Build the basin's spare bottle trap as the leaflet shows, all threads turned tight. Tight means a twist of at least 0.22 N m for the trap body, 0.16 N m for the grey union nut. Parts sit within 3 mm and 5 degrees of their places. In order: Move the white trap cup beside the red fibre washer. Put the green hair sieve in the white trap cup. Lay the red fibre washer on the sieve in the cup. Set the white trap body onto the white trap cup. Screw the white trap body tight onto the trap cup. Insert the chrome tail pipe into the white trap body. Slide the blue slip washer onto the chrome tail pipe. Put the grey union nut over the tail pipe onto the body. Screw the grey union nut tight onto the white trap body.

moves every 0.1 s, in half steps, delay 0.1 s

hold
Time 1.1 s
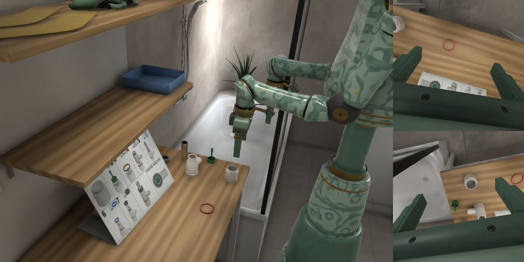C529 R581651559500600499471499404110e653596560 L542650495499600500470499405110e605592459

hold
Le490500485
hold
hold
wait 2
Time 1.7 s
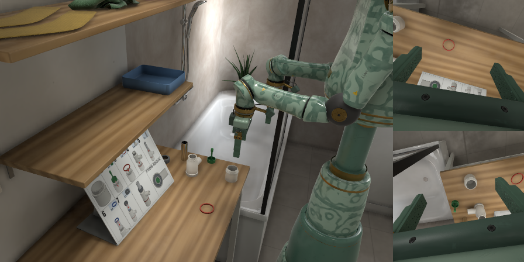C529 R581651559500600499471499404110e653596560 L542651495499600499470499405110e604592457

hold
B503504501
B508511504
B514519506
B519525508
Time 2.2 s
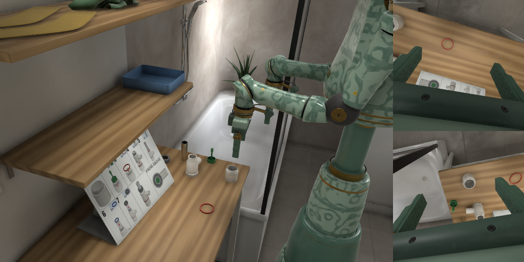C529 R577651556500600499471499404110e649596557 L539650492499600499471499404110e600592453

B523531510
L497500497 B526536511
B528539512
B529541513
B530541513
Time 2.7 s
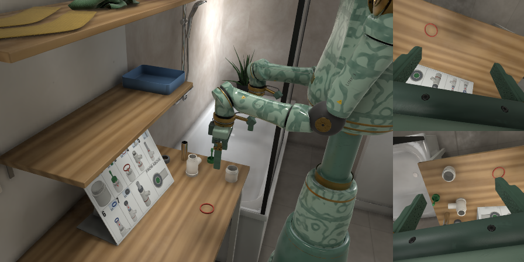C529 R556651539500600499475499403110e628596543 L520650473499600499475499403110e584593438

B529540513
B527537512
B524533511
B521527509
B516521507
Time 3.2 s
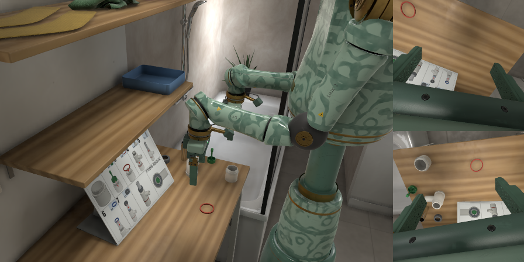C529 R536651521500600500479500402110e608596529 L503651454500600500479500402110e568593422

B510515504
B505507502
hold
R505498503
hold
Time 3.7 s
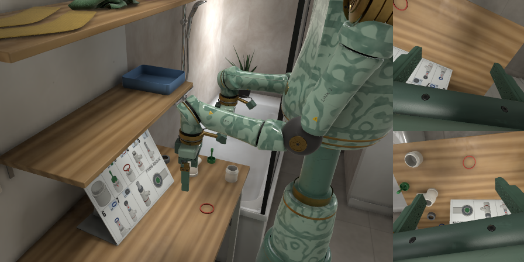C529 R532651517500600499480499402110e604596526 L500650450500600499480499402110e565592418

hold
hold
hold
hold
hold
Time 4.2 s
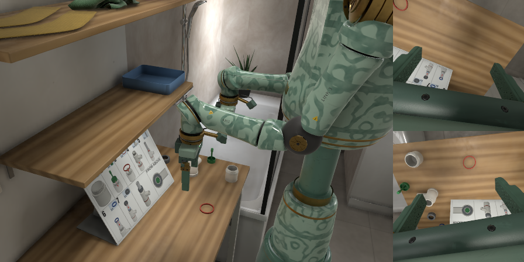C529 R532651517500600499480499402110e604596526 L500650450500600500480499402110e565593418

hold
hold
R480490489498498507500
R455480479496498516500
R422462463493494527500
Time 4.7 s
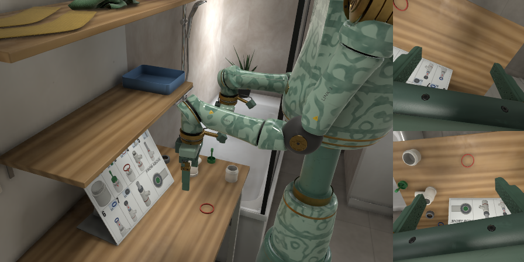C529 R528649515495600498481497402110e602596526 L500650450500600499480499402110e565593418

R397444449490492538500
R381426437488488547500
R375412430487486551500
R381400427487484551500
R390394424487484551500
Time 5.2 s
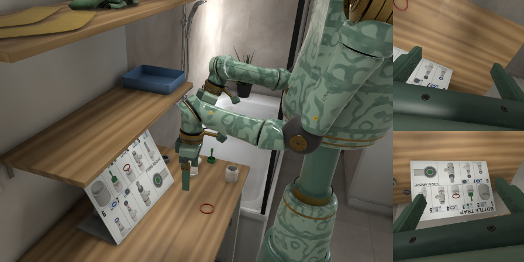C529 R499630499458590486496482402110e590593526 L500650450500600499480499402110e565593418

R403388423489482553500
R412382420489480553500
R424376419489478551500
R435374420489478551500
R450374420491476550500
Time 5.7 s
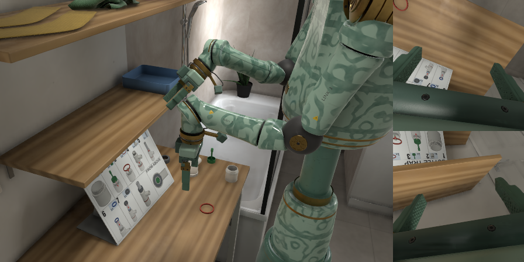C529 R477599479428561468523477405110e579590524 L500650450500600499480499402110e565593418

R464374419493474550500e459482509
R477368413493472552500
R488362408492470554500
R505356403492466556500
R523356401495462559500
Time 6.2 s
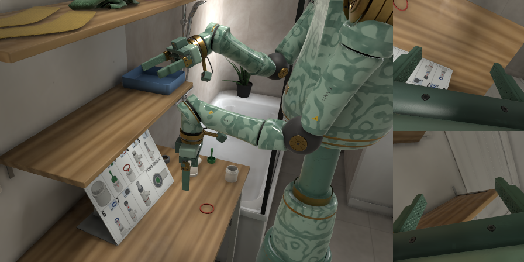C529 R471565456419523445554489416110e568584525 L500650450500600499480499402110e565593418

R542364402497460559500
R557378406499458556500
R577388409499456558500
R594400412502452560500
R614416417504448561500
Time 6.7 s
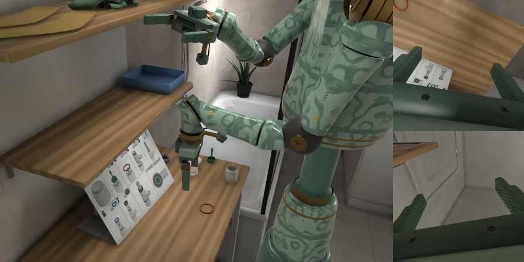C529 R488534432444485418578524442110e554572532 L500650450500600499480499402110e565593418

R629436426508444562500
R643464439513440563500
R656492456517436564500 L498496501501500502500
R661526482523430564500 L484476502503506512500
R658556509529426563500 L469450506507512525500
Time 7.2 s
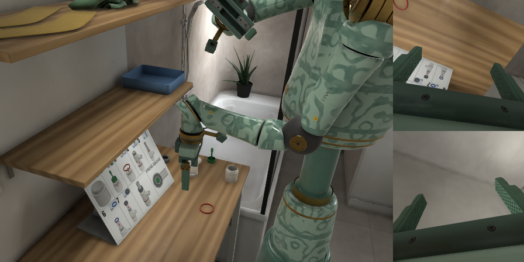C529 R525527418505481402569572490110e536538543 L498649450496600500478500402110e565593418

R639586547538424558500 L445422511512520544500
R619604580546424554500 L430402517519528555500
R582604611549432545500 L441392518522542550500
R550596632551440536500 L462388521521556540500e482492426
R523580645551450530500 L489388530514564523500
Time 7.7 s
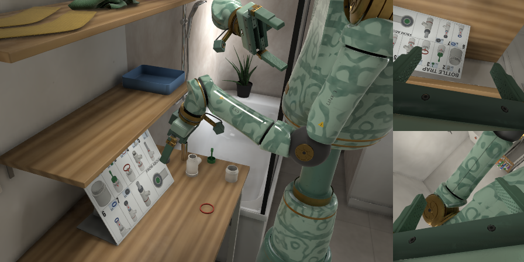C529 R551551439559529425521584550110e535501543 L485624454462590523449500414110e565593404

R506564654552456525500 L512390544506566509500
R494542661551464519500 L529398563497562497500
R484522664550470516500 L539406576489554490500
R480502663549478512500e535456546 L541410582485550490500
R478486663548482510500e536482573 L540408580483550490500e401444549
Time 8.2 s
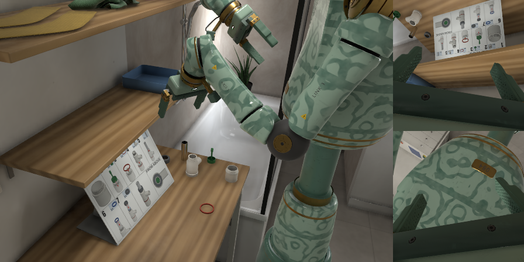C529 R549560480568564465490556582110e543483549 L492598470479591536413499451110e549587409

R478472657548488508500e538494581 L540410578483550490500e379416520
R480460650546494508500e545488575 L538414571481546493500e373394505
R488444646545498506500e555482572 L529432552486536493500e398400507
R497430644545502505500e563478566 L521452534491524496500e432422510
R507424635540506504500e566478561 L513472519495514497500e467456507
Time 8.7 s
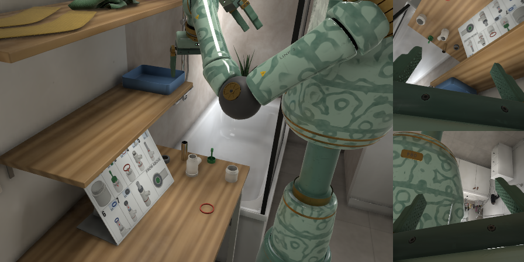C529 R545549519565576496484519597110e556479569 L500580486495596528401500484110e523565413

R513428617534508503500e564472547
R514444581525508501500e550480530
R509464547517504502500e530492521
R504482522508502500500
hold
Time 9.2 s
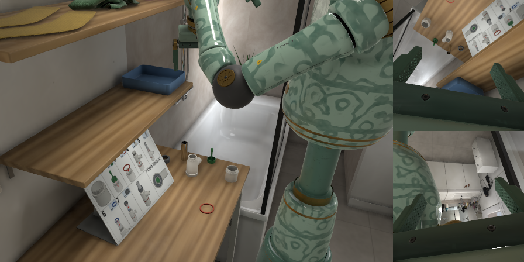C529 R547536538563577506490500599110e568476578 L501578487496596527401500487110e521563413

hold
hold
hold
hold
L502498499
R501498498
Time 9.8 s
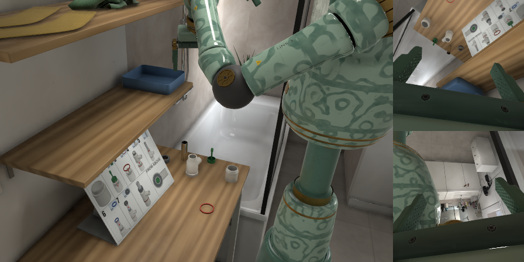C529 R547536538563577506490500599110e568476578 L501578487497596527401500487110e521563413

hold
hold
hold
R502502499 L502502499
R502508499e499512502 L502508499e488492487
R500516500e499524504 L502516499e477486477
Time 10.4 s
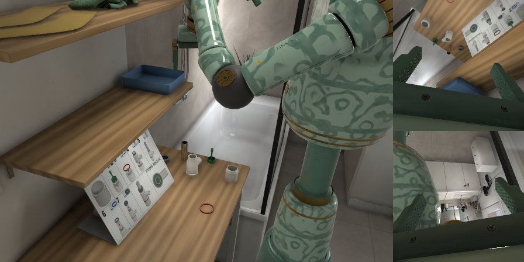C529 R547537538563577507490500599110e567476578 L501579487497596527401500486110e521562412

R500524500e499534504 L499524498e475492476
R500532500e499542504 L500530500e480504480
R502540499e499548504 L500538500e483512484
R502548499e497552505 L500546500e486518485
R502554499e495556505 L500554500e490524486
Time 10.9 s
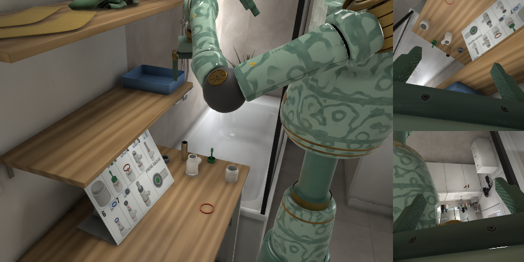C529 R547546538564577506490500599110e567488579 L501588487497596527401500487110e516564407

R502552499e495554505 L500552500e492528488
R500544500e499548502 L502544499e494526491
R500540500e499546502 L502540499e492526494
R502538499e501544502 L502538499e492528494
R502540499e501544502 L502540499e494530493
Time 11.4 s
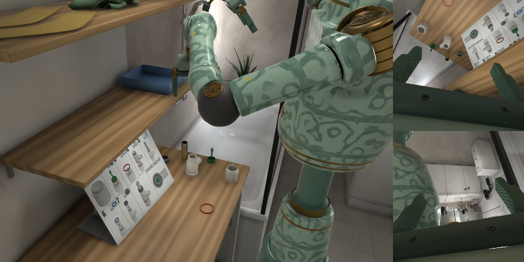C529 R547559538563577507490500599110e566501580 L501601487497596527401500487110e514571405

R502542499e499546502 L500542500e495530495
R500542500e499546502 L500542500e495530495
R500538500e498544501 L500538500e495530495
R502542499e499546502 L502540499e495530495
R502542499e499546502 L501542498e495532495
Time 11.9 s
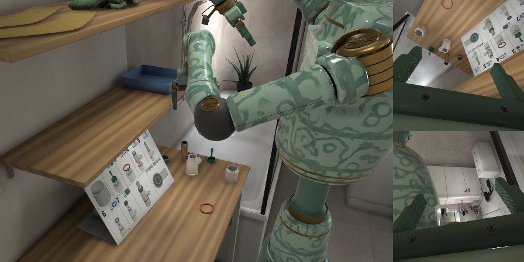C529 R547570538563577507490500599110e566512581 L501612487497596527401500487110e512579404

R502542499e498546501 L501542498e495532495
R500542500e498546501 L500542500e495532497
R500542500e499544502 L500542500e495532497
R500540500e499544502 L500540500e495532497
R502542499e499546502 L502542499e495532497
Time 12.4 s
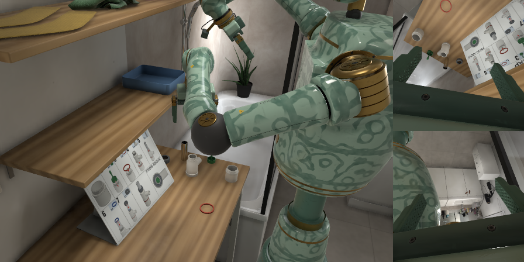C529 R547581538563577507490500599110e566524581 L501623487497596527401500486110e511587403

R502540499e499546502 L502540499e493532498
R500540500e499546502 L500540500e493532498
R500542500e497546503 L500542500e493534498
R502544499e497546503 L500542500e493534498
R502542499e497546503 L500542500e493534498
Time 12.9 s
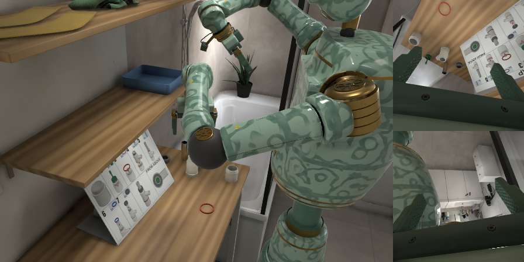C529 R547592538564577507490500599110e565536582 L501634487497596527401500487110e509596402

R502542499e497548503 L502544499e493534498
R500544500e495550503 L501544498e493534498
R500544500e495550503 L500542500e493530498
R502540499e497546503 L500540500e491528498
R502538499e497546503 L502538499e491528498
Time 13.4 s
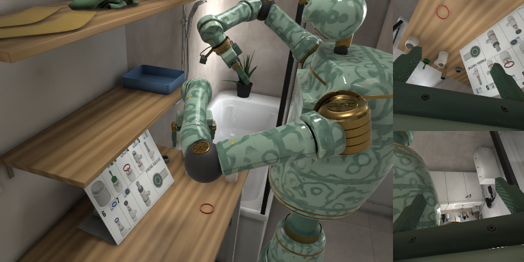C529 R547603538564577507489500599110e565549583 L501646487497596527401500486110e508604402

R502534499e497544503 L502532499e491526498
R501528498e499538502 L502526499e489518499
R502518499e499528502 L500518500e491508498
R502510499e499518502 L500510500e496498499
Re499506502
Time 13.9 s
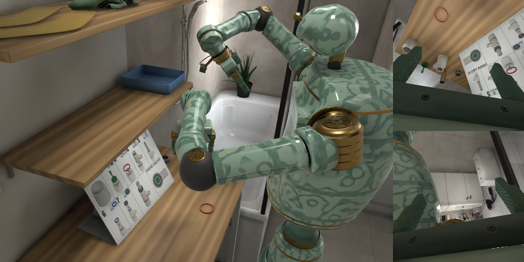C529 R547610538563577507489500599110e564558584 L501652487497596527401500487110e505608401

R502500499
hold
hold
R500502500
R500506500 L502504499
R500512500e496516501 L502512499e496502499
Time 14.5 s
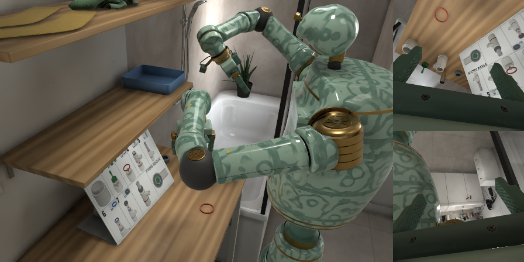C529 R547610538564577507490500599110e564558584 L501652487497596527401500487110e505608401

R500520500e497528503 L502522499e493508498
R500530500e495538505 L499530498e493518498
R500536500e495542505 L500536500e494526500
R502544499e493548506 L500544500e492534500
R502552499e491556506 L502554499e492542500
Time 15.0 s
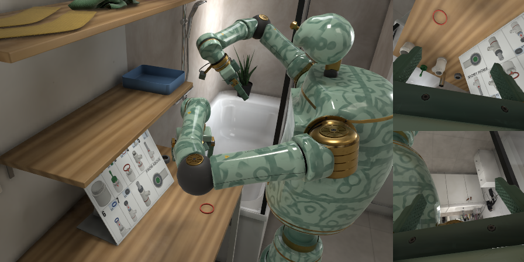C529 R547619538563577507489500599110e563568586 L501661487497596527401500487110e504613401

R500550500e491554506 L500550500e492542500
R500546500e491550506 L500546500e492538500
R500540500e493546504 L500540500e492536500
R502540499e493546504 L502540499e490536501
R500542500e493548506 L502542499e490540501
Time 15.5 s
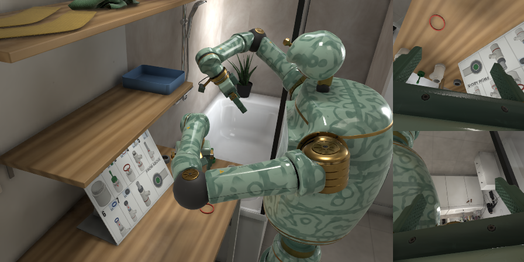C529 R547631538563577507489500599110e561581587 L501673487497596527401501486110e501623401

R500544500e491550506 L500544500e490540501
R500540500e491548506 L500542500e490538501
R502540499e491548505 L502540499e490538501
R501538498e491546505 L502538499e490536501
R500540500e491546505 L499538498e488536501
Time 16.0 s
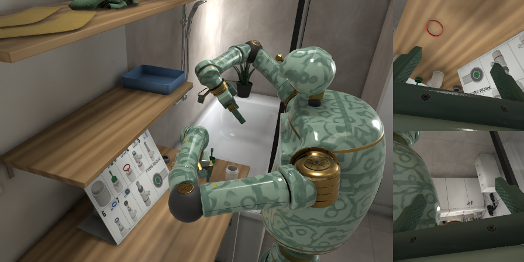C529 R547642538563577507489500599110e559593589 L501684487497596527401500487110e499633401

R500542500499500498500e489550507 L500542500e488540501
R500542500e489552507 L500542500499500498500e488540501
R500540500e489550507 L500540500e488538501
R502540499e491548506 L502538499e488538501
R502538499e491548506 L502540499e486538502
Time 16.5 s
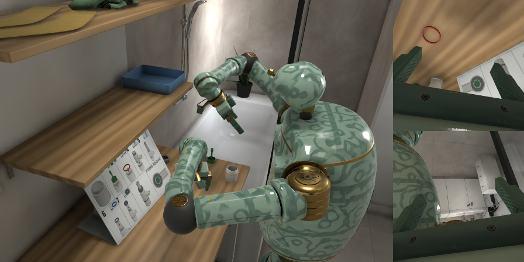C529 R547653538564577507489500599110e557606591 L501695487498596527401501487110e496644401

R500542500e489552507 L500542500e486540502
R500544500e488554509 L500544500e486540502
R502540499e489550507 L500540500e486536502
R502540499e488550508 L502540499e486536502
R501538498e488548508 L502538499e486536502
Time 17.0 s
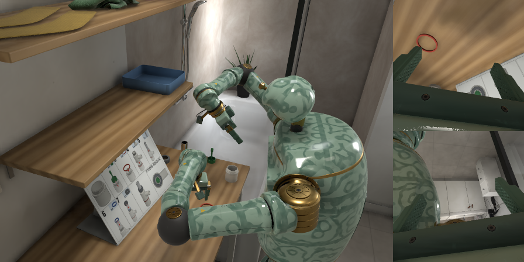C529 R547664538564577507489500599110e554620593 L501706487497596527401501487110e492653401

R500538500e488548508 L500538500e486536502
R500536500e489548507 L499536498e484534502
R502542499e488554509 L502540499e482536503
R502542499e486558510 L502542499e483538505
R502540499e486556508 L502540499e483536505
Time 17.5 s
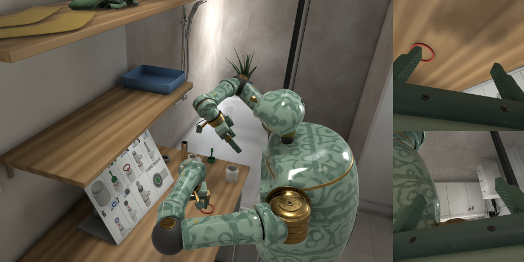C529 R547674538564577507489500599110e551633595 L501717487498596527401501486110e488663402

R502540499e484556509 L500538500e483534505
R502536499e486554508 L502536499e483530505
R502530499500500500500e486552508 L502530499501500502500e481524505
R504520499501500502500e487542506 L502520499e485516504
R504512499e491528505 L502510499e491504505
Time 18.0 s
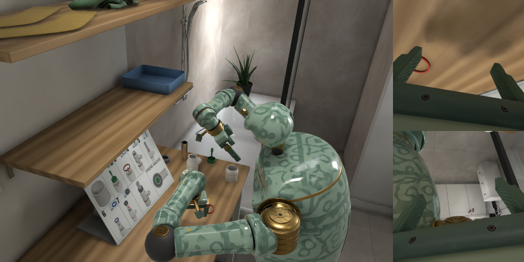C529 R547683538563577507489500599110e547647597 L501725487497596527401500486110e483670403

Re496510499
hold
hold
hold
E496498
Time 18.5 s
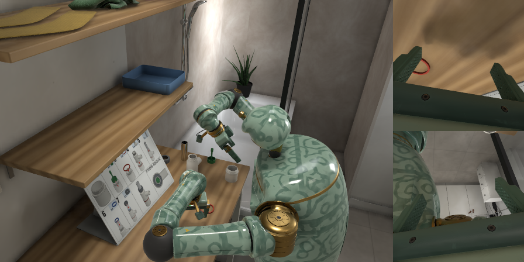C529 R547683538563577507489500599110e547648597 L501725487497596527401500486110e483670403

E478486
E448468
E412446
E383428
E365417
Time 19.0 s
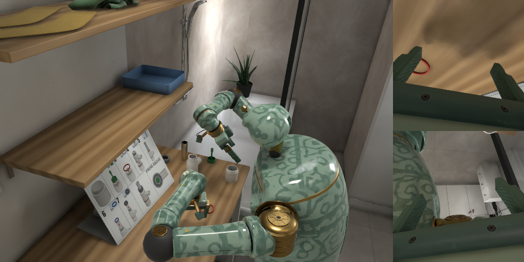C529 R547683538563577507489500599110e547648597 L501726487497596527401500486110e483670403

E364417
E379426
E408443
E444466
hold
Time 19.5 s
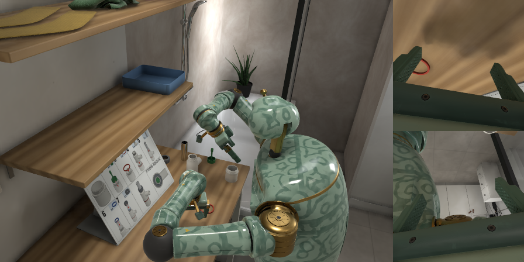C529 R547683538563577507489500599110e547648597 L501726487497596527401500486110e483670403

hold
hold
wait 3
E503500
E521506
E552515
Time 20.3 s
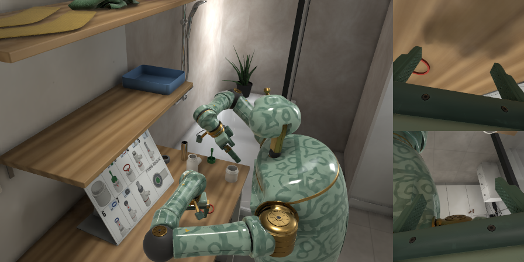C529 R547683538563577507489500599110e547648597 L501726487497596527401500486110e483670403

E586526
E610534
E617536
E603532
E572522
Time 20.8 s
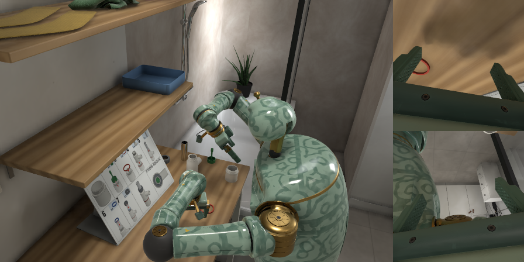C529 R547683538563577507489500599110e547648597 L501726487497596527401500486110e483670403

hold
hold
hold
hold
hold
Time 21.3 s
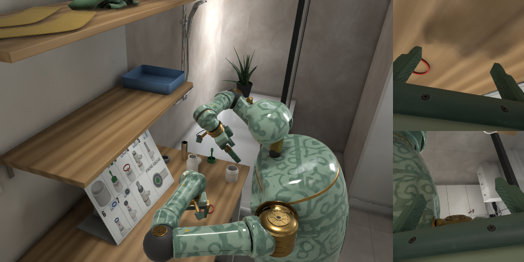C529 R547683538563577507489500599110e547648597 L501726487497596527401500486110e483670403

hold
L502472499498498501500
L504448500493490499500
L514454501481470495500
L523480503467450491500
L528500505462440485500
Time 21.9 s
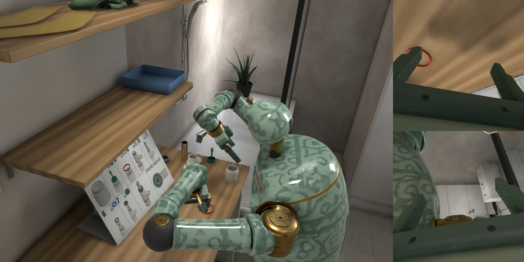C529 R547683538563577507489500599110e547648597 L503718487496598518404501472110e483656412

L532508507461438481500
L536510514463438475500
L539508524465438471475
L544506537471438468500
L548506548474438466500
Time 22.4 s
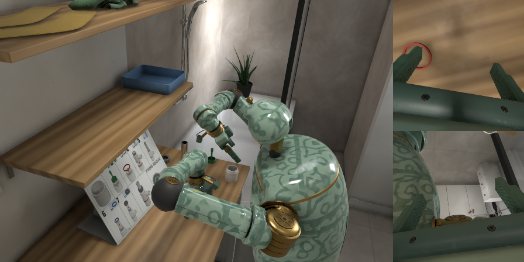C529 R547683538563577507489500599110e547648597 L511720492516598486434500425085e487648433

L550504564478438462500e512534558
L552502576483440459500e506566547
L553500585490440458500e501592534
L553500589494438457500e501606522
L549498590499436457500e503600510
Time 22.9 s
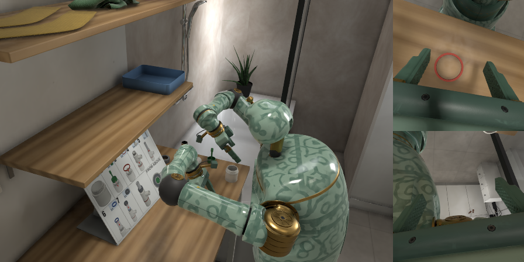C529 R547684538563577507489500599110e547648597 L524721510556582491484500401085e489665445

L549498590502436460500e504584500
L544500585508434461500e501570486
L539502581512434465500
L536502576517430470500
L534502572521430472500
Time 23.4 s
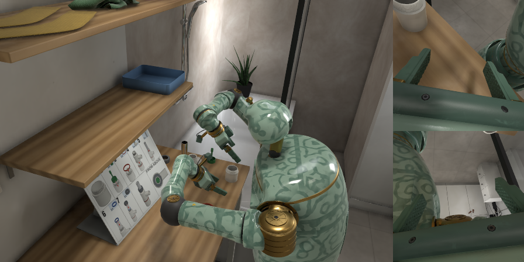C529 R547683538563577507489500599110e547648598 L536721533575558533541499409085e490683442

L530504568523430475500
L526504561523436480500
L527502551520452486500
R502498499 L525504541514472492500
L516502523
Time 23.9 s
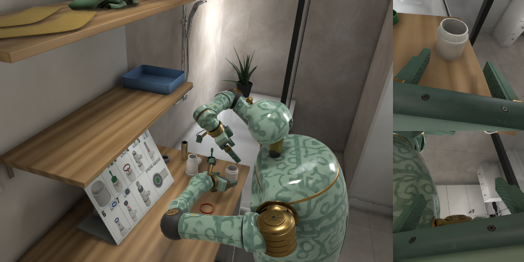C529 R547683538563577507489500599110e547648597 L543723549554537576581499442085e491687442

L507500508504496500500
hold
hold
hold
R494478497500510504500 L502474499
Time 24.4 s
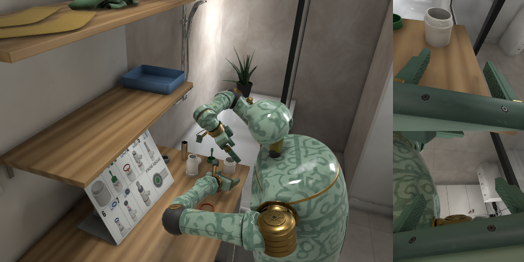C529 R547683538563577507489500599110e547648597 L545724551552534578583500445085e491687443

R484460493500524509500 L495448496
R467464487500546516500 L472438475502504499500
R452482484501566522500 L444446454504506495500
R442492483504576523500 L419468435506508494500
R443494484508576523500 L412486426509508495500
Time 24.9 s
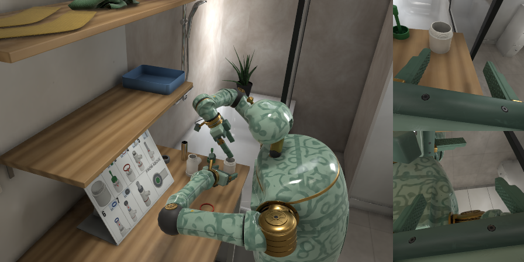C529 R539677535551585486527500596110e552649601 L537712545554532578582500443085e487687431

R448498490513576523500 L418504416509506495500
R453504494517576522475 L429514407507502496500
R462512501522576522500 L449526398505498497500
R470518508525574520500 L463536390503494498500e522526384
R478524515529574518500 L465542391500488500500
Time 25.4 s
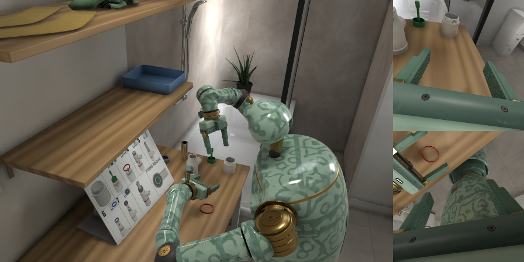C529 R527679534518595475582499558085e557650603 L519715522556526578581501442085e490699403

R486532520531574514500 L459542392497482502500
R493538525533572509500 L454540395495478503500
R500542528537572504500 L453536400494478501500
R507544533538572499500e478484490 L462528421494482501500
R512546537538572494500 L473520444497486502500
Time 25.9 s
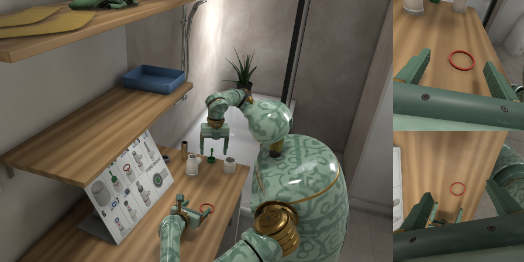C529 R524688540500600501600500495085e556648602 L507724495541529586590500457085e500699376

R519550549540568489500 L487512473
R527560560541566483500
R537568573542564476500 L500500500
R546572584542562469500
R550574589539556464500
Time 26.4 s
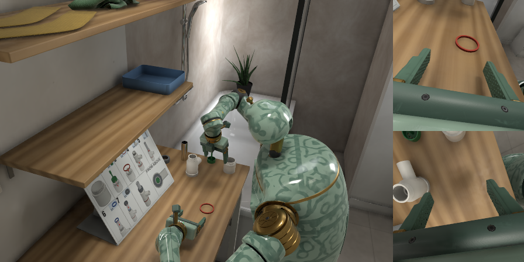C529 R531704555525592531579499439085e553651602 L505726490537530588592500461085e502699373

R551572586535552464500
R545562567524536473500
R535546542513520483500
R520524519
R508508507
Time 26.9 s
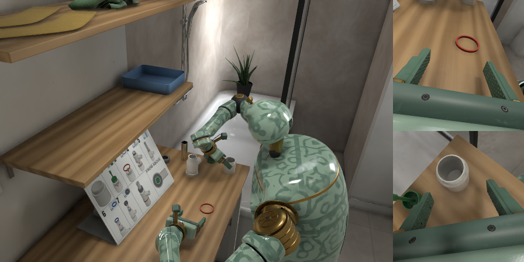C529 R541719572556574536554500416085e557657604 L505726490537531588592500461085e502699373

hold
R500498500500500500500
R501502502
R512516514
R526530525
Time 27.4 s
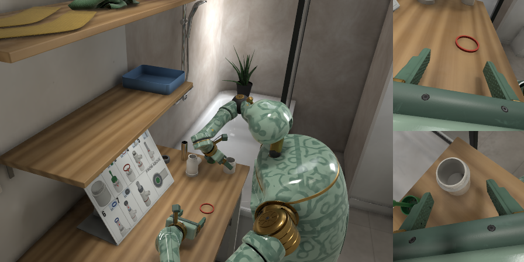C529 R542720573556574537554500416085e558658605 L505726490537530588592500461085e502699373

R532536528
R531536526499500498500
R528534521
R523528517502500499500
R514518508
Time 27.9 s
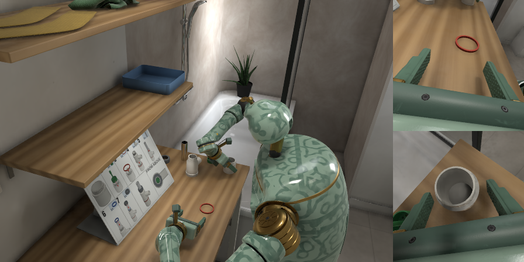C529 R549730579557574536554499416085e566663607 L505726490537530588592500461085e502699373

R505506501
hold
R500498500500500500468
hold
hold
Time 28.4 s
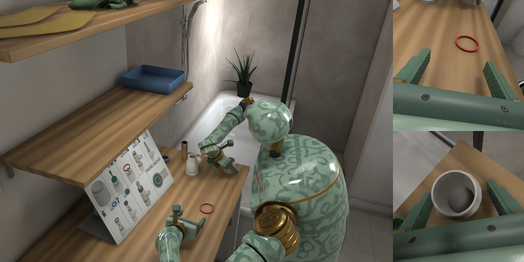C529 R550731580557573537554500416061e566663608 L505726490537530588592500461085e502699373

hold
hold
R502498499500500500493
R502498499500500500504
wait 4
R496474489500494500500
R489450472500486500500
R471448436500470500500
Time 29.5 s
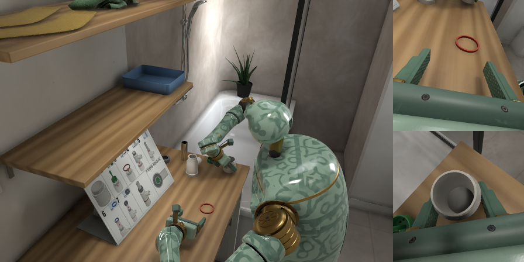C529 R549726577555573539558500419058e564661607 L505726490537530588592500461085e502699373

R454464407500454500500
R436484391500446500500
R424500391498446501500
R416506396496448500500
R408506398497450499500
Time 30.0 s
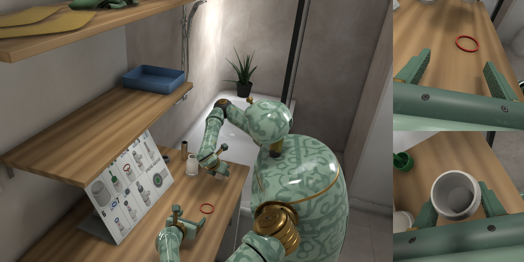C529 R532722552533574559588500452058e529658586 L505726490537530588592500461085e502699373

R403504403498452501500e411468380
R406508411498456501500e433464386
R430520438498468501500
R460534465498482501500
R481528488
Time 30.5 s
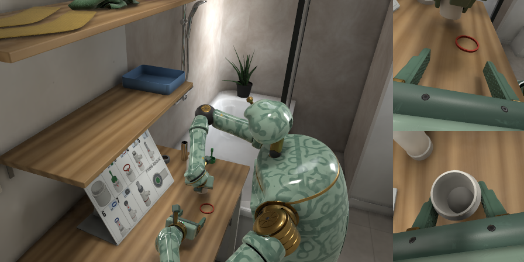C529 R513726533513574566598499482058e514655562 L505726490537530588592500461085e502699373

R494512497
hold
hold
hold
R500504500
R502508499
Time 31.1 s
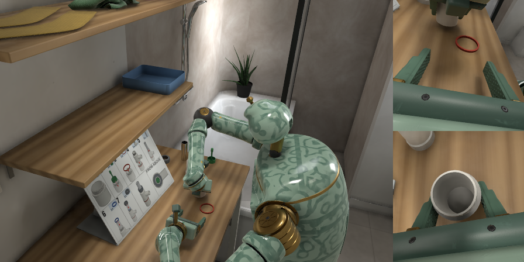C529 R512728533512574566598499483058e513656562 L505726490537530588592500461085e502699373

R502510499
R500510500
R500510500
R500510500
R502508499
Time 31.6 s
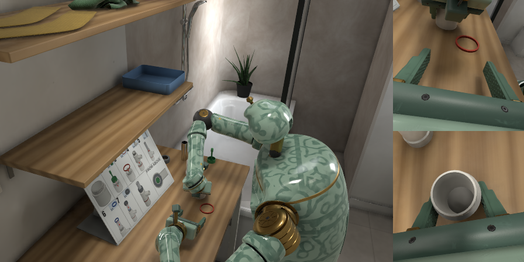C529 R512731533512574566598499482058e513658561 L505726490537530588592500461085e502699373

R502508499501500502513
R500498500500500500500
R501498502
hold
hold
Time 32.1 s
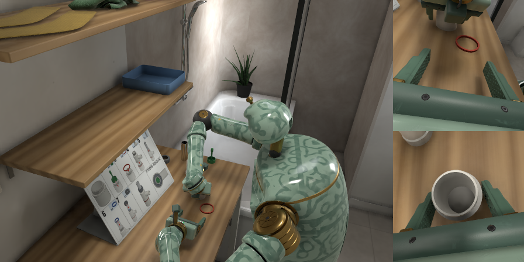C529 R512731533512574566598499482071e513658561 L505726490537530588592500461085e502699373

hold
hold
R498472485
R497440474
R505412488509504500500
R517406518517510497469
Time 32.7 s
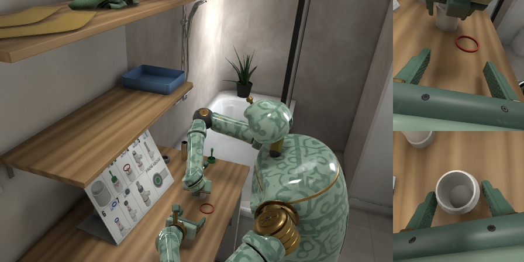C529 R512723530512574566598500482071e513651558 L505726490537530588592500461085e502699373

R537428562518518495500
R556458599516526496500
R573486615508532498500
R580498613500538500500
R578502612495544503500
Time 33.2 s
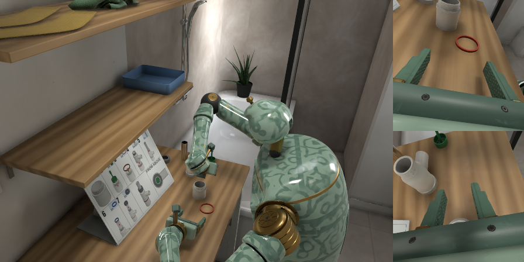C529 R524711550528566570593500462040e527642578 L505726490537530588592500461085e502699373

R564500613493548504500
R533494615489556509500
R496488615485564513500
R458484609483568519500
R441484598487564521500
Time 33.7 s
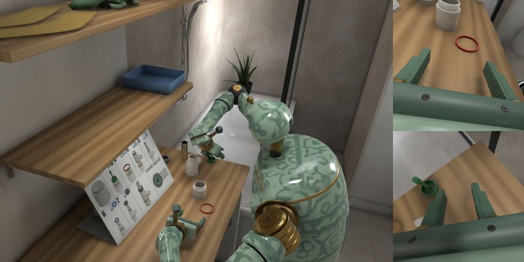C529 R532709579551575541563499423040e558644602 L505726490537530588592500461085e502699373

R455496574492548518500
R479510551497528511500
R495512528501514506500
hold
R501502502501500502500
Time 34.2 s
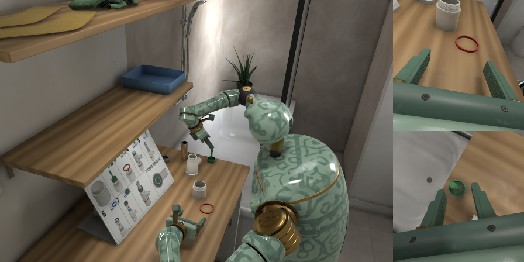C529 R524709593552583520536500407040e563647604 L505726490537530588592500461085e502699373

hold
R501502502
R504514511
R512526521499500498500
R519534521
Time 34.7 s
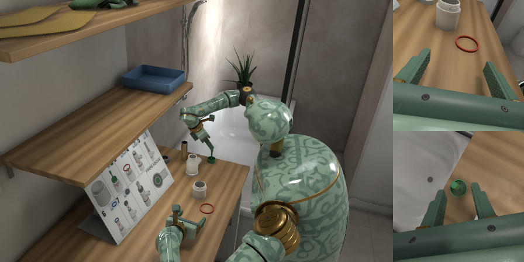C529 R525712595552583521537500407040e564649605 L505726490537530588592500461085e502699373

R521534513
R515520505
R505506501
hold
R502500499500500500469
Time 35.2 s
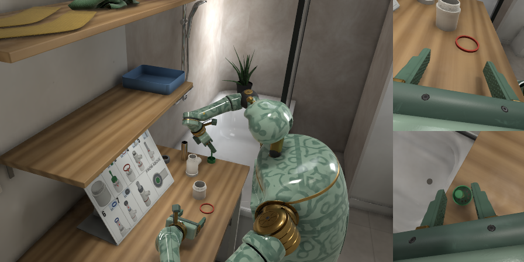C529 R528717597552583520537500407040e566652606 L505726490537530588592500461085e502699373

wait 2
R500498500
hold
R500498500500500500497
R502500499500500500497
R502500499500500500497
hold
R501496497
R502478487
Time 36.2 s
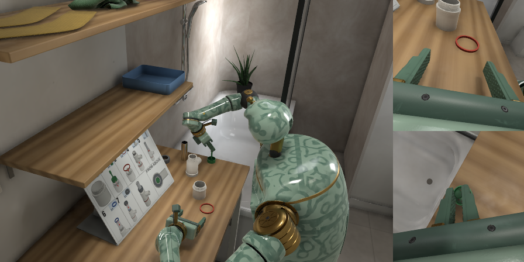C529 R528717597552583520537500407012e566652606 L505726490537530588592500461085e502699373

R504460470
R508458433
R511466402500498500500
R506470386500492500500
R499468385498486501500
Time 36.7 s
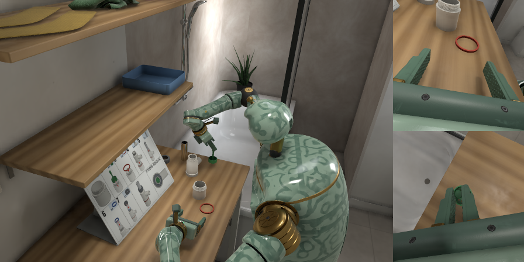C529 R529709582552583521538500408012e561648604 L505726490537530588592500461085e502699373

R487466388497474499500
R474464390499464498500
R462462393500454500500
R455462397498448501500
R452466396498446501500
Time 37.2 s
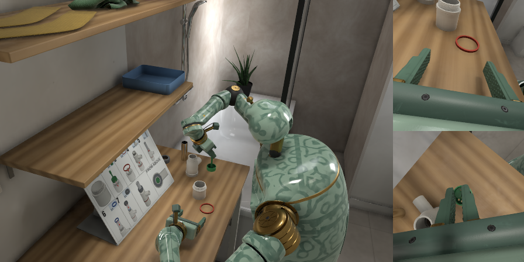C529 R523700554543583536564500423012e539640590 L505726490537530588592500461085e502699373

R451470394498446501500
R452476392498446501500
R456486398498450501500
R467508427500464500500
R481526458500480500500
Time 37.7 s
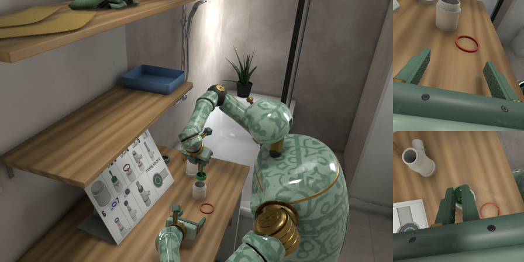C529 R511694527522583551592500460012e522633565 L505726490537530588592500461085e502699373

R491526484498492501500
hold
hold
hold
R505504513
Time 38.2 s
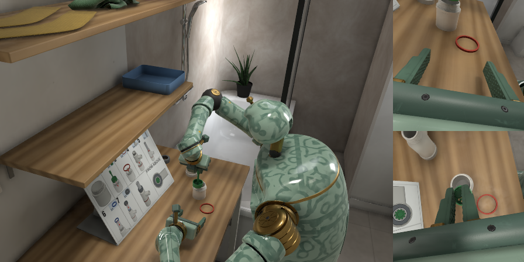C529 R510698524519583552594500465012e520635563 L505726490537530588592500461085e502699373

R509508525
R513510532502500499500
R511508528
R507510517
R504516507
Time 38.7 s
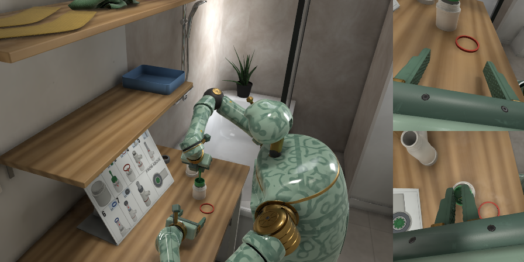C529 R512700530519583553594500465012e522637569 L505726490537530588592500461085e502699373

R501536502
R500556500
R502566499
R502564499
R502540499
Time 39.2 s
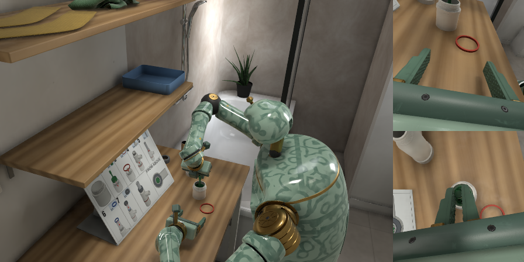C529 R512712531520583553594500465012e519647569 L505726490537530588592500461085e502699373

R502514499500500500506
hold
hold
hold
hold
hold
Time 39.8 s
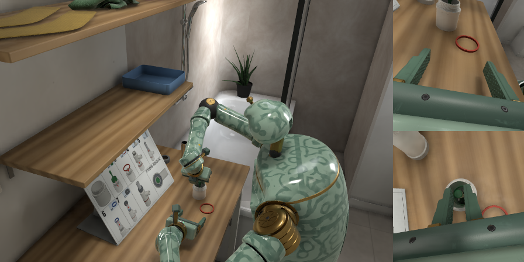C529 R512716531520583553594500465018e518648568 L505726490537530588592500461085e502699373

R500474500
R500450496496496500540
R505454472478484506540
R511476450462470510540
R524506441451460512525
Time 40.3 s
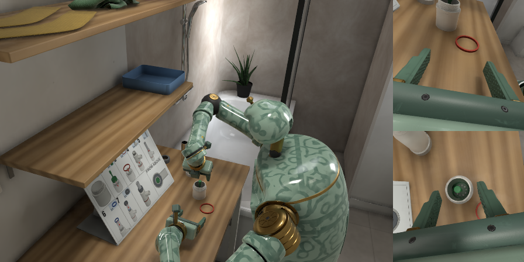C529 R513708525511590542597499476079e521645572 L505726490537530588592500461085e502699373

R536532438448454509500
R539554434446452503500
R532564431451454498500
R520562447464468497500
R512552468480484497500
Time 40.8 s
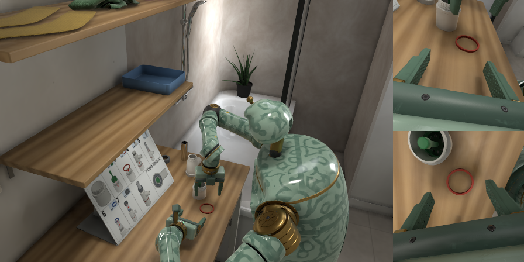C529 R520721509500600503599500514083e524664580 L505726490537530588592500461085e502699373

R505530488493494499500
hold
hold
hold
R497512506
R493524511
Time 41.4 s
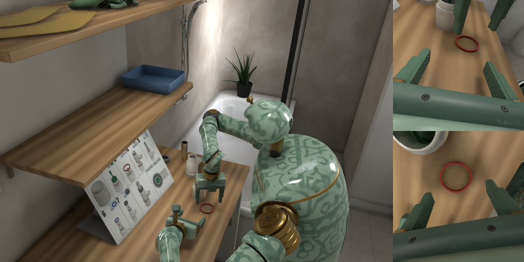C529 R521725508500600500599500517083e524668581 L505726490537530588592500461085e502699373

R496532509
R499534505
R501534502
R500528500
R502516499
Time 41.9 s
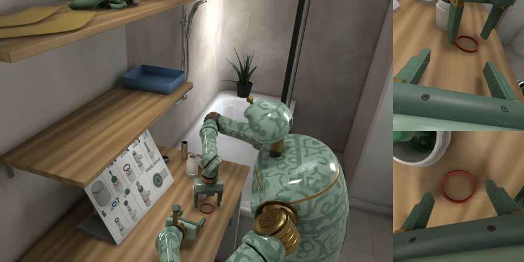C529 R520733510500600500599500517083e525673582 L505726490537530588592500461085e502699373

hold
hold
R500500500500500500473
hold
hold
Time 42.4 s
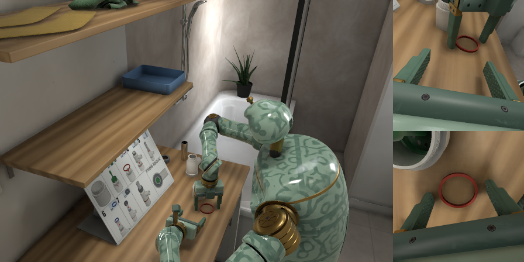C529 R520735510500600500599500517062e525673582 L505726490537530588592500461085e502699373

hold
hold
R503498501500500500495
hold
hold
R500500500
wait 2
R499472498500498500500
R497442499500494500500
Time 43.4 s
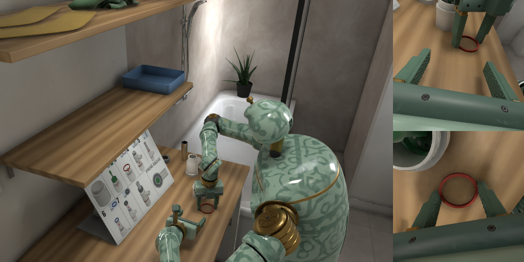C529 R520733510500600500599500517059e525672582 L505726490537530588592500461085e502699373

R488414502500480500500e500436504
R478398510500468500500e508418507
R473400538500462500500e534426531
R473420566500464500500e557446552
R480466585500474500500e570472559
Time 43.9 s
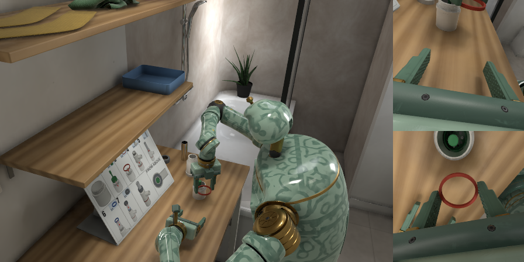C529 R514710517500600499591500542059e532655588 L505726490537530588592500461085e502699373

R486508584e565502553
R492536555503496501500e539518533
R497546523
R498530501
R502512499500500500500
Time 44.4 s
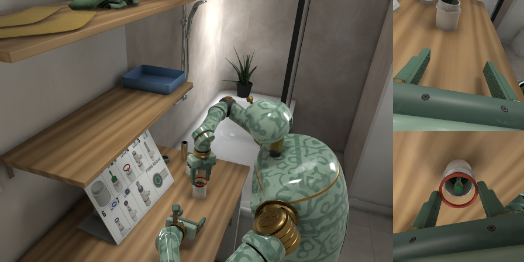C529 R512716529500600500588500547059e540658595 L505726490537530588592500461085e502699373

hold
R502500499
R502500499
R499506503497500499500
R498510508
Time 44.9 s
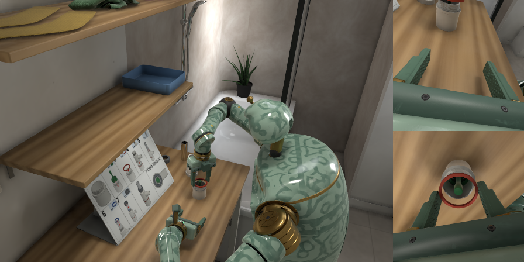C529 R512717529500600499588500547059e541659596 L505726490537530588592500461085e502699373

R499514507497500499500
R501514502
R502518499
R500520500
R500514500
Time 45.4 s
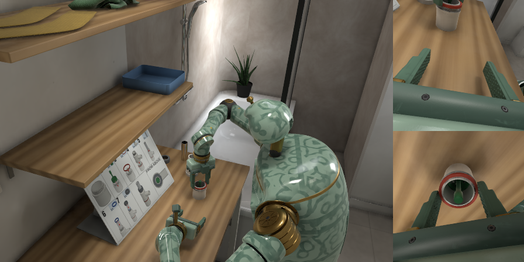C529 R512722530501600498588500547059e542662597 L505726490537530588592500461085e502699373

R502506499500500500513
R502500499
hold
hold
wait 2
R500468500
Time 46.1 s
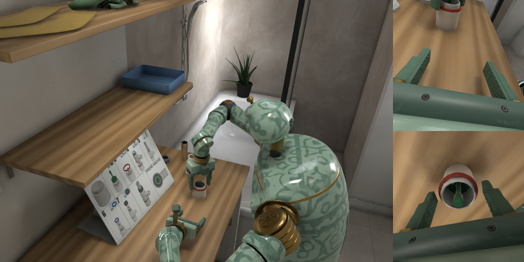C529 R512723530501600498588500547072e541662596 L505726490537530588592500461085e502699373

R499442505500500500511
R486440536497496499500
R475458569496494498500
R502486596499494498500
R533508603503494501500
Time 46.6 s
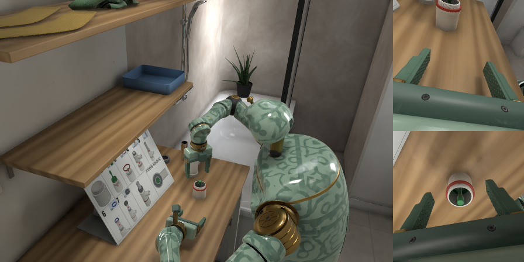C529 R509712542502600496587500550083e552657602 L505726490537530588592500461085e502699373

R534514589506494503500
R514512566506494503500
R501508534505496501500
hold
hold
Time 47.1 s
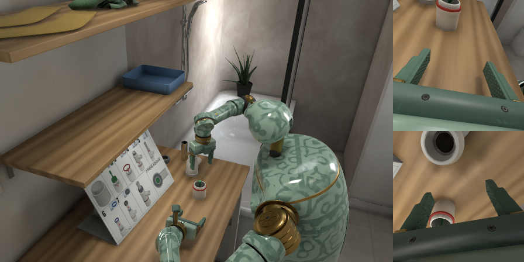C529 R513714556500600499584500554083e565659607 L505726490537530588592500461085e502699373

R502498499
R499500503
R489500513
R477502525
R472506532501500502500
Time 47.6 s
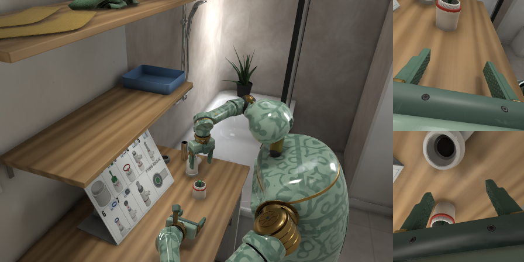C529 R511715559500600500585500553083e565659607 L505726490537530588592500461085e502699373

R475510533
R479512535
R480514534
R481514531
R484512528503500501500
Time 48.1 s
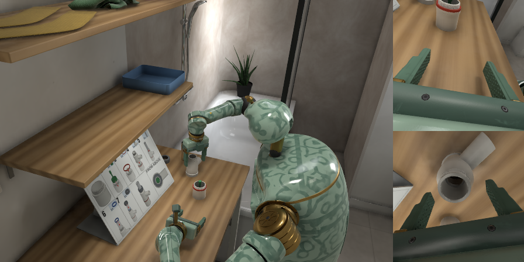C529 R504718568500600500585500553083e566661607 L505726490537530588592500461085e502699373

R491506517
hold
R500500500
R500500500500500500460
R500498500500500500460
R502498499500500500460
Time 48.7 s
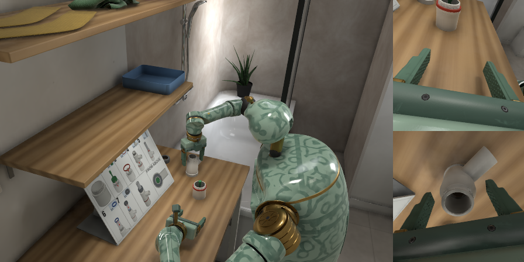C529 R503719570500600501584500553068e565661607 L505726490537530588592500461085e502699373

R502498499500500500460
R502498499500500500490
R500498500500500500490
R500498500500500500490
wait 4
R507478492501496502500e502484499 L494492517498510501500
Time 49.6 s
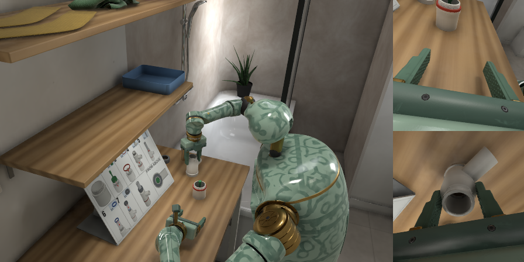C529 R503719570500600501584500553053e565661607 L505726490537530588592500461085e502699373

R513456479500486500500 L483482539498520501500
R526444453500468500500 L470478568498526501500
R538442430499450498500 L464484587498528501500
R541436419499438498500 L481492600502530499500e467520641
R537432419499432498500 L502500600503532498500e492540643
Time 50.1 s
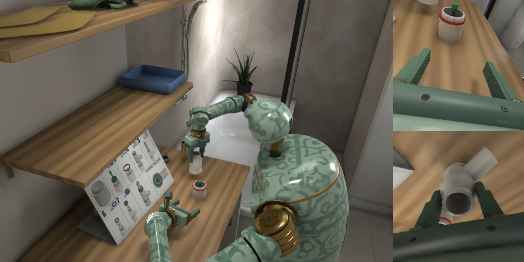C529 R509707559499600501567500574053e563654606 L498723505554532578582500443085e491700398

R529430421499430498500 L519510579503522498500e509542610
R523434420499430498500 L524512551502512499500e516532569
R517452408499438498500 L517506522e512518530
R509476403499450498500 L508502507
R502508427497470499500
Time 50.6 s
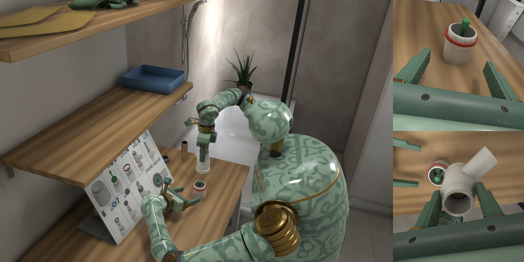C529 R515692537500600501515499599053e550643598 L502725520566529570573500431085e494707415

R501526461497484499500
R504522486
R501508495
hold
hold
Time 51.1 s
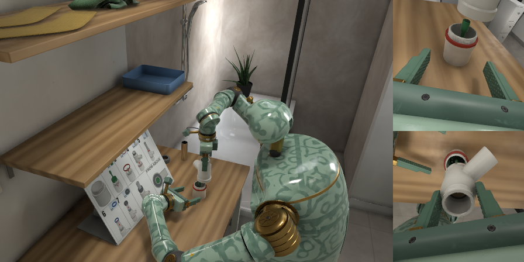C529 R515696530500600500504500600053e545645596 L502725520565529570573500432085e494707415

hold
hold
L516508516
L529516532
L538518538
L537516537
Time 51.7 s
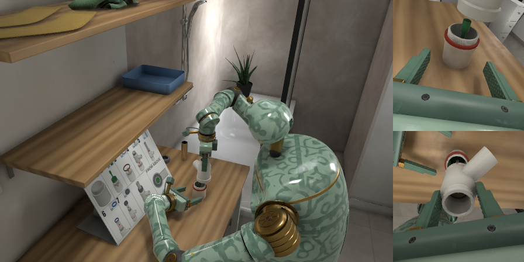C529 R515696530500600500504500600053e545645596 L506727524565529570573500432085e495709419

L532514532
L527512526498500501500
L516506516
hold
hold
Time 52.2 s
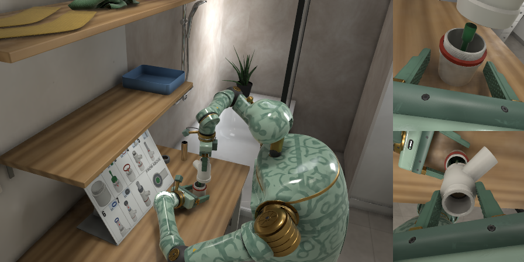C529 R515696530500600500504500600053e545645596 L512730531565530569573500431085e497710424

L502498499500500500460
L502498499500500500460
L502500499500500500460
L500500500500500500460
L500500500500500500490
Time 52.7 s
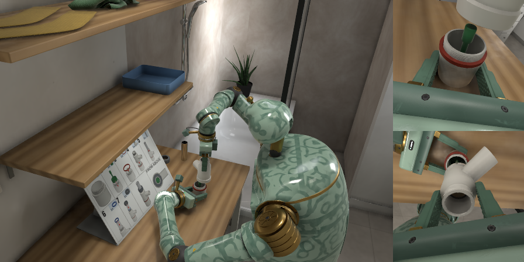C529 R515696530500600500504500600053e545645596 L512730531565530569573500431056e497710424

L500500500500500500490
L500500500500500500490
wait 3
L502500499
hold
hold
R488508500501500502500
R477516499
R481526499501500502500
R493530499500500504500
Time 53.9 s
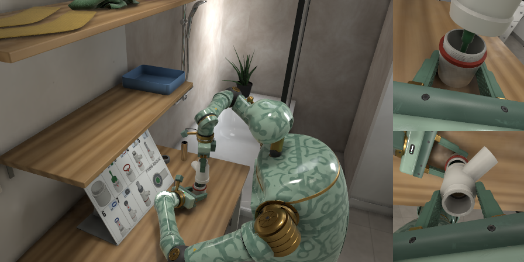C529 R512698530500600500504500600053e543646595 L512730531565530569573500431056e497710424

R500520500
hold
hold
hold
R500498500501500497500
R499498498501500495500
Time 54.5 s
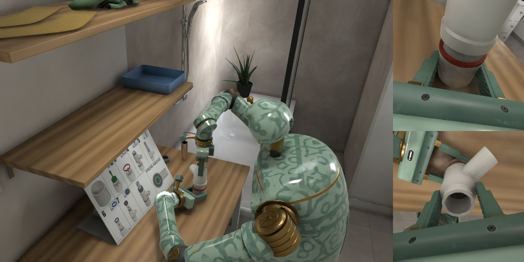C529 R512702530498600500504500600053e543648595 L512730531565530569573500431056e497710424

R499500498
R500506500
R500510500
R502510499499500498500
R502508499
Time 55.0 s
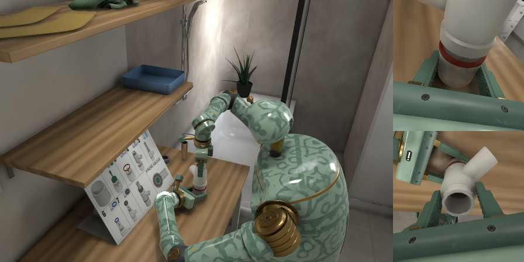C529 R511704530500600501504499600053e542648595 L512730531565530569573500431056e497710424

hold
hold
L500500500500500500500
hold
R500502500502526499500
R501502502502572499500
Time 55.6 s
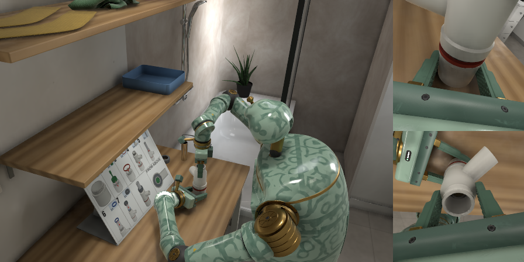C529 R511704529501600500506500600053e542649595 L512730531565530570573500431056e497710424

R501502502501606502500
R503502501501620502500e497510499
R500502500502622499500
R500502500502622499500
R500502500500620500500
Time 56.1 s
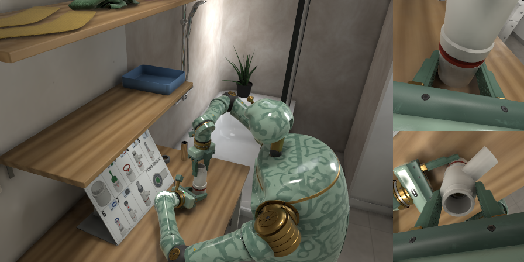C529 R511704530501600500586499552053e541652595 L512730531565530570573500432056e497710424

R502502499500620500500
R500502500500620500500
R500502500500620500500
R500502500500594500500
R502502499500548500500
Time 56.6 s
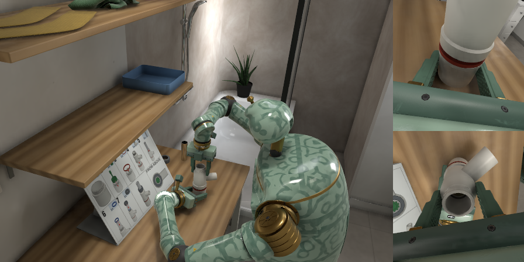C529 R511704530501600501586500449053e540658595 L512730531565530570573500432056e497710424

hold
hold
hold
R500498500500500500500
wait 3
R502500499500500500513
hold
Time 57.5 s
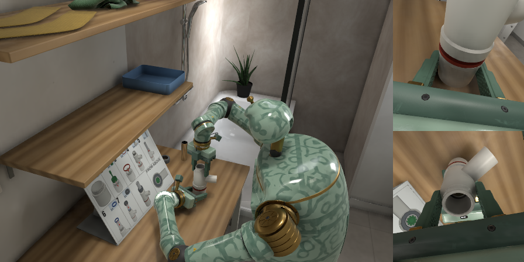C529 R511704530501600501579500439053e540658595 L512730531565530569573500431056e497710424

hold
hold
R500498500500480500500
R500500500500436500500
R500500500500398500500
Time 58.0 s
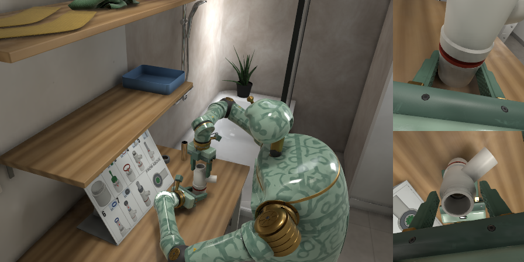C529 R511704529501600501585500448066e540657595 L512730531565530570573500431056e497710424

R501500502499382498500
R501500502499380498500
R502500499500382500500
R502498499500380500500
R502498499500380500500
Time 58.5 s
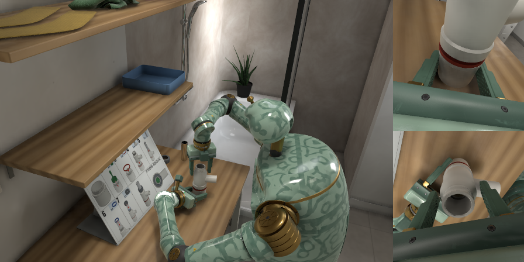C529 R511705530501600501588499548066e541653595 L512730531565530570573500431056e497710424

R500498500500380500500
R500500500499382498500e506476499
R500500500499380498500
R500498500500380500500
R502500499500380500500
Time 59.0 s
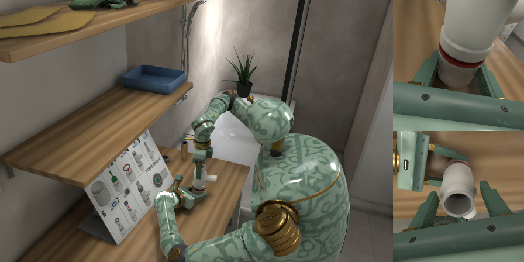C529 R511705530501600501498499600066e542648595 L512730531565530570573500432056e497710424

R502500499500380500500
R500498500500380500500
R500498500500382500500
R500500500499382498500
R502500499499380498500
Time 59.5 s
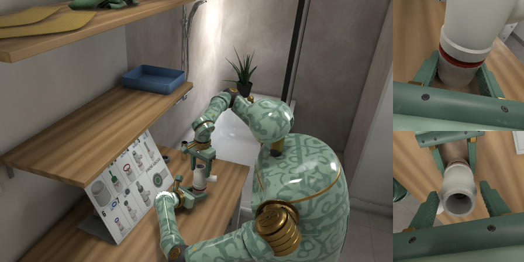C529 R511705530501600501411500546066e543645594 L512730531565530570573500432056e497710424

R500498500500378500500
R500498500500380500500
R500498500500382500500
R502500499500382500500e505484497
R502500499500380500500
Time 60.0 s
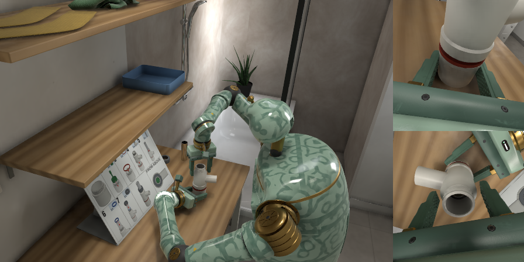C529 R511705530500600500417501444066e544642594 L512730531565530570573500432056e497710424

R500498500501380497500
R500498500502380499500
R500500500500378500500
R502500499500398500500
R502498499500442500500
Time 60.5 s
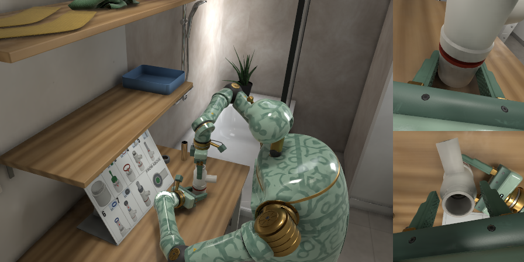C529 R511705530500600500511500401066e544639593 L512730531565530570573500432056e497710424

hold
hold
R500500500500502500460
R500500500500500500460
R501500502500500500460
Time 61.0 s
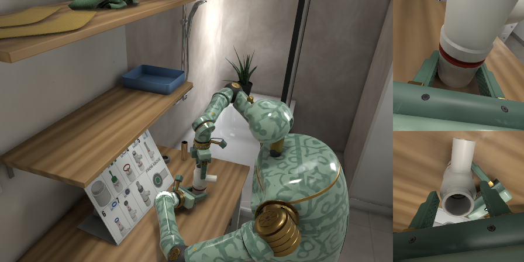C529 R511705530500600500526500403054e544639593 L512730531565530570573500431056e497710424

R502500499500500500490
R502500499500504500490
R502500499502538499490
R500500500500584500500e497504499
R500500500500612500500
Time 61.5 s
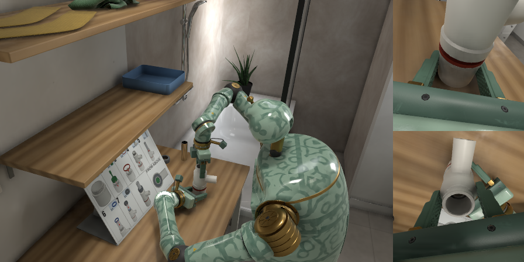C529 R511705529500600501508501400054e544639593 L512730531565530570573500431056e497710424

R501500502500618500500
R502500499500618500500
R502500499500618500500e500506504 L502500499
R502500499500620500500
R502500499500618500500
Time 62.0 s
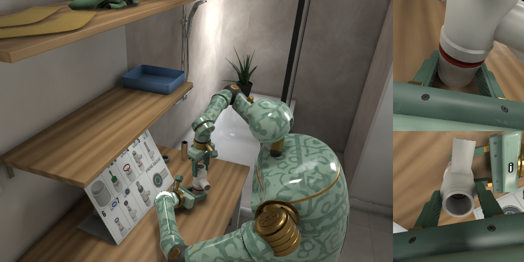C529 R511705530501600501417501445054e543642593 L512730531565530570573500432056e497710424

R500500500498618501500
R500500500498618501500
R500500500500618500500
R502500499501618502500
R502500499501618502500
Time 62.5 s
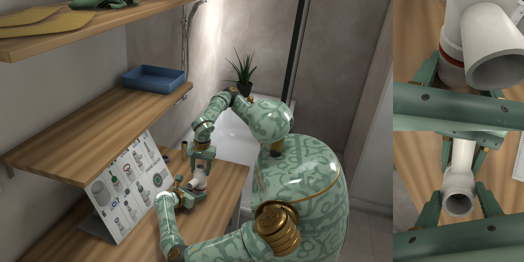C529 R511705530501600501412501547054e542646594 L512730531565530570573500432056e497710424

R501500502499618503500e502510503
R500500500501618502500
R500500500501618502500
R500500500501618502500
R501500502501620502500
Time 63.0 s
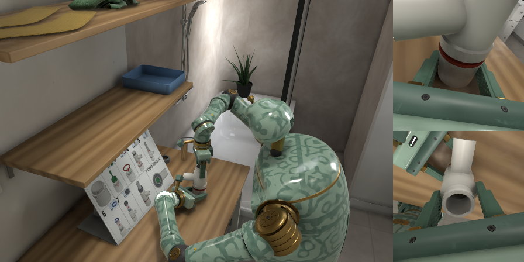C529 R511705530501600500499500600054e542649595 L512730531565530570573500432056e497710424

R502500499501618502500
R502500499501616502500
R500500500501616502500e496512500
R500500500500618500500
R500500500500618500500
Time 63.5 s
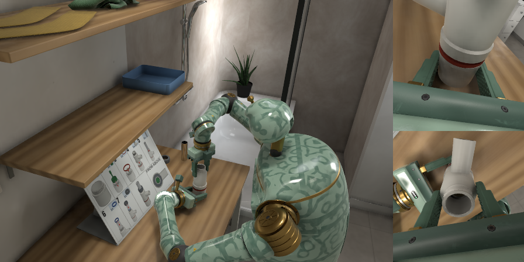C529 R511705530501600500587499549054e541654595 L512730531565530570573500432056e497710424

R502500499501618502500
R502500499501618502500
R500500500500614500500
R500500500500580500500e500506500
R500500500500536500500
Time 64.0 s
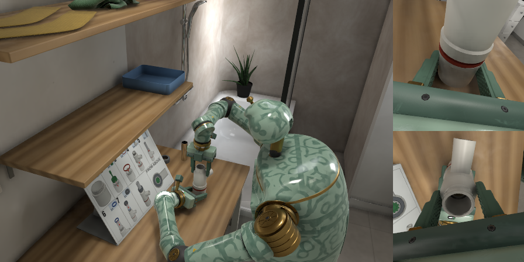C529 R511705530501600500587499450054e540658595 L512730531565530570573500432056e497710424

hold
hold
R502500499501500502512
hold
hold
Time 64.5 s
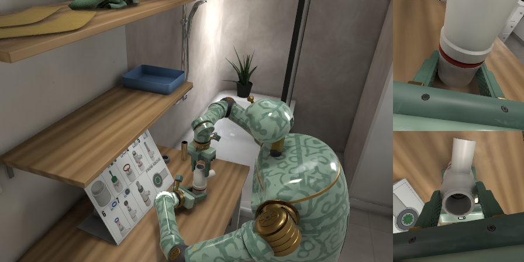C529 R511705529501600501582500443066e540658595 L512730531565530570573500432056e497710424

R500498500
R500498500500496500500
R500498500500460500500
R500500500499416498500
R503500501499390498500
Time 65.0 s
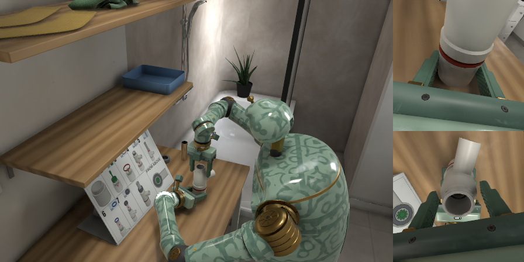C529 R511705529501600500595499470066e540657595 L512730531565530570573500432056e497710424

R503500501500382500500
R502498499500382500500
R500498500500382500500
R500498500500380500500
R500498500500380500500
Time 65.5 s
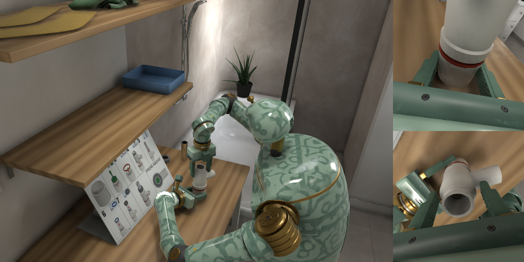C529 R511705530501600500572499569066e542652595 L512730531565530570573500432056e497710424

R502500499500382500500
R502500499500382500500
R500498500500382500500
R500498500500382500500e505476497
R500498500500382500500
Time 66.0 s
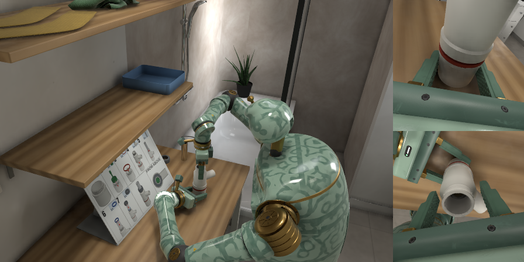C529 R511705530501600501474500597066e542648595 L512730531565530570573500431056e497710424

R502498499500382500500
R500500500500380500500
R500500500501380497500
R500498500499382498500
R502498499500382500500
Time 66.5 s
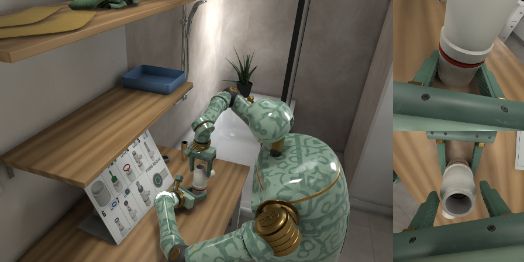C529 R511705530501600501403501524066e543644594 L512730531565530570573500431056e497710424

R503500501500382500500
R502500499500382500500
R500500500499382498500
R500498500500380500500
R500498500500382500500e504482495
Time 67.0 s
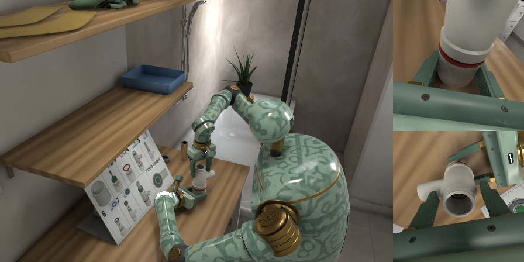C529 R511705530501600500433501426066e544642594 L512730531565530570573500431056e497710424

R502498499500382500500
R500498500500382500500
R502498499502384499500
R502500499502420499500
R500500500500466500500
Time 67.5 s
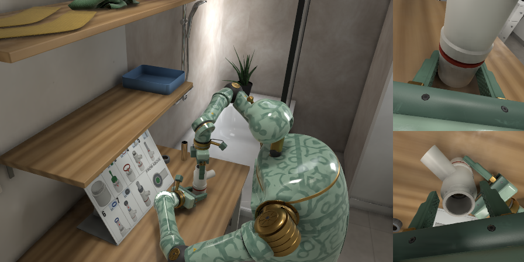C529 R511705530501600501523501403066e544639593 L512730531565530570573500431056e497710424

hold
R500498500500500500500
hold
R502500499500500500460
R502500499500500500460
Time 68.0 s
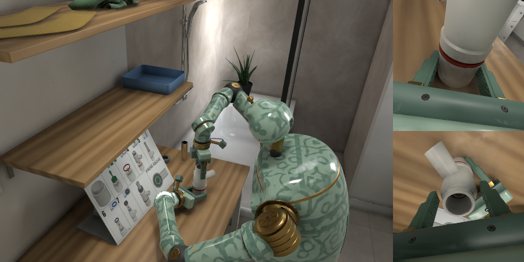C529 R511705530501600501526500404054e544639593 L512730531565530570573500432056e497710424

R502500499500500500490
R500500500500500500490
R500500500500504500490
R500500500500538500500
R502500499500584500500
R502500499500612500500
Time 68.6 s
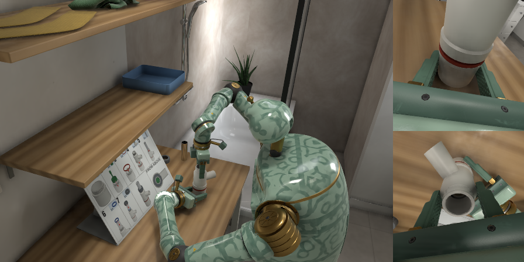C529 R511705530501600501498501400054e544640593 L512730531565530570573500432056e497710424

R500500500500618500500e499506503
R500500500500620500500
R502500499501618502500
R502500499501618502500
R500500500499618503500
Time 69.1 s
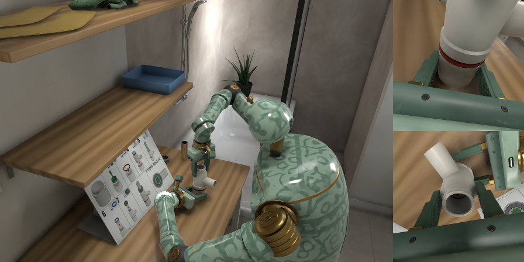C529 R511705529501600501411501454054e543642593 L512730531565530570573500432056e497710423

R500500500498618501500
R500500500501618502500
R500500500501618502500e498506501
R500500500501620502500
R500500500501618502500
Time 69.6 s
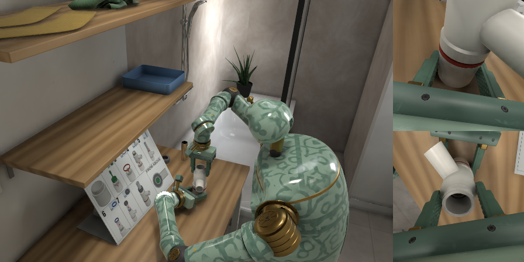C529 R511705529501600500417501556054e543645594 L512730531565530570573500432056e497710424

R500500500501618502500
R500500500501618502500
R501500502501620502500
R501500502501620502500
R502500499503618501500e496510500
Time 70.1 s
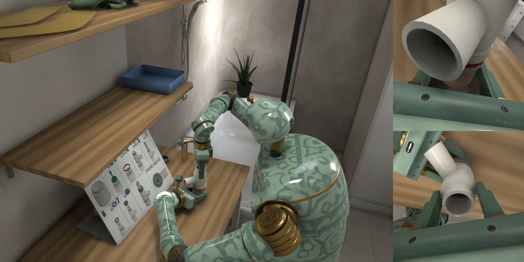C529 R511705530501600500510500600054e542650595 L512730531565530570573500432056e497710424

R502500499503616501500
R500500500503618501500
R501500502503620501500
R501500502503620501500
R502500499503618501500
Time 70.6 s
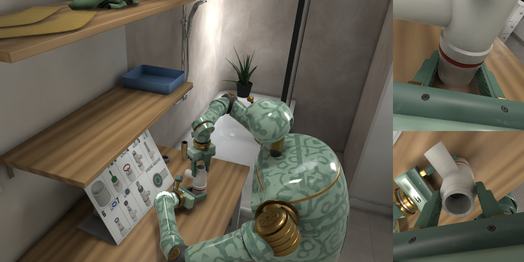C529 R511705530501600500592499539054e541654595 L512730531565530570573500432056e497710424

R502500499500618500500e496514500
R502500499500618500500
R500500500500616500500
R500500500500580500500
R500500500500534500500
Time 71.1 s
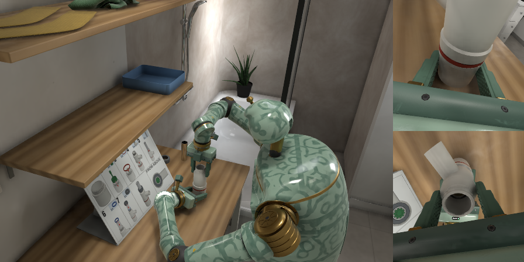C529 R511705530501600501585500447054e540658595 L512730531565530570573500432056e497710424

hold
hold
R502500499500500500512
hold
R502498499500496500500
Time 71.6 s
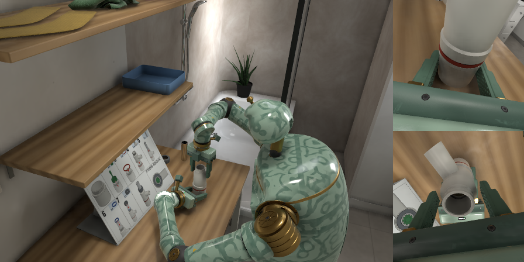C529 R511705529501600501583500444066e540659595 L512730531565530570573500432056e497710424

R501498502500462500500
R501498502500418500500
R500500500500392500500
R502500499500386500500
R502498499500386500500
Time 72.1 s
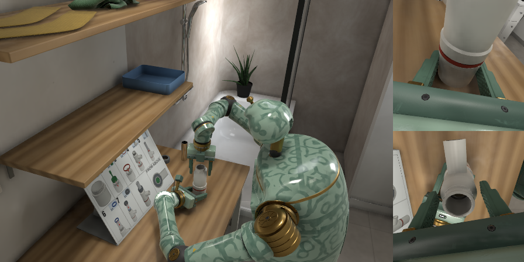C529 R511705530501600501600499510066e541655595 L512730531565530570573500431056e497710424

R502498499499386498500e507474501
R500500500499386498500
R500498500500386500500
R500498500500386500500
R502498499500386500500
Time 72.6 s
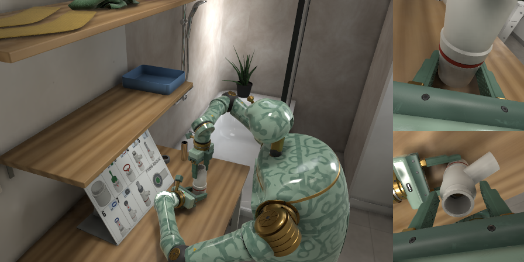C529 R511705530501600501543499590066e542650595 L512730531565530570573500431056e497710424

R502500499500384500500
R502500499500386500500
R500498500500386500500
R500498500499386498500
R500500500499384498500
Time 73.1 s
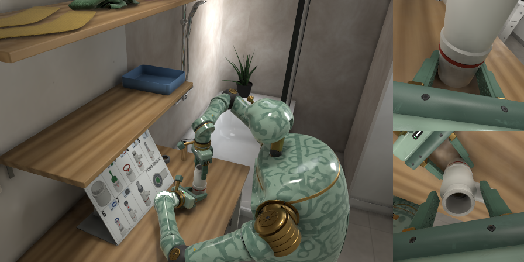C529 R511705530501600501444500583066e542647595 L512730531565530570573500431056e497710424

R500500500500388500500
R502498499500422500500
R502498499500466500500
hold
hold
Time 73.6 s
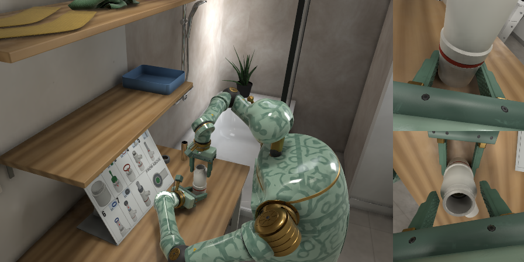C529 R511705530501600501409500541066e543645594 L512730531565530570573500431056e497710424

R500498500500502500460
R500498500500502500460
R500500500500500500460
R500500500500500500490
R500500500500502500490
R502500499500536500490e500500500
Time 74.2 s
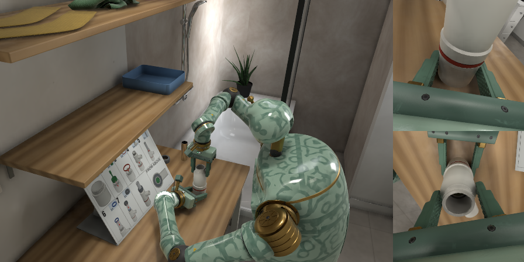C529 R511705530501600501409501541054e543645594 L512730531565530570573500432056e497710424

R502500499501580502500
R500500500501606502500
R500500500500612500500
R500500500499612503500e499512503
R500500500501612502500
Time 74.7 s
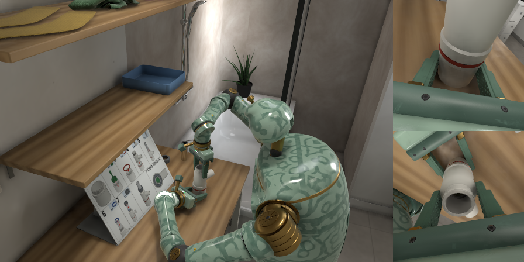C529 R511705530501600501464500593054e542648595 L512730531565530570573500432056e497710424

R500500500501612502500
R500500500501612502500
R500500500501612502500
R500500500501610502500
R500500500501590502500e497508499
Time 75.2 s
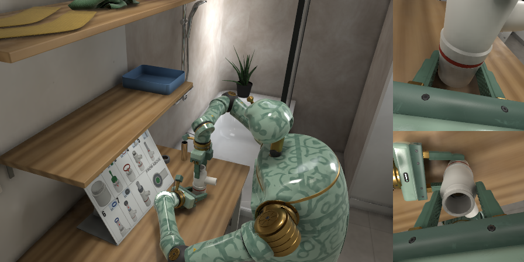C529 R511705530501600500560499580054e541652595 L512730531565530570573500432056e497710424

R500498500501562502500
R500498500500544500500
R500498500500540500500
R500498500501540502500
R502498499501540502500
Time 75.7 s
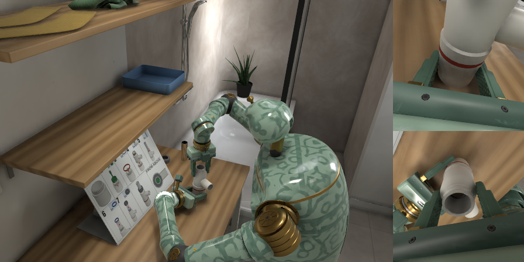C529 R511705529501600500592499540054e541654595 L512730531565530569573500431056e497710424

R501498502501542502500
R500500500500494500500 L500500500500498500500
hold
hold
hold
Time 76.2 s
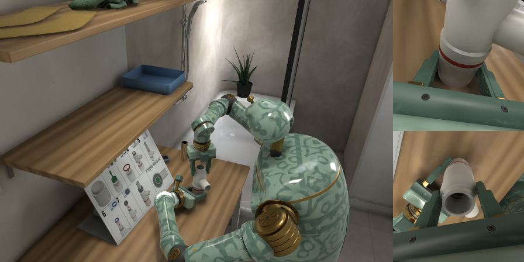C529 R511705529501600501595499531054e541654595 L512730531564530570574500432056e497710423

hold
R502500499500494500514
hold
hold
hold
hold
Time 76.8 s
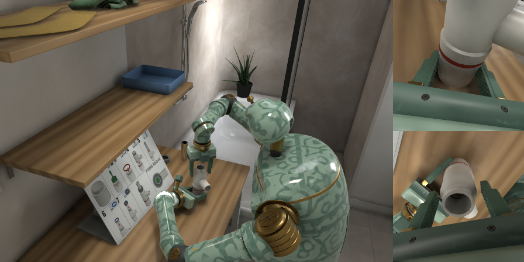C529 R511706529501600501594499533068e541654595 L512730531566530569572500431056e497710424

hold
R502470499
R500444504
R496434530508510502500
R491448561516520504492
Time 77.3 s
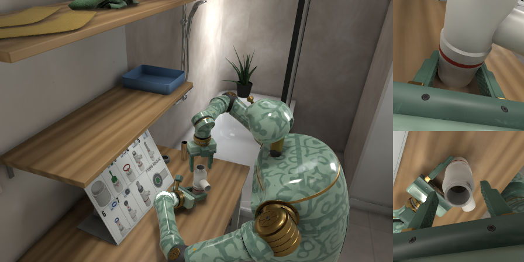C529 R511697532500600502595499531068e543649595 L512730531566530569572500431056e497710424

R483490588520518507500
R478536602519508505500
R475564606516498504500
R474570604514492504500
R472570604511492503500
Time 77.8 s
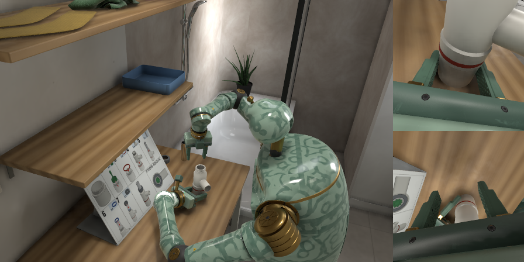C529 R505704556496599517597499526060e555652602 L512730531566530569572500431056e497710424

R468564606509498504500
R464554606508512502500
R463542604505522501500
R469528587504520502500e512506505
R481514564501512502500e512504505
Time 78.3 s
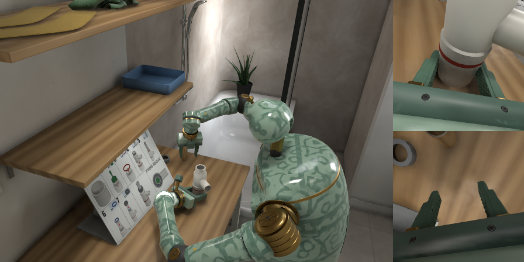C529 R496717582497598521599499517060e561657606 L512730531566530569572500431056e497710424

R492504534e505500501
hold
R501500502503500501500
hold
hold
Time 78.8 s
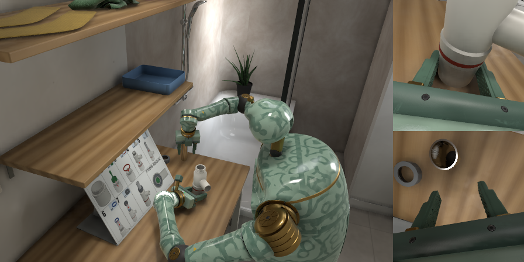C529 R495718587497597522599500514060e562657606 L512730531566530569572500431056e497710424

R495500519501500502500
R490502538501500506500
R488504548501500506500
R490502547503500505500
R492500542503500505500
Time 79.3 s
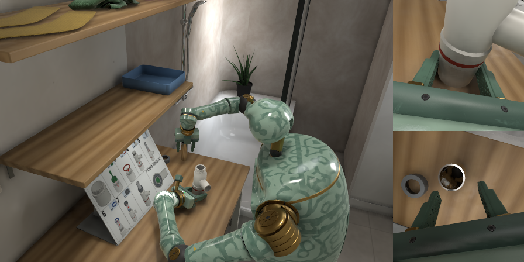C529 R493718595494597523599503514060e564659607 L512730531566530569572500431056e497710424

R495500535501500506500
R497500520
R499498507501500502500
hold
R500498500500500500466
hold
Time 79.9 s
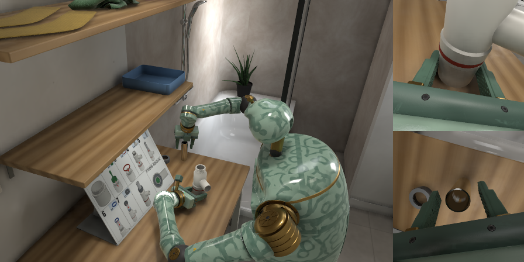C529 R492718600491597524599505515060e566659607 L512730531566530569572500431056e497710424

hold
hold
hold
R502498499501500502492
hold
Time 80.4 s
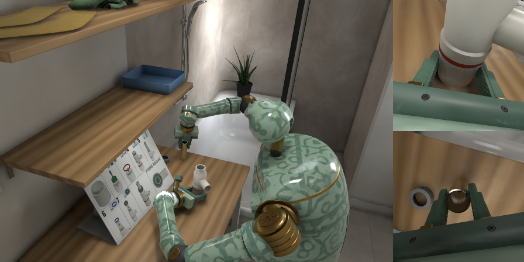C529 R492719600491597524599505515032e566659607 L512730531566530569572500431056e497710424

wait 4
R500498500
hold
hold
hold
R508482486501500497500
R519468469
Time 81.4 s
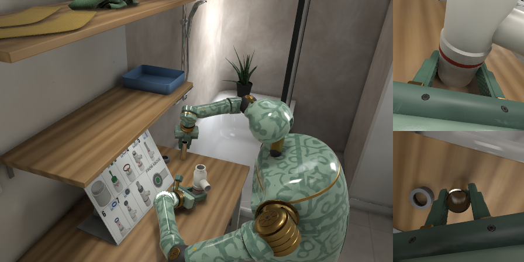C529 R492718600491597524599506514032e566659607 L512730531566530569572500431056e497710424

R535476436499498498500
R551494411499496498500
R558492396499498498500
R554478393499502498500
R542452400498508497500
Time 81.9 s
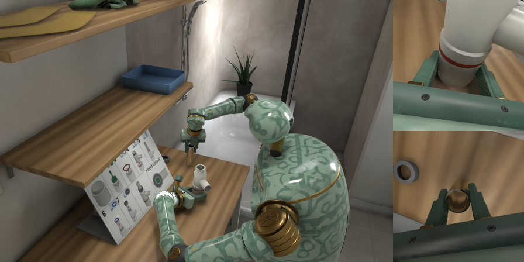C529 R503713580491597525599505516032e567657607 L512730531566530569572500431056e497710424

R530430411498514497500e458454483
R518408423498518497500
R512400431498520497500
R508396433498522497500
R508398429499524498500
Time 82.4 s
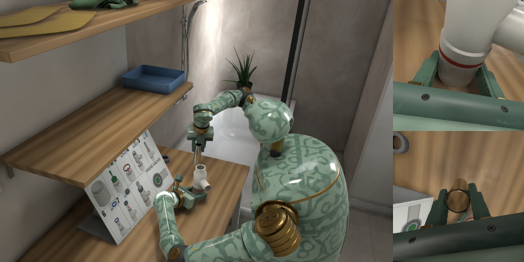C529 R509693560497597524600502502032e556644601 L512730531566530569572500431056e497710424

R507412415499524498500
R506430402499522498500
R505452391499522498500
R505470391498520497500
R505500419496514498500
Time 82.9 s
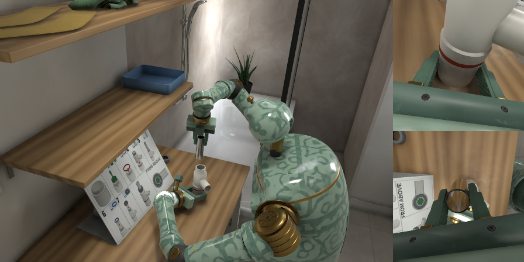C529 R510675536503597525598501482032e538632585 L512730531566530569572500431056e497710424

R502524455497508499500
R502522483
hold
hold
R500500500
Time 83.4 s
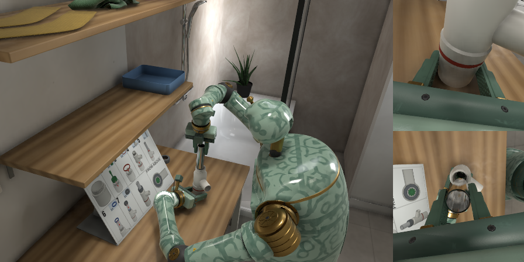C529 R511677527506597523597500477032e533635582 L512730531566530569572500431056e497710424

R501500502
R502506512501500497500
R505510520
R504508516
hold
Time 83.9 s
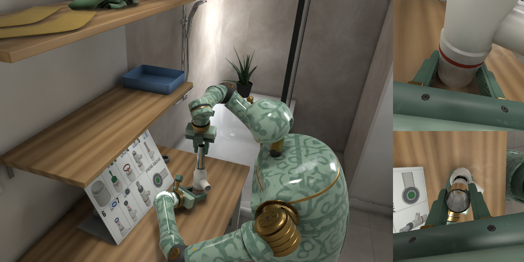C529 R511679530507597523597499477032e535636584 L512730531566530569572500431056e497710424

hold
hold
R501498502
hold
R503502501
R503506501
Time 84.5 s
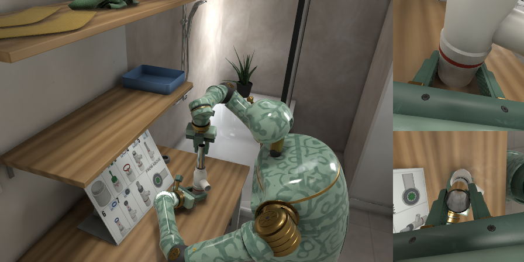C529 R511679531507597524597499477032e535636584 L512730531566530569572500431056e497710424

R503508501
R502508499
R502510499
R500510500
R500510500
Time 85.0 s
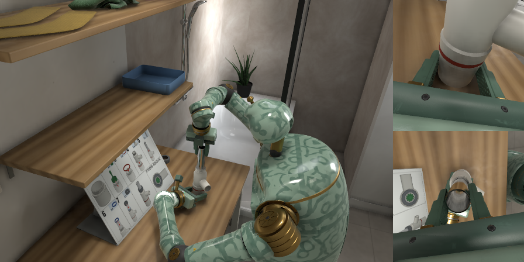C529 R512682531507597523597499477032e534638585 L512730531566530569572500431056e497710424

R502508499
R502510499
R502510499
R500510500
R500508500
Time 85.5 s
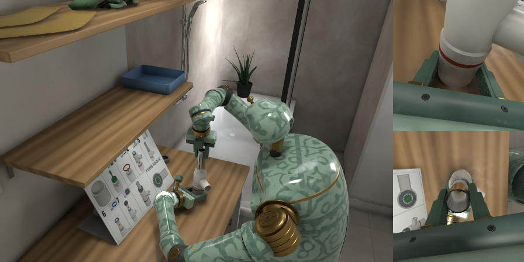C529 R512685531507597524597499477032e534640585 L512730531566530569572500431056e497710424

R502508499
R502508499
R500510500
R500510500
R502508499
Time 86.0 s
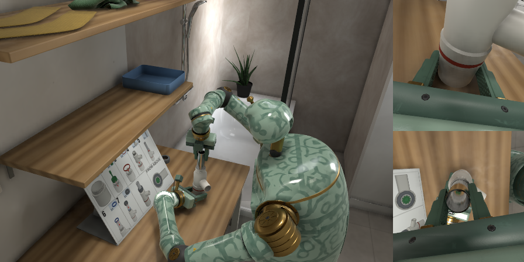C529 R512688531507597523597499477032e533642585 L512730531566530569572500431056e497710424

R502508499
R502506499
hold
R501500502500500500513
hold
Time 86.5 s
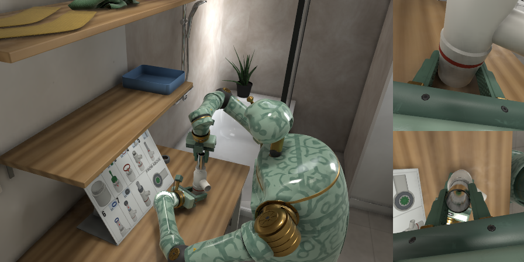C529 R512689531507597524597499477037e533643585 L512730531566530569572500431056e497710424

R502500499
hold
hold
hold
R501470502
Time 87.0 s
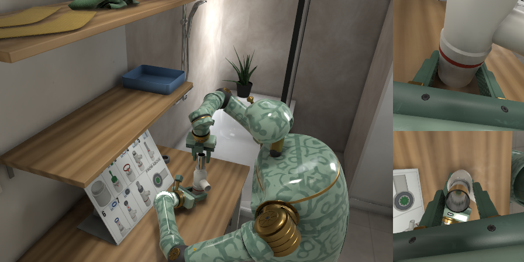C529 R512689530507597524597499477045e533643585 L512730531566530569572500431056e497710424

R501450511
R508474542502502499500
R514518577
R516552597503500498500
R515570600504498500520
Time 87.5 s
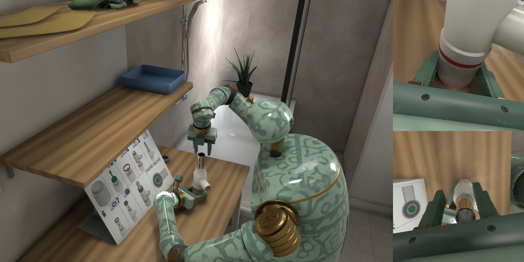C529 R514689544508597524597498476045e544642594 L512730531566530569572500431056e497710424

R503578597504492500500
R485576596503482501500
R459572590503466501500
R436566585503452501500
R413556573503442501500
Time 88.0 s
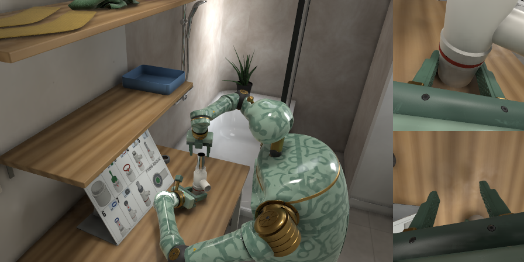C529 R507708568502596527600498498065e558653604 L512730531566530569572500431056e497710424

R398548563501434502500
R391544555501428502500
R386540551501426502500
R384538547499426503500
R382536547499426503500e460514482
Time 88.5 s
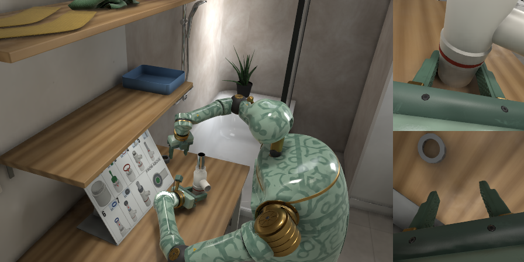C529 R479720582487597522583498556065e551658602 L512730531566530569572500431056e497710424

R381526542499430503500
R379512534498436501500
R382498523497444499500
R385488517497452499500
R411498509499464498500
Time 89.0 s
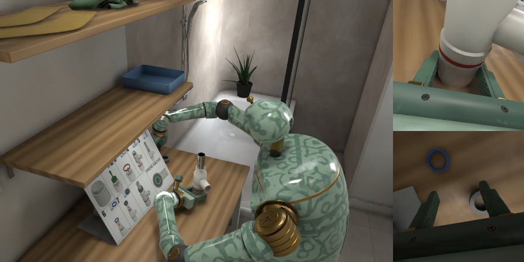C529 R450723591480597510542500591065e533661590 L512730531566530569572500431056e497710424

R438514505500478500500
R467516503501488502500
hold
hold
hold
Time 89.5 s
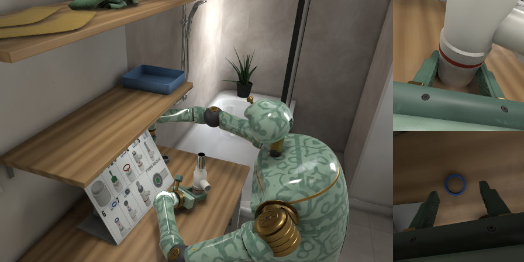C529 R441725592479597508532500595065e525664582 L512730531566530569572500431056e497710424

R495518496
R489538493
R487546494
R490536494498500501500
R496522498
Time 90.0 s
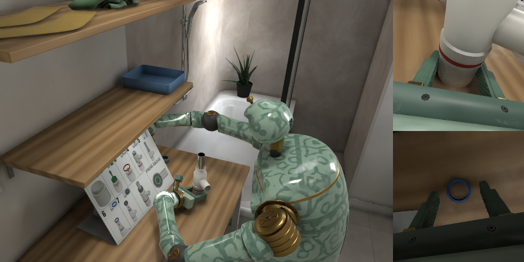C529 R439733591479597507532500595065e522669578 L512730531566530569572500431056e497710424

hold
hold
R501498502500500500471
hold
hold
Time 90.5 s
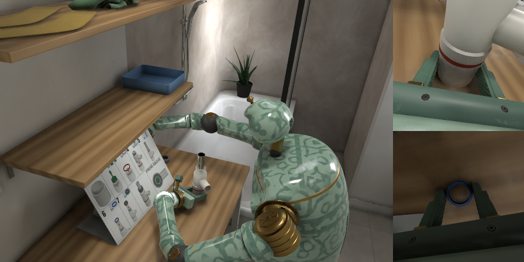C529 R439734591479597507532501595040e522670577 L512730531566530569572500431056e497710424

hold
hold
R500500500500500500494
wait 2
R502470499
R508444498
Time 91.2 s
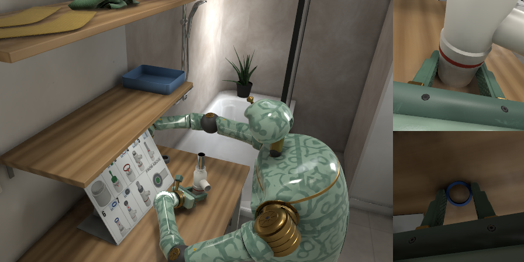C529 R439733591479597507532500595040e522669578 L512730531566530569572500431056e497710424

R537438493
R571452483
R599472476500502500500
R618490472
R625498468499504498500
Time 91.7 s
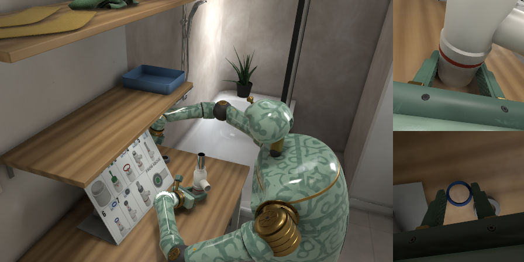C529 R457722587478597508533500594040e541660596 L512730531566530569572500431056e497710424

R624496466496506498500
R621484459496512498500
R617470454499520498500
R606450447499528498500
R596436443499536498500e540474509
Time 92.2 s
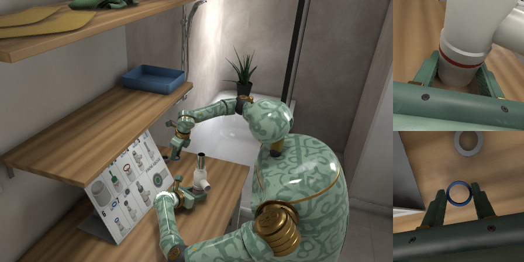C529 R487716576479597510546501589040e562658606 L512730531566530569572500431056e497710424

R583424439498544497500e520466503
R570414437498548497500e496460493
R563408437499552498500e485452486
R560406436499554498500
R556406433499556498500
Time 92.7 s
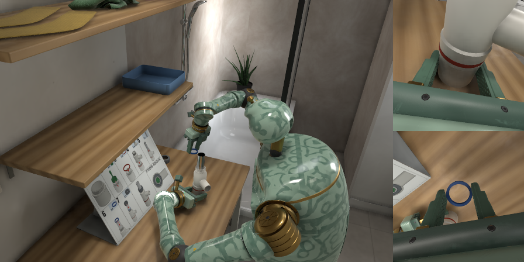C529 R506694560485597518579501561040e562647604 L512730531566530569572500431056e497710424

R551408427499560498500
R536420417499566498500
R519436408498574497500
R500454403498578497500
R487468404497576499500
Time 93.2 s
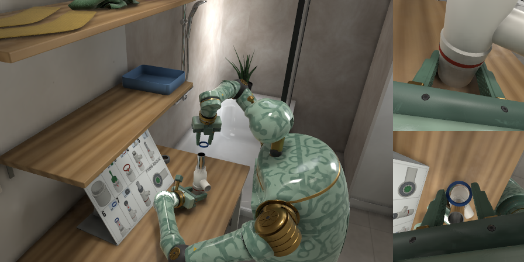C529 R513675539499597523600500505040e545633591 L512730531566530569572500431056e497710424

R486494423498560501500
R491520452498538501500
R497526479499518498500
hold
hold
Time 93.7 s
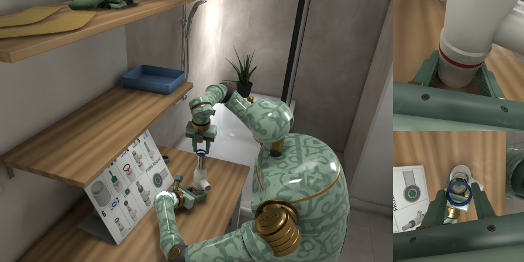C529 R511677528506597522597500474040e534635583 L512730531566530569572500431056e497710424

hold
R502506508
R504514516
R503512514
hold
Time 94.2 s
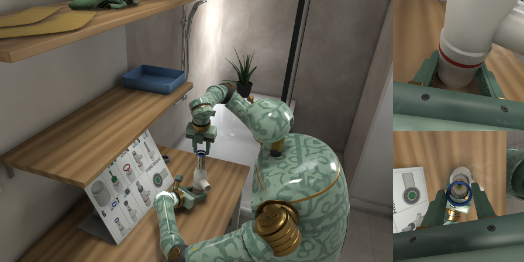C529 R511679530506597522597500474040e535637585 L512730531566530569572500431056e497710424

hold
R502498499
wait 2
R503498501
R504500502
R503504501
R500508500
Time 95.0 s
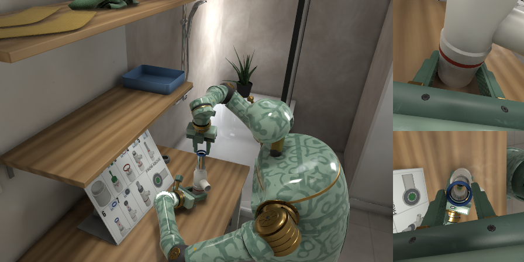C529 R512679531506597522597500474040e536637585 L512730531566530569572500431056e497710424

R500510500
R502516499
R502534499
R500552500
R500562500
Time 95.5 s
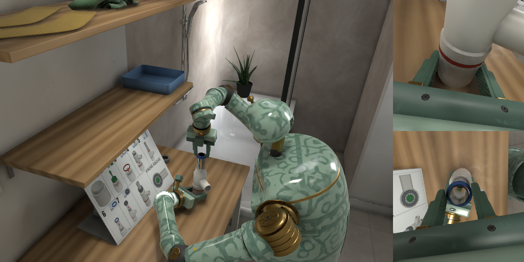C529 R512685531506597522597500474040e534642586 L512730531566530569572500431056e497710424

R503560501
R503538501
R500514500500500500513
hold
hold
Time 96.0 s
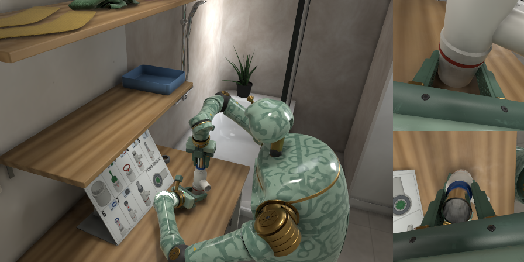C529 R512696531506597522597500474053e533648587 L512730531566530569572500431056e497710424

hold
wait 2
R502466499
R501436502
R496418518503494501500
R491428540507486501500
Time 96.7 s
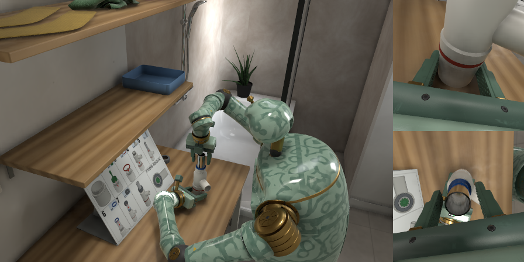C529 R512687531506597522597500475053e535640586 L512730531566530569572500431056e497710424

R481482568511476499500
R472544592515470498523
R468580606518466499500
R468584606519464501500
R466582602517464502500
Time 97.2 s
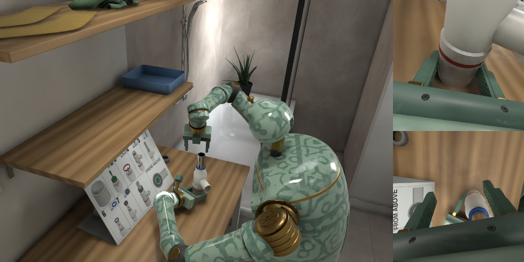C529 R505692552500594534600500499076e546641595 L512730531566530569572500431056e497710424

R461582601514466501500
R447580597507468501500
R432574587497472499500
R419564580485478497500
R411552578474482494500
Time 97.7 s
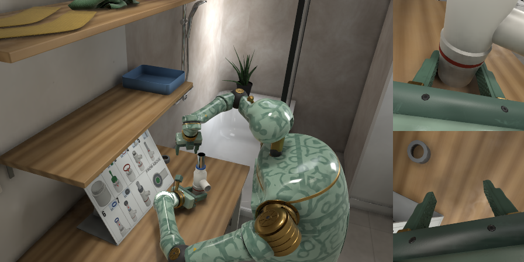C529 R491712577491593536596499526076e553653602 L512730531566530569572500431056e497710424

R411534574462490490500
R413520566454496487500
R432522550460498491500
R454530533475498496500
R478526515487500498500
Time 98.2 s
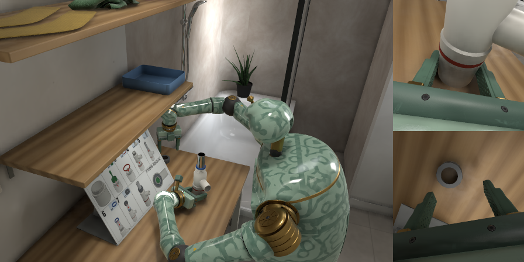C529 R471720593499600504595500533076e543659597 L512730531566530569572500431056e497710424

hold
hold
hold
R497516499
R496534498
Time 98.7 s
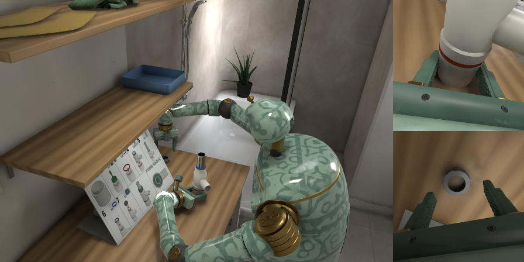C529 R469722594500600500595500533076e541661596 L512730531566530569572500431056e497710424

R495544496
R498542497
R499536498
R500528500
R500516500
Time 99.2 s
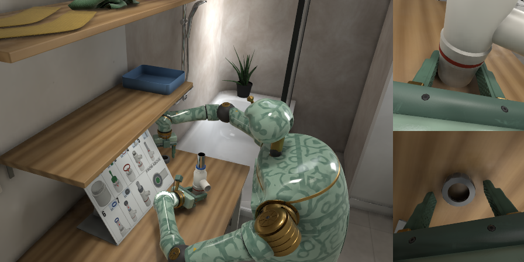C529 R468733594500600500595500532076e540666595 L512730531566530569572500431056e497710424

hold
hold
R502498499500500500460
R502498499500500500460
R500498500500500500460
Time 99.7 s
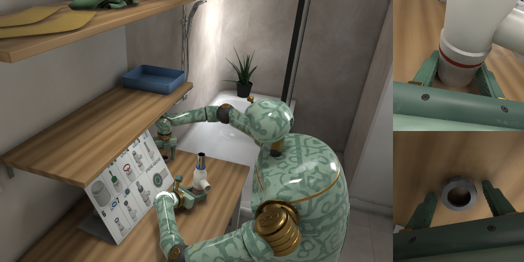C529 R468734594500600500595500532051e540666595 L512730531566530569572500431056e497710424

R500500500500500500490
R502500499500500500490
R502498499500500500490
hold
hold
hold
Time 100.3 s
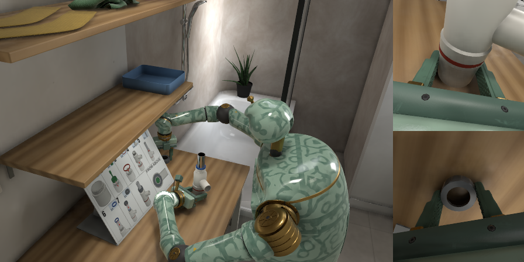C529 R468734594500600500595500532051e540666595 L512730531566530569572500431056e497710424

hold
R510478490500494500500
R524462473500488500500
R547470446500474500500e539472524
R570490421499460498500
R586498409499448498500
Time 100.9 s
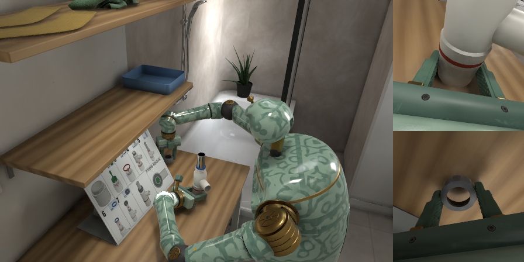C529 R477729583499600501587500549051e547662600 L512730531566530569572500431056e497710424

R589492410499442498500
R584476422499432498500
R577464440498426497500
R565450461499422498500
R559442474499422498500
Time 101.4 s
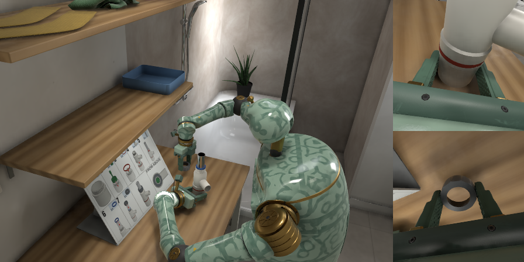C529 R497722566499600500544500590051e558658605 L512730531566530569572500431056e497710424

R554438481501422497500
R550438483501422497500
R547436482501422497500
R547432478499420498500
R540426466499422498500e513464495
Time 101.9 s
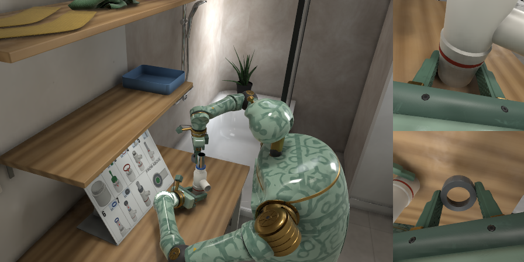C529 R510706561500600500475500597051e567652606 L512730531566530569572500431056e497710424

R532418452501422497500e493452488
R519408436501426497500e474440478
R509402423499432498500
R502402418500436500500
R498412420500442500500
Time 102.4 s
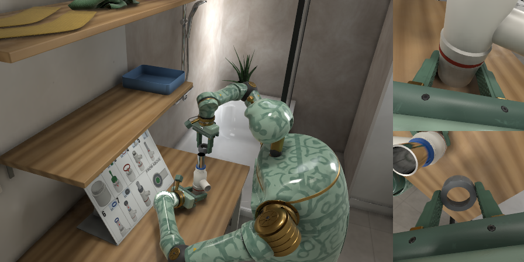C529 R515683545500600501422499563051e560637600 L512730531566530569572500431056e497710424

R497450437499458498500
R498490460499474498500
R499508482
R501504493498496501500
hold
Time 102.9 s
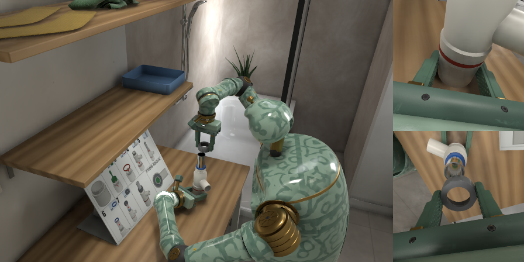C529 R514678535501600501411500545051e554632595 L512730531566530569572500431056e497710424

hold
R494502490
R489506476
R486510471
R488514475498500501500
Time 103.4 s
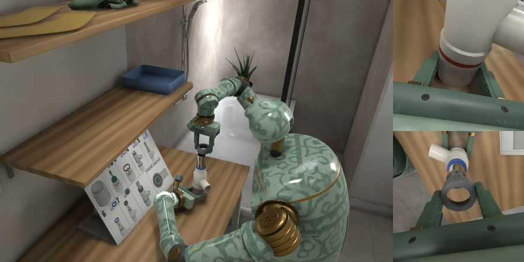C529 R512679531501600501410500545051e550632593 L512730531566530569572500431056e497710424

R494520485
R499524494
R502516499
hold
hold
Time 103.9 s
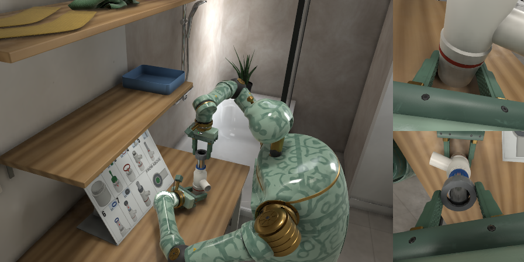C529 R512683529500600500410500545051e547634592 L512730531566530569572500431056e497710424

hold
R500498500
R498498501
R498500501
R500506500
R502508499
R503508501
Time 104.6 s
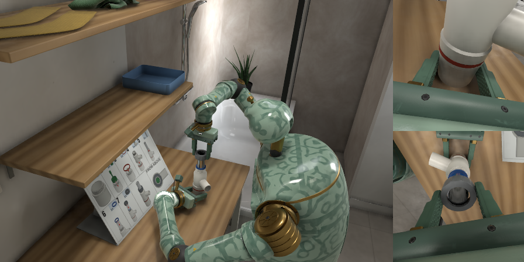C529 R511684530500600500410500545051e547634592 L512730531566530569572500431056e497710424

R501508502
R500510500
R500512500
R502512499
R502510499
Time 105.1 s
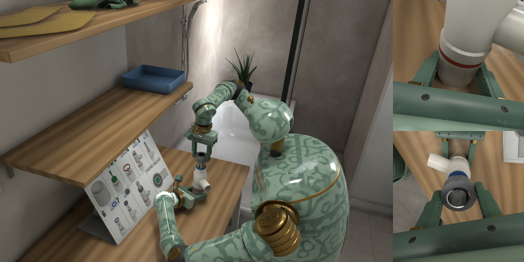C529 R511687530500600500410500545051e547636593 L512730531566530569572500431056e497710424

R502510499
R500510500
R501510502
R502510499
R502512499
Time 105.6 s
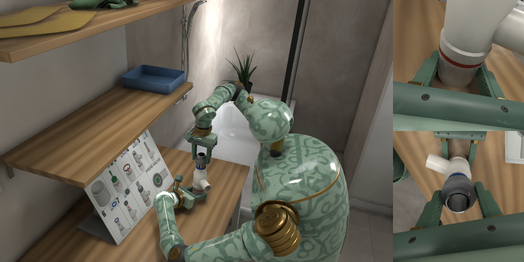C529 R511690530500600500410500545051e546637593 L512730531566530569572500431056e497710424

R500512500
R501510502
R502510499
R502510499
R500510500
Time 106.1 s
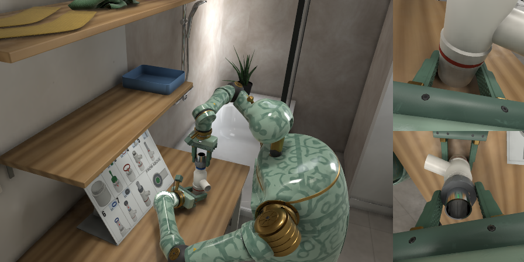C529 R511693530500600500411500545051e546639594 L512730531566530569572500431056e497710424

R501510502
R502512499
R502512499
R500510500
R501510502
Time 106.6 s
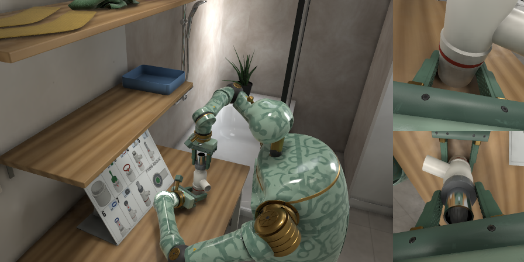C529 R511696530500600500410500545051e545640594 L512730531566530569572500431056e497710424

R503508501
hold
hold
R501506502
hold
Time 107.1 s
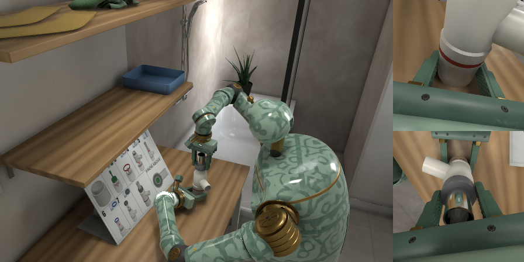C529 R512697530501600500411501545051e545641594 L512730531566530569572500431056e497710424

R500502500500524500500
R500502500500570500500e500500500
R500502500500604500500
R500502500500614500500
R501502502500616500500
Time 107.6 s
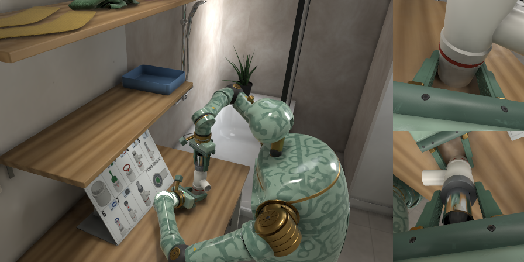C529 R511697530501600500453501588051e545642594 L512730531566529569572500431056e497710424

R501502502500618500500
R501502502500618500500
R500502500502618499500
R500502500502618499500e495506499
R501502502502616499500
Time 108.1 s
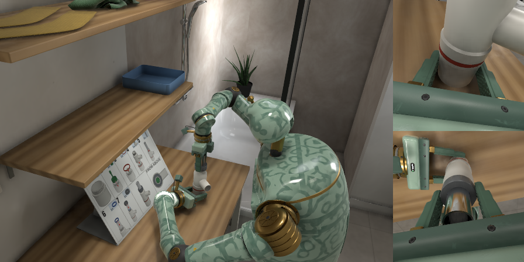C529 R511697530501600499554500584051e544645595 L512730531566529569572500431056e497710424

R501500502502616499500
R501500502502618499500
R501502502502618499500
R503502501502616499500
R501502502502618499500
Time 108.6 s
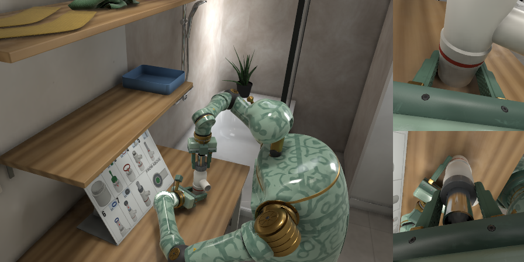C529 R511697530500600499600500496051e543649595 L512730531566530569572500431056e497710424

R501500502502618499500e496510500
R501500502502592499500
R503500501500546500500
R502500499500514500500
hold
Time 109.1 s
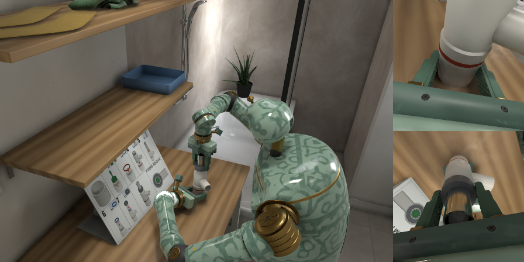C529 R511697530500600499578500438051e542651595 L512730531566530569572500431056e497710424

hold
R501500502500500500512
hold
hold
hold
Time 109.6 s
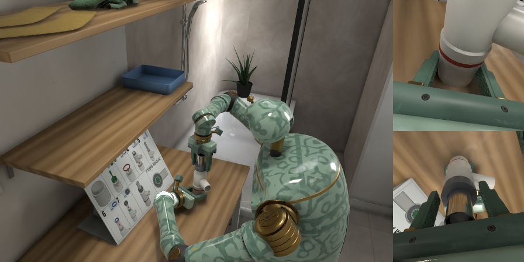C529 R511698530500600500578500438063e542651595 L512730531566529569572500431056e497710424

R502500499500474500500
R502500499500428500500
R502500499500394500500
R500498500500382500500
R500498500500380500500
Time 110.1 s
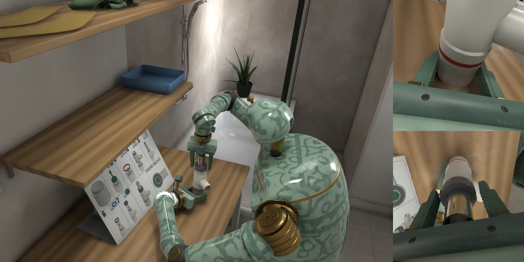C529 R512698530501600499600499498063e543649595 L512730531566529569572500431056e497710424

R500498500501380502500e504478495
R502498499501378502500
R502498499500378500500
R502500499500378500500
R500500500500380500500
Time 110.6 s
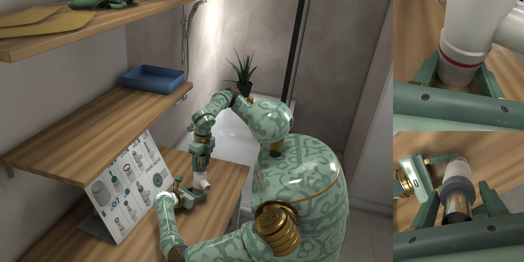C529 R512698530501600500548500588063e544645595 L512730531566529569572500431056e497710424

R500498500500380500500
R500498500498380501500
R502500499499378503500e509484500
R502500499501380502500
R502498499500380500500
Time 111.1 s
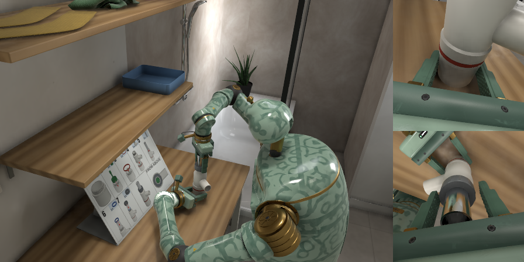C529 R512698530500600500445500583063e545641594 L512730531566529569572500431056e497710424

R500498500500380500500
R500498500500380500500
R502500499500380500500
R502500499500380500500
R500498500500378500500
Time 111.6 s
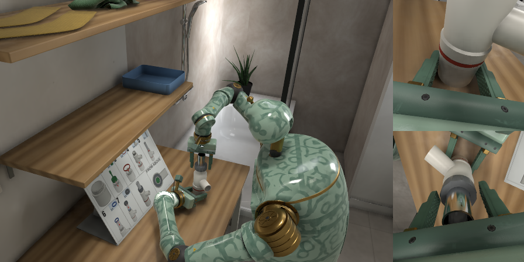C529 R512698530501600500400501491063e545640594 L512730531566529569572500431056e497710424

R500498500500378500500e506484499
R500500500498380501500
R502500499500380500500
R502500499501380502500
R502498499501382502500
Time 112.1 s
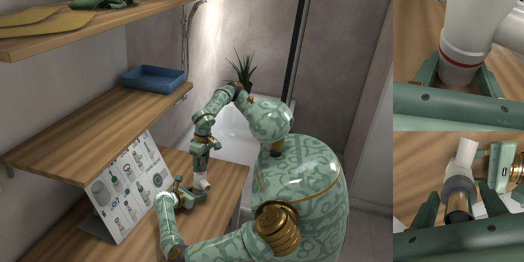C529 R511698530500600500463500407063e546637593 L512730531566529569572500431056e497710424

R501498502500382500500
R500498500500406500500
R500498500500450500500
R502500499
R502500499
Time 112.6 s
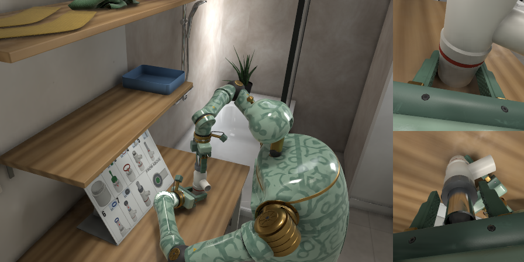C529 R511698530501600500526499403063e547636593 L512730531566529569572500431056e497710424

hold
hold
R500498500500500500460
R500498500500500500460
R500500500500500500460
R502500499500500500490
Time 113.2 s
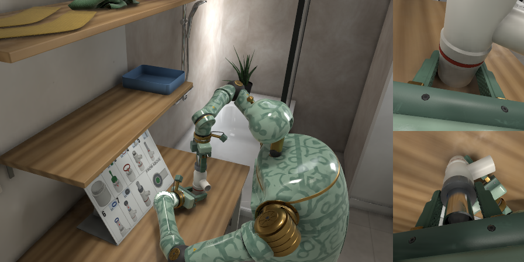C529 R511698530501600499526499403051e547636593 L512730531566529569572500431056e497710424

R502500499500508500490
R500500500500548500490
R500500500500592500500e500500500
R501500502500616500500
R503500501500620500500
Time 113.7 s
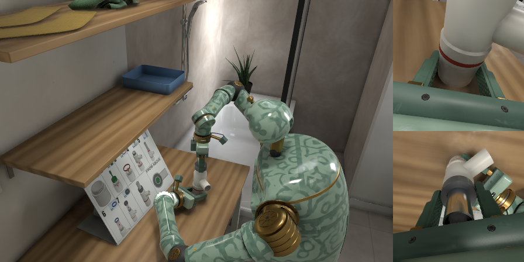C529 R511698530501600499482500402051e546637593 L512730531566529569572500431056e497710424

R500500500500620500500
R500500500502620499500
R500500500500620500500
R501500502500620500500e499502498
R503500501500620500500
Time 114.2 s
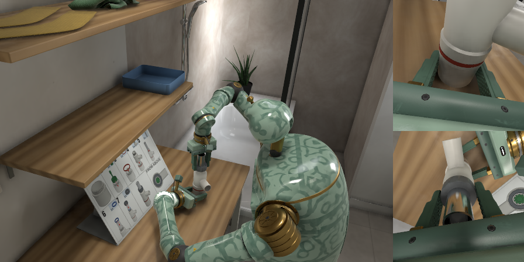C529 R511698530501600499405500469051e546639594 L512730531566529569572500431056e497710424

R502500499502620499500
R500500500502620499500
R501500502500620500500
R501500502500620500500
R503500501500620500500
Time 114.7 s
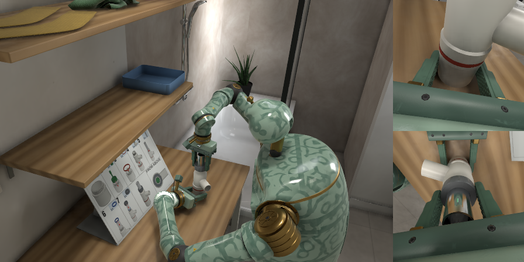C529 R511698530500600499428501570051e545642595 L512730531566530569572500431056e497710424

R502500499502620499500e496506500
R502500499502620499500
R500500500500620500500
R501498502500620500500
R501498502500622500500
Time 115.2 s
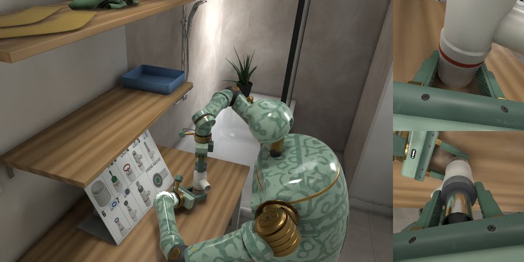C529 R511698530500600499528500596051e544645595 L512730531566529569572500431056e497710424

R502498499502620499500e496506500
R502500499502620499500
R502498499500620500500
R501498502500620500500
R500498500500620500500
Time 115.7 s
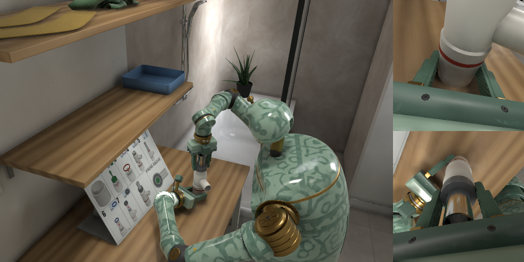C529 R512698530500600500598500520051e543648595 L512730531566529569572500431056e497710424

R500498500500620500500e497506499
R502498499502612499500
R502498499500572500500
R500498500500528500500
hold
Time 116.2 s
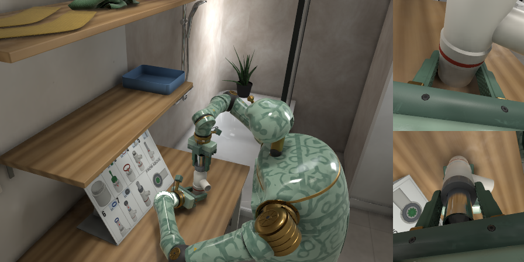C529 R511698530500600499580499440051e542650595 L512730531566529569572500431056e497710424

hold
R502498499500500500512
hold
hold
hold
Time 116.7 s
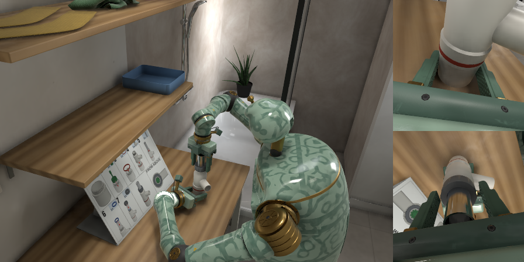C529 R511698530501600499579499439063e542650595 L512730531566529569572500431056e497710424

R501500502500492500500
R501500502501452502500
R502500499501408502500
R502498499500386500500
R500498500500380500500
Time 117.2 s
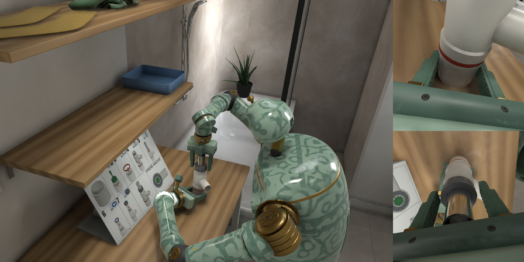C529 R512698530501600499599499489063e543649595 L512730531566529569572500431056e497710424

R500498500500380500500
R502500499501380502500
R502500499501380502500
R500498500500380500500
R500498500500380500500e506480499
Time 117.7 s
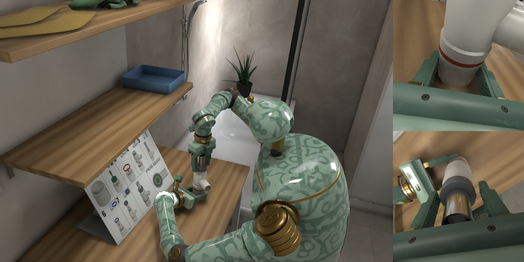C529 R511698530501600500556500583063e544646595 L512730531566529569572500431056e497710424

R502500499500380500500
R502498499501380502500
R500498500500380500500
R500498500498382501500
R500500500498380501500
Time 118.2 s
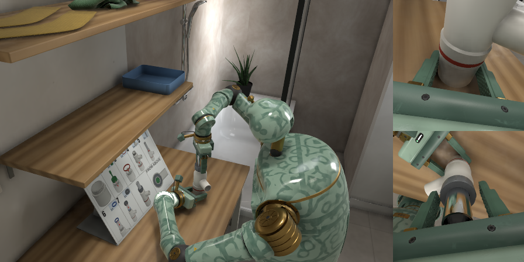C529 R511698530501600500454501589063e545642594 L512730531566529569572500431056e498710424

R502498499500380500500
R502498499500380500500
R500500500500380500500
R500500500501380502500e505484497
R502498499501380502500
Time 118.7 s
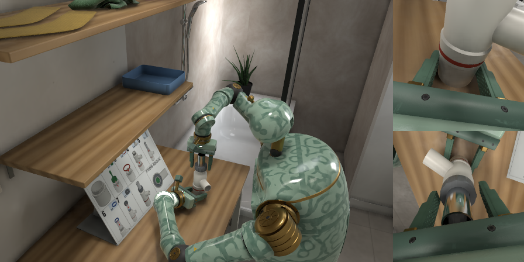C529 R511698530501600500400501501063e545639594 L512730531566529569572500431056e497710424

R502498499500380500500
R501498502500380500500
R500500500500380500500
R502500499500380500500
R502500499500382500500
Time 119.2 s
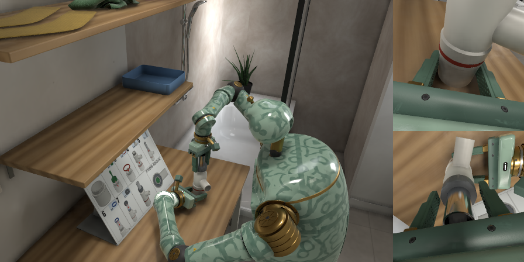C529 R511698530500600500452500412063e546638593 L512730531566529569572500431056e497710424

R500498500500380500500e503490498
R500498500500388500500
R502498499500428500500
R502500499500472500500
hold
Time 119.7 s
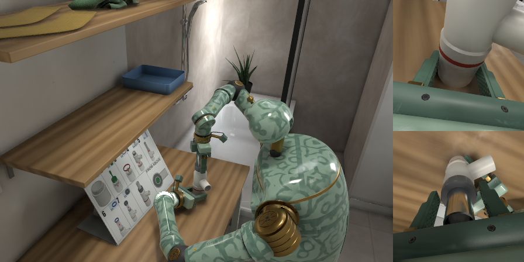C529 R511698530501600499525499403063e547636593 L512730531566529569572500431056e497710424

hold
R500498500500500500460
R501498502500500500460
R501500502500500500460
R502500499501502502490
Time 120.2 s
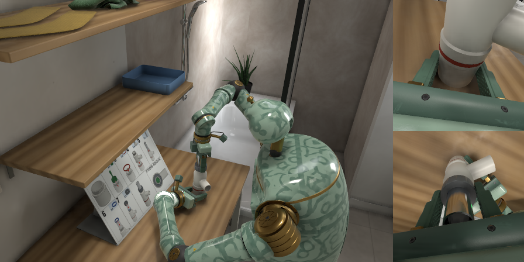C529 R511698530501600499526499403050e547636593 L512730531566530569572500431056e497710424

R502500499503508501490
R500500500502548499490
R501500502500592500500
R501500502500614500500e500502500
R501500502500620500500
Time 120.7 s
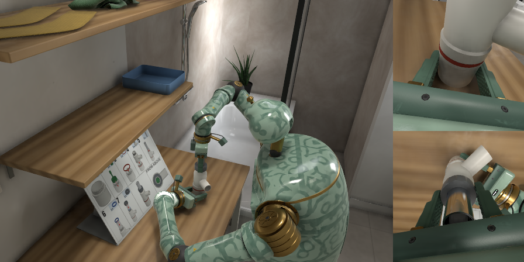C529 R511698530500600499472499404050e547637593 L512730531566530569572500431056e497710424

R500500500502620499500
R502500499502620499500
R502500499502620499500
R503500501500620500500
R501500502500622500500e498506501
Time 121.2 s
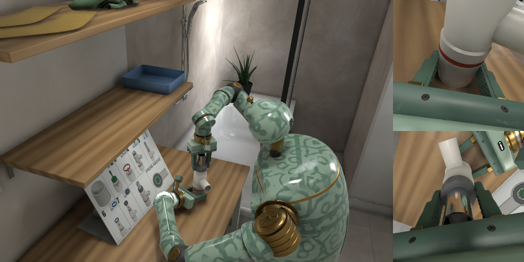C529 R511698530500600499402500479050e546640594 L512730531566529569572500431056e497710424

R501500502500622500500
R500500500502620499500
R502500499502620499500
R502500499502620499500
R501498502500620500500e498508501
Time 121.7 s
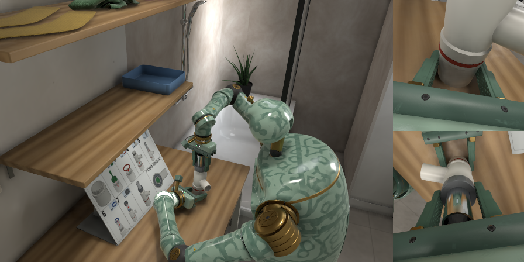C529 R511698530500600500437500577050e545642594 L512730531566529569572500431056e497710424

R501498502500618500500
R500500500500620500500
R502500499502622499500e496506500
R502500499500620500500
R500498500500618500500
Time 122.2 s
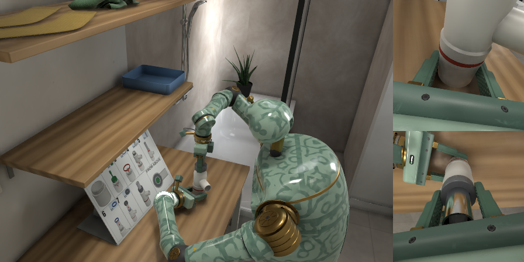C529 R511698530500600500538500592050e544644595 L512730531566529569572500431056e497710424

R500498500500620500500
R500498500500620500500
R502498499500620500500e498506501
R501498502500620500500
R500498500500620500500
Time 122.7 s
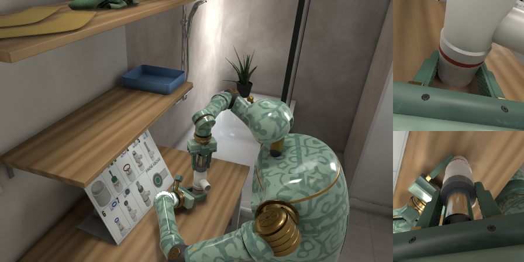C529 R511698530500600499599500510050e543648595 L512730531566530569572500431056e497710424

R500498500500620500500
R502498499502612499500
R503498501500572500500
R501498502500528500500
hold
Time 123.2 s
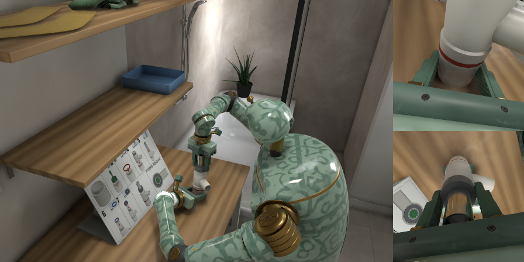C529 R511698530500600499580499439050e542651595 L512730531566530569572500431056e497710424

hold
R502498499503500501512
hold
hold
R500500500500500500500
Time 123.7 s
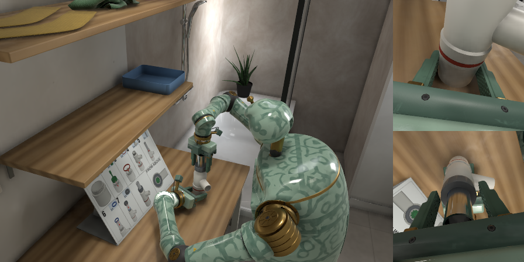C529 R511698530500600500579500439062e542651595 L512730531566529569572500431056e497710424

R500500500500492500500
R502500499500452500500
R502498499500408500500
R502498499500386500500
R500498500500382500500
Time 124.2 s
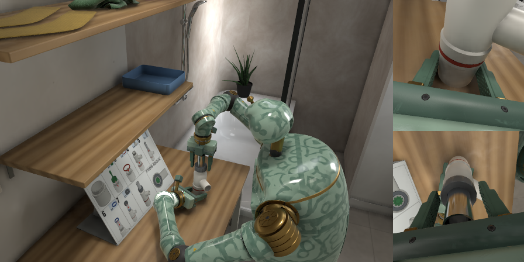C529 R511698530501600500599499489062e543649595 L512730531566529569572500431056e497710424

R500500500500380500500e505478497
R502500499500380500500
R502498499499380503500
R502498499499380503500
R501498502500380500500
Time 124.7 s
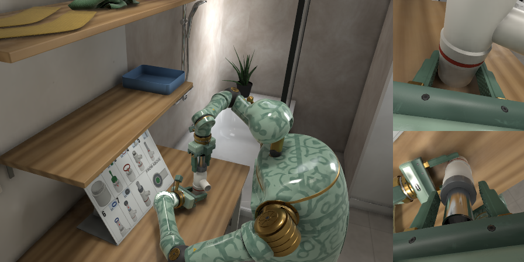C529 R511698530500600499556500583062e544645595 L512730531566529569572500431056e497710424

R500498500500380500500
R502500499500380500500
R502500499501380502500
R500498500501380502500e506484499
R500498500500380500500
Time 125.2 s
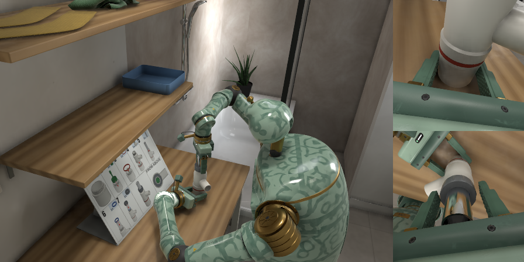C529 R511698530500600500453500589062e545642594 L512730531566529569572500431056e497710424

R502498499500380500500
R502500499500380500500
R502498499500380500500
R500498500500380500500
R500500500500380500500e504490500
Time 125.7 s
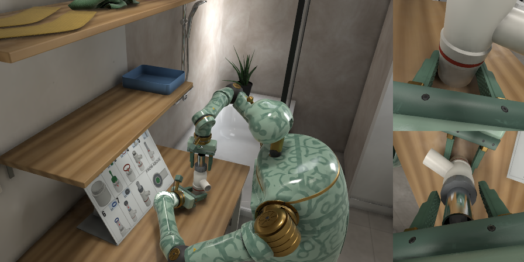C529 R511698530501600500400501501062e545640594 L512730531566529569572500431056e497710424

R500500500500380500500
R502498499500382500500
R502498499500380500500
R502498499500380500500e504490500
R500500500500380500500
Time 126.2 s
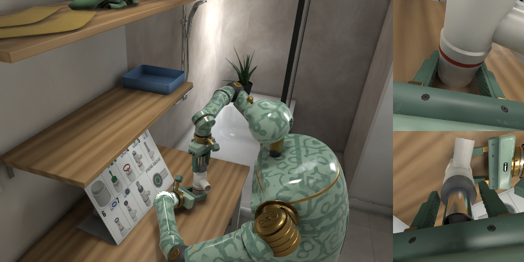C529 R511698530501600500452500412062e546638593 L512730531566529569572500431056e497710424

R500500500500380500500
R500498500500388500500
R502498499500428500500
R502500499500472500500
hold
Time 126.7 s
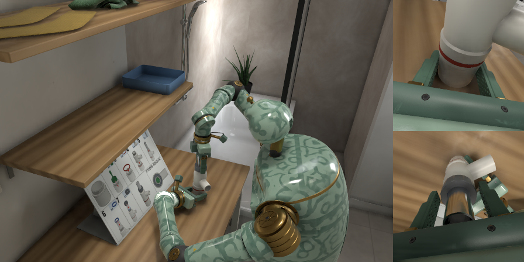C529 R511698530501600500526499403062e546637593 L512730531566529569572500431056e497710424

hold
R503498501500502500460
R503498501500502500460
R500498500500500500460
R500498500500500500490e501494497
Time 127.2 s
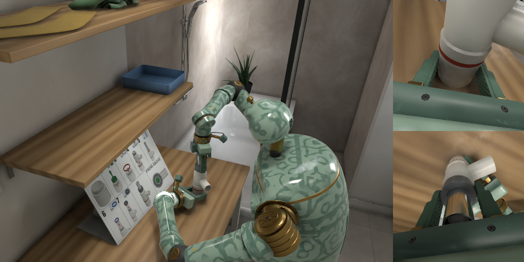C529 R511698530501600499525499403051e546637593 L512730531566529569572500431056e497710424

R500498500500508500490e501494497
R502498499500548500490e500500500
R502498499500592500500
R500498500500614500500
R500498500500620500500
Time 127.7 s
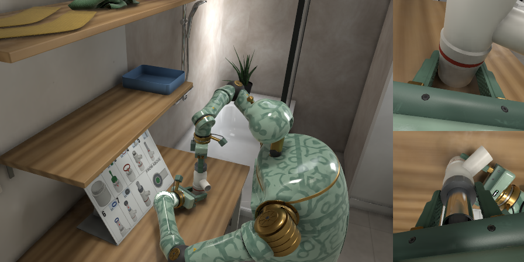C529 R511698530501600499472500404051e546637593 L512730531566529569572500431056e497710424

R500498500500620500500e500500500
R500498500500622500500
R501498502502622499500
R501498502502620499500
R502498499502620499500
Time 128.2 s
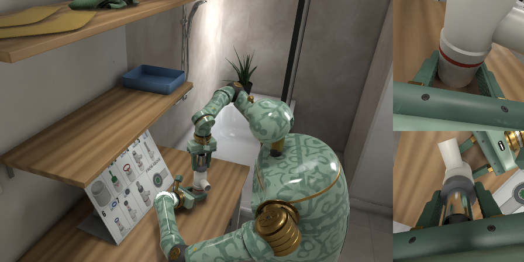C529 R511699530501600499402501480051e546639594 L512730531566529569572499431056e497710424

R502498499503620501500
R502498499502620499500
R501498502500620500500
R501498502500620500500e501504502
R502498499502620499500
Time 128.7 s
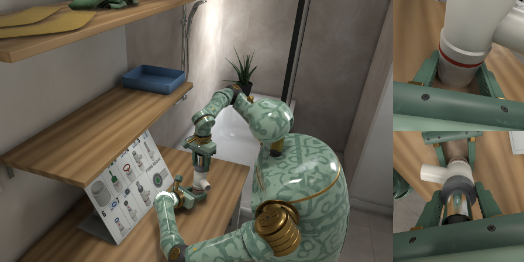C529 R511699530501600499437501577051e545642595 L512730531566530569572500431056e497710424

R502498499502620499500
R502498499502622499500
R503498501500622500500
R500498500500614500500
R500498500502588499500
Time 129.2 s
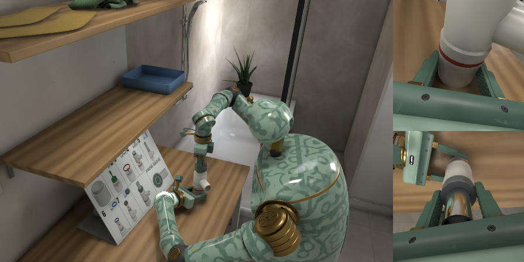C529 R511699530500600499537501593051e544645595 L512730531566530569572500431056e497710424

R500498500502562499500
R502498499500548500500e500500500
R503498501500544500500
R503498501500542500500
R500498500502542499500
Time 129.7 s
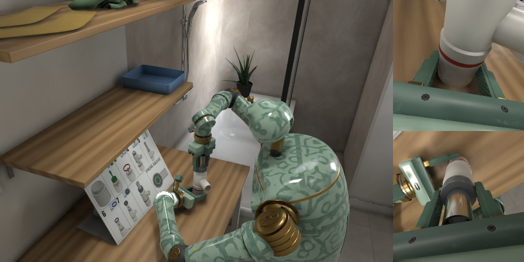C529 R511699530500600499576500565051e544646595 L512730531566530569572500431056e497710424

R500498500502542499500
R502498499502544499500
R503498501500544500500
R503498501500542500500
R500498500502542499500
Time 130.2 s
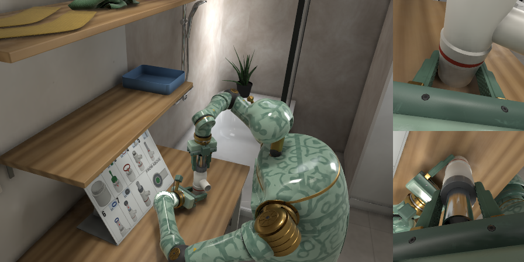C529 R511699530500600499595500532051e543648595 L512730531566530569572500431056e497710424

R500498500502544499500
R502498499500544500500
R503498501500542500500e502496499
R502498499500542500500
R500498500502544499500
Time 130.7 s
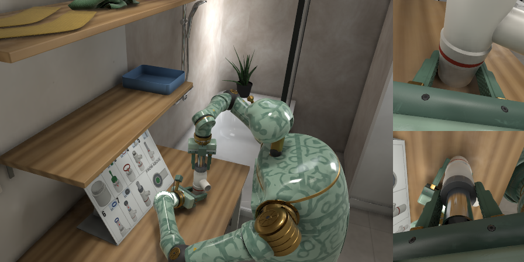C529 R512699530500600499600500493051e543648595 L512730531566529569572500431056e497710424

R500498500502544499500
R500498500500542500500
R502498499500498500500 L502498499500500500500
hold
L502498499
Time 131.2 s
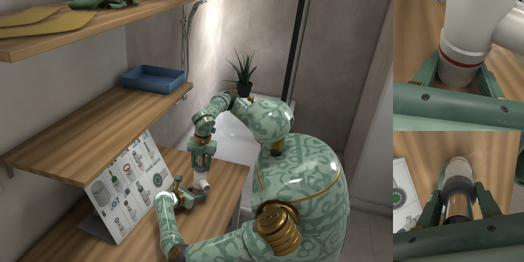C529 R511699530501600500597499478051e543649595 L512730531566529569572500431056e498710424

hold
hold
R502498499500496500514 L502498499500504500516
hold
hold
hold
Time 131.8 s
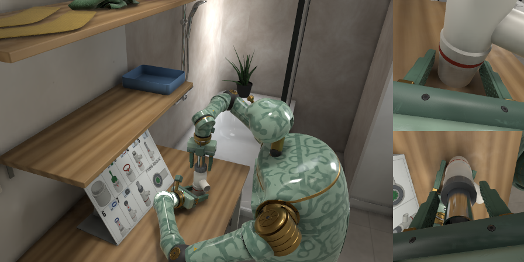C529 R511699530501600500598499479065e542649595 L512730531567529568572500430072e498710424

hold
hold
R502474499 L481486479
R502444499 L459470457500498500500
R502410499 L433460435498488501500
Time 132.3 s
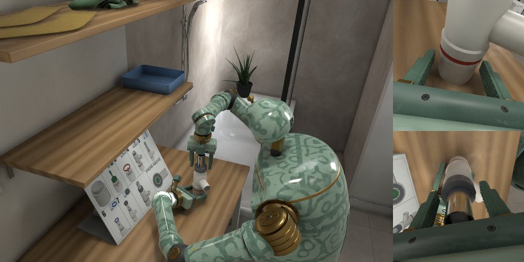C529 R511693530501600500598499480065e543646595 L508727526567529569572500430072e496708421

R502394496 L420460428497480502500
R508390482500502500500 L428470442492474507500
R516404468500504500500 L452484468489474509500
R513442467 L477494488492484507500
R505478476500502500500 L494498497
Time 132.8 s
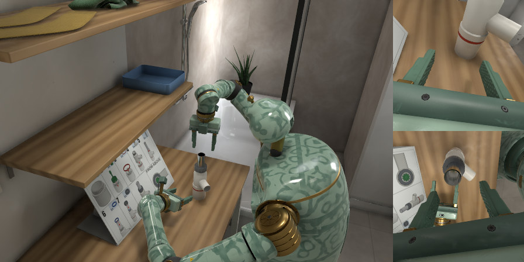C529 R514670525500600500598500478065e543633589 L493721515551537578584500445072e492702405

R499498489
L501498502500500500500
hold
hold
L502500499
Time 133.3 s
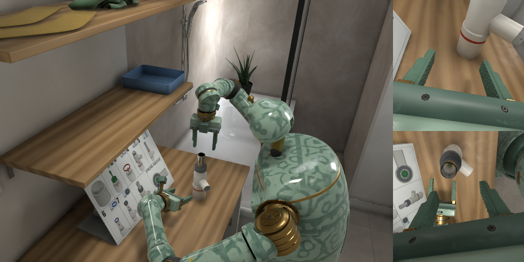C529 R513669523500600500597499477065e542633588 L493721515551537578584500446072e492702405

hold
hold
hold
hold
hold
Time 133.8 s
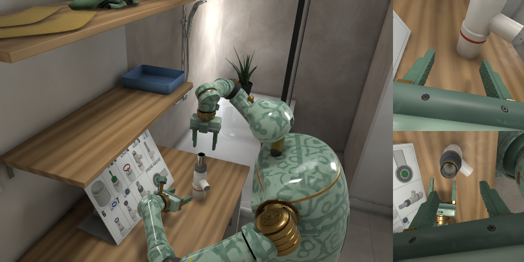C529 R513670523500600500597499477065e542633588 L493721515551537578584500446072e492702405

hold
hold
hold
hold
hold
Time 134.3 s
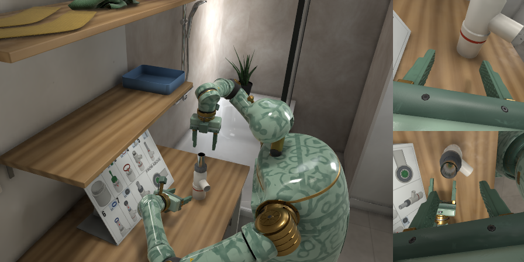C529 R513670523500600500597499477065e542633588 L493721515551537578584500446072e492702405

done
